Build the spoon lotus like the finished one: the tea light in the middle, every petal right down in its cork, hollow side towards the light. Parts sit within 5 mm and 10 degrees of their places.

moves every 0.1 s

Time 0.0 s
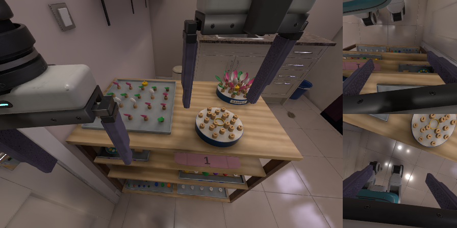C545 R523541305500600500599500510128e594487283 L461557280500600500400500490128e394523283 E494544

hold
B501500497
B503500490
B506500479
B509500468
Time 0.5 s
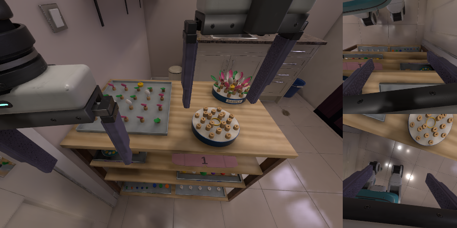C545 R523541305500600500599500510128e593487284 L461557280500600500400500490128e393523281 E494544

B512499458
R501500500 L501500501 B515499450
B517499442
B519499435
B520499429
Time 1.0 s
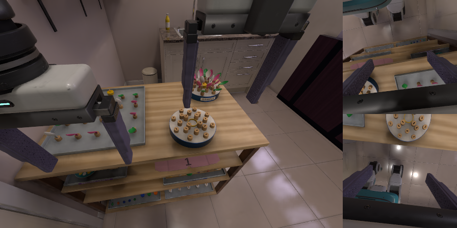C545 R523541305500600500599500510128e593487284 L461557280500600500400500490128e392523279 E494544

R501500500 B521499425
B522498422
B523498421
B523498421
B522499423
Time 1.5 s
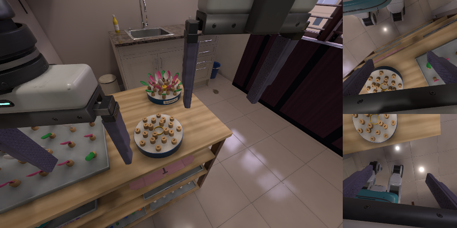C545 R524541305500600500599500510128e592487284 L461557280500600500400500490128e392523279 E494544

B521499425
B520499430
B519499435
B517499442
B514499450
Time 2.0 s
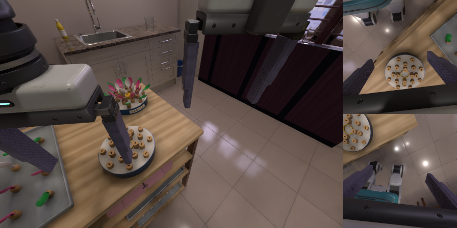C545 R524541305500600500599500510128e593487284 L461557280500600500400500490128e393523280 E494544

B512499459
B509500469
R499500500 B506500479
L499500499 B503500489
R499500500 B501500491
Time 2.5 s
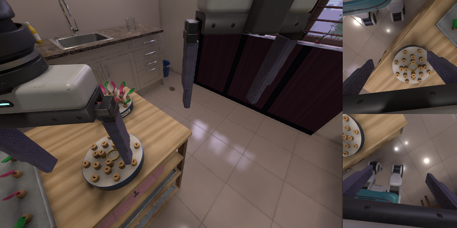C545 R523541305500600500599500510128e594487283 L461557280500600500400500490128e394523283 E494544

B500500481
B500500467
B500500464
B500500474
hold
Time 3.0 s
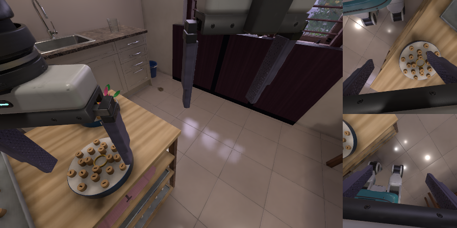C545 R523541305500600500599500510128e593487284 L461557280500600500400500490128e393523283 E494544

hold
hold
L500500500
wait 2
E501500
E516501
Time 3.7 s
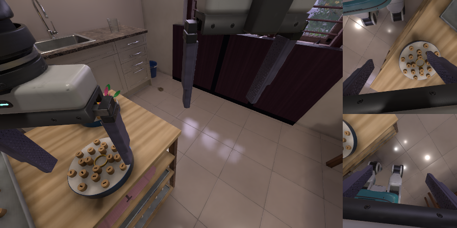C545 R523541305500600500599500510128e594487283 L461557280500600500400500490128e394523283 E494544

E545503
E578505
E603506
E610507
E597506
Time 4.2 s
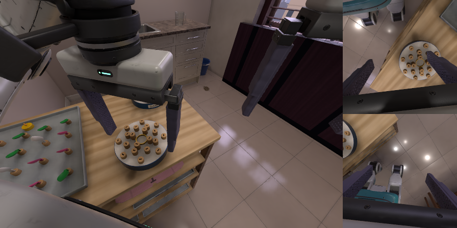C546 R553540287500600500594500466128e607487236 L485556292500600500406500535128e427523324 E520546

E567504
hold
hold
hold
hold
hold
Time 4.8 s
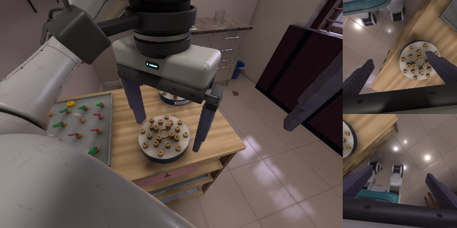C547 R561540277500600500586500450128e606486218 L496556293500600500414500551128e444523335 E530547

hold
R501500500 L494499504500495500460e486494499
L486498510500488500460e470487496
R502500500 L475501517500478500460e450484491
R503500500 L465505523500471500500e434486484
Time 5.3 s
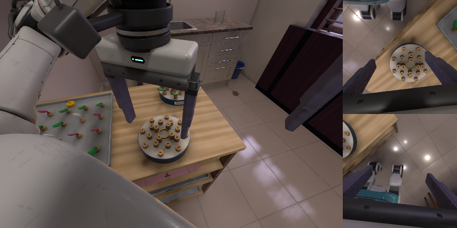C547 R562540277500600500586500450128e606487217 L488557299500600500404500528107e431518334 E530547

R505500501 L459508528500466500460e428493477
R506500501 L457511530500463500460e433505474
R507500501 L456512531500461500500
R508500501 L455512531500461500500
R509500501 L455512531500462501500
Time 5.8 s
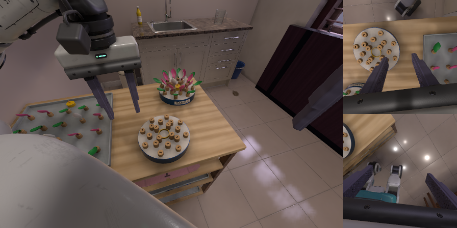C547 R566540277500600500586500450128e607488216 L464563315501600499409501459057e397523319 E530547

R509500501 L455513531500462501500
R510500501 L456513531501462501500
R510500501 L456513531501462501500
R510500500 L455513531501461501500
R510500500 L455513532501461501500
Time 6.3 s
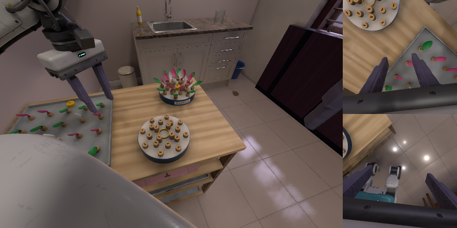C547 R571540278500600500586500450128e609490215 L440570332501600499460500408057e379532302 E530547

R510500501 L456514532500462501500
R511500502 L456514532500462501500
R511500501 L455513532501462501500
R510500501 L455513532501462501500
R509500501 L456514532501461501500
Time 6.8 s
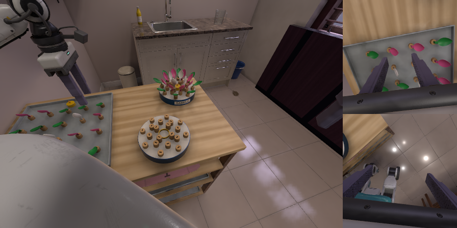C547 R577540278500600500586500450128e611491214 L416577349501600499531499405057e374534292 E530547

R509500501 L456515532501461501500
R509500501 L456515532501462501500
R508500501 L456514532501462501500
R507500501 L456514533501462501500
R506500500 L456515533501462501500
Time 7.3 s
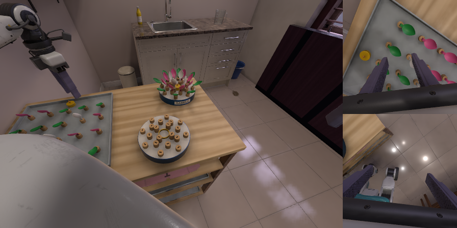C547 R581540279500600500586500450128e612493213 L391585365501600499586499450057e374534293 E530547

R505500500 L457516533501462501500
R504500501 L457516532501462501500
R503500501 L459516531501464501500
R502500500 L463516530501467501500
Re500500500 L471515524501474501500e521498527
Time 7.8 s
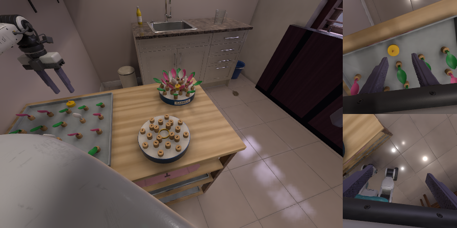C547 R583540279500600500586500450128e612493213 L371593379501600499600499509057e382534306 E530547

L481513517501482501500
L490507511501490502500
hold
hold
R500500500
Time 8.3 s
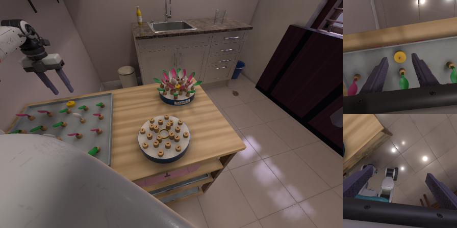C547 R583540279500600500586500450128e612493213 L365597384500600499596500527057e388533313 E530547

hold
hold
L501505497
L501510493
L501513491
L501514491
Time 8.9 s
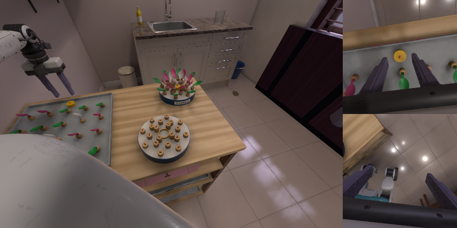C547 R583540279500600500586500450128e612493213 L365600382499600500596501527057e385534309 E530547

L501519495
L500524498
L500523500
L500517501
L500511500
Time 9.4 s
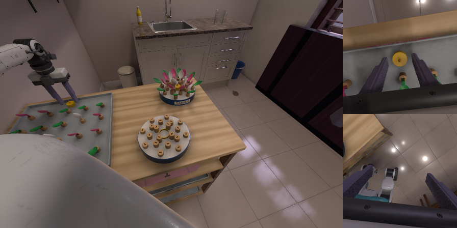C547 R583540279500600500586500450128e612493213 L366612380500600500596500527057e384536308 E530547

L500506500
hold
L500501500
L500500500500499500497
hold
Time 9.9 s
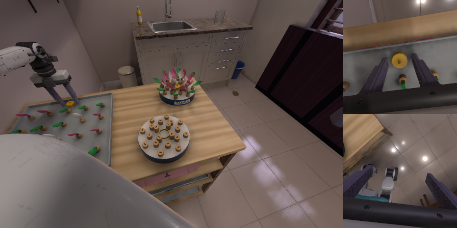C547 R583540279500600500586500450128e612493213 L366613380500600500596500527057e384536308 E530547

hold
L500500500
hold
L500500500500501500497
hold
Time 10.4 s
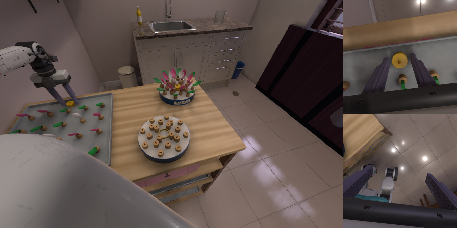C547 R583540279500600500586500450128e612493213 L366613380500600500596500527051e384536308 E530547

L500500500500500500497
hold
L500500500500500500497
hold
L500500500500500500497
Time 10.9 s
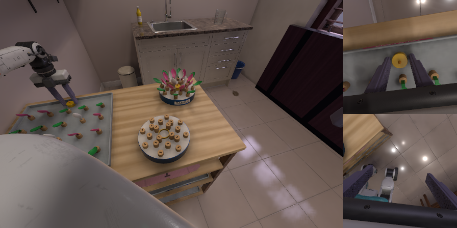C547 R583540279500600500586500450128e612493213 L366613380500600500596500527045e384536308 E530547

hold
L500500500500500500497
hold
L500500500500500500497
hold
L500500500500500500497
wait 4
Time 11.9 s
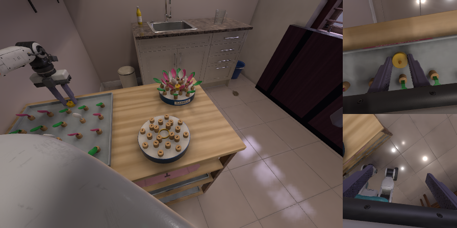C547 R583540279500600500586500450128e612493213 L366613380500600500596500527037e384536308 E530547

L500490500
L503479498
L518473492
L535473486
L548477480
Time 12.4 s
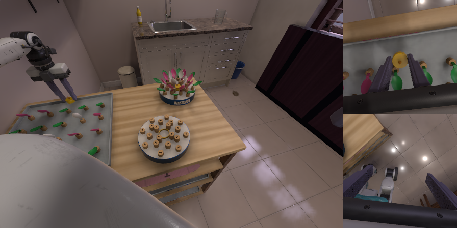C547 R583540279500600500586500450128e612493213 L373603377499600500596500527037e379534302 E530547

L556483477
L559487475500499499500
L560490475
L560491475
L561491475
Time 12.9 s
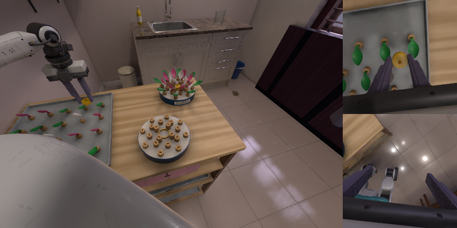C547 R583540279500600500586500450128e612493213 L401596366499600501596500527037e375534295 E530547

L561492474
L561493474
L561494474
L561495475
L561495475
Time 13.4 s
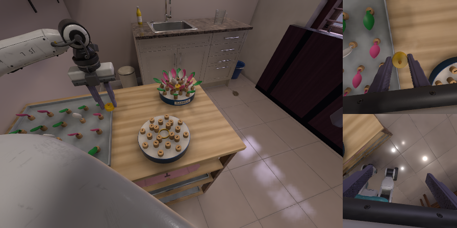C547 R583540279500600500586500450128e612493213 L437591350499600501596500528037e379534302 E530547

Re500500500 L561495475e524497531
L560496475
L560496475499499499500
L560498474
L559499476
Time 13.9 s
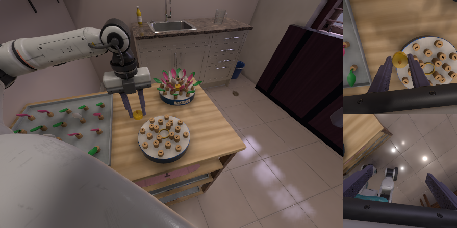C547 R583540279500600500586500450128e612493213 L466589338499600501596500528037e397532321 E530547

L556503477
L551507479e546498524
L534514486e531501514
L515517493e513504505
L504512498
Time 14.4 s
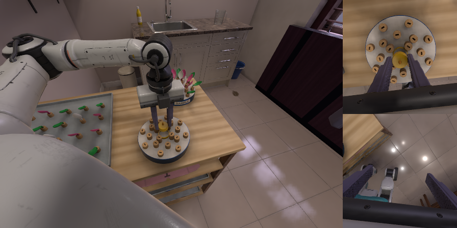C547 R583540279500600500586500450128e612493213 L491595327499600500596501528037e416533331 E530547

hold
hold
hold
L499506500
L499512500
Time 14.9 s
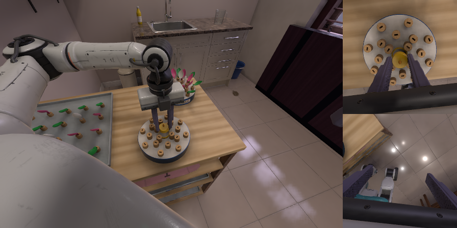C547 R583540279500600500586500450128e612493213 L491597327500600500596500528037e416533331 E530547

L499514500
L500513500
L500511500
L500509500
L500507500
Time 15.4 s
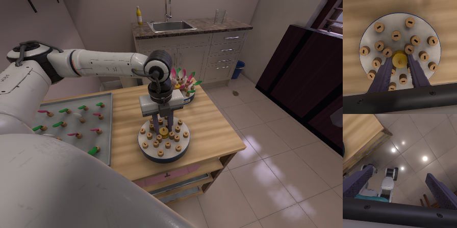C547 R583540279500600500586500450128e612493213 L491603327500600500596500528037e416536331 E530547

L500505500
L500503500
L500502500
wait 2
L500501500500500500509
hold
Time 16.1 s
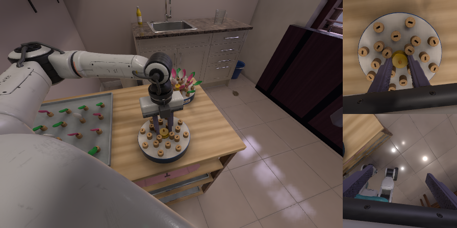C547 R583540279500600500586500450128e612493213 L491604327500600500596500528037e416537331 E530547

hold
hold
L500495500
L500486500
L493478502500500500497
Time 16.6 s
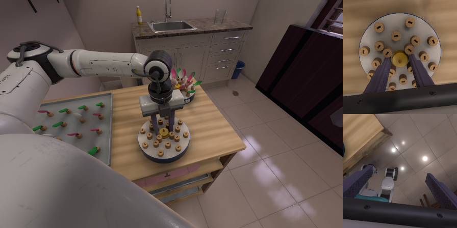C547 R583540279500600500586500450128e612493213 L491602327500600500596500528046e416536331 E530547

L482473506
L466477511
L453487516500500500497
L445495518
L443497519500500501497
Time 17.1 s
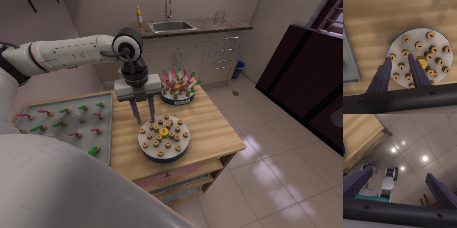C547 R583540279500600500586500450128e612493213 L471592334501600500596499528040e397533321 E530547

L443498519
L443498519500501501497
L442498519
L442499519500500501497
L443500519
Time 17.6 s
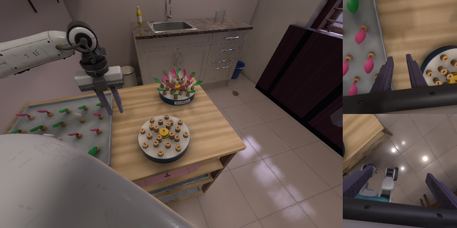C547 R583540279500600500586500450128e612493213 L443591343500600500596500528031e379534301 E530547

L444500519501500500497
L443499519
Re500499500 L443499519500500501497e491503482
L443501519
L443501519501501501500
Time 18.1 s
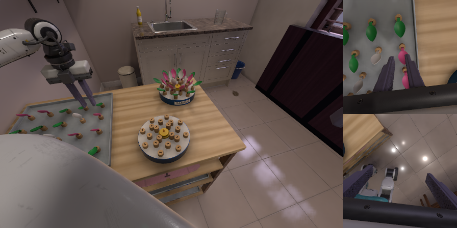C547 R583540279500600500586500450128e612493213 L409591355501600500596499528025e373534290 E530547

L443501519
L443501519
L445502519
L447504518
L456505516
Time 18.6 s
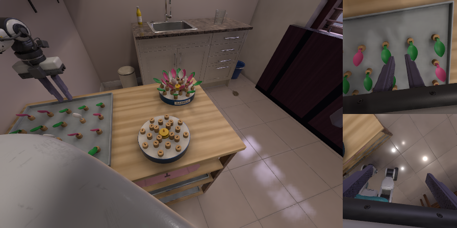C547 R583540279500600500586500450128e612493212 L381592364501600500596499527025e373534290 E530547

L468507512
L482506508
L493503504
hold
hold
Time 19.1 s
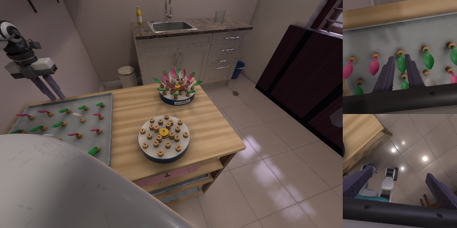C547 R583540279500600500586500450128e612493213 L369595368500600500596500527025e374533293 E530547

hold
hold
L501511500
L501522500
L500527500
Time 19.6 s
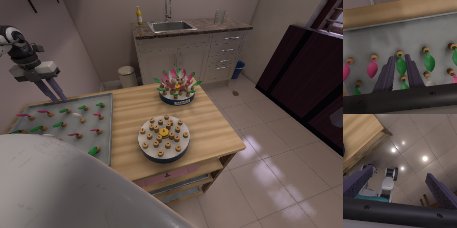C547 R583540279500600500586500450128e612493213 L369599368500600500596500527025e374533293 E530547

L500526500
L500521500
L501516500
L500510500
L500505501
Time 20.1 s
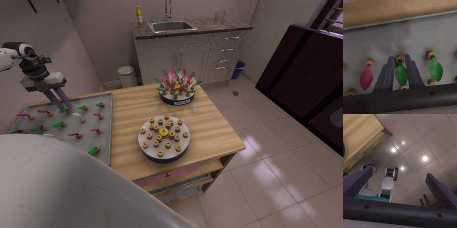C547 R583540279500600500586500450128e612493213 L369610368500600501596500527025e374534293 E530547

L500502500
hold
hold
L500500500500500500475
hold
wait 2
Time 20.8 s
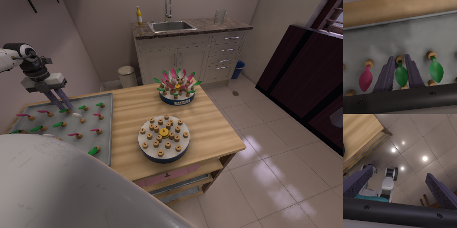C547 R583540279500600500586500450128e612493213 L369610368500600501596500527017e374534293 E530547

hold
hold
hold
hold
L500491500e498502498
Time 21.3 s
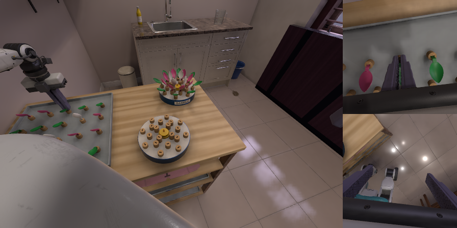C547 R583540279500600500586500450128e612493213 L369610368500600500596500527006e374534293 E530547

L502480499500501500500e497502497
L512471496500508500500e496501495
L524467493499517500500e497500495
L538472490498527500500
L548481488498534500500
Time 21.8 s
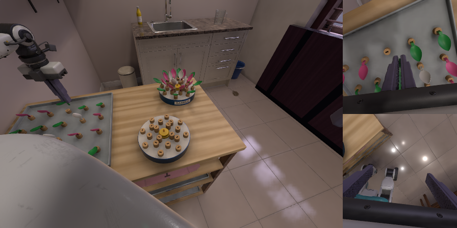C547 R583540279500600500586500450128e612493213 L382595365499600500600501496006e373534290 E530547

L552488487498537500500
L553492487498538500500
L553494488498538500500
L553495488497538500500
L553496488498538500500
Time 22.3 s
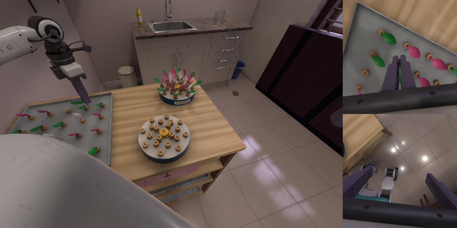C547 R583540279500600500586500450128e612493213 L410591358497600498573501431006e375533294 E530547

L553497488498538500500
L552498488498537500500
L552498489499537501500
L552499489499537501500
Re500500501 L552499489499537501500e521498527
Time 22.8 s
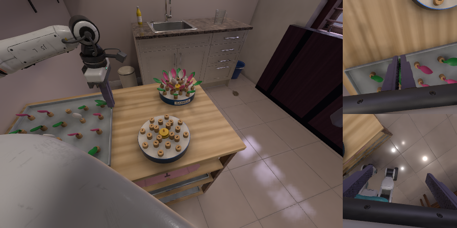C547 R583540279500600500586500450128e612493213 L439590351493600499510500400006e382534306 E530547

L552500489500537501500e524496527
L552499489500538501500
L553501489500538501500
L552502490500537500500
L549504490500535500500
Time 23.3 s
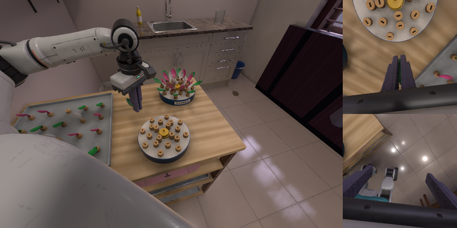C547 R583540279500600500586500450128e612493213 L467590345492600505442500419006e398533322 E530547

L544506491501531500500
L530510494501520500500
L515513497500510500500
L505509499
hold
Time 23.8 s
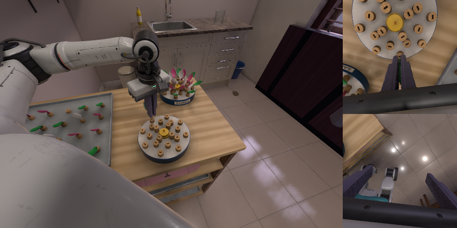C547 R583540279500600500586500450128e612493213 L479595343493599508422500437006e409535328 E530547

L499500500500500500500
hold
L500501500
L500504500
L500507499
L500507499
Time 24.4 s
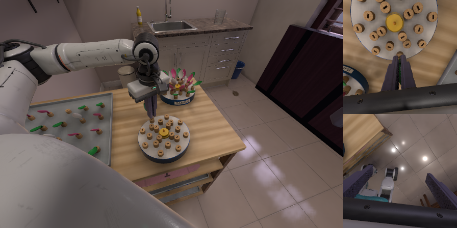C547 R583540279500600500586500450128e612493213 L478597343493599508422499437006e409535328 E530547

L500506500
L500507500
L500509500
L500512500e499500500
Re499497498 L499515500
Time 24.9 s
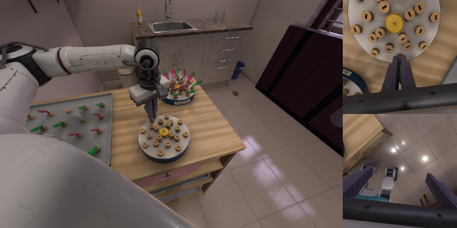C547 R583540279500600500586500450128e612493213 L479600343493599508422500437006e409536328 E530547

L499516499
L500516499
L499513500
L499511500
L499504500
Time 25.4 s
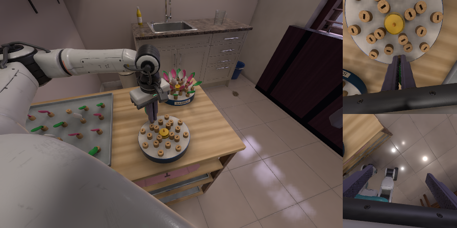C547 R583541279500600500586500450128e612493213 L479603343493599509422500437006e409536328 E530547

L499499500
L500497500
hold
hold
hold
L500497500501500500514
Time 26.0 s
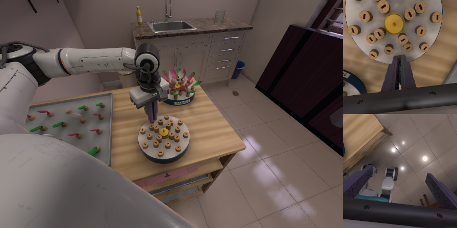C547 R583540279500600500586500450128e612493212 L478602343493600507422499437006e408536328 E530547

hold
hold
hold
L500498499
L500491499
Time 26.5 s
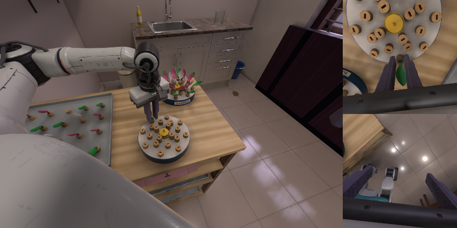C547 R583540279500600500586500450128e612493212 L478601343493599508422500437020e408535328 E530547

L499481499500499500504
L489472502499489500500
L476469506499478499500
L464477510499469499500
L456488513499463499500
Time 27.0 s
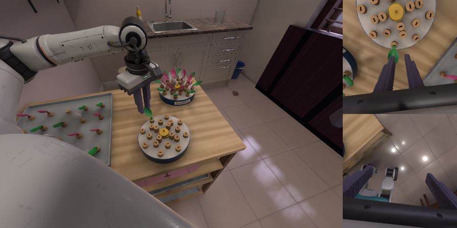C547 R583540279500600500586500450128e612493212 L472589344493600506438501421024e402532324 E530547

L453495515499460499500
L453497515499459499500
L454499516500460499500
L454501516500460499500
L454502516501460499500
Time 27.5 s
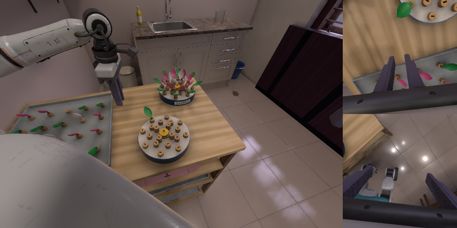C547 R583540279500600500586500450128e612493212 L444587354495600498517499402024e387533312 E530547

L454502516501460499500
L454503516501461499500
L455504516501461500500
L454504516501460500500
L454505517502460500500
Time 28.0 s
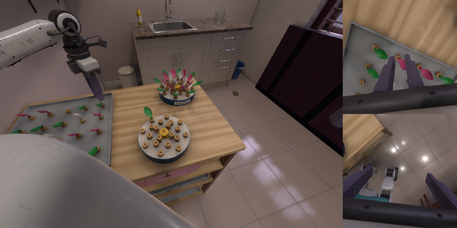C547 R583540279500600500586500450128e612493212 L419588362499600497580499441024e379534302 E530547

L454506517502460500500
L454506516502461500500
L455507516502462500500
L458509515502464501500
L467510512502472501500
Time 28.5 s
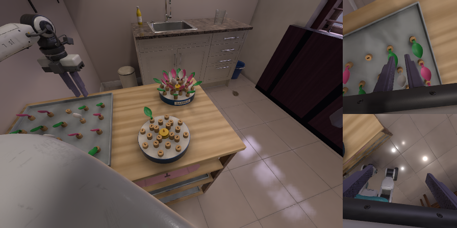C547 R583540279500600500586500450128e612493212 L394592371501600499599499510024e377533299 E530547

L478510508501481501500
L489507504501491501500
hold
hold
L500499500500500500500
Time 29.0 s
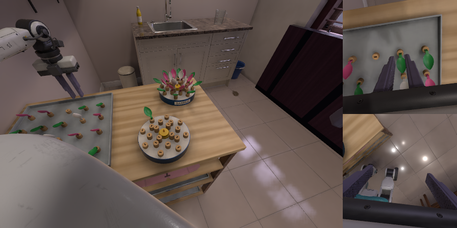C547 R583540279500600500586500450128e612493212 L388595373500600501596500527024e377534299 E530547

hold
hold
L501511500
L501522501
L500527500
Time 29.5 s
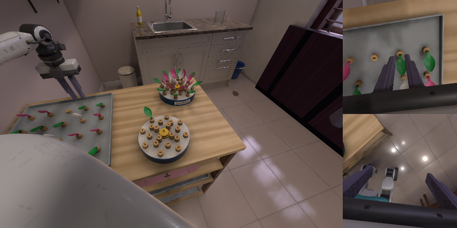C547 R583540279500600500586500450128e612493212 L388600374500600500596500527024e377534299 E530547

L500526500
L500522500
L500516500
L501510500
L501505500
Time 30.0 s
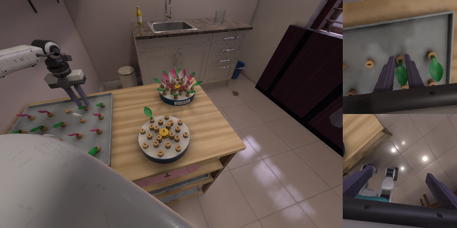C547 R583540279500600500586500450128e612493212 L388610373500600500596500527024e377534299 E530547

L500502500
hold
hold
L500500500500500500476
hold
hold
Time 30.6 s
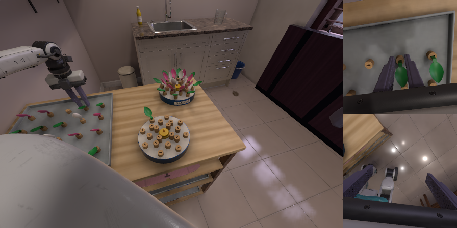C547 R583540279500600500586500450128e612493212 L388611374500600501596500527016e377534299 E530547

hold
hold
hold
hold
hold
L500489499
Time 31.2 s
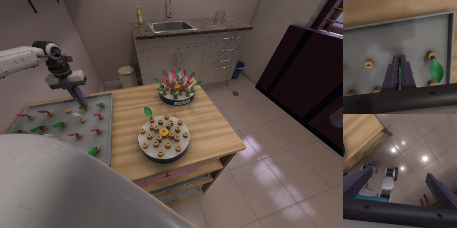C547 R583540279500600500586500450128e612493212 L388610373500600500596500527006e377534299 E530547

L503479497500502500500
L520476489499513500500
L538478480498525500500
L549481474498533500500
L554485471498536500500
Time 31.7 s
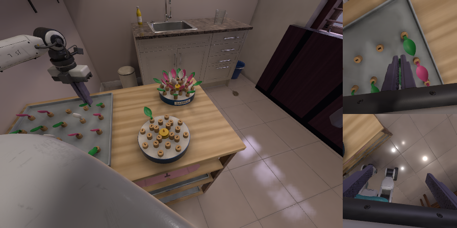C547 R583540279500600500586500450128e612493212 L405598364499600499599501488006e376533296 E530547

L556487470497537500500
L557488470496538500500
L557489470497538500500
L557489469497538500500
L556490469497538501500
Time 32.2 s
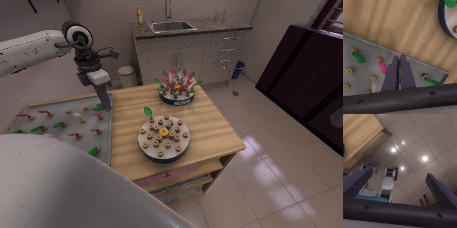C547 R583540279500600500586500450128e612493212 L436592348496600497567501426006e379534302 E530547

L556491471498539501500e522502531
L557493471498538501500e528501534
Re500500500 L556495471498538502500e535500536
L553500472499536502500e539501535
L547505475499532501500
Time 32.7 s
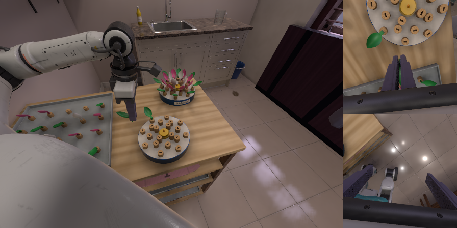C547 R583541279500600500586500450128e612493212 L465590332490599500503500400006e396535320 E530547

L531513484499520500500
L514519493499509500500
L503514499
L500505500500500499500
hold
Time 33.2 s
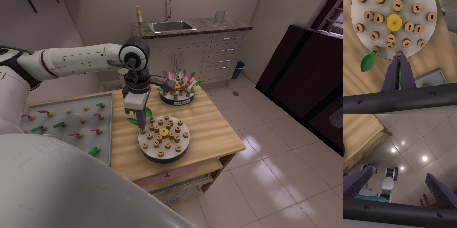C547 R583541279500600500586500450128e612493212 L471596329490599501490499401006e403537325 E530547

hold
L500503501
L501506501
L501507500
L500507500
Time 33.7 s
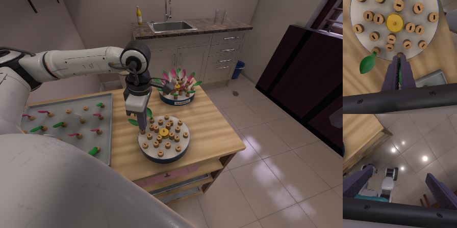C547 R583541279500600500586500450128e612493212 L471598329490599501490500401006e403538325 E530547

L500508500
L500509500
L500511500
L500514500
L500515500
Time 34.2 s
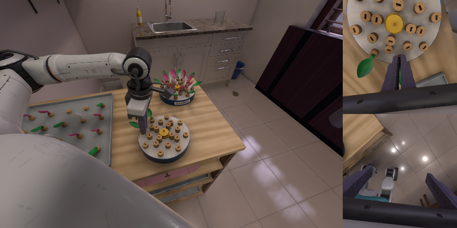C547 R583541279500600500586500450128e612493213 L471601330489599501490500401006e403539325 E530547

L501515500
L500513500
L499509500
L499504500
L500498500
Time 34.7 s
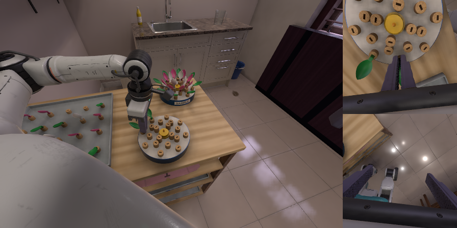C547 R583541279500600500586500450128e612493212 L471602329489599501490500401006e403540325 E530547

L500497500
hold
hold
hold
L500497500501500500514
hold
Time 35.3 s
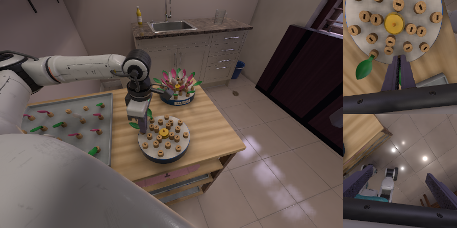C547 R583540279500600500586500450128e612493212 L471602329490600501490500401006e403540324 E530547

hold
hold
L500499500
L501491500
L500482501499498500504
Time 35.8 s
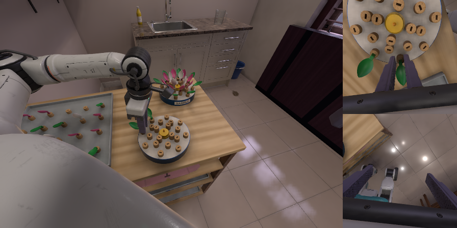C547 R583541279500600500586500450128e612493212 L471601329490599501490500401020e403539325 E530547

L490476508499490500500
L478474518500479499500
L466480526500470498500
L460487530501465498500
L457493532501463499500
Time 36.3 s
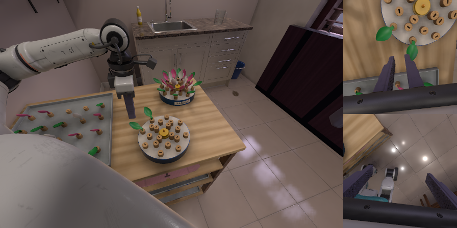C547 R583541279500600500586500450128e612493212 L461589338493600498525500403024e393535317 E530547

L456495533501462499500
L456497534501462499500
L457498534502463499500
L457500533502463500500
L457501533502463500500
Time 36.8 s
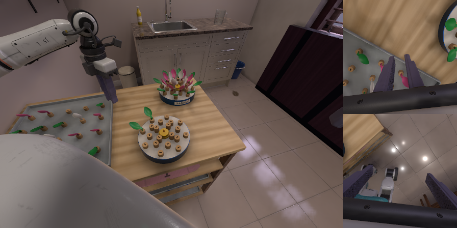C547 R583541279500600500586500450128e612493212 L435587358498600496586499449024e384534308 E530547

L456503534503462500500
L456504534503463500500
L458507533503464501500
L462511530503467501500
L473516522502477501500
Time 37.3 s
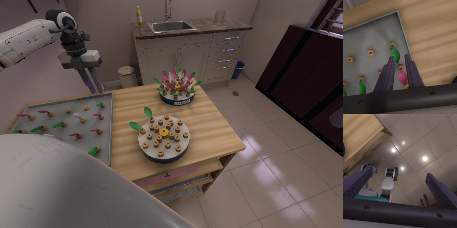C547 R583541279500600500586500450128e612493212 L411590375501600499599499516024e383535307 E530547

L486517513502488501500
L495512506501495501500
hold
hold
hold
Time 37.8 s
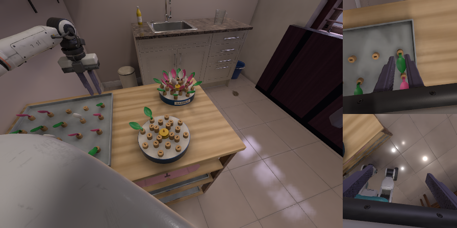C547 R583541279500600500586500450128e612493212 L407595379500600500596500528024e384535308 E530547

L500510500
L500521500
L500527500
L501526500
L501522500
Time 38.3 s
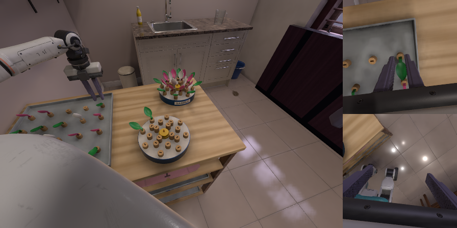C547 R583541279500600500586500450128e612493212 L408605379500600500596500527024e384537308 E530547

L500517500
L500510500
L500505500
hold
hold
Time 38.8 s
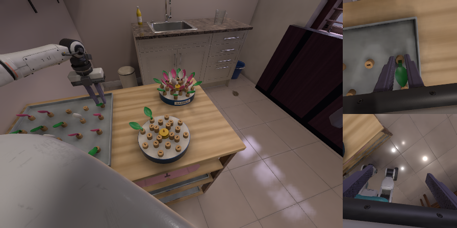C547 R583541279500600500586500450128e612493212 L408611379500600500596500527024e384537308 E530547

L500500500500500500476
hold
hold
hold
hold
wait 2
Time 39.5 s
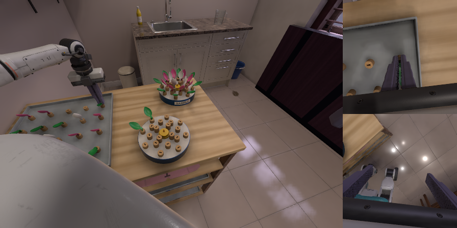C547 R583541279500600500586500450128e612493212 L408611379500600500596500527006e384537308 E530547

hold
L500491499
L502481497500501500500
L513475487500507500500
L526474475499513500500
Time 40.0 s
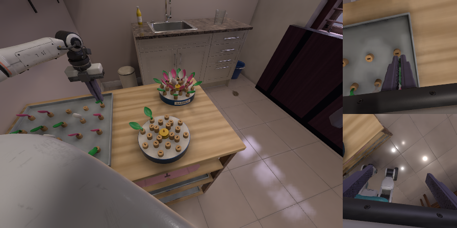C547 R583541279500600500586500450128e612493212 L410604376500600500597500523006e382536306 E530547

L536475467498517500500
L541478463497519499500
L542481460497520499500
L543482459497520500500
L543482459497521500500
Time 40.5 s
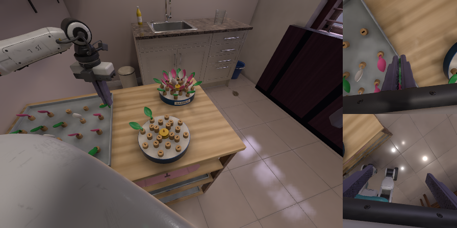C547 R583541279500600500586500450128e612493212 L433591354499600498599501484006e380534304 E530547

L544483459496521500500
L544485460497521500500
L544487459497521500500
L544488458497521500500e522501525
L544490459497522501500e529501529
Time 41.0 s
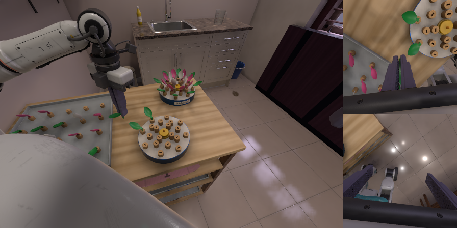C547 R583541279500600500586500450128e612493212 L456584332496600495585501447006e388536313 E530547

L545495459497522501500e537501532
L543502459497521501500
L536515466498517501500
L526528475498513500500
L515530486498507499500
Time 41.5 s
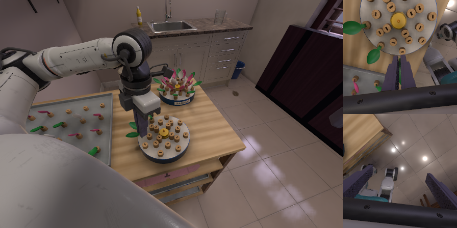C547 R583541279500600500586500450128e612493212 L475591315491599493564501423006e407539327 E530547

L505523495499502499500
L501513499
hold
hold
hold
L500503501
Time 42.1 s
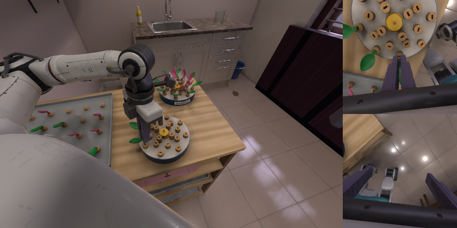C547 R583541279500600500586500450128e612493212 L475595314492599493563500423006e407542327 E530547

L500507501
L500507501
L500506501
L500507500
L500509500
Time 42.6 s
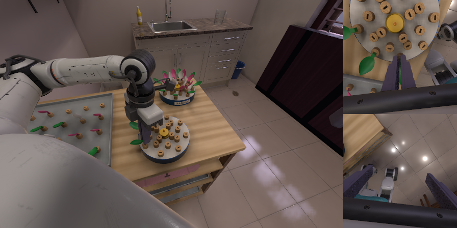C547 R583541279500600500586500450128e612493212 L475599315492599493563500423006e407543326 E530547

L500511500
L500514500
L500515500
L501514501
L500511501
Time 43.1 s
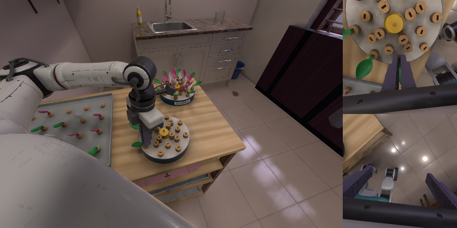C547 R583541279500600500586500450128e612493213 L476602315491599493563500423006e407544327 E530547

L499508500
L499503500
L500498500
L500497500
hold
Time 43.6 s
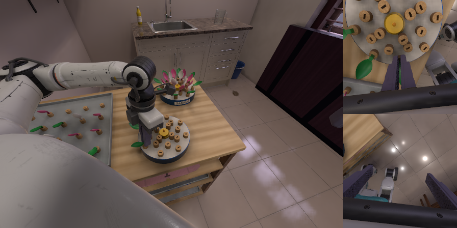C547 R583541279500600500586500450128e612493212 L476602314492599493563500423006e407544326 E530547

hold
hold
L500497500500500501514
hold
hold
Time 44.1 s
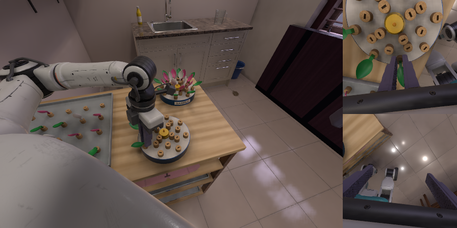C547 R583541279500600500586500450128e612493212 L475602314491599493563500423020e407544326 E530547

hold
L500499500
L501490501
L498481502500500500504
L482477504501496500500
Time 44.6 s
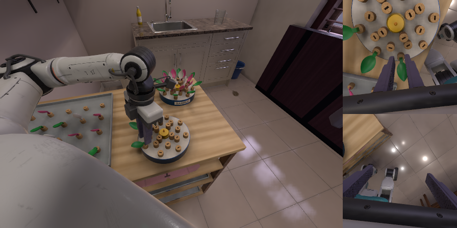C547 R583541279500600500586500450128e612493212 L474596315492599493564500423024e407543327 E530547

L462478507501490499500
L447485509501487499500
L440492509501486500500
L438496509501485501500
L437497509502485501500
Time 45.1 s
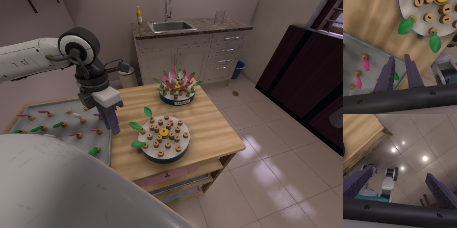C547 R583541279500600500586500450128e612493212 L445590320494600494581501442024e380534303 E530547

L436498509502485501500e465484435
L436499510502485501500e475489439
L437500510502485500500e483492443
L437501509502485501500e489492450
L437501510502485501500e494493459
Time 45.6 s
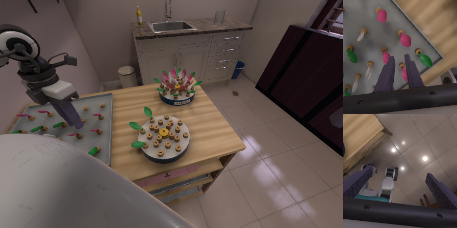C547 R583540279500600500586500450128e612493212 L410590325496600496594503467024e367527271 E530547

L437501510502485501500e497495467
L437501510502484502500e499497476
L437502509502485502500e500497483
L437502510502485502500e500499489
L436503510502485502500
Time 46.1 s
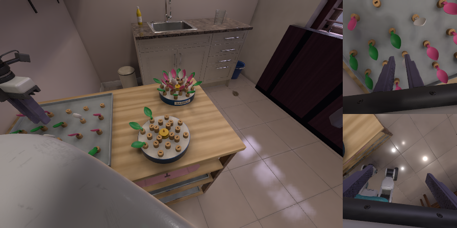C547 R583541279500600500586500450128e612493212 L376590331496600498600504496024e366526258 E530547

L437503510501485502500
L437504510501485502500
L439505511502485502500e500502512
L444506510502487502500e500505515
L457508508501490502500e500506517
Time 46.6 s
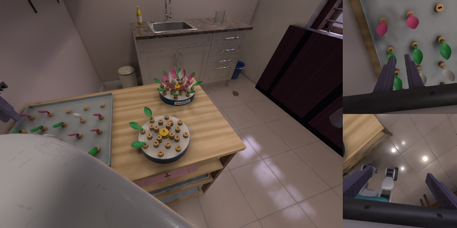C547 R583540279500600500586500450128e612493212 L343593335495600498597505522024e367526263 E530547

L471509506501493502500
L486506504
L497502503500499501500
L501500502
hold
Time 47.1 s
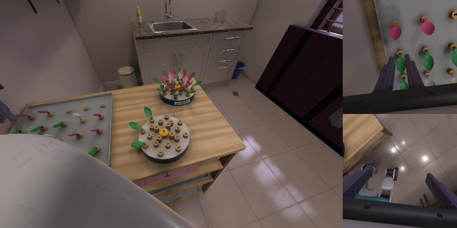C547 R583541279500600500586500450128e612493212 L338595336494600498596507527024e367527266 E530547

hold
hold
L500511500
L500521499
L499526500
L498526500
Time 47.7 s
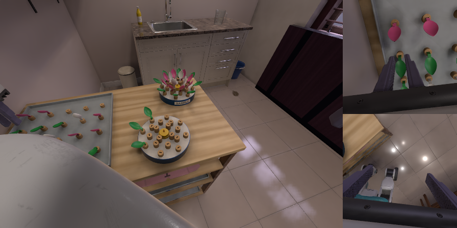C547 R583541279500600500586500450128e612493212 L338601336493600498596507527024e367528267 E530547

L499522500
L499516499
L499510499
L500505500
hold
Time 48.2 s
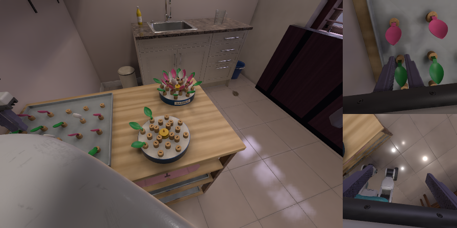C547 R583541279500600500586500450128e612493212 L337611336493600498596507527024e367529268 E530547

hold
L500500500500500500476
hold
hold
hold
hold
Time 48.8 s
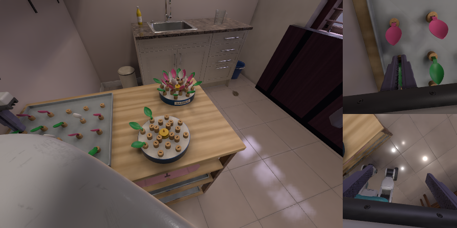C547 R583541279500600500586500450128e612493212 L337611336493600498596507527007e367529268 E530547

L500500500
hold
hold
L501490500e500501496
L504480499
L516471496500501500500
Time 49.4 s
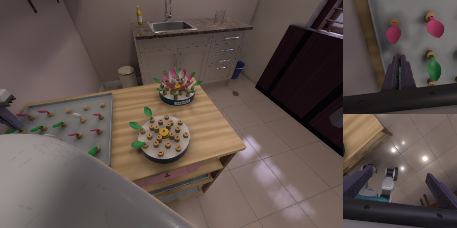C547 R583540279500600500586500450128e612493212 L338606336493600499596507527006e367529266 E530547

L530467494500502500500
L544471492499503499500e500492482
L555479490498504498500e500496484
L560485489498504498500e500499487
L561488488498504498500
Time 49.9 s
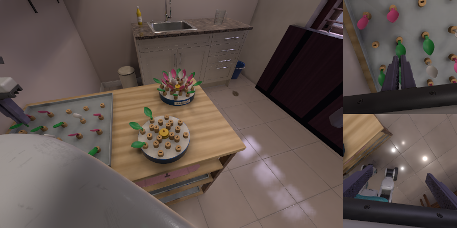C547 R583541279500600500586500450128e612493212 L362593331493600498597507521006e367525257 E530547

L562490488498504497500
L563491488498504497500
L563492489498504498500e499502507
L563493489498504498500e499504514
L563494489498505497500e500504521
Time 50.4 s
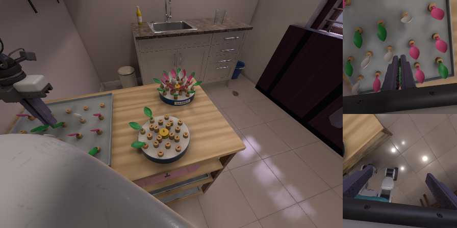C547 R583541279500600500586500450128e612493212 L395587325495600496599506513006e367525259 E530547

L563495488498505497500e501504527
L563495488498504498500e503506536
L564496489498504498500e506508545
L564497489498504498500
L563497488498504498500
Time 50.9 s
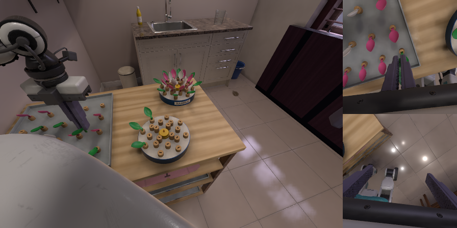C547 R583541279500600500586500450128e612493212 L429585319497600494600504505006e369528280 E530547

L563498488498505498500
L563499489498505498500
L562500488498504498500
L562501488498504498500
L562502488498504498500e559513553
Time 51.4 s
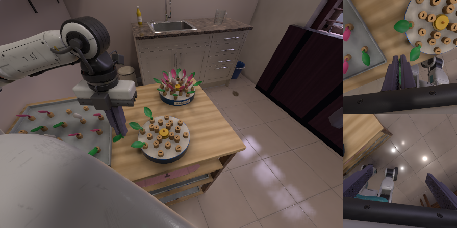C547 R583541279500600500586500450128e612493212 L462585312498600491600502496006e391537316 E530547

L561506489499504499500
L556513490499504499500
L548519491499504498500
L529522494
L510521498
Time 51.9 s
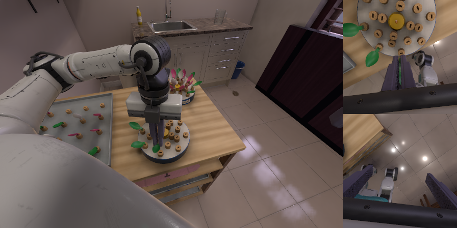C547 R583541279500600500586500450128e612493212 L489592307498599490599501490006e419544332 E530547

L501514500
hold
hold
hold
L500504500
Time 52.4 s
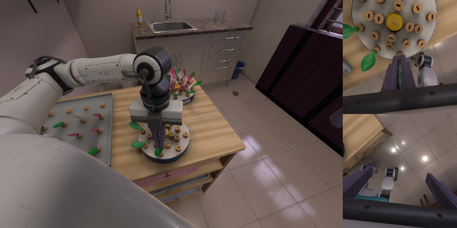C547 R583541279500600500586500450128e612493212 L489595307499599490599500490006e418545331 E530547

L500507501
L500508501
L500507500
L500507500
L500508500
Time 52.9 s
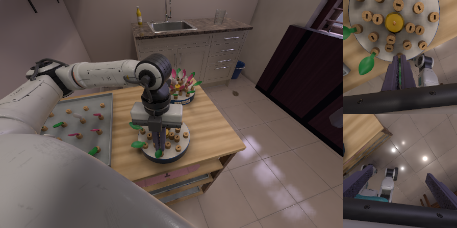C547 R583541279500600500586500450128e612493212 L489599307499599490599500490006e418547331 E530547

L500511500
L500513500
L500512501
L500510501
hold
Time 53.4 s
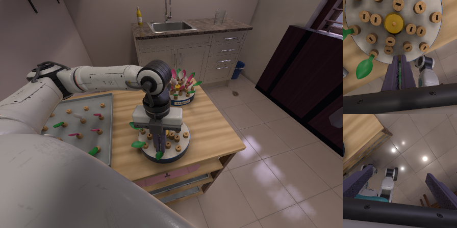C547 R583541279500600500586500450128e612493213 L489602307499599489599500490006e417549331 E530547

L500508500500500501500
L500504500
L500499500
L500498500
hold
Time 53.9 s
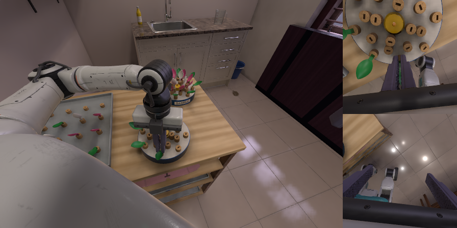C547 R583540279500600500586500450128e612493212 L489602307498599489599500490006e418548330 E530547

hold
hold
L500498500500500500514
hold
hold
hold
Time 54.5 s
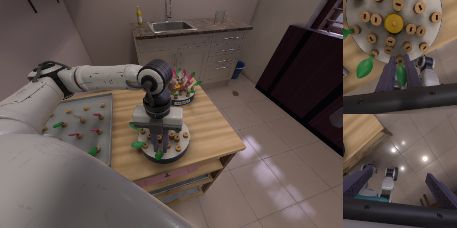C547 R583540279500600500586500450128e612493212 L489602307499599489599500490020e418548331 E530547

L500499500
L500490501
L497481503500500500504
L482477507500499500500
L464478511501497500500
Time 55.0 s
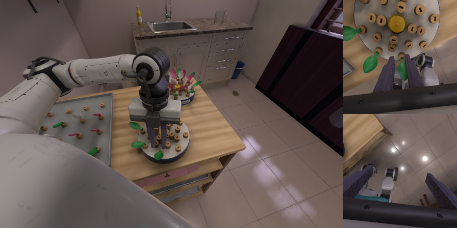C547 R583541279500600500586500450128e612493212 L486595309499599489600500490024e415545330 E530547

L449484514501496500500
L442492514501495500500
L439496514501495500500
L439497515501495500500
L439498516502495501500
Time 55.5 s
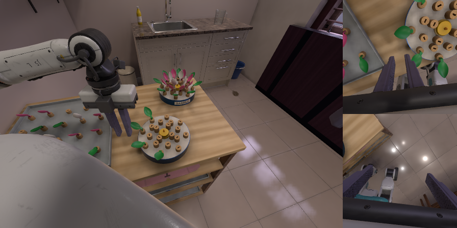C547 R583541279500600500586500450128e612493212 L456590317501600492600499499024e383535306 E530547

L439499515502495501500
L438500515502495501500e472482440
L438501515502495501500e481488446
L439501515502495501500
L439501515501495501500
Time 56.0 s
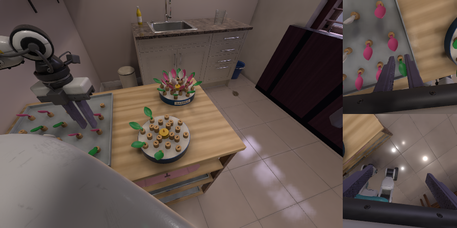C547 R583540279500600500586500450128e612493212 L426590324501600495600499508024e368526275 E530547

L438501515501495501500
L438502515502495501500e498496476
L439502516502496501500e498499481
L439503516502496501500e499500488
L439504515502495502500
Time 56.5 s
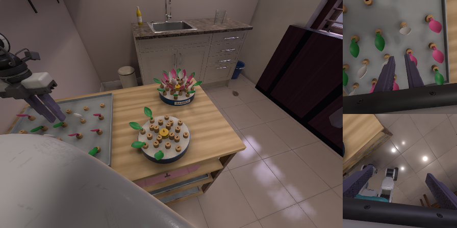C547 R583541279500600500586500450128e612493212 L389591333502600497598499518024e367524263 E530547

L440504515502495502500
L442504515502495501500
L446506515502496501500e500505510
L458508512501497501500
L473509508501498501500
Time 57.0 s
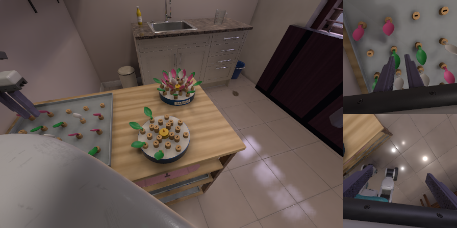C547 R583540279500600500586500450128e612493212 L359594340501600500596499526024e367524266 E530547

L487506505
hold
hold
hold
hold
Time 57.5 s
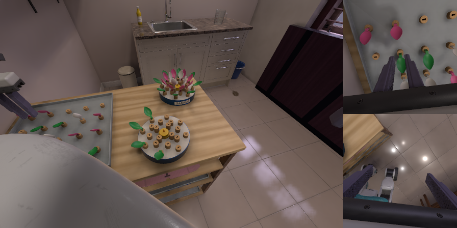C547 R583540279500600500586500450128e612493212 L356595341500600500596500527024e367525267 E530547

hold
L501511500
L501521500
L501526500
L500526500
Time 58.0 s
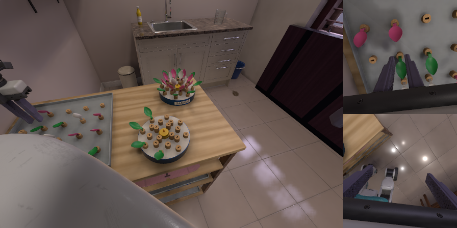C547 R583540279500600500586500450128e612493212 L356604341500600500596500527024e367525267 E530547

L500522500
L500516500
L500510500
L500505500e500503499
L500502500e499505501
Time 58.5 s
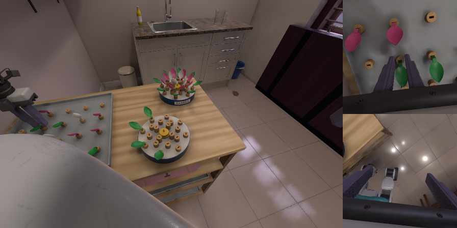C547 R583540279500600500586500450128e612492212 L356610341500600500596500527024e367526268 E530547

hold
hold
L500501500500499500476
hold
hold
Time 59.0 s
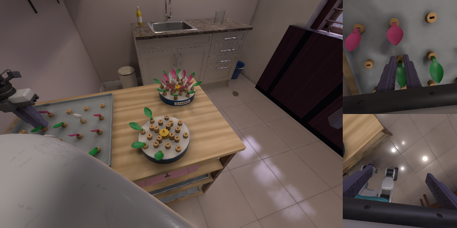C547 R583541279500600500586500450128e612493212 L356611341500600500596500528009e367528268 E530547

hold
hold
hold
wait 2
L500490499
L502480498
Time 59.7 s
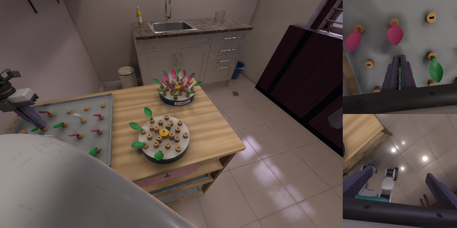C547 R583541279500600500586500450128e612493212 L356610341500600501596500528006e367527268 E530547

L513471496
L527468494499498500500
L542473491499496500500
L553481489498496499500e500497492
L558487488498496499500e500501497
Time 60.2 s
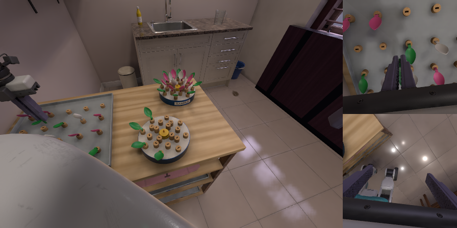C547 R583541279500600500586500450128e612493212 L373595338500600500595500532006e367524263 E530547

L559489488498495499500
L560491488498495498500
L560493488498495498500
L560495489499495498500e501505517
L561495489499495498500e502509524
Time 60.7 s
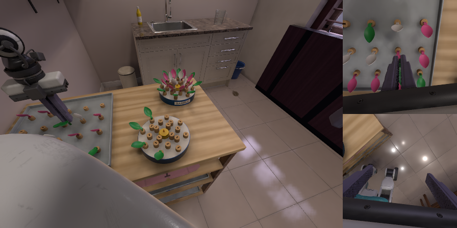C547 R583541279500600500586500450128e612493212 L405590331500600498592500540006e367523267 E530547

L561495489498495498500
L560496488498495499500
L560497488498495499500
L560497489498496498500
L560498489499495498500
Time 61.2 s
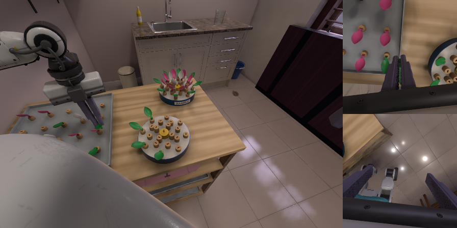C547 R583541279500600500586500450128e612493212 L438588325502600495588500548006e372529289 E530547

L560498488499495499500
L560498488499495499500
L560499489498495498500
L560500489498495498500e551516549
L560501489499495499500e556510544
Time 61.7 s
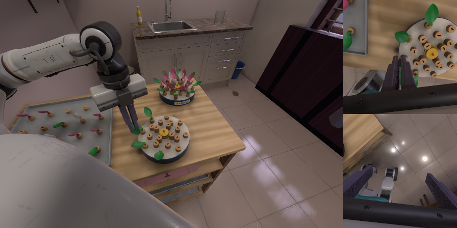C547 R583541279500600500586500450128e612493212 L470587318504600493583500556006e395539319 E530547

L561502488499495499500e561510538
L560504488499495498500
L555508489499495498500
L548511491500496498500
L530516494500498499500
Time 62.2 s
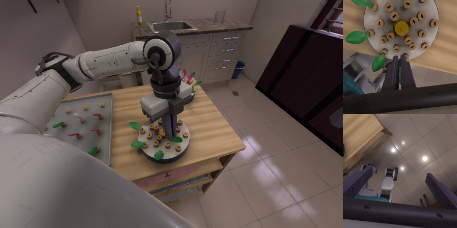C547 R583540279500600500586500450128e612493212 L501590312506600492578500563006e426544334 E530547

L513518497500499499500
L503512500
hold
hold
L500500500
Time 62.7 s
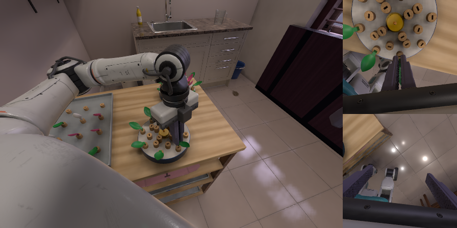C547 R583540279500600500586500450128e612493212 L504595311507599493577499564006e429547334 E530547

L500501500
L500504500
L499507500
L499507501
L500506501
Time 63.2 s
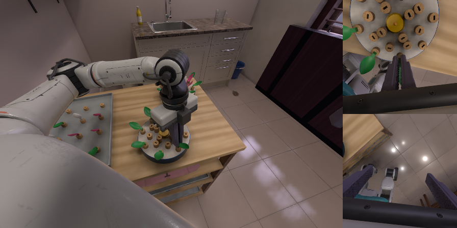C547 R583540279500600500586500450128e612493212 L504598312507599492577500564006e428548333 E530547

L500507500
L500509500
L500511500
L499514500
L499514500
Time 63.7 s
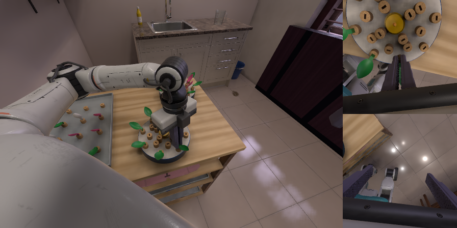C547 R583540279500600500586500450128e612493212 L504601312507599492577499564006e427550333 E530547

L499513501
hold
L500509500
L500504500
L500499500500500501500
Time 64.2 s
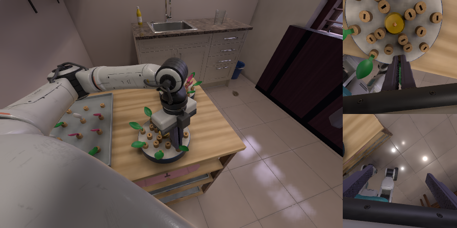C547 R583541279500600500586500450128e612493212 L504602312507599492577499564006e427550333 E530547

L500498500
hold
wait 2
L500498500500500500514
hold
hold
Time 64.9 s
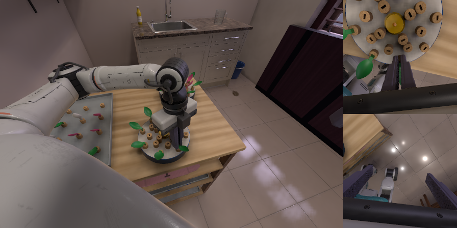C547 R583540279500600500586500450128e612493212 L504602311507599492577500564009e427550333 E530547

hold
hold
hold
L499499500
L499491501
L496482502500500500504
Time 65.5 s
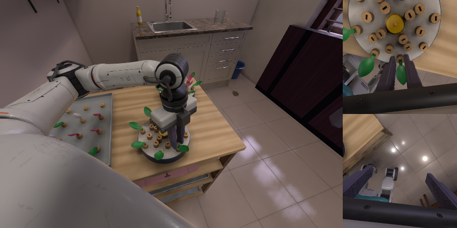C547 R583540279500600500586500450128e612493212 L504600312507599492577500563020e427549333 E530547

L483478506500502500500
L466478510500503501500
L452484513501504501500
L444491515501505501500
L441495516501505501500
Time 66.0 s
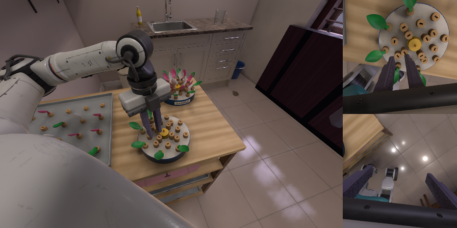C547 R583540279500600500586500450128e612493212 L481590318506600493581499558024e408543327 E530547

L441497516501506501500
L441499515501506502500
L441499516501505502500
L441499516501505501500
L440500516502506501500
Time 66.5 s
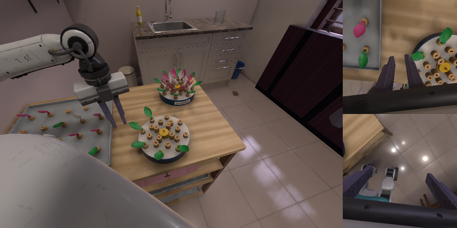C547 R583540279500600500586500450128e612493212 L449590327504600495587499549024e380534303 E530547

L440501516502506502500
L441501516501506502500e480487458
L441501516501505501500
L441502516502505501500
L441502515502506502500
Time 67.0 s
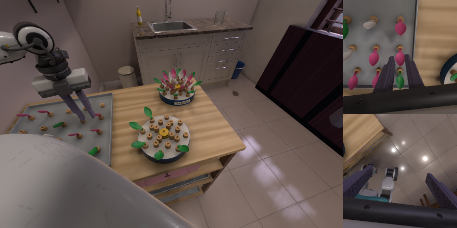C547 R583540279500600500586500450128e612493212 L420590335502600496591499541024e370526280 E530547

L441502516502506501500
L441504516502506501500e497497483
L441504516502506502500e498500489
L444505515502506502500e499500494
L449506514502505501500e499501496
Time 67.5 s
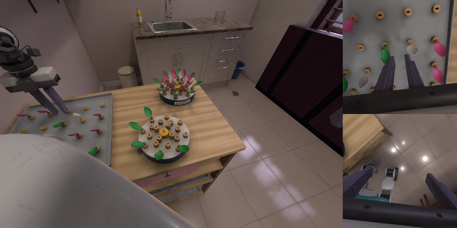C547 R583540279500600500586500450128e612493212 L388592343501600499595500531024e368524271 E530547

L460507511501504501500
L474508507501503501500
L488506504
hold
hold
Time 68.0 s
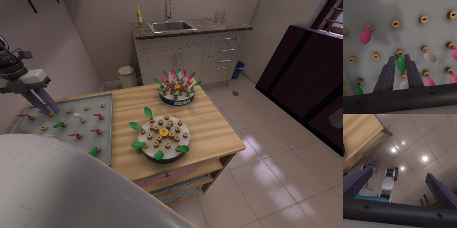C547 R583541279500600500586500450128e612493212 L375595347500600500596500527024e368524272 E530547

hold
hold
L500511500
L500522500
L501526500
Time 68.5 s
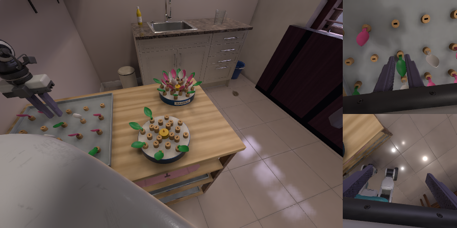C547 R583541279500600500586500450128e612493212 L375600347500600500596500527024e368524272 E530547

L501526500
L500522500
L499516500
L500510500
L500505500
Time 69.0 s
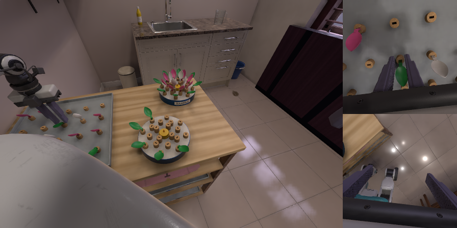C547 R583541279500600500586500450128e612493212 L375611347500600500596500527024e368525274 E530547

hold
L500500501
L500500501500500500476
hold
hold
hold
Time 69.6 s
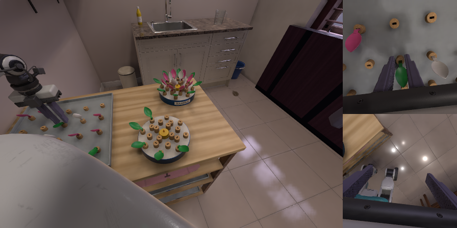C547 R583541279500600500586500450128e612493212 L375611347500600500596500527024e368525274 E530547

hold
hold
hold
hold
L501490499
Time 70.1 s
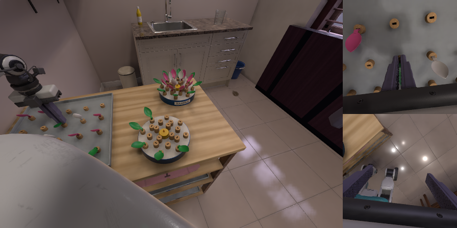C547 R583541279500600500586500450128e612493212 L375611347500600500596500527006e368525274 E530547

L502478498500501500500e499501495
L507465497500506500500
L514457497500513500500
L526462497499524500500
L537472497498534500500
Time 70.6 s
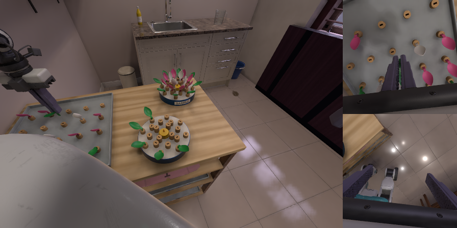C547 R583540279500600500586500450128e612493212 L382593346500600501600500507006e368523271 E530547

L542482498498539500500e502505514
L542488498498540500500e502507515
L542492498499539500500e503507517
L542494497499539500500e504506518
L541495498499539500500e505506520
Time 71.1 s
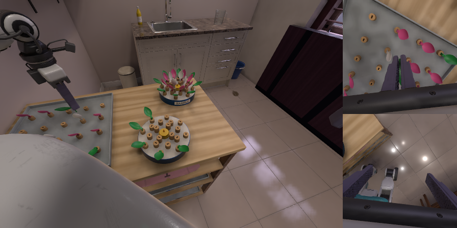C547 R583541279500600500586500450128e612493212 L407586344498600499573501432006e369526279 E530547

L541497498498539500500e507507524
L541498498499539500500e509508526
L541499498499539501500
L541499499500539501500
L541500499499539501500
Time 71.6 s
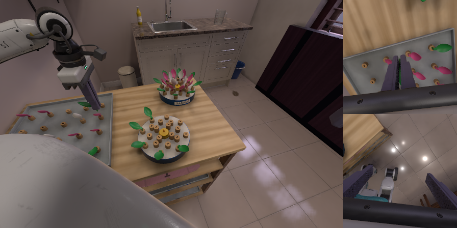C547 R583540279500600500586500450128e612493212 L429585343495600500507501400006e375531294 E530547

L541501498499539500500
L541501498500539500500
L541501499501539500500
L541502499500539501500
L542502499500539500500
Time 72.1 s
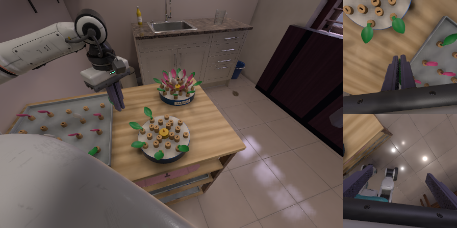C547 R583540279500600500586500450128e612493212 L452585342495600503438499422006e386536311 E530547

L542502499501539500500e526505526
L542503499501539500500e527505524
L542503499501539500500
L542504498501539500500
L542504498501539500500
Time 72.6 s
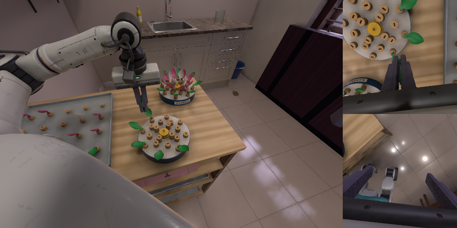C547 R583540279500600500586500450128e612492212 L475587341499600507401500485006e402540324 E530547

L542505499501539500500
L542505499501539499500
L542505498501539499500
L542506498501539499500
L540508498501537499500
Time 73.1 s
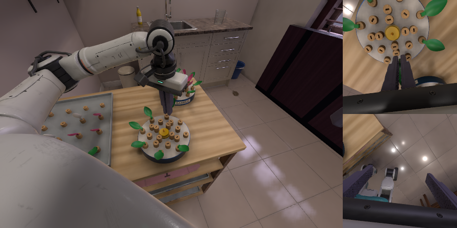C547 R583540279500600500586500450128e612492212 L498590340505600507417500555006e421543332 E530547

L536509498501533499500
L525512499501523499500
L513514499501513499500
L504509500
hold
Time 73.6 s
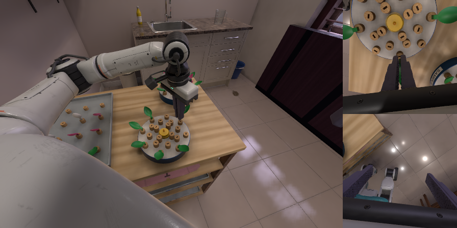C547 R583540279500600500586500450128e612492212 L507595340508599507437500578006e429546334 E530547

L500500500500500500500
hold
hold
L499503500
L499506499
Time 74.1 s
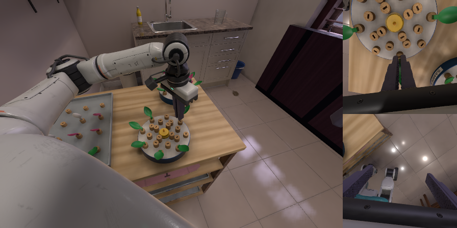C547 R583540279500600500586500450128e612493212 L507596340508599507437500578006e428546334 E530547

L500508499
L500507500
L500507500
L500508500
L500510500
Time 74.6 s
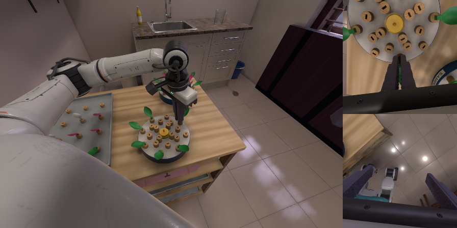C547 R583540279500600500586500450128e612493212 L507600340508599507437500578006e428548333 E530547

L500513500
L499514499
L499512499
L500509500
L500508500
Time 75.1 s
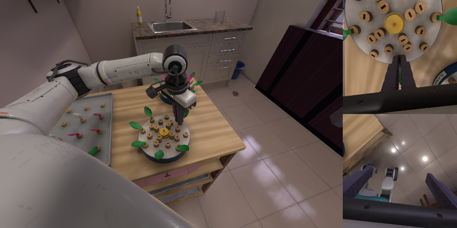C547 R583540279500600500586500450128e612493213 L507602340509599507437500578006e427549333 E530547

L500503500
L500499500
L500498499
hold
hold
hold
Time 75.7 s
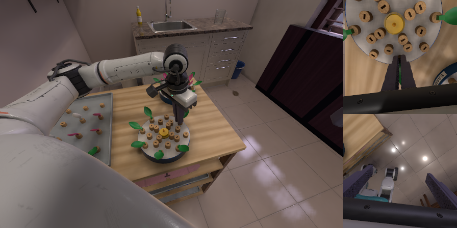C547 R583540279500600500586500450128e612492212 L507602340508599507437500578006e428549333 E530547

L500498500499500500514
hold
L500498499500500500500
hold
hold
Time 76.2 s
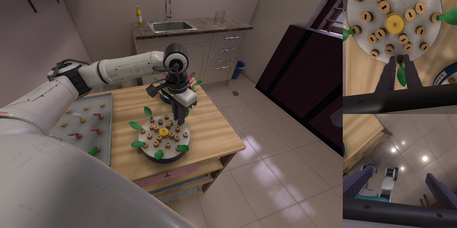C547 R583540279500600500586500450128e612492212 L507601339508599506437500578020e428549333 E530547

hold
L499499501
L499490500
L496480499500498500504
L481477496500487500500
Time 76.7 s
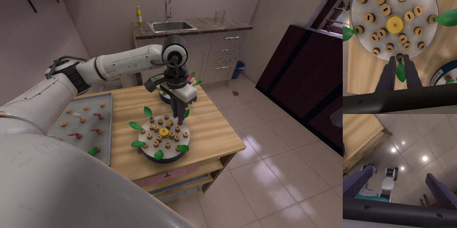C547 R583540279500600500586500450128e612492212 L505595339508599507434500575020e427547333 E530547

L464479495500474500500
L452484494500465499500
L448490494499461499500
L446494493499460500500
L446496493499460500500e454488475
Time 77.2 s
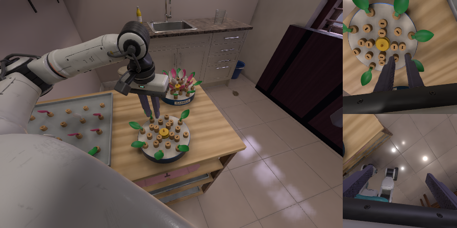C547 R583540279500600500586500450128e612493212 L478589336503599511401502517024e406543326 E530547

L446497493500459500500e455487471
L446497493500459500500e457486467
L446498493500460500500
L446498494500460500500
L446498493500459500500
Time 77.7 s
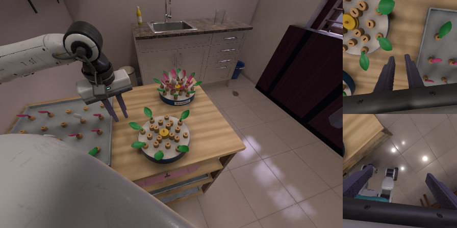C547 R583541279500600500586500450128e612493212 L449588332496599511418503444024e382535306 E530547

L446498493500459500500
L447499492500460500500
L447499492500460500500e480486451
L446499492500460501500e485488453
L446500493501460501500e489488454
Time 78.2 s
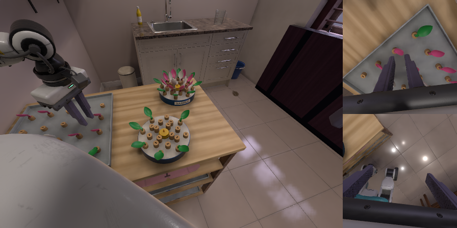C547 R583541279500600500586500450128e612493212 L420587328490599506480504402024e369526279 E530547

L447500492501460501500e494489459
L447500492500460501500e496491463
L447500492500460501500e498491466
L447501492501460501500e500493470
L448501492501460501500
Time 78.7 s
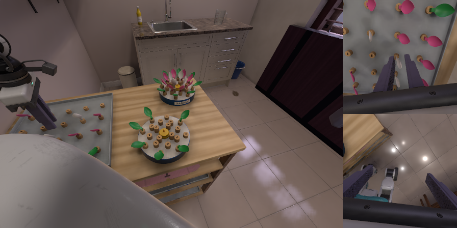C547 R583541279500600500586500450128e612493212 L391588324488599498554505416024e367521259 E530547

L448501492500460501500
L448502492500460502500
L448503492500461502500e501498491
L448504492500461502500
L449505492500460501500
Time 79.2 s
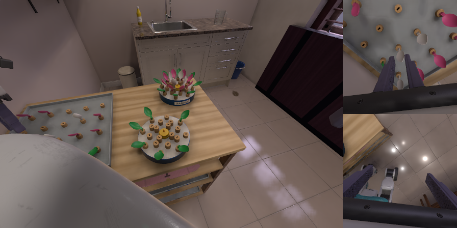C547 R583541279500600500586500450128e612493212 L362589319492599489597505476024e368519252 E530547

L450506493500461501500
L454508494500465502500e499502508
L466513496499474502500e498507509
L479515497500483501500e498506507
L490510499500492501500
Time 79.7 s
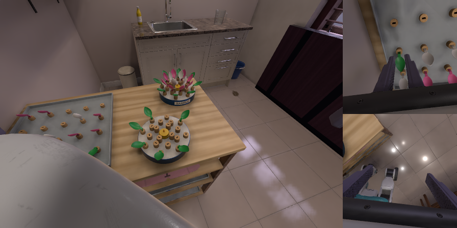C547 R583541279500600500586500450128e612493212 L343595316498599485596506527024e367520255 E530547

hold
hold
hold
L500511499
L500522497
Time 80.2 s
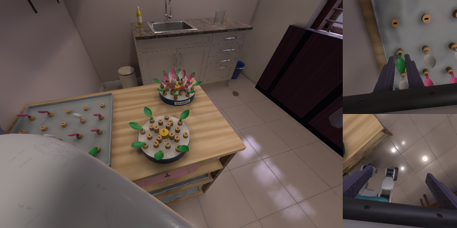C547 R583541279500600500586500450128e612493212 L343599316497599485596507527024e367520255 E530547

L500526496
L499525496
L499522497
L500516498
L500510499
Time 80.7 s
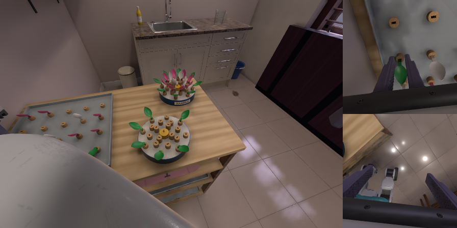C547 R583541279500600500586500450128e612493212 L343610315497599485596507527024e367523256 E530547

L500505499e499506499
Le500503497
hold
L500500500
L500500500500500500476
hold
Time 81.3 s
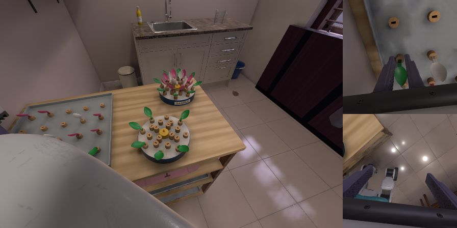C547 R583541279500600500586500450128e612493212 L343611315497599485596507527024e367524255 E530547

L500500500
hold
hold
hold
hold
hold
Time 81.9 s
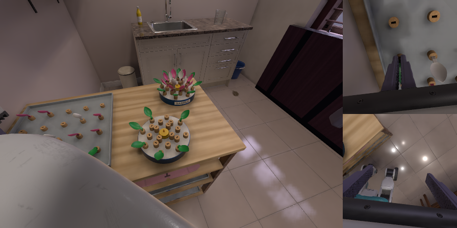C547 R583541279500600500586500450128e612493212 L343611315497599485596507527006e367523255 E530547

L501491500
L503479500500501500500
L508466500500504500500
L516458501500509500500e502491491
L531460505499520499500
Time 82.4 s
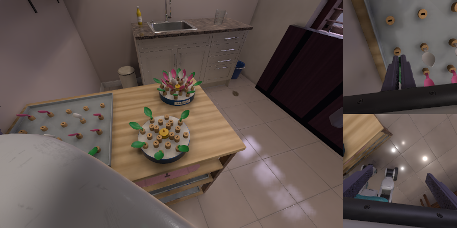C547 R583541279500600500586500450128e612493212 L347597315496599486598507521006e368520252 E530547

L544468509498530499500
L552478511498535499500
L555485512498537499500e499501507
L556490512498539498500
L557492513498539498500
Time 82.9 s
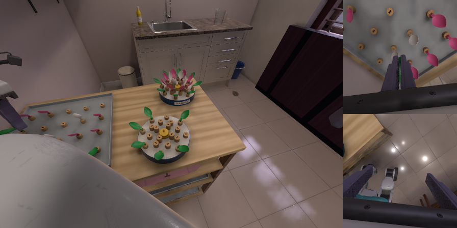C547 R583541279500600500586500450128e612493212 L374585320487599488590507457006e368518254 E530547

L557495513498538499500
L556496513498538500500
L556497513498539499500e500513536
L556498513498538499500
L556499514499538500500
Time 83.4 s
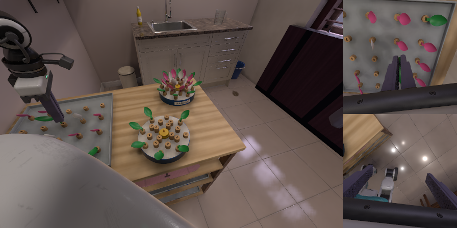C547 R583541279500600500586500450128e612493212 L405583327482598497539504408006e368522272 E530547

L556501514499538501500
L556501514499538501500
L556501514499538500500
L556502514499538500500
L557503514500538501500
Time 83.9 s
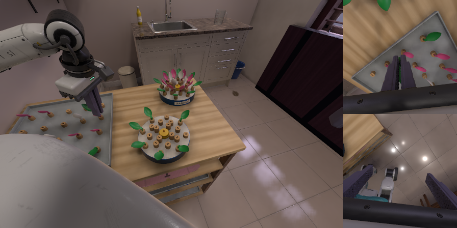C547 R583541279500600500586500450128e612493212 L435583335482598509467502406006e379533302 E530547

L557504513500538501500
L558504513500538501500e540518541
L558505513500538501500e538505534
L558505514501538500500e537495528
L558507513501538500500e534493523
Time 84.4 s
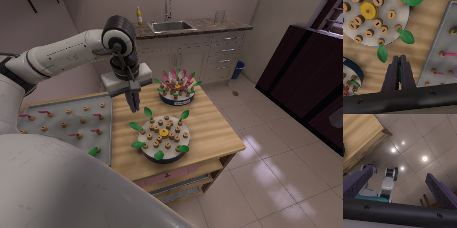C547 R583540279500600500586500450128e612493212 L467586342490598520413500451006e401539323 E530547

L557509513501538500500e536500520
L555513512501536500500e532506516
L548517510501531500500e529508512
L530519506501520499500
L512519503501509499500
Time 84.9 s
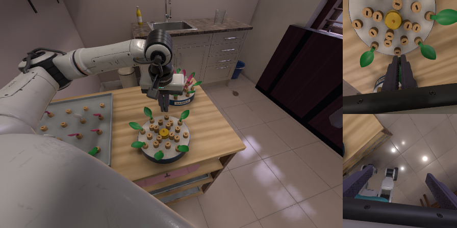C547 R583541279500600500586500450128e612493212 L492593347501597524400499508006e418541331 E530547

L502512501
L500505500
hold
hold
hold
hold
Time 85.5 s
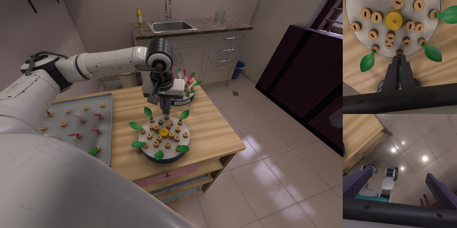C547 R583541279500600500586500450128e612493212 L493596348502597524401500510006e418543331 E530547

L500502499
L500504499
L500505500
L500506500
L500508500
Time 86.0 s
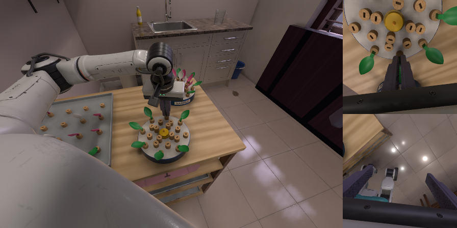C547 R583541279500600500586500450128e612493212 L493599347502597524400500510006e417544331 E530547

L500509499
L499510500
L499514500
L500514499
L500513499
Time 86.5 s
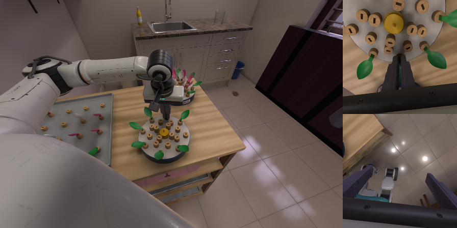C547 R583541279500600500586500450128e612493212 L493602348503597525400500510006e417545331 E530547

hold
L499509500498500500500
L499504500
L499499500
L499498500
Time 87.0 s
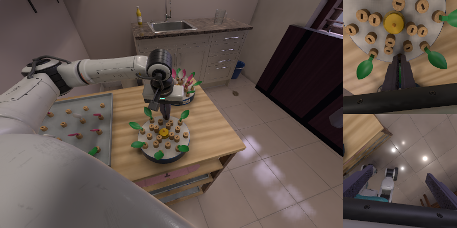C547 R583541279500600500586500450128e612493212 L493602347503597524400500510006e417545330 E530547

hold
hold
hold
L500498500500500500514
hold
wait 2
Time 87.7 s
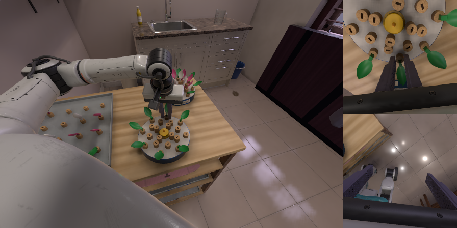C547 R583540279500600500586500450128e612493212 L493602347503597523400501510020e417545331 E530547

L500498499
L500491497
L498483495500498500504
L490482493500487500500
L481486491499474500500
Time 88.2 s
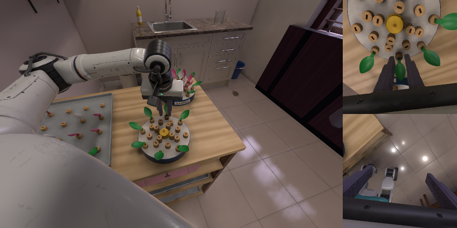C547 R583541279500600500586500450128e612493212 L491596345501597524400501502024e416543331 E530547

L475490490499466500500e496491499
L472493489499463500500e490485497
L472495488498462500500e487483496
L472496488498461500500e489487496
L472497489499461500500e486488495
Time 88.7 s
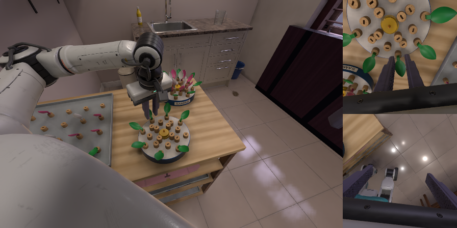C547 R583540279500600500586500450128e612493212 L477592339487598517422500438024e411536329 E530547

L473496489499461499500e484491493
L473496488499461499500e482496491
L473498487499462499500e481500490
L474498488499462499500e479499488
L475498488499461499500e478499485
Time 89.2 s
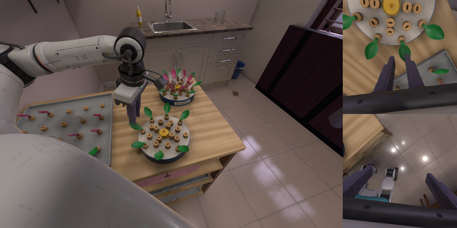C547 R583541279500600500586500450128e612493212 L464591334481598505476500403024e400534323 E530547

L475498488500461499500
L475498488500462499500
L475498489500462499500
L475499489500462500500
L476499489500462500500
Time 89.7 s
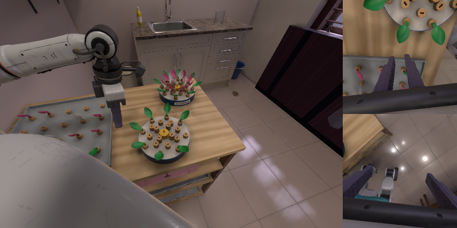C547 R583541279500600500586500450128e612493212 L448590327486599491553500415024e387534311 E530547

L476500489501461499500
L476500489501461499500
L476500489501462500500
L476501491501462500500e480501464
L476503491501462500500e482502462
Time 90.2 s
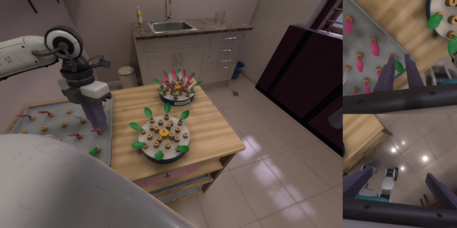C547 R583541279500600500586500450128e612493212 L435590321496599486596500473024e374533292 E530547

L477505491501464500500e485501462
L479507492501467500500
L484512494500475500500
L490514496500484501500
L495510498500492501500
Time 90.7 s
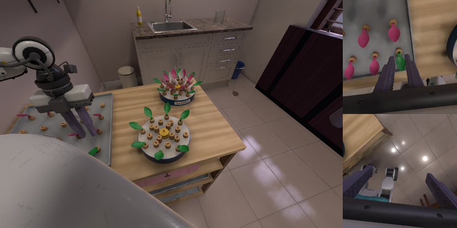C547 R583540279500600500586500450128e612493212 L426594317504599487597500525024e368532275 E530547

hold
hold
hold
L501510499
L501521498
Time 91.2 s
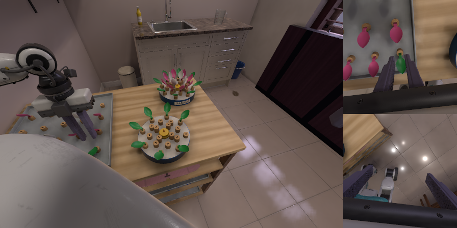C547 R583540279500600500586500450128e612493212 L425597317503599487596500528024e368532274 E530547

L501526497
L501526497
L500521497
L500516498e500502500
L501510499
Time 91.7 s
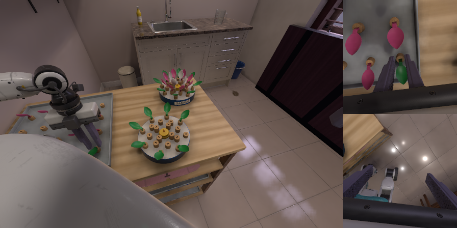C547 R583540279500600500586500450128e612493212 L425610315503599487596500527024e368531275 E530547

L501505499
hold
hold
L500500500500500500476
hold
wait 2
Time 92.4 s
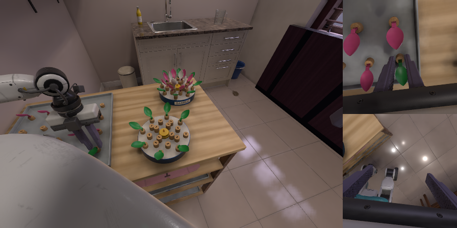C547 R583540279500600500586500450128e612493212 L426610315503599487596500527018e368531275 E530547

hold
hold
hold
hold
L500491500
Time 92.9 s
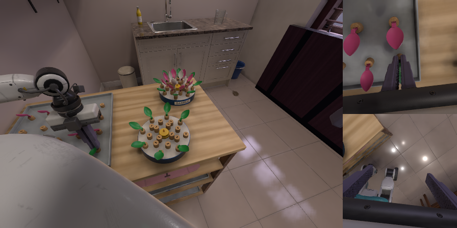C547 R583540279500600500586500450128e612493212 L426610315503599487596500527006e368531275 E530547

L503481500500499500500
L518477501499493500500
L536478503499486499500
L550481505498481499500
L556484506498478499500
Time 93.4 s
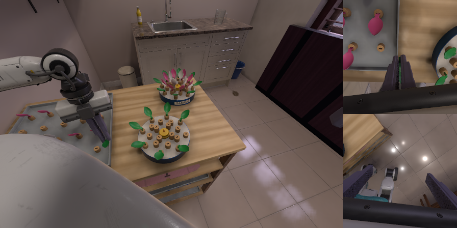C547 R583540279500600500586500450128e612493212 L443599317507599487588500548006e371532286 E530547

L559487507498476499500
L560488507498475498500
L560489507498475498500
Re500499500 L560489507499476498500e537499543
L560490508499476497500
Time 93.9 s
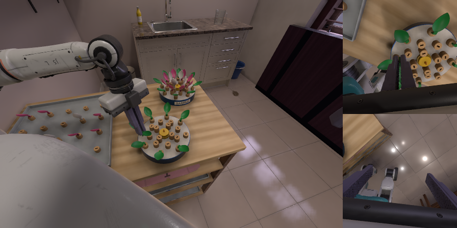C547 R583540279500600500586500450128e612493212 L475592320515598489558501582006e389535314 E530547

L560491508499476497500
L560493508499475497500
L557495507499477498500
Re500500500 L539498504500485498500e530490516
L518500502500492498500e510482504
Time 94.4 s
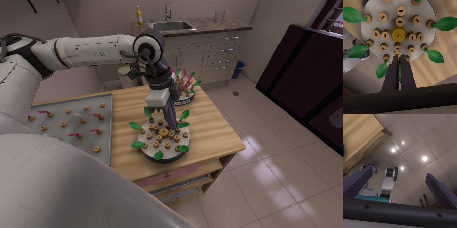C547 R583541279500600500586500450128e611492212 L502590323521598494525500597006e412532329 E530547

L508501501500496498500e504479500
L511502495499499499500e509464499
L513503494499500500500e515446496
L506501504501496500500e513440488
L502499508501494500500e510451487
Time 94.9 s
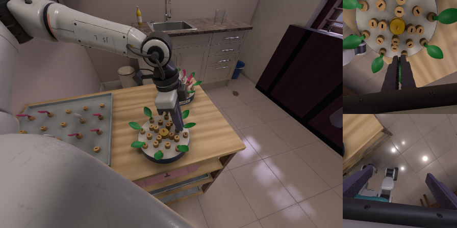C547 R583540279500600500586500450128e612492212 L506591324523597495519500598006e417509327 E530547

L503500505500495500500e511469491
L506502503500496500500e513479495
L508502502500497500500e514481495
L508501501500497500500e516480494
L508501501500497499500e516481493
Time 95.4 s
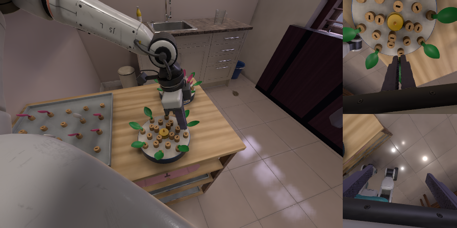C547 R583540279500600500586500450128e612493212 L510591325523597496512501599006e425496323 E530547

L506507502500497499500e515485495
L504515502e516490498
L502513501500499500500e512495499
L500506500
hold
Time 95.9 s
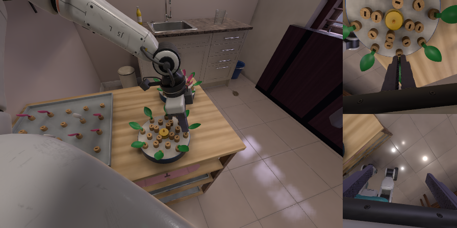C547 R583541279500600500586500450128e612493212 L512596325524597497510501600006e432491322 E530547

hold
L500502500
L499505499
L499506499501500500500
L500506500e506496499
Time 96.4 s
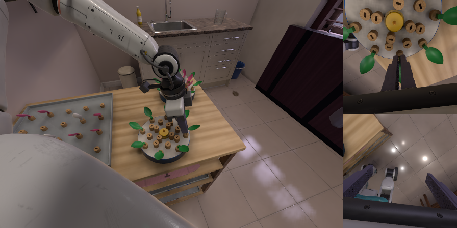C547 R583540279500600500586500450128e612493212 L511598325524597498510500600006e432491322 E530547

L500507500e507497499
L500508500e507499500
L499511500e507501501
L499513500e508502503
L499513501499500501500e507504504
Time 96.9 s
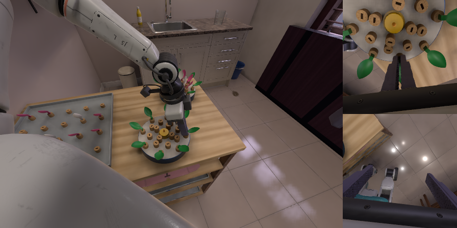C547 R583541279500600500586500450128e612493212 L512602325525597498510500599006e435491323 E530547

L499511501
L499509500
L500508500
L500504500
L499499500500500501500
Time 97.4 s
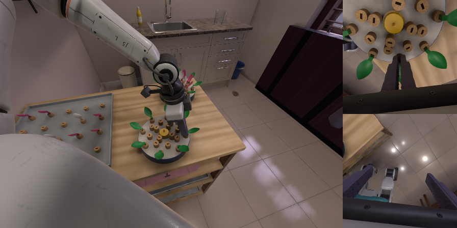C547 R583541279500600500586500450128e612493212 L512602325524597497510500599006e436491323 E530547

L499498500
hold
hold
hold
L499498500500500500514
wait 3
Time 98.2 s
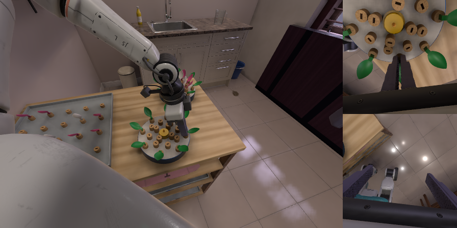C547 R583541279500600500586500450128e612493212 L511602325524597497510500599006e435491322 E530547

hold
hold
L500498499
L498490500
L493482501500501500504
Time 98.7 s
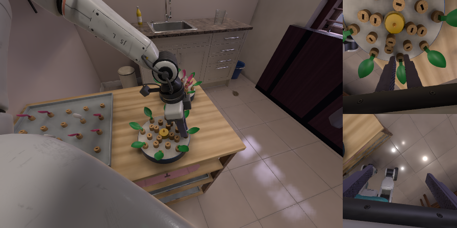C547 R583541279500600500586500450128e612493212 L511600325524597497510500599020e434490322 E530547

L477478503500504501500
L459478506500507502500e445515493
L446484508499510503500e430537495
L440491510500511503500e429555493
L437495511500512503500e435560486
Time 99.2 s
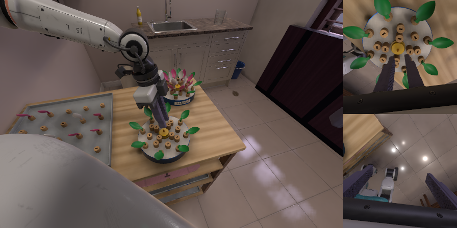C547 R583540279500600500586500450128e612493212 L489590328521598494524501597024e404504318 E530547

L436496511500512504500e446560480
L436497511500513505500e456556476
L435498511501512505500
L434498512501512504500
L435498512501513504500
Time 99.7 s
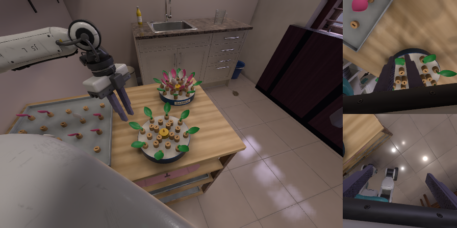C547 R583540279500600500586500450128e612493212 L454588334514599491545501589024e380532303 E530547

L435499511501513505500
L435499511501512505500
L435499512501512504500
L435500512501512504500e490509477
L435501512501513504500e490498478
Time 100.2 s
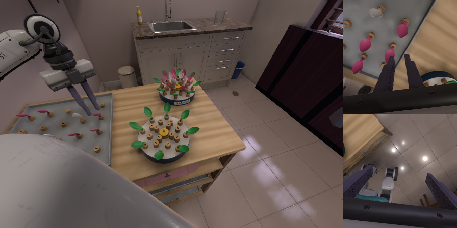C547 R583540279500600500586500450128e612493212 L420587341507599491564503576024e373544289 E530547

L435500512502513505500e491492480
L435500512502512504500e492489481
L435500512502512504500e493485483
L434501513503513504500e494482487
L435501513503513504500e496483492
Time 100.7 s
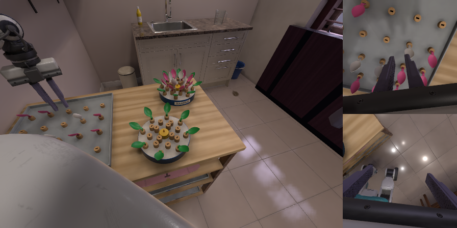C547 R583541279500600500586500450128e612493212 L385587347500600493580504559024e369537280 E530547

L435501513503512504500e499490497
L436502514503512503500e500495502
L435504513503513503500e502498507
L436505513503513504500e503499512
L438507513503512504500
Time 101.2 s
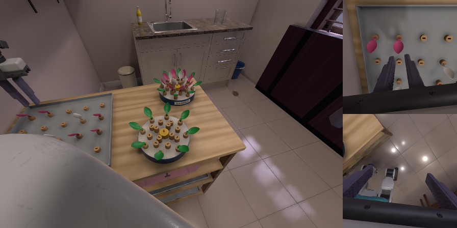C547 R583541279500600500586500450128e612493212 L351589353496600498592505539024e370535282 E530547

L443510512503511503500
L457513509502508503500
L473515506502505503500
L487510504501503502500
hold
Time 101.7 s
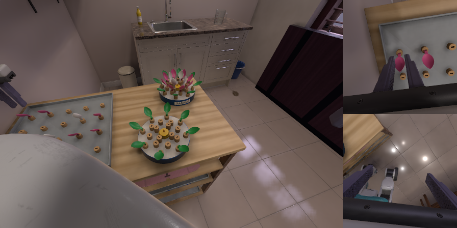C547 R583540279500600500586500450128e612493212 L332595357493600502596506528024e373534290 E530547

hold
hold
L499510500
L498521500
L497527500
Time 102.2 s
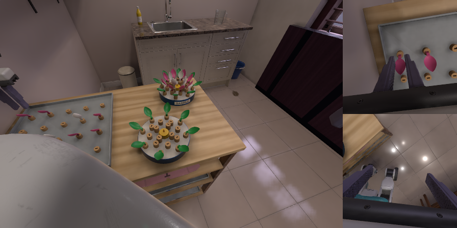C547 R583540279500600500586500450128e612493212 L332600357492600501596507527024e373534290 E530547

L498526501
L498521501
L499516501
L500510501
L500505500
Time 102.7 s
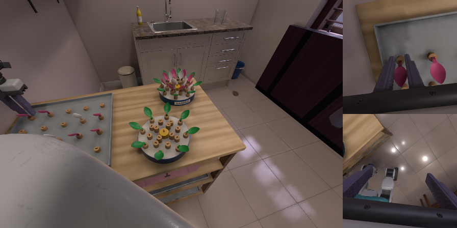C547 R583540279500600500586500450128e612493212 L331610358492600502596507527024e374535292 E530547

hold
hold
L500500500500500500476
hold
hold
hold
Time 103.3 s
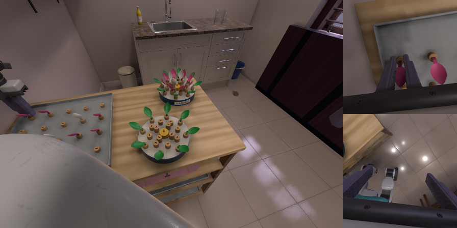C547 R583540279500600500586500450128e612493212 L331611357492600502596507527009e373535292 E530547

hold
hold
hold
hold
L501490500
L503478500500501500500
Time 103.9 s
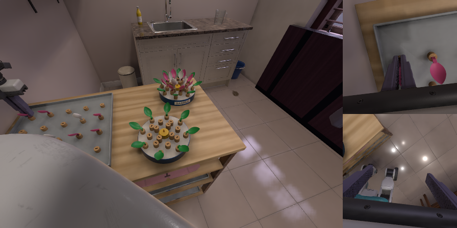C547 R583540279500600500586500450128e612492212 L331609357492600502596507527006e373535291 E530547

L511465498500506500500
L521458496500514500500e491499481
L534462494499525499500e491502477
L546472493499535499500e492502477
L551481492498540499500e494501479
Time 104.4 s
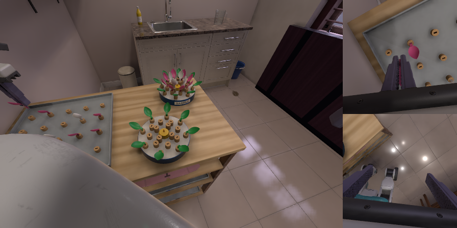C547 R583540279500600500586500450128e612492212 L345590355493600504599507492006e369534281 E530547

L553487492498540499500e496501484
L553492492498540499500e497502489
L553495492498541499500
L553496492498541499500
L553496492498541499500
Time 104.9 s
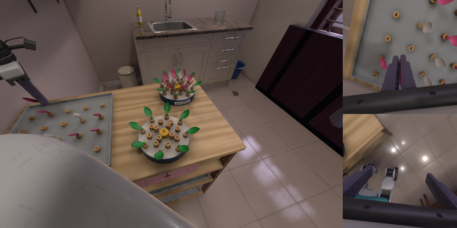C547 R583540279500600500586500450128e612492212 L373585351496600506567507426006e368534274 E530547

L553498492497541499500e500501504
L553499492498541499500e502502508
L553499492498541500500e502501511
L552499492499540500500e503500514
L551500492499540500500e504499517
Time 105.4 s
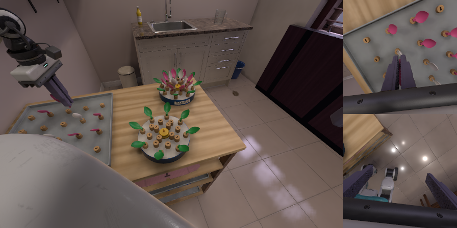C547 R583540279500600500586500450128e612492212 L398584347499600505504505400006e369534278 E530547

L551500492499540500500e505499520
L551500492499540500500e507498523
L551501492499540501500e510498526
L551501493500540501500e512498529
L550502493500539500500
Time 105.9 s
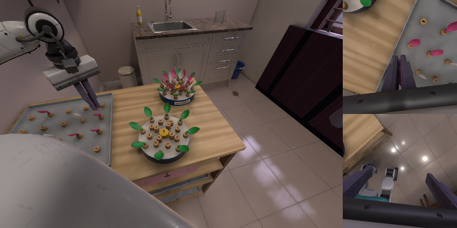C547 R583541279500600500586500450128e612493212 L429584342500600504428502431006e373534292 E530547

L550502493500539500500
L550502492500540500500
L551502492501540500500
L551503493501539500500
L550503493501539500500e532497534
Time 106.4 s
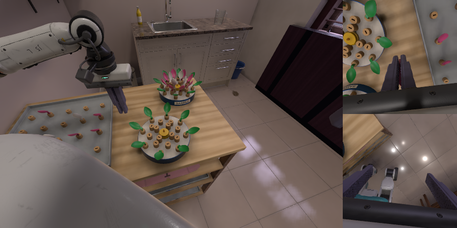C547 R583540279500600500586500450128e612492212 L456585338502600504400502499006e386533310 E530547

L550503493501540500500e534496532
L550504492501540500500e536497530
L551504492501540500500e540499529
L551504493501540499500e542501526
L550505493501539499500e542501522
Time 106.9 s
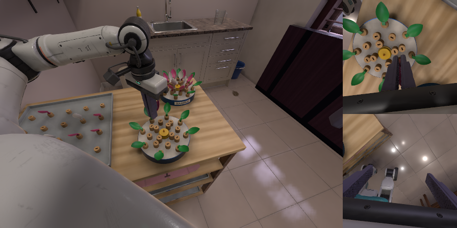C547 R583541279500600500586500450128e612493212 L484588334504600504427500568006e407532327 E530547

L548507493501537499500e539500518
L543508493501534499500e536502514
L530511495501524499500
L516514498501513499500
L505509499
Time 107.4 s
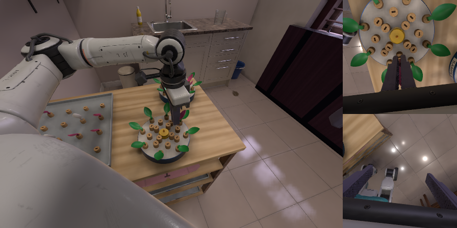C547 R583541279500600500586500450128e612493212 L503593331506600502471500596006e424534334 E530547

L501503500500501499500
hold
hold
L500504500
L500508499
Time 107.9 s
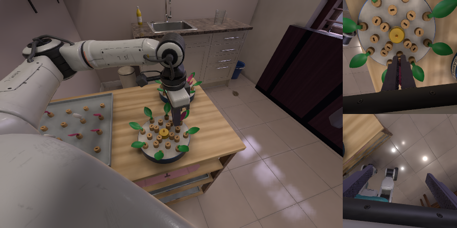C547 R583541279500600500586500450128e612493212 L503594331507600502472500596006e424535334 E530547

L500509499
L500507500
L499507500
L499508500
L500511500
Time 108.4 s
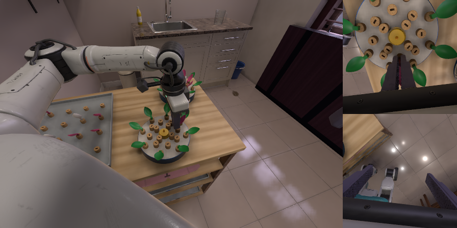C547 R583541279500600500586500450128e612493212 L503599331507600502471500596006e423536334 E530547

L500513500
L499513500
L499511500
hold
L500508500
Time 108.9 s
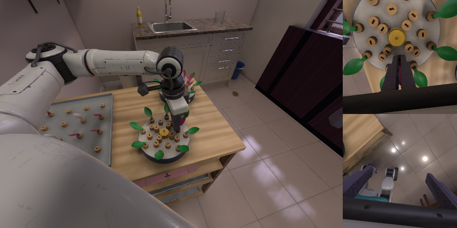C547 R583541279500600500586500450128e612493213 L503601331508600503471499596006e423538334 E530547

L500503500
L500499500
L500498500
hold
hold
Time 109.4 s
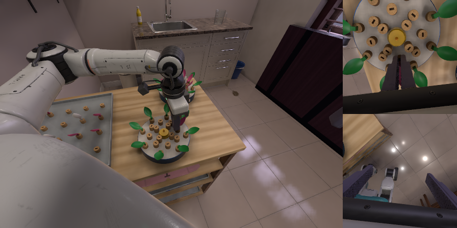C547 R583541279500600500586500450128e612493212 L503601331507600502471500596006e424537333 E530547

hold
L500498500500500500514
hold
hold
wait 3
L499499500
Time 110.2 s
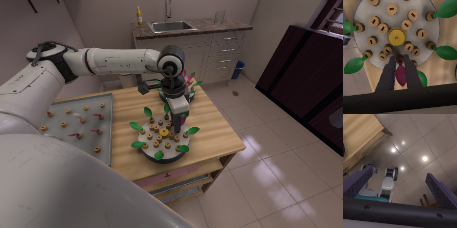C547 R583541279500600500586500450128e612493212 L503600331507600502471500596020e424537334 E530547

L499490499
L496481500500497500504
L481482503499484501500
L466488507499471501500
L457494509499463501500
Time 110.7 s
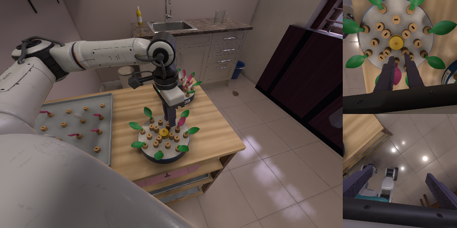C547 R583541279500600500586500450128e612493212 L495593332506600503450500587024e417535331 E530547

L454496509499460501500
L453497509499460502500
L454498508498460502500
L454499508498459501500
L454499508498459501500
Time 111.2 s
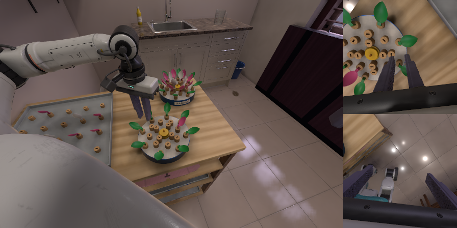C547 R583541279500600500586500450128e612493212 L473592337502600503407500536024e396534320 E530547

L454499509498460501500
L454499509498460500500
L454499508499460500500
L455499508499460500500
L455499509498459500500
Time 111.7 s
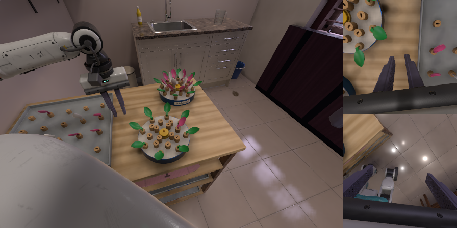C547 R583541279500600500586500450128e612493212 L448591341500600501408501461024e380534304 E530547

L455500509498459500500
L455500509499460500500e483501473
L455500509500460499500e485502474
L455499509500460499500e488501475
L455500509499460499500e490500478
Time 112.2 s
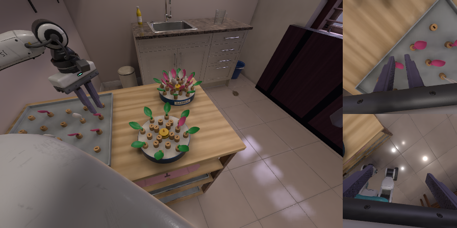C547 R583540279500600500586500450128e612492212 L421591347503600499469500405024e372534289 E530547

L455500509500460499500e492501480
L455500510500460499500e494501482
L455500510500460499500e495501485
L455501510501460499500e496500487
L455501510501460500500e497500489
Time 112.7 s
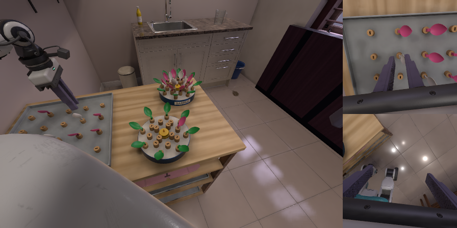C547 R583540279500600500586500450128e612493212 L396591352506600502544500410024e369534279 E530547

L454500509501459500500e498500492
L454501510501459499500e498500494
L454501510502460500500e499500497
L454501510502460500500
L454502510502460500500
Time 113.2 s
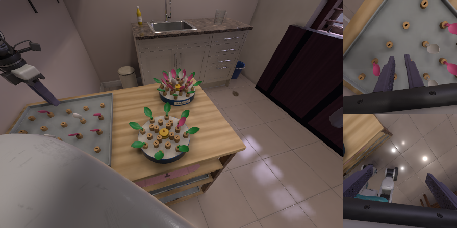C547 R583541279500600500586500450128e612493212 L371591357504600508594499466024e368534277 E530547

L456503510502461501500
L459503509501464501500
L467505507501471501500
L477507505501480501500e501503506
L488504502501490501500
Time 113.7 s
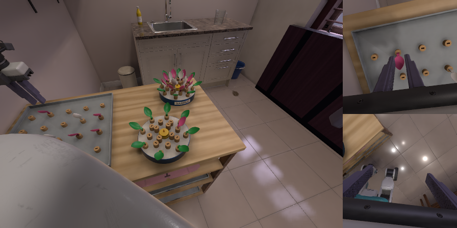C547 R583541279500600500586500450128e612493212 L351594361498599510597500525024e369533281 E530547

hold
L500500500
hold
L500502500
L500511501
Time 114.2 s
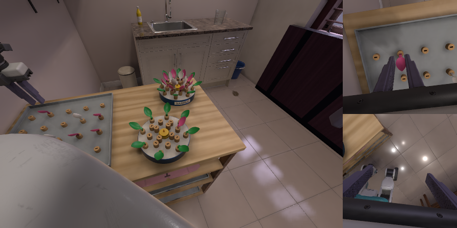C547 R583541279500600500586500450128e612493212 L350595361497599511596500527024e369534281 E530547

L500520502
L500525503
L499526503
L499522503
L499516502
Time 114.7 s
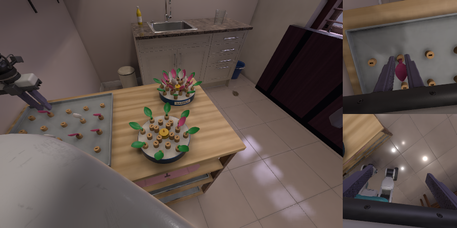C547 R583541279500600500586500450128e612493212 L350607363497599510596500527024e370534283 E530547

L500510501
L500505500
hold
hold
L500500500500500500476
hold
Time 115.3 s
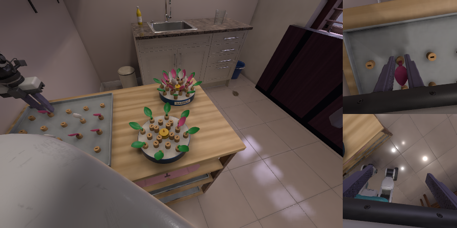C547 R583541279500600500586500450128e612493212 L350610363497599511596500527024e370534283 E530547

hold
hold
hold
hold
L500490499
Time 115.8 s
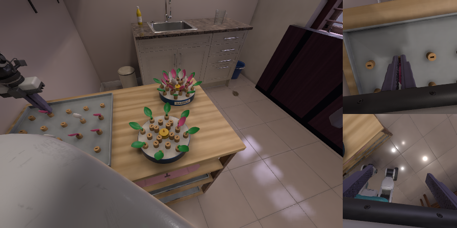C547 R583541279500600500586500450128e612493212 L350610363497599511596500527006e370534283 E530547

L503480499500502500500
L518474496500513500500e496501491
L535474494499526500500e496502488
L546479493499534500500e497502490
L552486491498538500500
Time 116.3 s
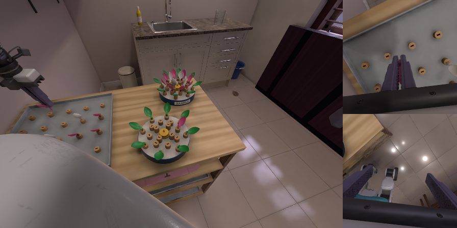C547 R583541279500600500586500450128e612493212 L363598361500599511600501494006e369534279 E530547

L554490491498540500500
L554491491498541499500
L555492491498541499500
L555493490498541500500
L554493491499540500500e503502513
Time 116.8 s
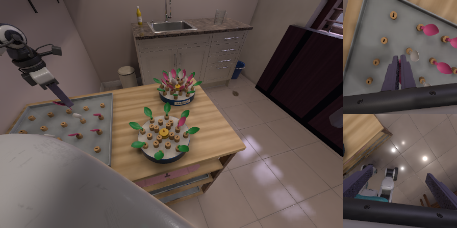C547 R583541279500600500586500450128e612493212 L392592356505600506568501426006e369533279 E530547

L553494491499540500500e505503517
L553494491499540500500e507502520
L553494491499540501500
L552494491499540501500
L552495491500540500500
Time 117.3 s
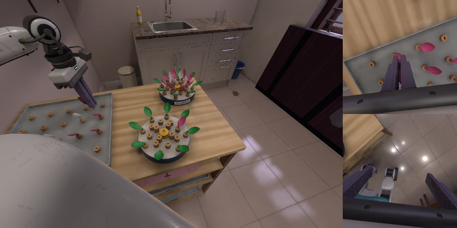C547 R583540279500600500586500450128e612492212 L421589351505600500498500400006e373534291 E530547

L552496491500540500500
L552496491500540501500
L552496492500540501500
L552496492500540500500
L552496492500540500500e530496534
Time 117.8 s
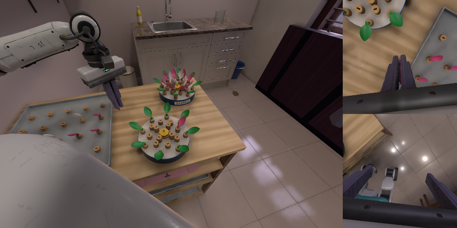C547 R583540279500600500586500450128e612492212 L449586346502600497429500429006e385533309 E530547

L552497492501540500500e534495533
L552498492501540500500e536494531
L552499492501540500500e540497530
L553499492501540499500
L552501492501539499500
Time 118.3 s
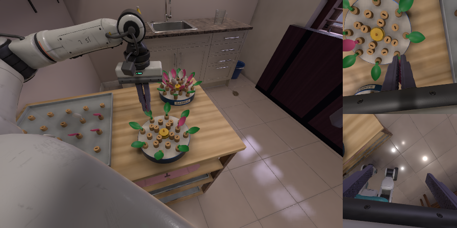C547 R583540279500600500586500450128e612492212 L475585342499600498400499491006e406531326 E530547

L549504493501538499500
L545508494501534499500
L530514496501522499500
L513518498501510499500
L503512499
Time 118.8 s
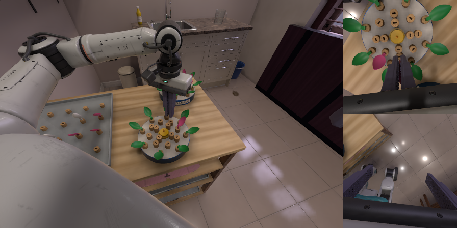C547 R583540279500600500586500450128e611492212 L497590338499600500411499546006e423534333 E530547

L500505500500501499500
hold
hold
L500504500
L500508500500499501500
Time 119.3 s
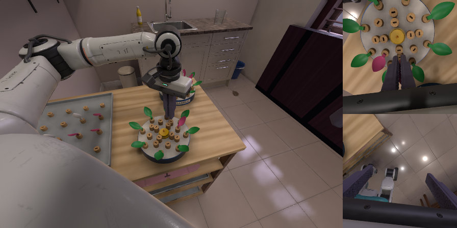C547 R583540279500600500586500450128e612492212 L497593338500600500412500548006e422534333 E530547

L500509500
L500507500
L499507500
L499509500
L500511500
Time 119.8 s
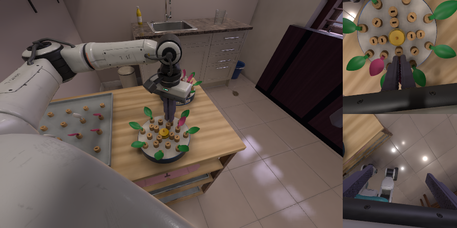C547 R583540279500600500586500450128e612492212 L497597338500600500412500547006e422536333 E530547

L500513500
L499512499
L499511499
L499509500
L500508501
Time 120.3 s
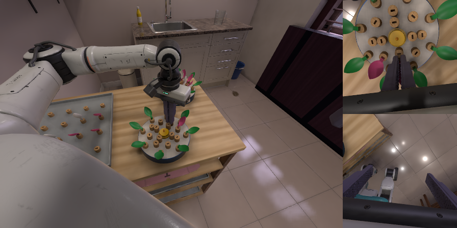C547 R583540279500600500586500450128e612493213 L497600338500600501412500547006e422537334 E530547

L500503500
L499499500
L499498500
hold
hold
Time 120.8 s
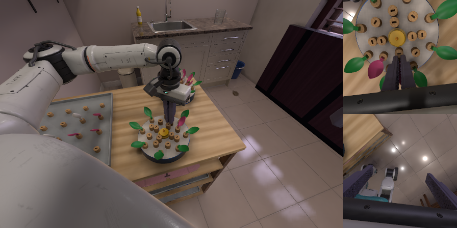C547 R583540279500600500586500450128e612492212 L497600338500600500412500547006e422537333 E530547

hold
L500498500500500500514
hold
hold
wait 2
L500500500
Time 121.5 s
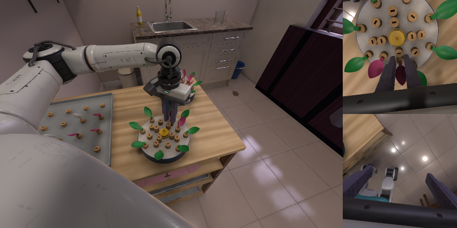C547 R583540279500600500586500450128e612492212 L497599338500600500412500547020e422537333 E530547

L500498500
L500490500e500491501
L498483500500498500504e499489500
L490483502500486500500
L480487504499473500500
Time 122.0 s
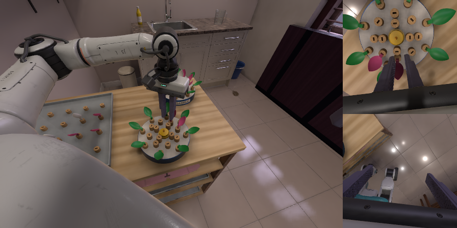C547 R583540279500600500586500450128e612492212 L494593339500600500406500534024e421534333 E530547

L474492505499466500500
L472496505499462501500
L471498505498461501500
L471499505498461500500
L472499506499461500500
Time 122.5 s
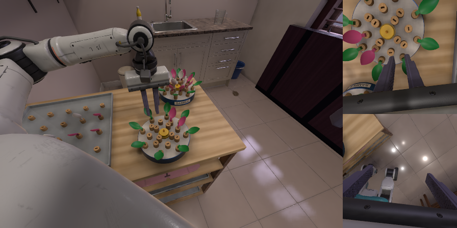C547 R583540279500600500586500450128e612492212 L479591342501600497407500464024e407534327 E530547

L472499506499461500500
L472499506499461499500
L472499506499461499500
L472499506499461500500
L472500507499461500500
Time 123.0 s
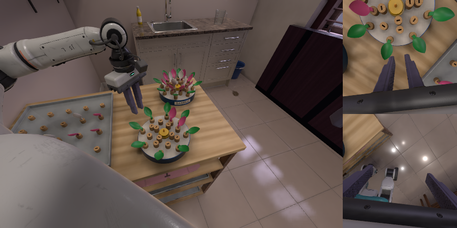C547 R583540279500600500586500450128e612492212 L465590345504600497450500414024e394534318 E530547

L472500507500461499500
L471500506500461499500
L471500506500461499500
L472500507500461499500
L472500507500461500500
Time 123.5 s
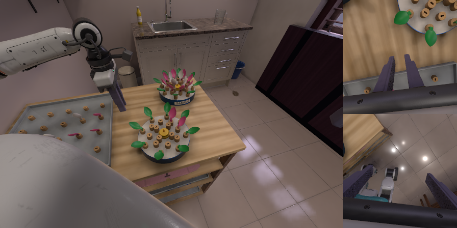C547 R583540279500600500586500450128e612492212 L448590349507600502528500404024e383534306 E530547

L471501507500461500500
L471501507501461499500
L471501507501461499500
L471501507501461500500
L471501507501461500500
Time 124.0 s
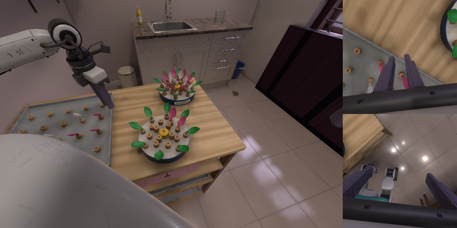C547 R583540279500600500586500450128e612492212 L432591353505600507586500449024e376533296 E530547

Re500499500 L470502507501461500500e493502486
L470502507501461500500
L472503507501463500500
L473505505501465500500
L479506504501473501500
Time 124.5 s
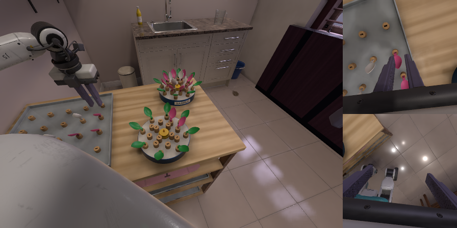C547 R583541279500600500586500450128e612492212 L417593356499599511599499515024e372533289 E530547

L485507503500481501500
L493505502500490500500
hold
hold
hold
L500510501
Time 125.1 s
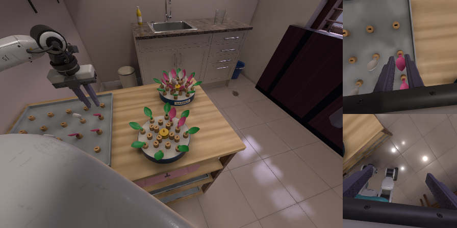C547 R583541279500600500586500450128e612492212 L414594357497599510596500528024e372533289 E530547

L499521502
L499527502
L499526503
L499521502
L500516502
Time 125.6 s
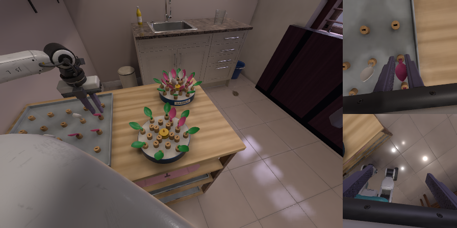C547 R583541279500600500586500450128e612492212 L413607358497599510596500527024e372533289 E530547

L500510501
L500505500
hold
hold
L500500500500500501476
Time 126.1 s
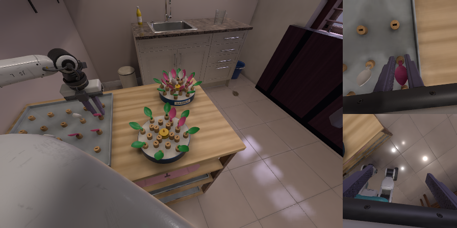C547 R583541279500600500586500450128e612492212 L413610358497599510596500527024e373533290 E530547

hold
L500500500500500500500
hold
hold
hold
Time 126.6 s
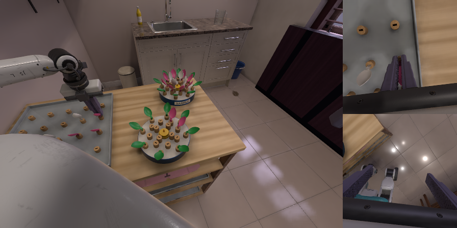C547 R583541279500600500586500450128e612492212 L414610358497599510596500527007e373533290 E530547

hold
hold
L500490500
L502481498500502500500
L514478494500514500500
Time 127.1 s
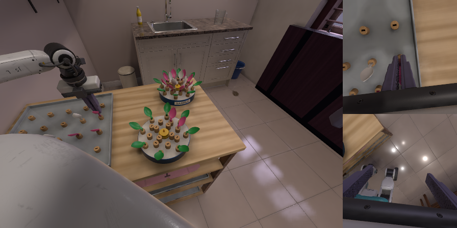C547 R583541279500600500586500450128e612492212 L414604357497599511597500524006e372533289 E530547

L528480490499527500500
L536484488498534500500
L539488486497537500500
L540490486498539500500
L539490486498539500500
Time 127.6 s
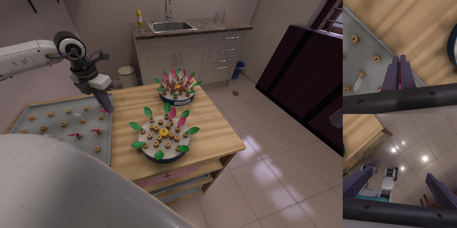C547 R583541279500600500586500450128e612492212 L434597350503600508591501458006e375533295 E530547

L539491485498539501500
L539492485498539501500
L539492486498539501500
Re500500500 L538492486498539501500e520499526
L538492486499539501500e522497526
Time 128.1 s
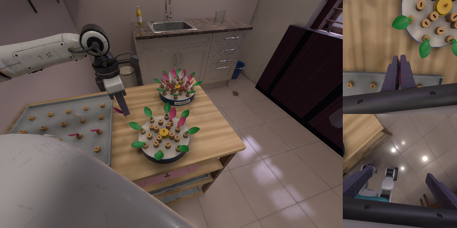C547 R583541279500600500586500450128e612492212 L453593343504600502545500411006e384534308 E530547

L538492486500539501500e526497527
L538494485500539502500e529497527
L538495486500538501500
L536497487500536501500
L532500489500533501500
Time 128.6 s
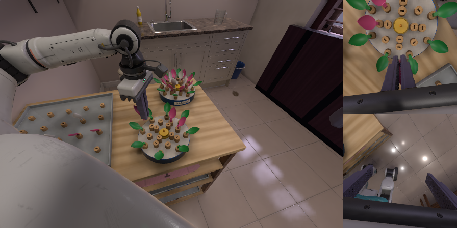C547 R583541279500600500586500450128e612492212 L475589335501600500468501405006e400533322 E530547

L522506493500523501500
L511511496500512500500
L504508498
L501503499
L500500500500500500500
hold
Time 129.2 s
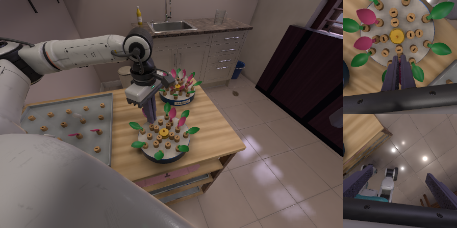C547 R583541279500600500586500450128e612492212 L480592333500600500452500412006e405534326 E530547

L500501500
L500505500
L501509500
L501509500
L500507500
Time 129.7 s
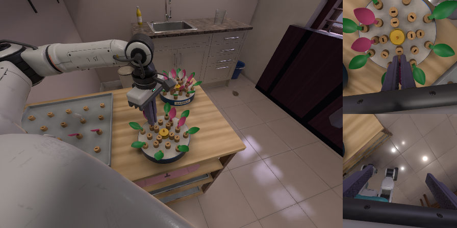C547 R583541279500600500586500450128e612492212 L480596333500600500453500412006e406535326 E530547

L500507500499500500500
L500509500
L500511500500500500500
L500513500
L500514500
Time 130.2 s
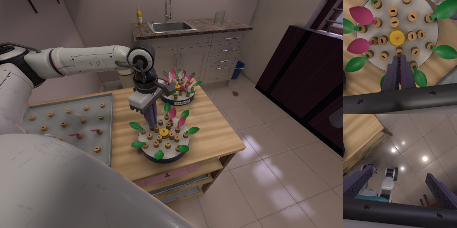C547 R583541279500600500586500450128e612493212 L480599333500600500453500412006e406536327 E530547

L500513500
L500510500
L499508500
L499504500
L499499500
L500498500
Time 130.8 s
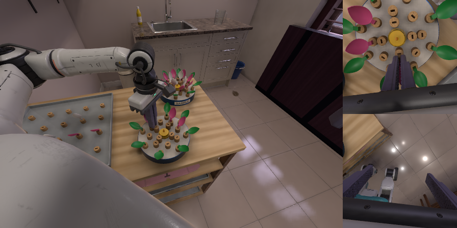C547 R583541279500600500586500450128e612493212 L480600333500600500453500412006e405536326 E530547

hold
hold
hold
L500498500500500500514
hold
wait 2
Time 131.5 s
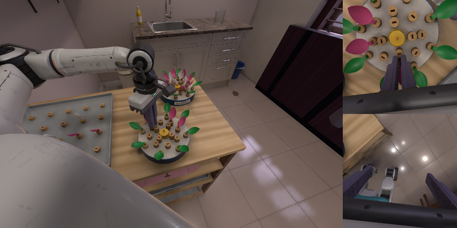C547 R583541279500600500586500450128e612492212 L480600333500600500453500412018e405536326 E530547

hold
hold
L500499500
L500490500
L498479500500499500504
L491466500500492500500e493485495
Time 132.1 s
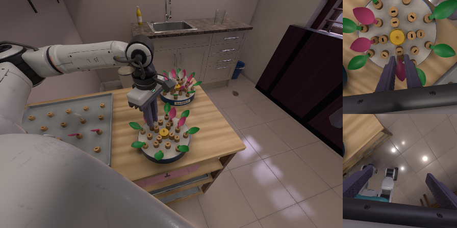C547 R583541279500600500586500450128e612492212 L480595333500600500453500412020e405535326 E530547

L481459499500484500500
L467466498500473500500
L457480498499464500500
L452491499499460500500
L453496499500460500500
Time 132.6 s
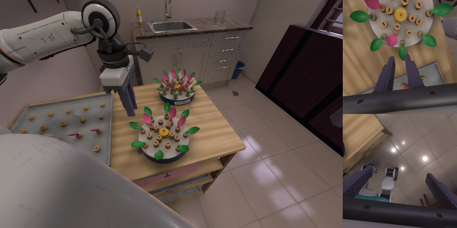C547 R583540279500600500586500450128e612492212 L464580333501600500497500400024e390531315 E530547

L453499498500460500500
L453501499500460500500
L452504499500460500500
L452506499500460500500
L452507499501460500500
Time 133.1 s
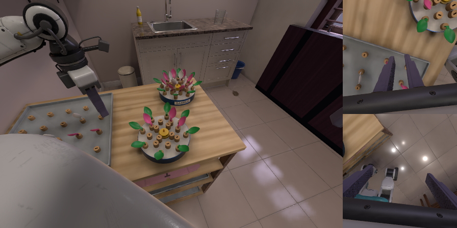C547 R583540279500600500586500450128e612492212 L436581332502600501573499431024e373534292 E530547

Re501500500 L452508499501460500500e484506457
L452510498500460501500e487507459
L453513498500460501500e490505461
L454515499500462501500e493502464
L457517499501465501500e496502469
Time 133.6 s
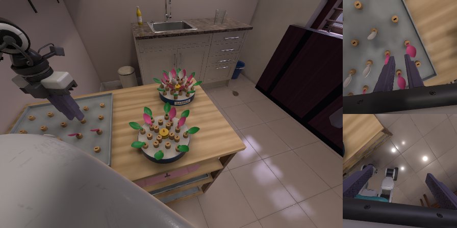C547 R583541279500600500586500450128e612493212 L410588331501600503600499500024e367537269 E530547

L468520499501474501500
L481521499500484501500
L492513500
hold
L500500500501500500500
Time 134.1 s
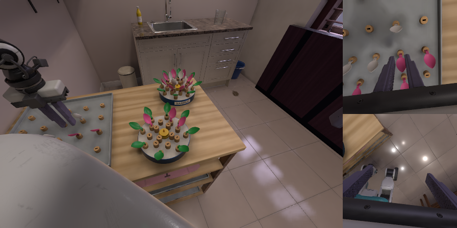C547 R583541279500600500586500450128e612493212 L400595331499600503596500527024e366537262 E530547

hold
L501500500500500500500
hold
L500502500
L500510500
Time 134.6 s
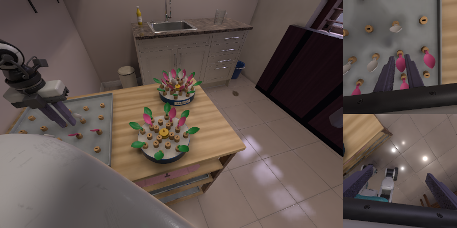C547 R583541279500600500586500450128e612493212 L400596331499600504596500527024e366537262 E530547

L500520501
L500526501
L500526501e500503499
L500521501
L500516501
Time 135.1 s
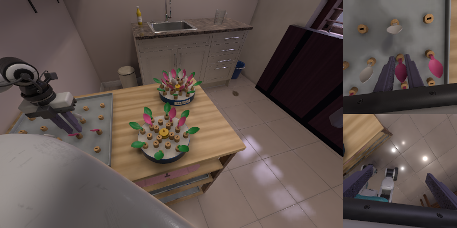C547 R583541279500600500586500450128e612493212 L400607331499600504596500527024e366537262 E530547

L499510501
L500505501
L500502500
hold
hold
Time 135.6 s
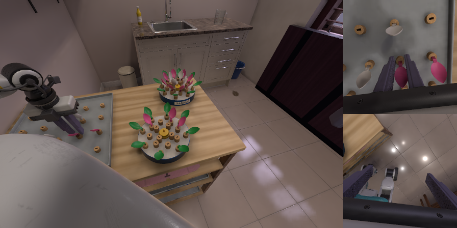C547 R583541279500600500586500450128e612493212 L400611331499600504596500527024e366537263 E530547

L500500500500500500476
hold
hold
hold
hold
hold
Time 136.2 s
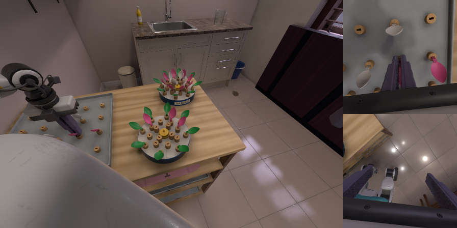C547 R583541279500600500586500450128e612493212 L400611331499600504596500527006e366537262 E530547

hold
hold
L500490500
L501479499500501500500
L507467498500503500500
L515460497499508500500e500501508
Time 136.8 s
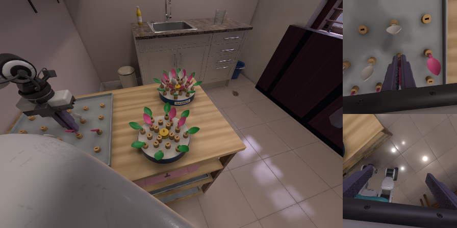C547 R583541279500600500586500450128e612493212 L401602331499600504597500525006e366536262 E530547

L531463496498517500500e502503522
L547471495498526500500e503501532
L556481494497531500500e507497543
L558488494497533500500
L559493495497533500500
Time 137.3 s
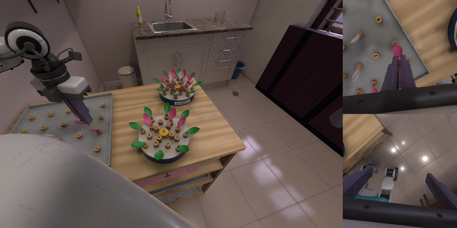C547 R583541279500600500586500450128e612493212 L426588328499600501598501478006e369536281 E530547

L559497494497533500500
L560499494498534500500
L559500495498534500500
L559502495498533501500
L558504496498533501500e551495551
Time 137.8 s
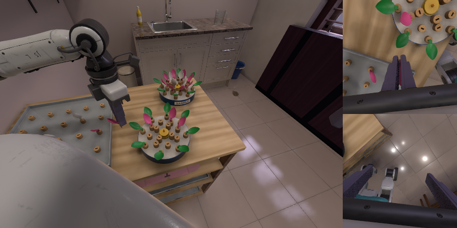C547 R583541279500600500586500450128e612493212 L455587326497600498570501428006e388533312 E530547

L555506496499531501500e552494543
L548508496499527500500
L532513497500518500500
L515515499500509500500
L504510500
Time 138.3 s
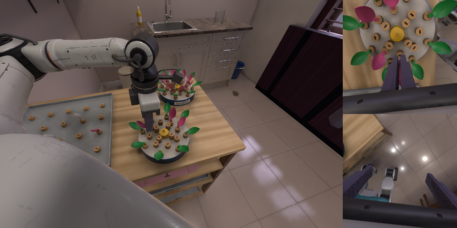C547 R583541279500600500586500450128e612493212 L479593323493600498529500404006e409532328 E530547

L501503500500500499500
L500500500
hold
L500501500
L500504500
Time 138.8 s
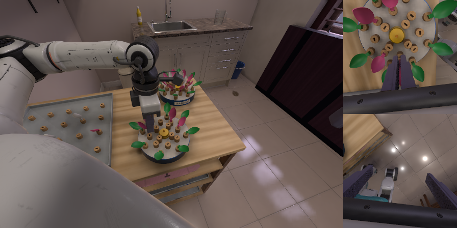C547 R583541279500600500586500450128e612493212 L479594323494600498529500404006e408533328 E530547

L500508501
L500508501
L500507500
L500507500
L500509500
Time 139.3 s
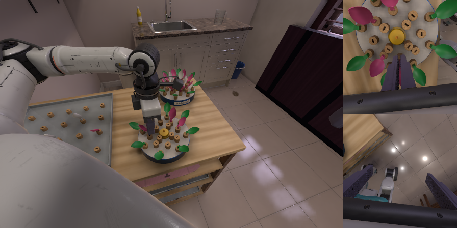C547 R583541279500600500586500450128e612493212 L479598324494600498529500404006e408534328 E530547

L500511500
L500513500
L500512501
L500511501
hold
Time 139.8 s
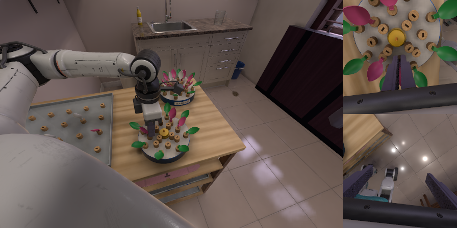C547 R583541279500600500586500450128e612493213 L479601324493600498529500404006e409536328 E530547

L499508501
L499504500
L499499500
L499498500
hold
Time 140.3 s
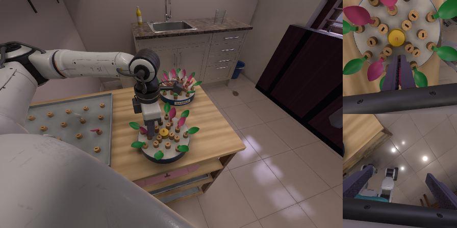C547 R583541279500600500586500450128e612493212 L479601323494600498529500404006e408536327 E530547

hold
hold
L500498500500500501514
hold
hold
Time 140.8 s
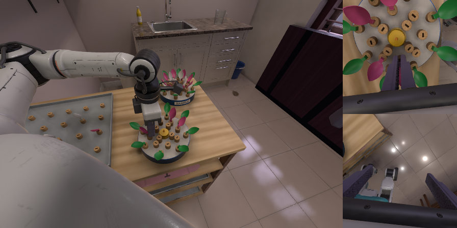C547 R583541279500600500586500450128e612493212 L479601323494600498529500404006e408536328 E530547

hold
hold
hold
L500499500
L500491501
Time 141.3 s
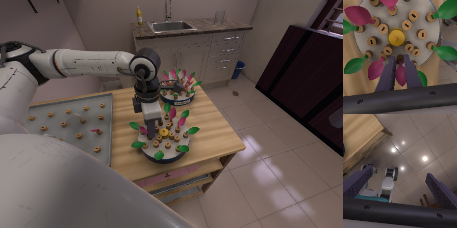C547 R583541279500600500586500450128e612493212 L479600324493600498529500404020e409535328 E530547

L500480501500499500504
L496467501500496499500
L489458503500490499500
L473464506501478498500
L458476508502467497500
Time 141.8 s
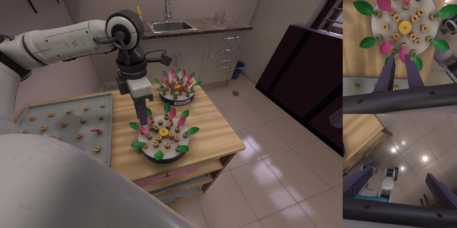C547 R583541279500600500586500450128e612493212 L471582326497600498551500414024e402530324 E530547

L450489509502463497500
L449497509503462497500
L449502509503462498500
L448506510503462499500
L448509510504462500500e470508452
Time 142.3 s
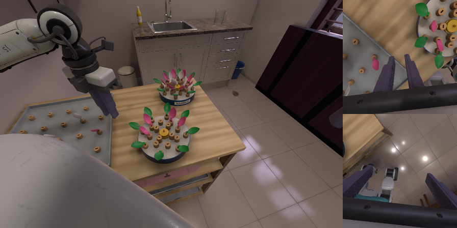C547 R583541279500600500586500450128e612493212 L443582331502600504595499470024e378533300 E530547

Re500502500 L449512510504463500500e476509453
L450516510504464500500e483508456
L454520509504467501500e487505462
L468523506503477501500
L483521503502488501500
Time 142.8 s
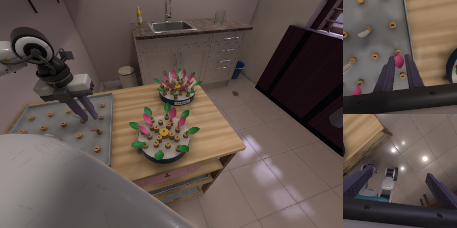C547 R583541279500600500586500450128e612493212 L421592335498599510597499525024e369536278 E530547

L493513501
L498504500500499501500
L500500500
hold
L500502500
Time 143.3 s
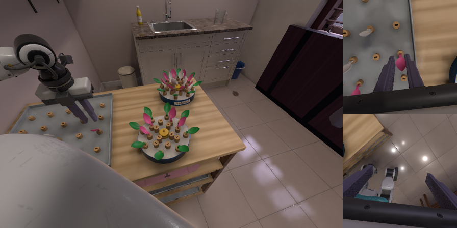C547 R583541279500600500586500450128e612493212 L420594335497599510596500528024e368536276 E530547

L500510501
L500520502
L500525503
L499525503
L499521502
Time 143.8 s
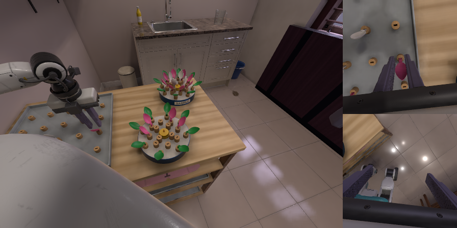C547 R583541279500600500586500450128e612493212 L419606337497599510596500527024e368535277 E530547

L500516502
L500510502e501502501
L500505501e501504498
L500502500
hold
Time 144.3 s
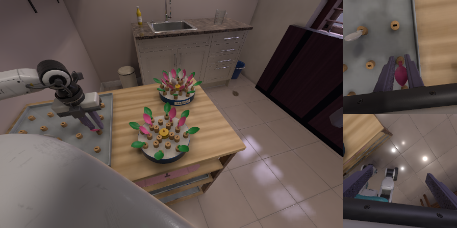C547 R583540279500600500586500450128e612493212 L419609337497599510596500527024e368535277 E530547

hold
L500500500500500500476
hold
hold
hold
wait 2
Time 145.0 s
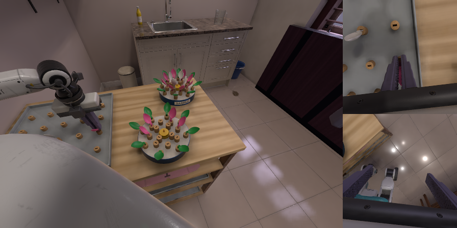C547 R583540279500600500586500450128e612493212 L419610337497599510596500527007e368535277 E530547

hold
hold
L500491499
L503481498500501500500
L514473495500504500500
L527470492499509500500
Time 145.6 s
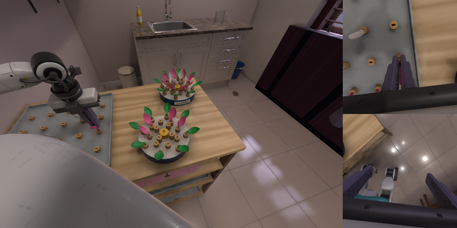C547 R583540279500600500586500450128e612493212 L421604336497599510597500526006e368535278 E530547

L538469488498513500500
L545470486497515499500
L549471486497516499500
L550473485497516500500
L551475484497517500500
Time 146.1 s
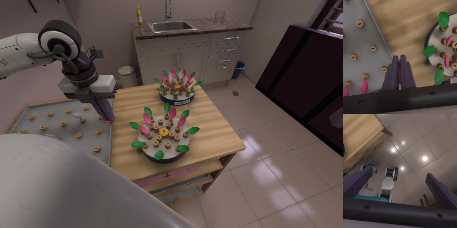C547 R583540279500600500586500450128e612493212 L446586329500600507600500497006e377534298 E530547

L551478484497517500500
L552481484497518500500e542484546
L553485484497518500500
L553494484497518500500
L551506484497517500500
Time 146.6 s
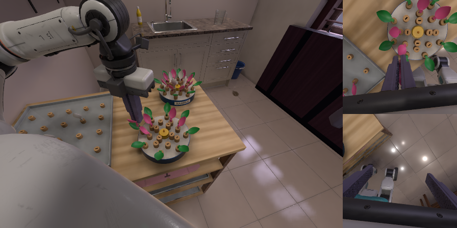C547 R583541279500600500586500450128e612493212 L471577321500600503595501467006e401526323 E530547

L537523489498512500500
L521536494499507499500
L508534497
L502525499500501499500
L500513500
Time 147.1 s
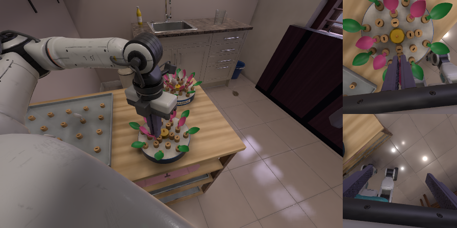C547 R583541279500600500586500450128e612493212 L485591316500600500588500453006e412531329 E530547

hold
hold
hold
L500504501
L500508501
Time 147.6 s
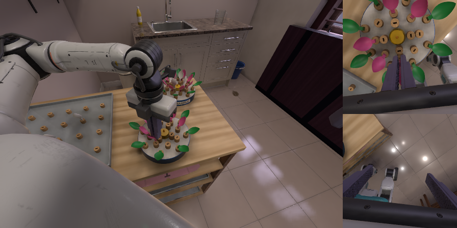C547 R583541279500600500586500450128e612493212 L485594316500600500588500452006e411532329 E530547

L500509500
L500507500
L500507500
L500509500
L500511500
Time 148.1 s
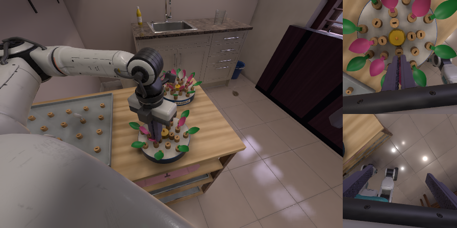C547 R583541279500600500586500450128e612493212 L485598317500600500588500452006e411534329 E530547

L500514501
L500514501
L500513501e500501501
L499511501
L499508500
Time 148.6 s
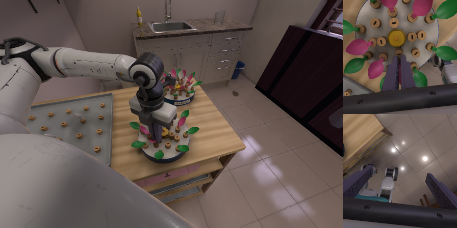C547 R583541279500600500586500450128e612493213 L485600317500600500588500452006e411534330 E530547

L499503500
L499499500
L499498500
hold
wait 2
L499498500500500501514
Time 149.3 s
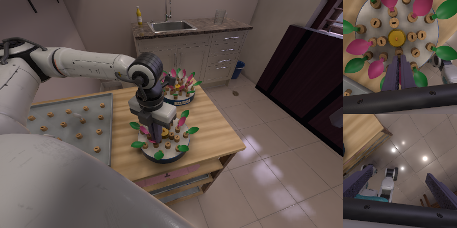C547 R583540279500600500586500450128e612493212 L485600316500600500588500453006e411534329 E530547

hold
hold
hold
L500498501
L501489500
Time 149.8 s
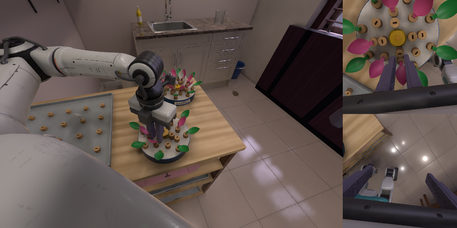C547 R583541279500600500586500450128e612493212 L485599317499600500588500453020e411533329 E530547

L499478500500499500504
L488467500500498500500
L475461500499496500500
L458468498498492501500
L444480497498489501500
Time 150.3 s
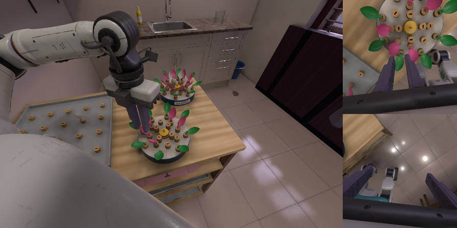C547 R583541279500600500586500450128e612493212 L472582316500600499592500461024e401529323 E530547

L437490495497489501500
L435495494497489502500
L435499493497488502500
L435501493497488502500
L435503492497488501500
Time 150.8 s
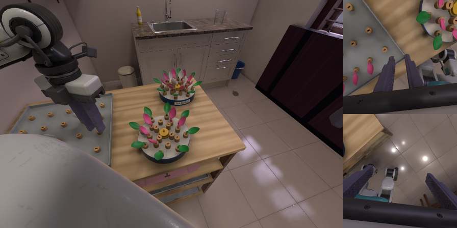C547 R583541279500600500586500450128e612493212 L437580313500600493598499482024e373534292 E530547

L435505491497488501500
Re500500500 L435506491497488502500e485493427
L436507491497488502500e493475429
L436507491497488501500e501463434
L435508491498488501500e508465448
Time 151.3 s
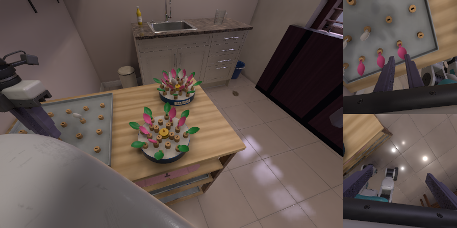C547 R583540279500600500586500450128e612493212 L406583309502599488600499502024e366528253 E530547

L435510491498488502500
L437512490498489501500
L441515489498489500500
L446518489498490501500
L461520492498493501500e500507494
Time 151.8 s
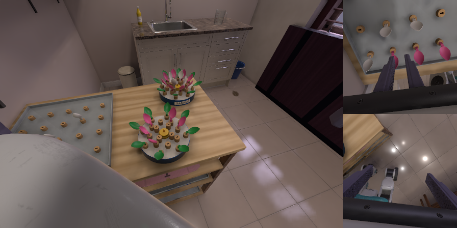C547 R583540279500600500586500450128e612493212 L371591302505599484597499525024e370522238 E530547

L477520494499496501500e499509499
L491514498e500504499
L498505500500499501500
hold
hold
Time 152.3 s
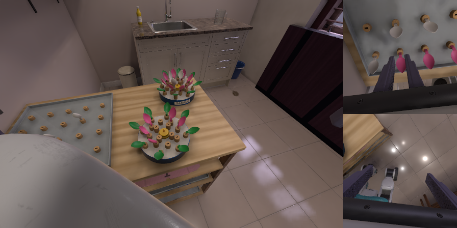C547 R583540279500600500586500450128e612493212 L367595301505599484596500528024e370524237 E530547

L501511498
L502521497
L501525496
L501525496
L501522497e500507497
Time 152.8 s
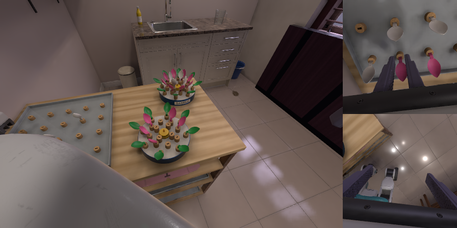C547 R583540279500600500586500450128e612493212 L368606299505599483596500527024e370526237 E530547

L501516498e499508500
L501510498
L500505499
L500502500
L500500500
L500500500500500500476
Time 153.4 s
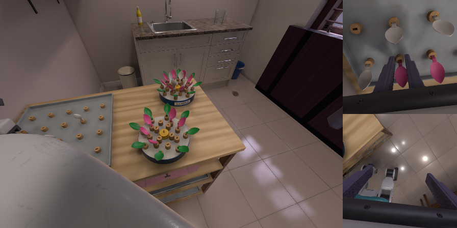C547 R583541279500600500586500450128e612493212 L368611299504599484596500527024e369529237 E530547

hold
hold
hold
hold
hold
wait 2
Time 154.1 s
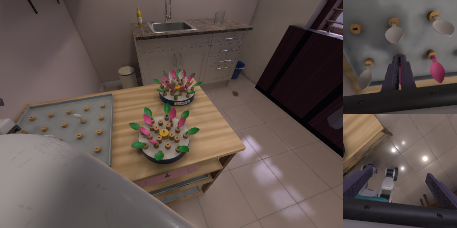C547 R583541279500600500586500450128e612493212 L368611299504599484596500527006e369529237 E530547

L500491499
L503481499
L515473501
L529469503e501494502
L543471505498500499500e499494507
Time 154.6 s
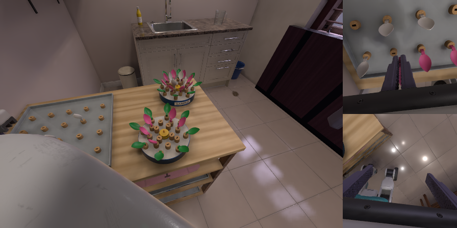C547 R583541279500600500586500450128e612493212 L372602299504599484596500527006e370526236 E530547

L552476506e497495516
L556480507498500499500e495496522
L558482507e494500528
L559484507498499498500
L558485508
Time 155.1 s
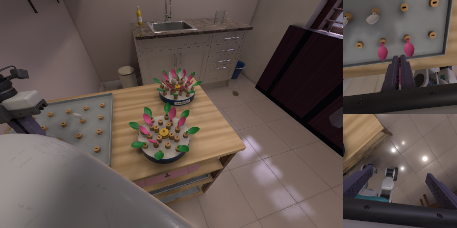C547 R583541279500600500586500450128e612493212 L404589303504598481596501528006e367523248 E530547

L558486508498500499500
L559487508498500499500
L560488508e505512564
L560489508499499498500
L560490508498499498500
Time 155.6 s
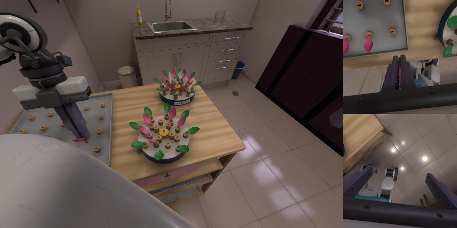C547 R583541279500600500586500450128e612493212 L436581307505598479596501528006e370527281 E530547

L560491508
L560492508498500499500
L560494508
L560497508499500499500e553517555
L560500508499499498500e555510544
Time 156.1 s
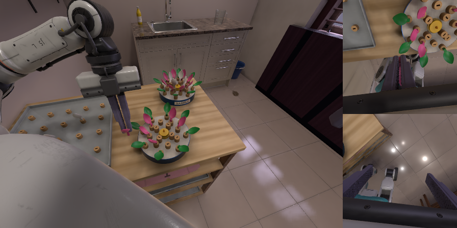C547 R583541279500600500586500450128e612493212 L465578311506597476596501528006e394538318 E530547

L559506508499499499500
L556515507499500499500
L544528506
L529537504
L513534502
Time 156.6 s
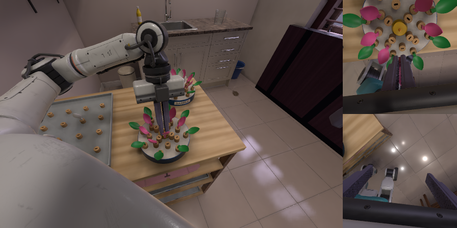C547 R583541279500600500586500450128e612493212 L494588314506596474596501528006e417545331 E530547

L503526501
L499514500
hold
hold
L500500501
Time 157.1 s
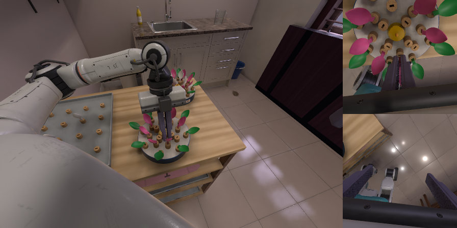C547 R583541279500600500586500450128e612493212 L495595314507596474596500528006e417548330 E530547

hold
L500501501499500500500
L500503501
L500505500
L500506500
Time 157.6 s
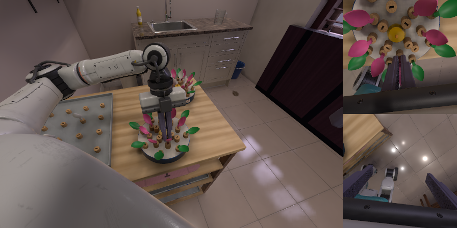C547 R583541279500600500586500450128e612493212 L495597315507596473596501528006e417549330 E530547

L500507500
L500509500
L500511500
L499514501
L499514501
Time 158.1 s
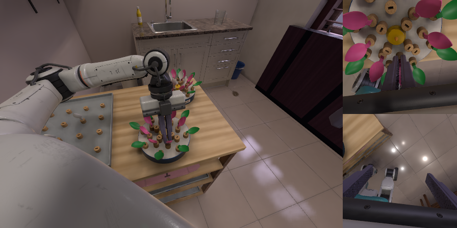C547 R583541279500600500586500450128e612493213 L495600315508596472596500528006e416550330 E530547

L499514501
hold
L500509500
L500504500
L500499500
L500498500
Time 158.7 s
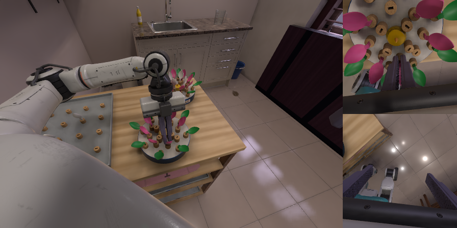C547 R583541279500600500586500450128e612493212 L495601315508596473596501528006e416550329 E530547

hold
hold
hold
L500498501500500500514
hold
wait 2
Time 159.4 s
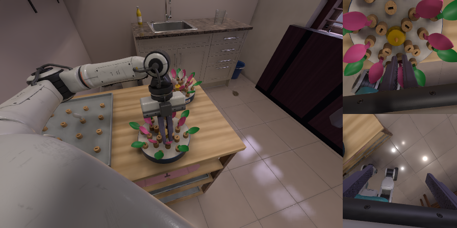C547 R583540279500600500586500450128e612493212 L495601315507596473596501529011e416550329 E530547

hold
hold
L499499500
L499491502
L497481506
L489471515
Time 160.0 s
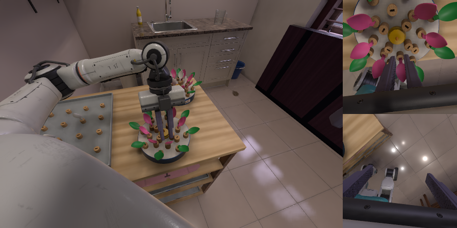C547 R583541279500600500586500450128e612493212 L494596316507596473596500529020e416549330 E530547

L478467523501500500504
L464472527503500500500
L452480527504500501500
L445488523505500502500
L442493519506500502500
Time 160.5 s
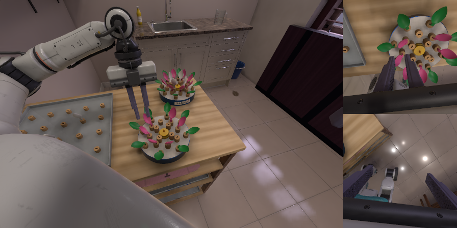C547 R583541279500600500586500450128e612493212 L470583331507598480596499529024e401541323 E530547

L439497514506500503500
L438500510506501503500
L438503504507501503500
L438506498508500503500
L439507492508500503500
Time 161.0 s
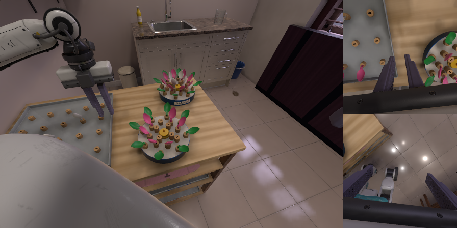C547 R583541279500600500586500450128e612493212 L437584333502600493596500528024e377532298 E530547

L441509485508500503500e471478430
L445510478508500502500e479481424
L449512471507500502500e486484418
L457513463507500503500e497488420
L467513460506500503500e504494423
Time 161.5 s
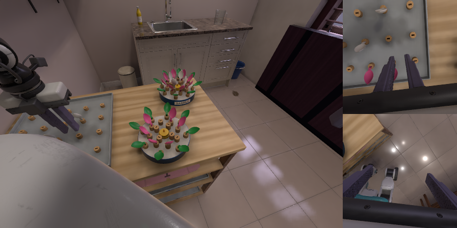C547 R583540279500600500586500450128e612493212 L410591318498600508596500528024e367522256 E530547

L481513466504500502500e507499440
L492511475
L498506488500500500500
L499502497
hold
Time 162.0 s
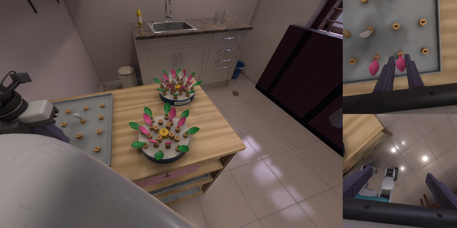C547 R583541279500600500586500450128e612493212 L406594309497599511596500527024e370522237 E530547

hold
hold
hold
L500511501
L500521501
L500526502
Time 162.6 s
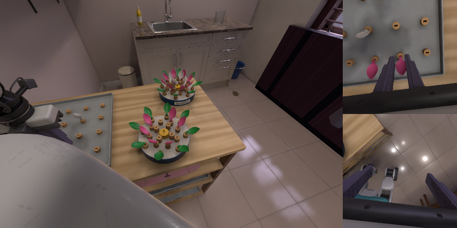C547 R583541279500600500586500450128e612493212 L406600310497599510596500527024e370522239 E530547

L500526502
L500522501
L500516501e498504504
L500509501
L500505501
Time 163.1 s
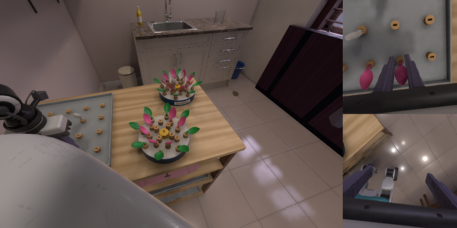C547 R583541279500600500586500450128e612493212 L406609310497599510596500528024e369523242 E530547

hold
hold
L500500500500500500476
hold
hold
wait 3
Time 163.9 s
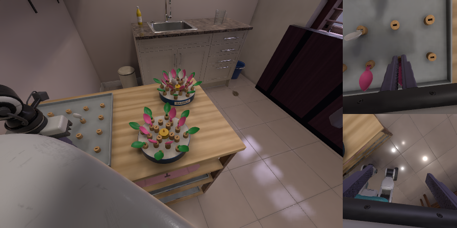C547 R583541279500600500586500450128e612493212 L406610310497599510596500527007e368523243 E530547

hold
hold
L500490499
L501480501
L503475517500498500500
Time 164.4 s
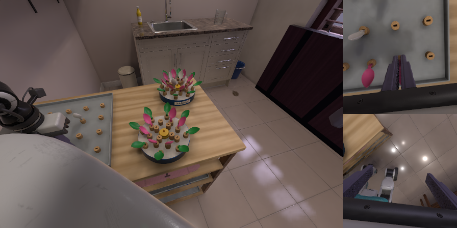C547 R583541279500600500586500450128e612493212 L406606311497599510596500527006e369522242 E530547

L507475534499496500500e493506541
L516477545499494500500e493510559
L525478548499491500500
L534480545499489500500
L541481541499488499500
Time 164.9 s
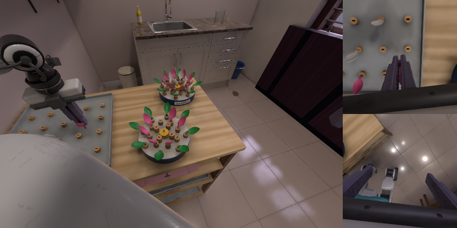C547 R583541279500600500586500450128e612493212 L417593333496600507591500541006e368526273 E530547

L546482535499487499500
L551483528499486499500
L555485520499486499500
L557486514499486499500
L559487506499486499500e542511551
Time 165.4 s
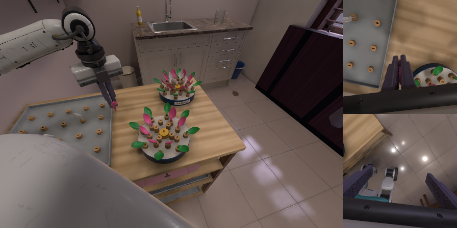C547 R583541279500600500586500450128e612493212 L445584346496600504578501563006e384535308 E530547

L560488500499486498500e543505543
L560491492500487498500
L560494485499487498500e543496531
Re500499500 L558497480499488498500e541487525
Re500500499 L556500475499489498500e539481520
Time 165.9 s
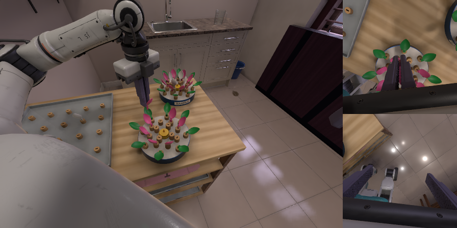C547 R583541279500600500586500450128e612493212 L474580342498600502562500579006e408534327 E530547

L552505469499490498500e538487516
L547509466499491498500
L539518465499493499500
L529525468499495499500
L516526480
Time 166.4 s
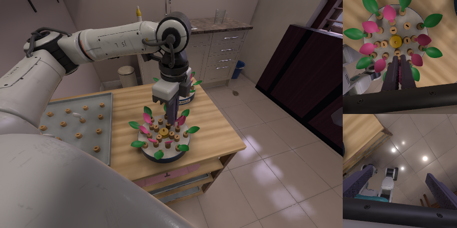C547 R583540279500600500586500450128e612492212 L500586323499600501548500588006e428532335 E530547

L505522492
L501513498
hold
hold
hold
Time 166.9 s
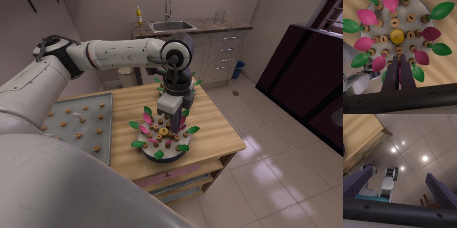C547 R583540279500600500586500450128e612492212 L502592321500600500548500588006e429535335 E530547

L499504500500499500500
L499509500
L500509500
L500507500
L500507500
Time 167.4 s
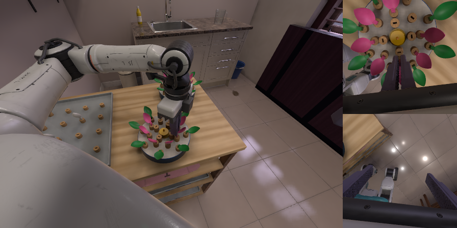C547 R583540279500600500586500450128e612492212 L502595321500600500547500588006e428536335 E530547

L500508500
L500510500
L499514500
L499514500
L498513500
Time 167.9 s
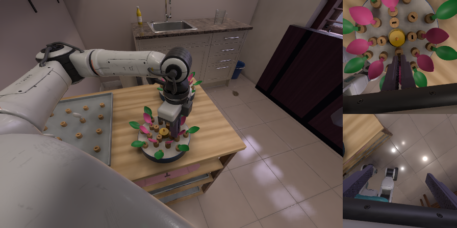C547 R583540279500600500586500450128e612492213 L502599322501600500547499588006e428538335 E530547

L499510500
L500508500
L500503500
L499499500
L499498500
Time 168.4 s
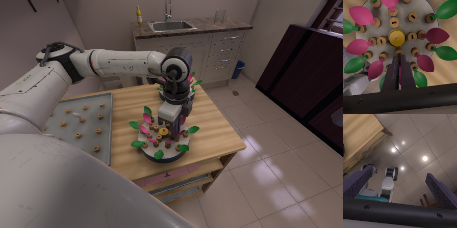C547 R583540279500600500586500450128e612492212 L502599321500600500547500588006e428538334 E530547

hold
hold
hold
L499498500500500500514
hold
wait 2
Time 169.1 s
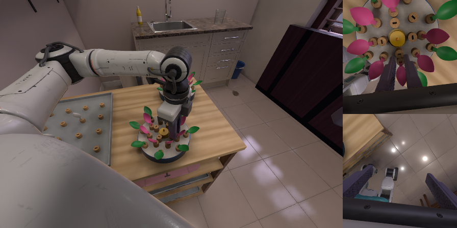C547 R583540279500600500586500450128e612492212 L502599321500600500547500588020e428538334 E530547

L500497500
L500490500
L498481500500501500504
L486472501500503500500
L471468502500505500500
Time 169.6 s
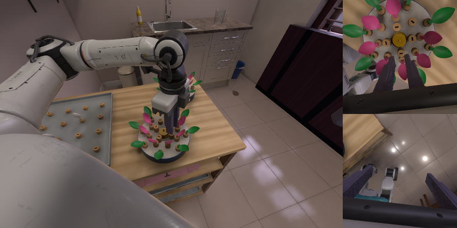C547 R583540279500600500586500450128e611492212 L497589322500600500549500587024e425535334 E530547

L456475502500508500500
L444485500499511500500e444493477
L439493497499512500500
L438496496500512500500
L438498494499513501500
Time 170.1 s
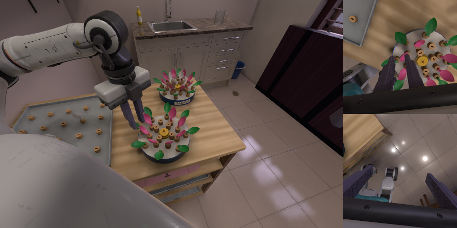C547 R583540279500600500586500450128e612493212 L467583321502600500566499575024e396533320 E530547

L438499494499513501500
L439501493499512500500
L439502492500512500500
L438503491500513501500
L438504490499513501500e475504429
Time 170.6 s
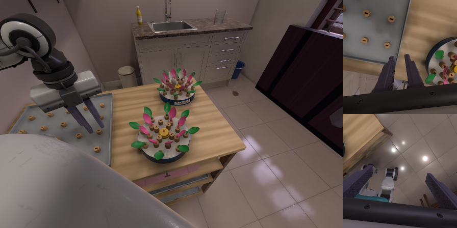C547 R583540279500600500586500450128e612493212 L433584317502600499582499557024e370533284 E530547

L439505489499512501500e484504429
L440506488500512500500e493495429
L439507487500513501500e500484432
L439508487500513501500
L443511486500512501500
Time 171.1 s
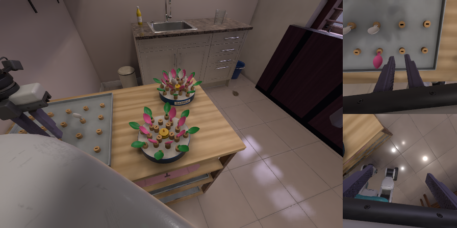C547 R583540279500600500586500450128e612493212 L404587311502600498592499539024e367530247 E530547

L449514485500511501500
L464517487500508501500
L480517492500505501500
L491511497
hold
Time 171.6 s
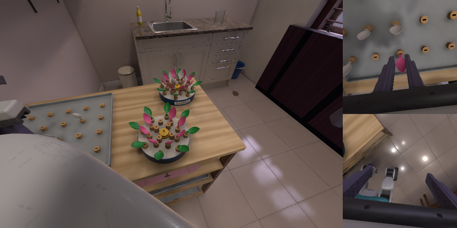C547 R583540279500600500586500450128e612493212 L387595305501600497596500527024e370531233 E530547

hold
L501500500
L501502500
L501511500e500504501
L501520499e500507500
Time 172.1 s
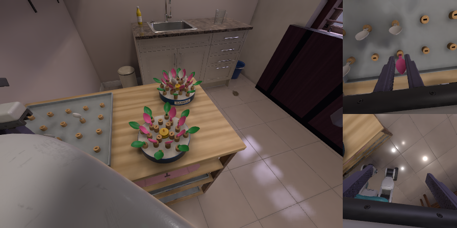C547 R583540279500600500586500450128e612492212 L387598305501600497596500527024e370531234 E530547

L500525499e500507499
L500526499e499505499
L500522499
L500516500
L500510500
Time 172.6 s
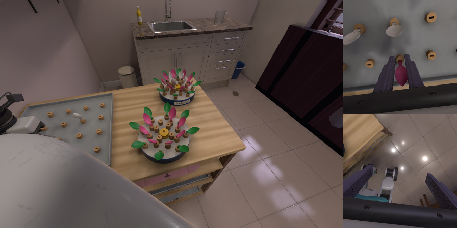C547 R583541279500600500586500450128e612493212 L387610305501600497596500527024e370535233 E530547

L500505500
hold
hold
L500500500500500500476
hold
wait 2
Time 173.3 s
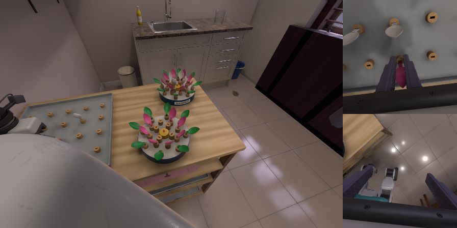C547 R583541279500600500586500450128e612493212 L387611305501600497596500527008e370535233 E530547

hold
hold
hold
hold
L500490500
L503480500500502500500
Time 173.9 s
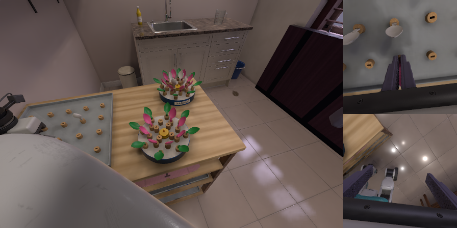C547 R583541279500600500586500450128e612493212 L387609305501600497596500527006e370534233 E530547

L516475504499514500500e497496509
Re500500500 L531475509499527500500e493499524
L540478514498535500500e490498535
L543481515498538500500e491498544
L543482515498540500500e493498549
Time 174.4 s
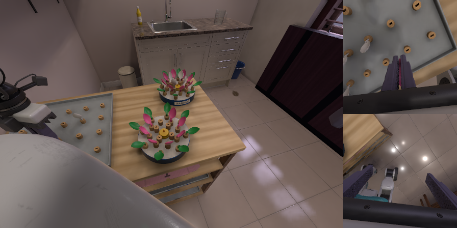C547 R583541279500600500586500450128e612493212 L403597310498600496598501478006e367533248 E530547

L543483514499540500500e498501554
L544483515499539500500e501503557
L544484516499539500500
L544486516498539500500
L544487515499539500500
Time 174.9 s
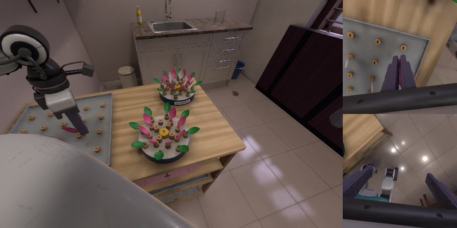C547 R583540279500600500586500450128e612493212 L427588318494600496556500417006e369533280 E530547

L543487515499539501500
L543487516500539501500
L544488517500539501500
L545490517500539501500
L545491516500540501500e538496541
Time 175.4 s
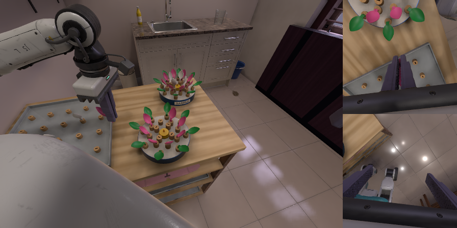C547 R583540279500600500586500450128e612493212 L448581326490599501492500400006e387533311 E530547

L544492516501540500500
L544494516501539500500
L545498516501539501500e537495526
L545502517501540500500e536494521
L543508516502539500500e531497516
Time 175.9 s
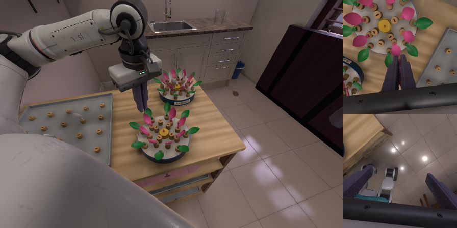C547 R583541279500600500586500450128e612492212 L473579334491599508426499433006e408530327 E530547

L536524513502532500500
L527536510501523500500
L514535505500513499500
L504526502
L499514500
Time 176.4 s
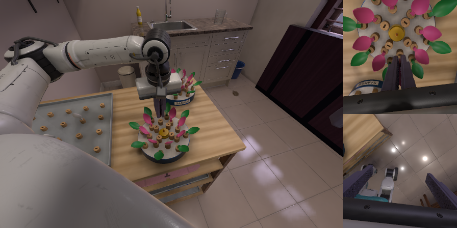C547 R583540279500600500586500450128e612493212 L488593340496599513404500472006e416535331 E530547

hold
hold
hold
L500503499
L501506499
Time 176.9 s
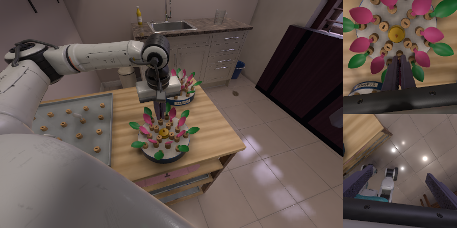C547 R583540279500600500586500450128e612493212 L487595339496599513404500471006e415536331 E530547

L501507500
L500507500
L500507500
L500508499
L500511499
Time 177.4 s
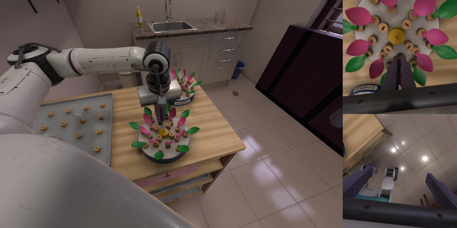C547 R583540279500600500586500450128e612493212 L488599339496599513404500471006e415537331 E530547

L500513500
L500513499
L500511499
L500509500
hold
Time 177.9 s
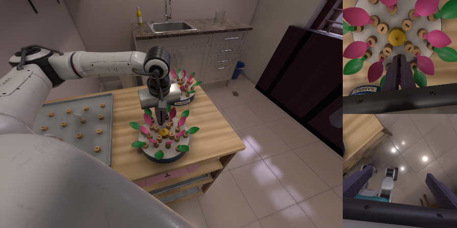C547 R583541279500600500586500450128e612493213 L488601340496599514404500471006e415539331 E530547

L500504500
L500499500
L500498500
hold
hold
hold
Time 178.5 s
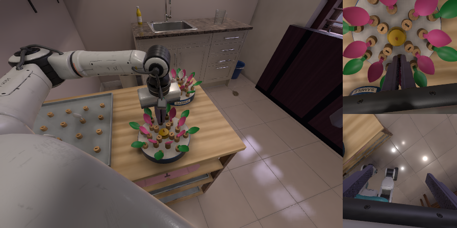C547 R583540279500600500586500450128e612493212 L488601339496599512404500471006e415538331 E530547

L500498500501500500514
hold
hold
hold
hold
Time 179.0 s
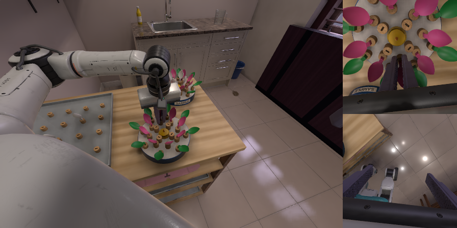C547 R583540279500600500586500450128e612493212 L488601339496599513404500471020e415538331 E530547

hold
L500499499
L500491498
L499481497500499500500
L493469498500493500500
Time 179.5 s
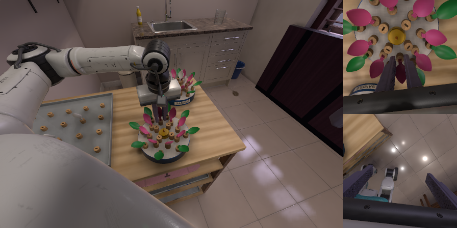C547 R583540279500600500586500450128e612493212 L487596339496599513404500471020e415537331 E530547

L484461500500485500504
L472468503500474501500
L462479506500465501500e479488489
L458488508500462501500
L457493508501461501500
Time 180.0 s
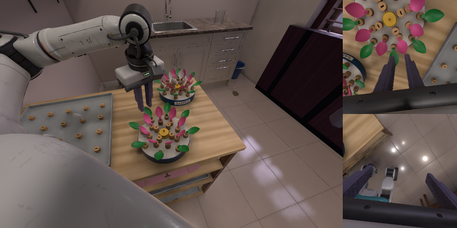C547 R583540279500600500586500450128e612493212 L474582340491599511426500433024e405531326 E530547

L458497507501461502500
L458499507500462502500
L458500507500462501500
L458501508500461501500
L459502507500461502500
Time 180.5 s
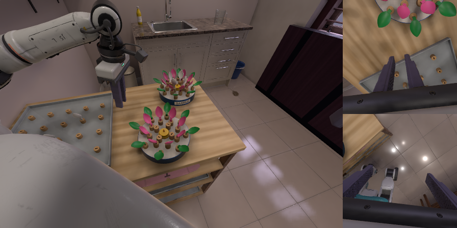C547 R583540279500600500586500450128e612493212 L449581345484599500498500400024e392532317 E530547

L459502507500462502500
L459503507500462501500
L459504507500462501500
L460505508500462502500
L461506508499462502500
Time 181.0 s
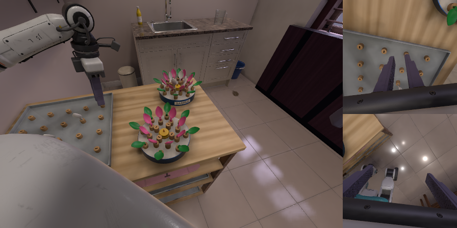C547 R583540279500600500586500450128e612493212 L426583349486598488565500424024e383533307 E530547

L461507508499462501500
L461508508499462501500
L461509508500462501500
L461510508500462501500
L462512508499463501500
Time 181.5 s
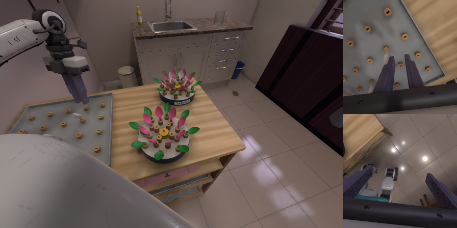C547 R583540279500600500586500450128e612493212 L405587353498598479599499487024e377533299 E530547

L466515508499467501500
L475517506500476501500
L485518504500485501500
L493511502501493500500
L498504501
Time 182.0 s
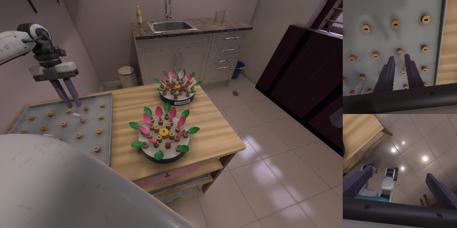C547 R583540279500600500586500450128e612493212 L393596356506597479596500528024e376533296 E530547

hold
hold
hold
hold
L501510498
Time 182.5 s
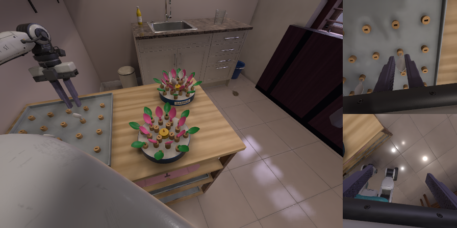C547 R583540279500600500586500450128e612493212 L393596356506598479596500527024e376533296 E530547

L502521496
L502526494
L502526494
L501521495
L501515497500500500500
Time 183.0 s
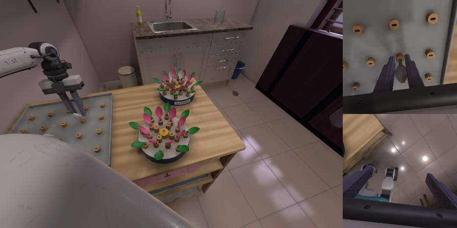C547 R583540279500600500586500450128e612493212 L394609353506598479596500527024e375533294 E530547

L501510498
L501505499
L500502499
hold
hold
L500500500500500500476
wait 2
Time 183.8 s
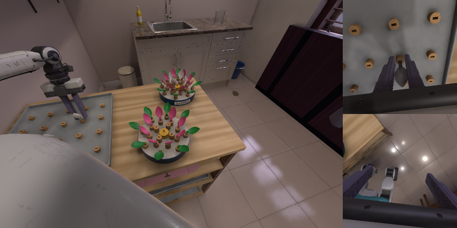C547 R583540279500600500586500450128e612493212 L394611353506598479596500527024e375533294 E530547

hold
hold
hold
hold
hold
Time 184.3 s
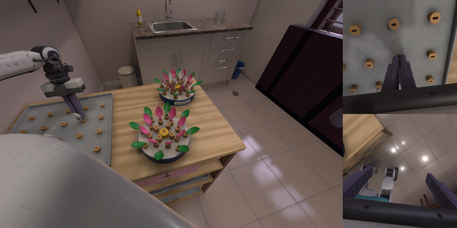C547 R583540279500600500586500450128e612493212 L394611353506598479596500527006e375533294 E530547

L500490500
L502480499500502500500
L513472495500509500500
L526468491499519500500
L538470489498528500500
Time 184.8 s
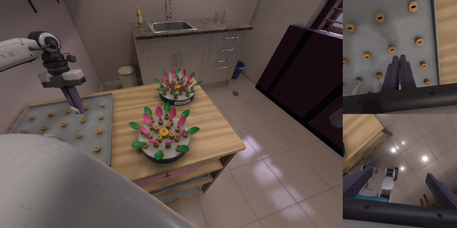C547 R583540279500600500586500450128e612493212 L400600351503598479599500513006e374533294 E530547

L547475487497535500500
L550480486497537500500
L550482486498537500500
L550484487498537500500
L550486487498538501500
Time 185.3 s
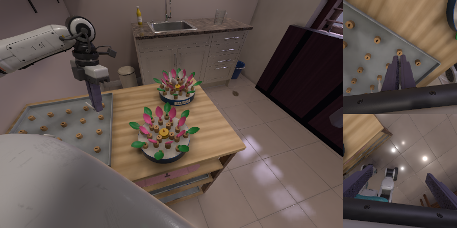C547 R583540279500600500586500450128e612493212 L429587343484597480581501441006e382534306 E530547

Re500500500 L551487488498538501500e529494532
L551488488498537501500e532486531
L550488489498537501500e537484531
L550491488498537501500e540485529
L552493489499537501500e541478525
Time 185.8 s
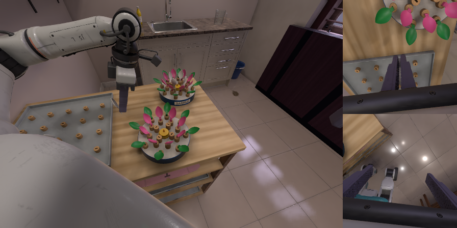C547 R583540279500600500586500450128e612493212 L457581336471595494522500402006e401529323 E530547

L552496489499537501500e545471521
L552500489500537501500e547465515
L551505490500536500500e547464509
L543517492500530500500e541480507
L533529494500523500500
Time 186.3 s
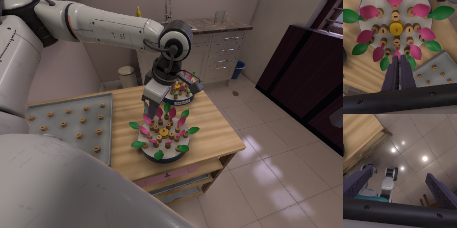C547 R583540279500600500586500450128e612493212 L482585331470594513459500409006e426512331 E530547

L518531497499513499500
L506524499
L500513499500500499500
L500504500
hold
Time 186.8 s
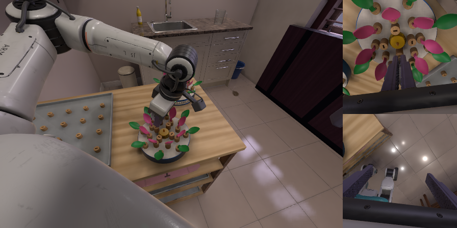C547 R583540279500600500586500450128e612493212 L485594330471595515452500412006e432516333 E530547

hold
L500501500
L500503500
L500504500
L500505500
L500505500
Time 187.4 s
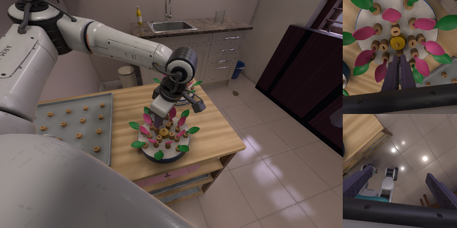C547 R583540279500600500586500450128e612493212 L485595330471595515453500412006e432517333 E530547

L500505500
L500503500
hold
hold
L500505500
L500508500
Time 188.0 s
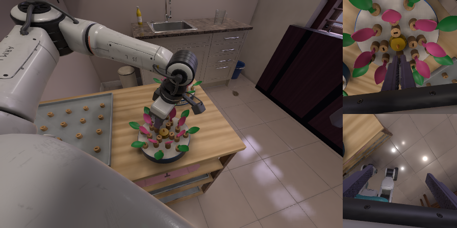C547 R583540279500600500586500450128e612493212 L485597331471595515453500412006e432518334 E530547

L500511500
L500513500
L500513500
L501513500
L500512500
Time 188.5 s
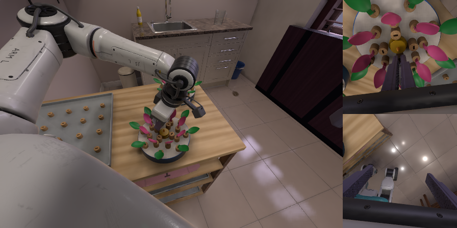C547 R583540279500600500586500450128e612493213 L485599331470594516453500412006e434519334 E530547

L500509500
L499503500
L499499500
L500498500
hold
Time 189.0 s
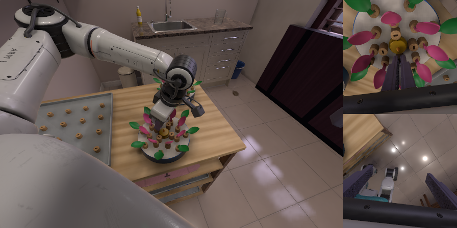C547 R583540279500600500586500450128e612493212 L485599330471595515452500412006e432519334 E530547

L500498500
hold
L500498500500500500514
hold
hold
hold
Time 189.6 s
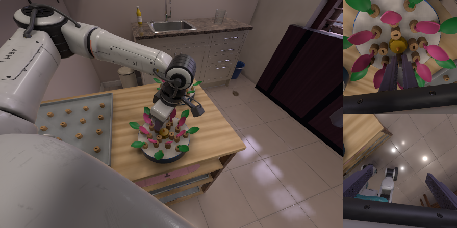C547 R583540279500600500586500450128e612493212 L485599330472595515453500412020e432519334 E530547

hold
hold
L500499500
L503490498
L506479497500499500500
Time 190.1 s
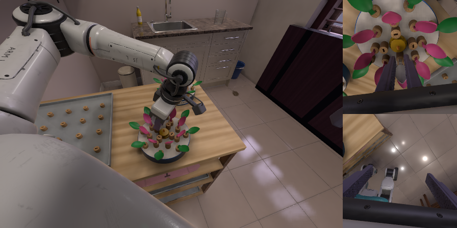C547 R583540279500600500586500450128e612493212 L486597330472595515452500412020e432518334 E530547

L506464495499497499500e500482496
L501452494499493497504e490478493
L482454493497482492500e461486488
L461465495496471487500e432500480
L446480498497465485500
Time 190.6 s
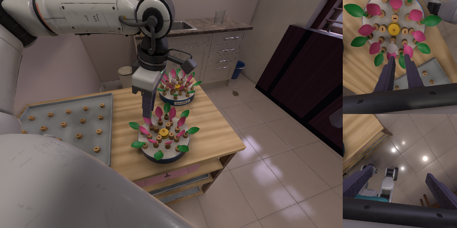C547 R583541279500600500586500450128e612493212 L476575327484599504484501401024e417512328 E530547

L441492500498462486500
L439501501500462490500
L438505503501462493500
L438508504501462496500
L436511504501462499500
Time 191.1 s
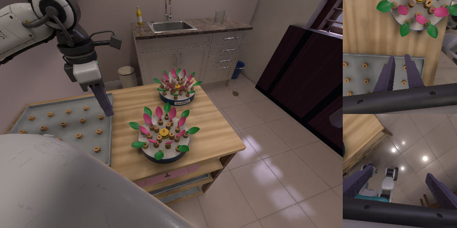C547 R583541279500600500586500450128e612493212 L443576329501600499552499415024e380531303 E530547

L436513503500463501500
L436515503499463502500
L436517503496463504500e485513459
L435517503494463505500e487497462
L435518502492464505500e490484468
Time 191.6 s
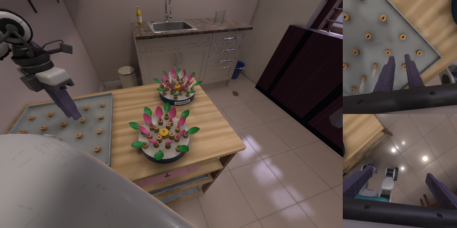C547 R583540279500600500586500450128e612493212 L412583330500600494592498462024e369542278 E530547

L437518501491464504500e493476476
Re500500500 L440519501490466503500e497471485
L445520501489468502500e500470496
L458519501491476501500e502476504
L472517501494484501500e502488507
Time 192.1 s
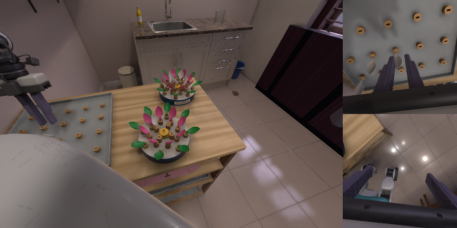C547 R583540279500600500586500450128e612493212 L382593330507597475597499523024e367528272 E530547

L485511501497492501500e501497505
Le500500500
hold
hold
L501511497
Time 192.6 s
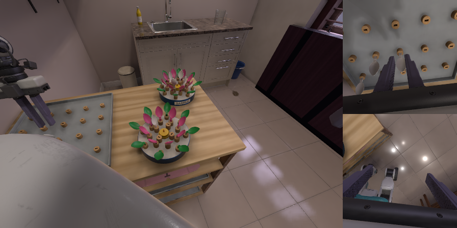C547 R583540279500600500586500450128e612493212 L380596330507596474596500527024e368528273 E530547

L502521494
L502525493
L502525493
L501521494
L501516496
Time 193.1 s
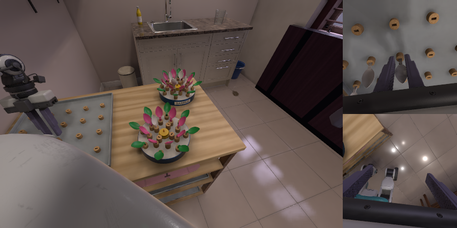C547 R583540279500600500586500450128e612493212 L381609327507596474596500527024e367527271 E530547

L501510497
L501505499
hold
hold
L500500500500500500476
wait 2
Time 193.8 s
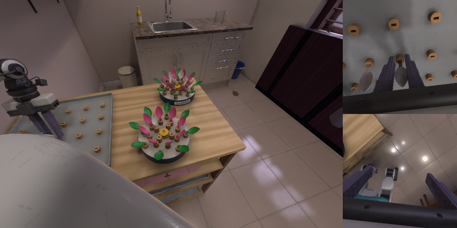C547 R583540279500600500586500450128e612493212 L381611326507596474596500527024e367527271 E530547

hold
hold
hold
hold
hold
L500490500e499503495
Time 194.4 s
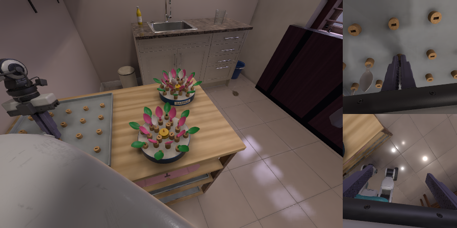C547 R583540279500600500586500450128e612493212 L381611326507596474596500527006e367527271 E530547

L503479499501501500500
L519474499505504501500
L537474500508507502500
L550475501510510502500
L556477502511511501500e500504501
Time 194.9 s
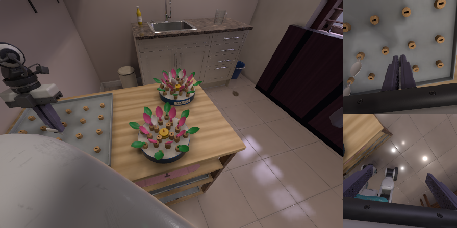C547 R583540279500600500586500450128e612493212 L395598326502599485598501517006e367526266 E530547

L558479501510512500500e501507510
L559480500508512500500e503506522
L560481500506512500500e505506533
L561482500504512499500e510508545
L562483499501512499500
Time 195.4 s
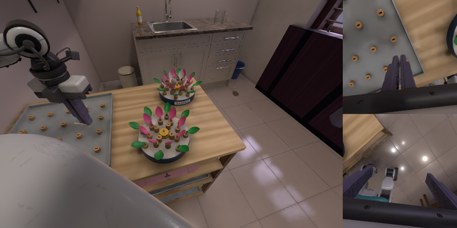C547 R583540279500600500586500450128e612493212 L427587326499600499600501495006e369530280 E530547

L561484498499512499500
L561486497497513499500
L561487497494513500500
L561490496491512502500
Re500500500 L562493494489512503500e566501558
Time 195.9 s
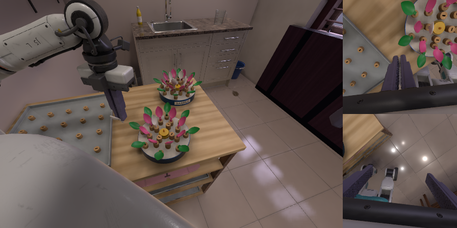C547 R583540279500600500586500450128e612493212 L457580325498600494596500474006e392535316 E530547

Re500500500 L562499493486513505500e569490547
L558506493484513506500e567482535
L545522495486510505500e555487522
L530535497490506504500e537500512
L515535498494503502500
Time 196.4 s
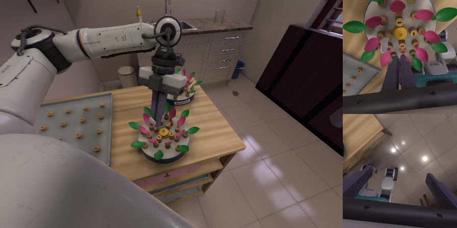C547 R583540279500600500586500450128e612492212 L486586321482593468588501453006e424530334 E530547

L505526500
L500514500
L499505500
hold
hold
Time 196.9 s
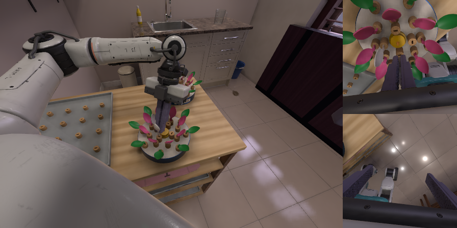C547 R583539279500600500586500450128e612492212 L488593321482593467588500453006e425532334 E530547

L500502500
L500504500500500499500
L500505500
L500505500
L500505500
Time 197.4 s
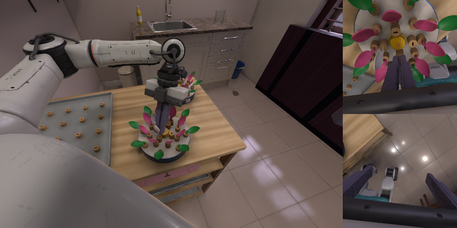C547 R583539279500600500586500450128e612492212 L488595321483593467588500453006e425533334 E530547

L500505500
L500504500
hold
hold
hold
L500504500
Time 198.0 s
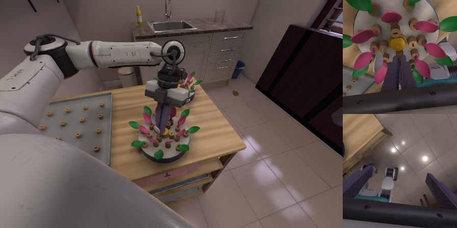C547 R583539279500600500586500450128e612492212 L488596321483593467588500453006e425534334 E530547

L500507500
L500510500
L500512501
L500512501
L500511501501500500500
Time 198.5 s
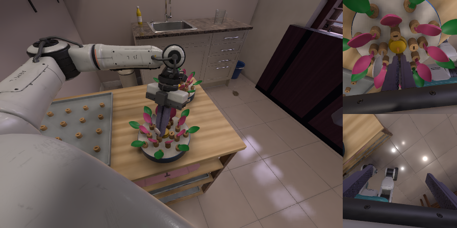C547 R583539279500600500586500450128e612492213 L488599322482592466588499452006e425535334 E530547

L500510501
L500509500
L500504500
L500500500
L500498500
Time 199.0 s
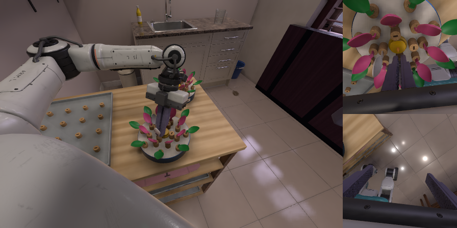C547 R583539279500600500586500450128e612492212 L488598321482593467588500453006e425535334 E530547

hold
hold
hold
L500498500500500500514
hold
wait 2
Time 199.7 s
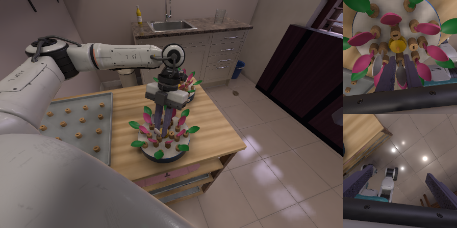C547 R583539279500600500586500450128e612492212 L488598321483593468588500453020e425535334 E530547

hold
hold
L500499501
L501491503
L503480507
L505466511
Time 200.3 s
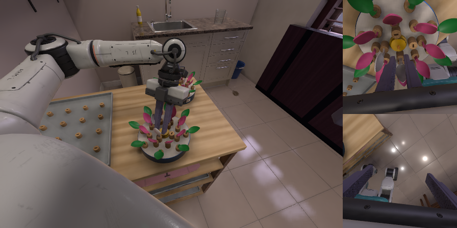C547 R583539279500600500586500450128e612492212 L488595322482593467588500453020e426533334 E530547

L502454514502499499504e504471499
L489449515506497497500e486460492
L474452513509494495500e464466484
L457465509512492494500
L446479507513491495500
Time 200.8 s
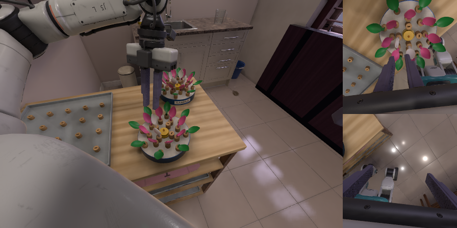C547 R583539279500600500586500450128e611492212 L479570330491597479592499460024e412518328 E530547

L441491505513490496500
L439498502511489497500
L437503501508489498500
L437507500506490499500
L437509499505490500500
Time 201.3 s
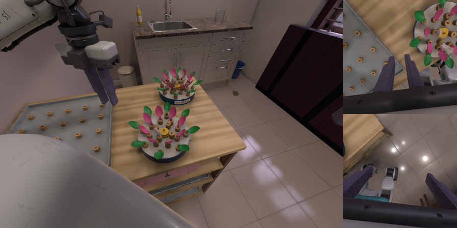C547 R583539279500600500586500450128e612492212 L446568331501600497598499478024e382530305 E530547

L437511498503490501500
L437513498501490501500e476519451
L438515497499489501500e480510449
L437516496497489501500e485497451
L437516496496490501500e488486453
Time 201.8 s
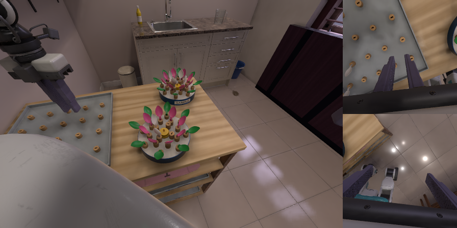C547 R583540279500600500586500450128e612492212 L412576330501600498600499498024e368538277 E530547

Re500501500 L438517495495490501500e493475459
L439518495494490501500e497468467
L440519495492491501500e501463480
L441520495491491500500e503469492
L443521495491491499500e503483505
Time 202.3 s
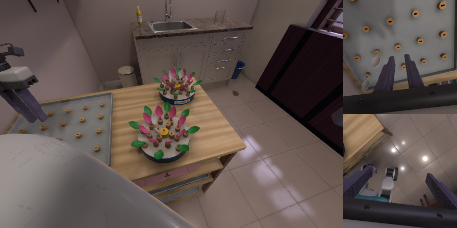C547 R583539279500600500586500450128e612492212 L382584327503599486599499515024e367523263 E530547

L447521495491491499500e501498513
L460520496493493499500e501502513
L475518498495496500500e501503512
L488511499
hold
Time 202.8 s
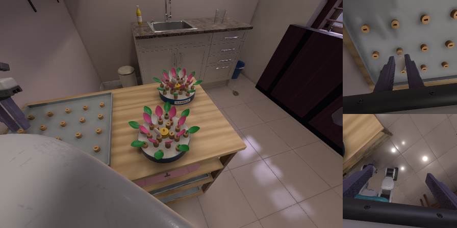C547 R583539279500600500586500450128e612492212 L361594325508596474596500527024e368522268 E530547

hold
hold
L501511498
L502521495
L503525493
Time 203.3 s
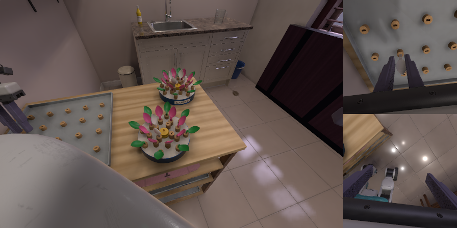C547 R583539279500600500586500450128e612492212 L361599323507596474596500527024e367523268 E530547

L503525493
L502521495
L501516496
L501510497
L500505499
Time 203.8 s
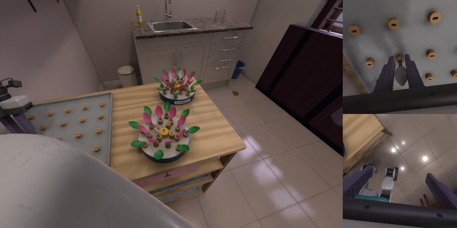C547 R583539279500600500586500450128e612492212 L362609321507596474596500527024e367523267 E530547

hold
hold
L500500500500499500476
hold
hold
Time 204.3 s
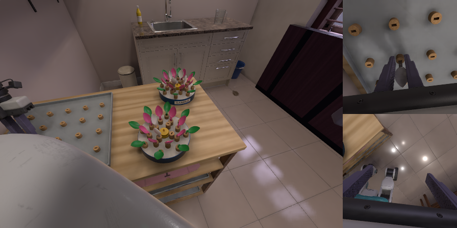C547 R583539279500600500586500450128e612492212 L362610321507596474596500528012e367523267 E530547

hold
hold
hold
L501490499
L504480499501500500500e499500493
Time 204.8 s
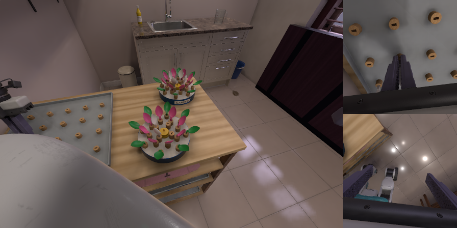C547 R583539279500600500586500450128e612492212 L362608321507596474596500528006e367523266 E530547

L519476501504497501500
L537477502507494502500
L549478503508492503500
L555480504508490503500e501496486
L558482504508489502500e500500491
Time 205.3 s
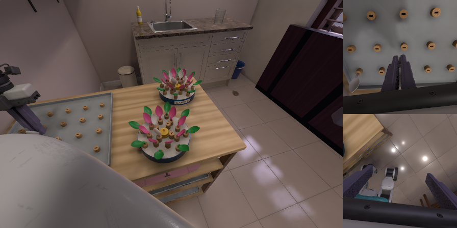C547 R583539279500600500586500450128e612492212 L382596322504599487592501538006e367520257 E530547

L559483504507489502500
L559484504506490502500
L559485504505490502500
L560485503504490501500e501506532
L560486502502489500500e503511544
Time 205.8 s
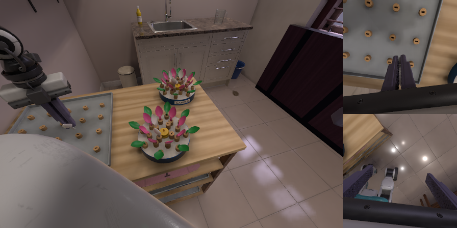C547 R583540279500600500586500450128e612493212 L410588323500600498584501554006e367520265 E530547

L560486502501489500500e507513554
L560487502499489499500e514517563
L561489502498489498500e522525569
L562489501497489497500e532529570
L562490501496489495500e540528564
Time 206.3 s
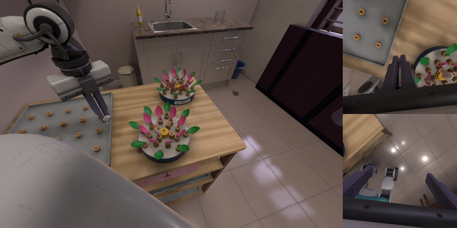C547 R583539279500600500586500450128e612492212 L447580324502600498570500571006e378532299 E530547

L563492500495490494500e544525556
L564494500494490492500e545519546
L564497500493489490500
L564503500492489488500
L562510500492490487500
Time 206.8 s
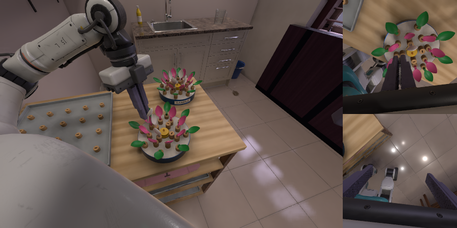C547 R583539279500600500586500450128e612492212 L481578324518598487555501584006e401542323 E530547

L550523500493492488500
L534534500495494490500
L517533500
L505525500500499497500
L500514500
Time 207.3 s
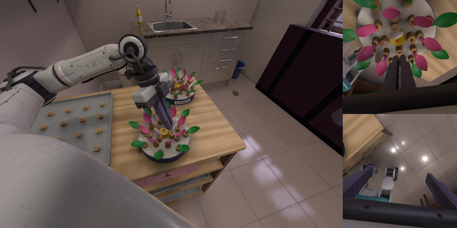C547 R583539279500600500586500450128e612492212 L497590324532593482548501588006e404550324 E530547

hold
L499501501
hold
hold
L499502499
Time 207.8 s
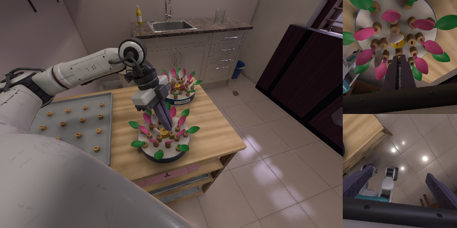C547 R583539279500600500586500450128e612492212 L497593324533593482547500588006e404550323 E530547

L499504500
L500505500
L500504500
L500505500
L500505500
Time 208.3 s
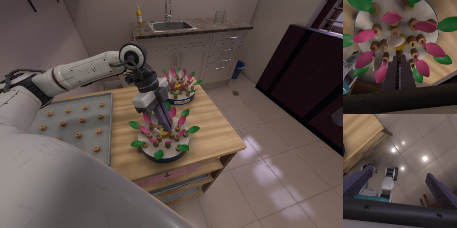C547 R583539279500600500586500450128e612492212 L497595324533593482547500588006e403551323 E530547

L500503500
hold
hold
L500505500
L499508500
L499510500
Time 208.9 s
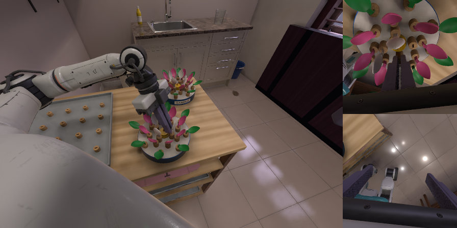C547 R583539279500600500586500450128e612492212 L497597324533593482548500588006e403551322 E530547

L499511501
L498512501
L498511501
L499510501
L499509500
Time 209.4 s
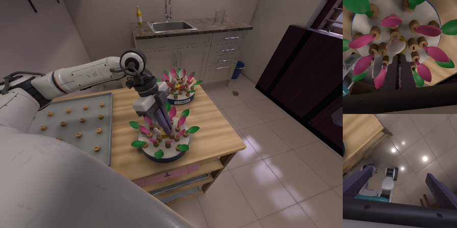C547 R583539279500600500586500450128e612492213 L497599324535592482548500588006e402552322 E530547

L499504500
L499500500
L499498500
hold
hold
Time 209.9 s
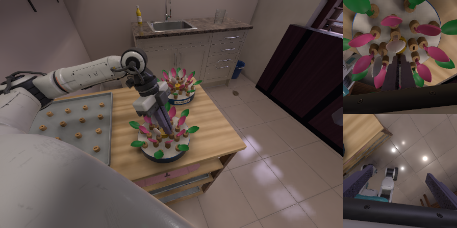C547 R583539279500600500586500450128e612492212 L497598324533593482547500588006e403552322 E530547

L499498500500500500514
hold
hold
hold
hold
hold
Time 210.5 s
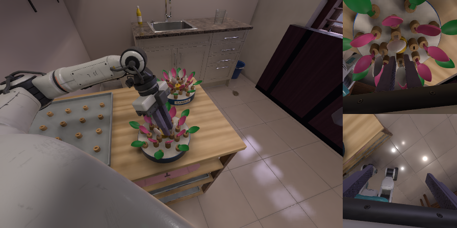C547 R583539279500600500586500450128e612492212 L497598324533593482547500588020e402552322 E530547

L499495502
L495486503
L489472504500500501500
L481459506500501502500
L468456504502503505504
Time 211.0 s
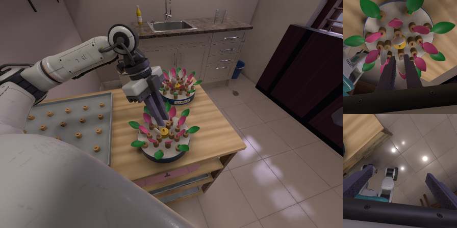C547 R583539279500600500586500450128e612492212 L490584326531594482548501588020e401547322 E530547

L453462499505506509500
L442473495507508512500
L436484492507509512500
L434492491507510511500
L433497490507511510500
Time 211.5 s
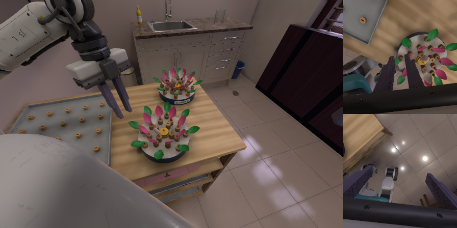C547 R583539279500600500586500450128e612492212 L461573324512599491560500580024e387537311 E530547

L433502488506511509500
L434504488505510507500e459472427
L435506488504510505500e468475419
L436507488503511503500e479481417
L436508487501511502500e489490422
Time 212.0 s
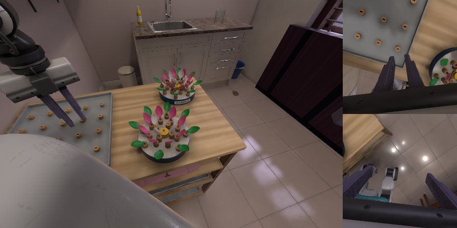C547 R583539279500600500586500450128e612492212 L422576317501600500576500565024e368523271 E530547

L437509486500510501500e497498430
L437511486499510500500e502504440
L437512486497511500500
L438513486496511499500
L438513485494511499500
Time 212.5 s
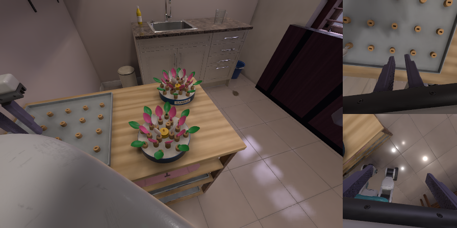C547 R583539279500600500586500450128e612492212 L389582309503600495587500550024e369524241 E530547

L437514485493511500500e502504490
L438515485492510500500
L439516485490510500500
L441516485489510500500e499483515
L450516488491509501500
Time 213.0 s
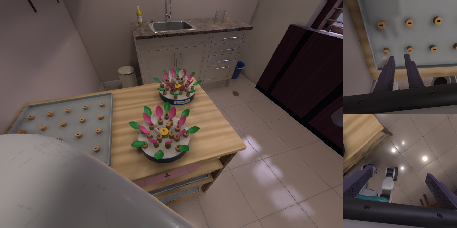C547 R583539279500600500586500450128e612492212 L356591300504597477595504532024e369522241 E530547

L463515491493507502500
L478511495496504502500
hold
L498500501499501501500
L500500501
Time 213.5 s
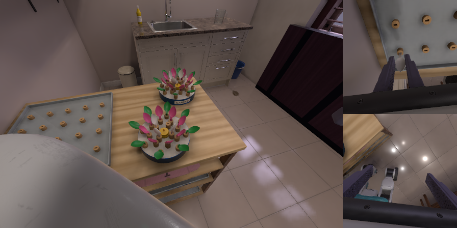C547 R583539279500600500586500450128e612492212 L348595298501596472596507527024e368521245 E530547

hold
L501506499
L501515496
L501522494
L500525493
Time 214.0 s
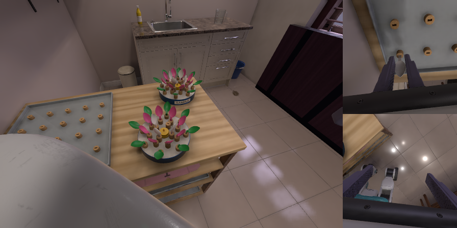C547 R583539279500600500586500450128e612492212 L349602296501596472596507527024e368522244 E530547

L500523494
L500519495e500507495
L500513497e500506496
L500507498e500504498
L500503499
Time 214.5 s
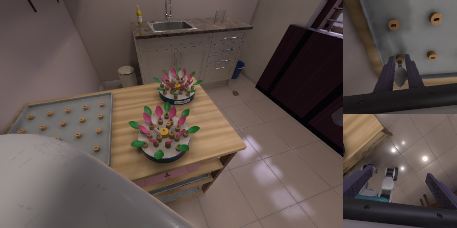C547 R583539279500600500586500450128e612492212 L349609294501596472596507527024e368525243 E530547

hold
hold
L500500500500500500476
hold
hold
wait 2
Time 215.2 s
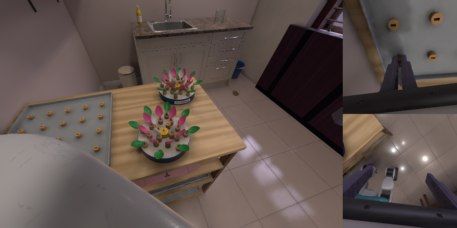C547 R583539279500600500586500450128e612492212 L349609294501596472596507527008e368525243 E530547

hold
hold
hold
L501490500
L504480500501502500500
L518476504504513499500
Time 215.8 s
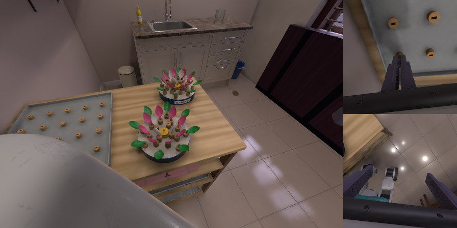C547 R583539279500600500586500450128e612492212 L349605294500596473596507526006e369523242 E530547

L533476510506526499500e505495483
L543478513507534498500e505498482
L548481514508538496500e505500485
L550483515507539495500e503502491
L551483515506539494500e500506498
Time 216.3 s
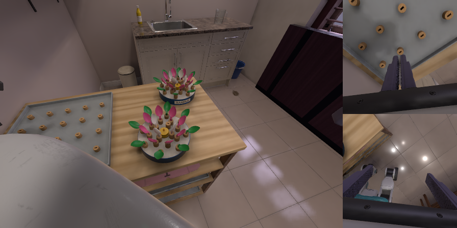C547 R583539279500600500586500450128e611492212 L372593301492599489594504465006e371522234 E530547

L551484515504539494500e497506506
L551485514503540494500e495506513
L551485514502540494500e493507520
L551485514502539495500e492507527
L551486513501539496500e492506537
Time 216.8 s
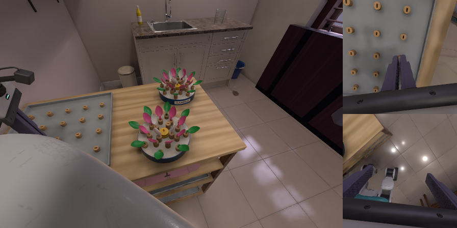C547 R583539279500600500586500450128e612492212 L397586308496600499552501414006e368525242 E530547

L551487513500539496500e493505545
L551487512500539497500e496506553
L551488512500539499500e500507562
L550488512500539500500
L549489512500539501500
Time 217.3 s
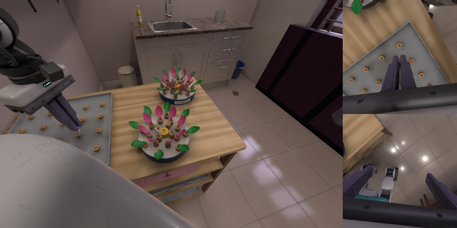C547 R583539279500600500586500450128e612492212 L427578315499600501472500404006e368528273 E530547

L549490513501539501500
L550491513501539502500
L550492513503538503500
L550493514505539503500
L550495514507539502500e548503551
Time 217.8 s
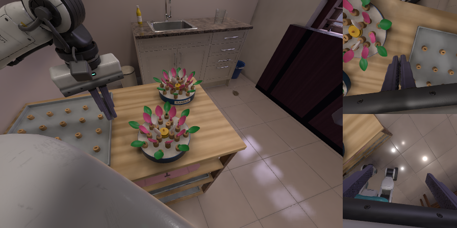C547 R583539279500600500586500450128e611492212 L454573322496600507414500448006e387534312 E530547

Re500498500 L551497514508539502500e543492538
L552499515510539501500e537485527
L552502516511539500500e531487520
L552510515512539498500
L550519514513537497500
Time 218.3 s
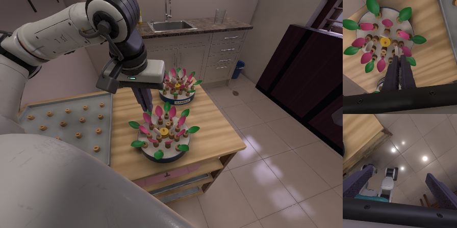C547 R583539279500600500586500450128e611492212 L482574330505597526402500520006e408530327 E530547

L538533510511528496500
L525542506507518496500
L511538503503508497500
L502528501
L499515500
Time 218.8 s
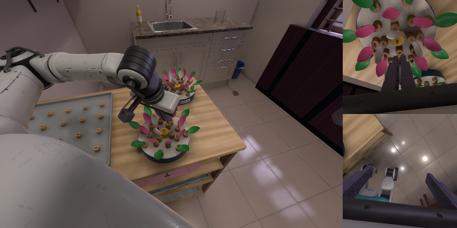C547 R583539279500600500586500450128e612492212 L494592333518593533412500548006e410539328 E530547

L500505500500500500500
hold
hold
L499501499
L499503499
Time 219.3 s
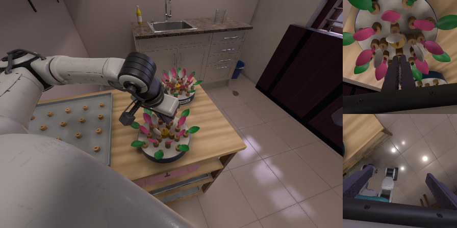C547 R583539279500600500586500450128e612492212 L494593333518593533412500548006e409540328 E530547

L500504499
L500505500
L500505500
L499505500
L500503500
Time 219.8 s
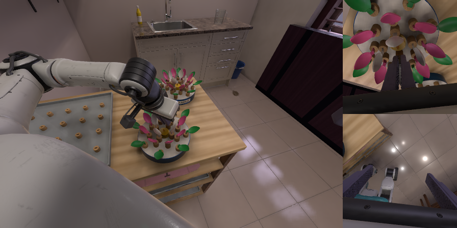C547 R583539279500600500586500450128e612492212 L494596333518593533412500548006e409541328 E530547

hold
L500502500
L500502500499500500500
hold
hold
L500505499
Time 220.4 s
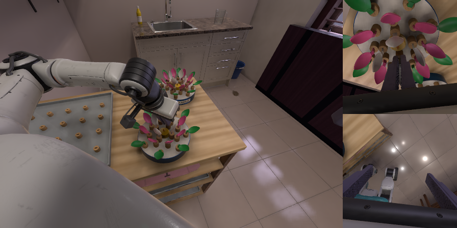C547 R583539279500600500586500450128e612492212 L494596333518593533412500548006e409541328 E530547

L500508499
L499510499
L499512499
L499513499
L498512499
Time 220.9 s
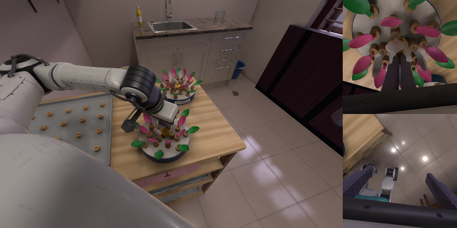C547 R583539279500600500586500450128e612492212 L494599333519592534412501548006e409542328 E530547

L499510499
L499508500
L499503500
L499499500
L499498499
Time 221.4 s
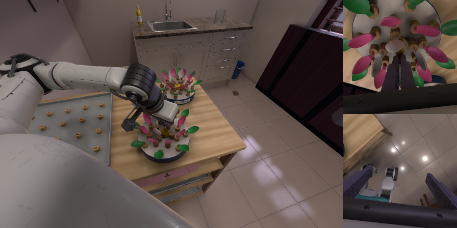C547 R583539279500600500586500450128e611492212 L494598333519593532412501548006e408542327 E530547

hold
hold
hold
L499498499500500500514
hold
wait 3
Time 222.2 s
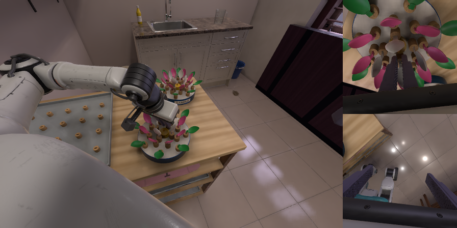C547 R583539279500600500586500450128e611492212 L494598333519593532412501548020e408542327 E530547

hold
L500498501
L499492498
L497483495499500501500
L496471493494500504500
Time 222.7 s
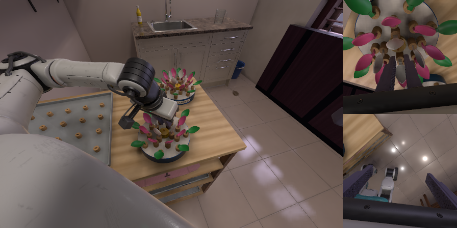C547 R583539279500600500586500450128e612492212 L494596332518593532412501548020e409540328 E530547

L495461492488500507540e513477508
L497452493483500510540
L498446495480500511540e527470510
L500444498483500509540e522461505
L501443501490500505540e516455499
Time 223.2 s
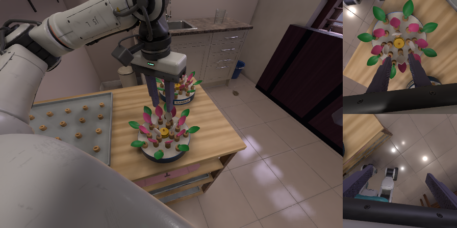C547 R583539279500600500586500450128e611492212 L492571329504600506412500548041e419524331 E530547

L503443504e509453493
L504450506501500500500e506455489
L503480506501500500500e501472491
L502512505499500501500e497490495
L501525504e496501499
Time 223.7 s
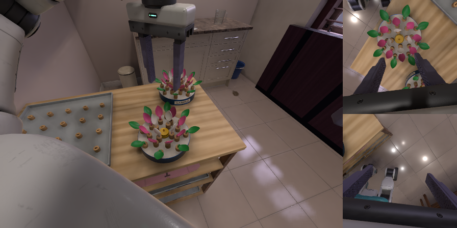C547 R583539279500600500586500450128e611492212 L493552331500600501412500548070e421507328 E530547

L500522501499500500500
L500512499
hold
hold
L500500500
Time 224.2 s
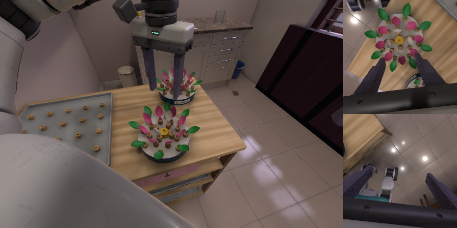C547 R583539279500600500586500450128e611492212 L493558331500600500412500548070e420509328 E530547

hold
hold
hold
hold
hold
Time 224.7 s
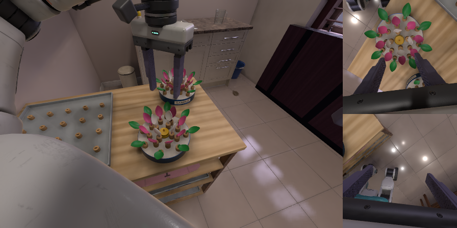C547 R583539279500600500586500450128e612492212 L493558331500600500412500548070e420509328 E530547

done
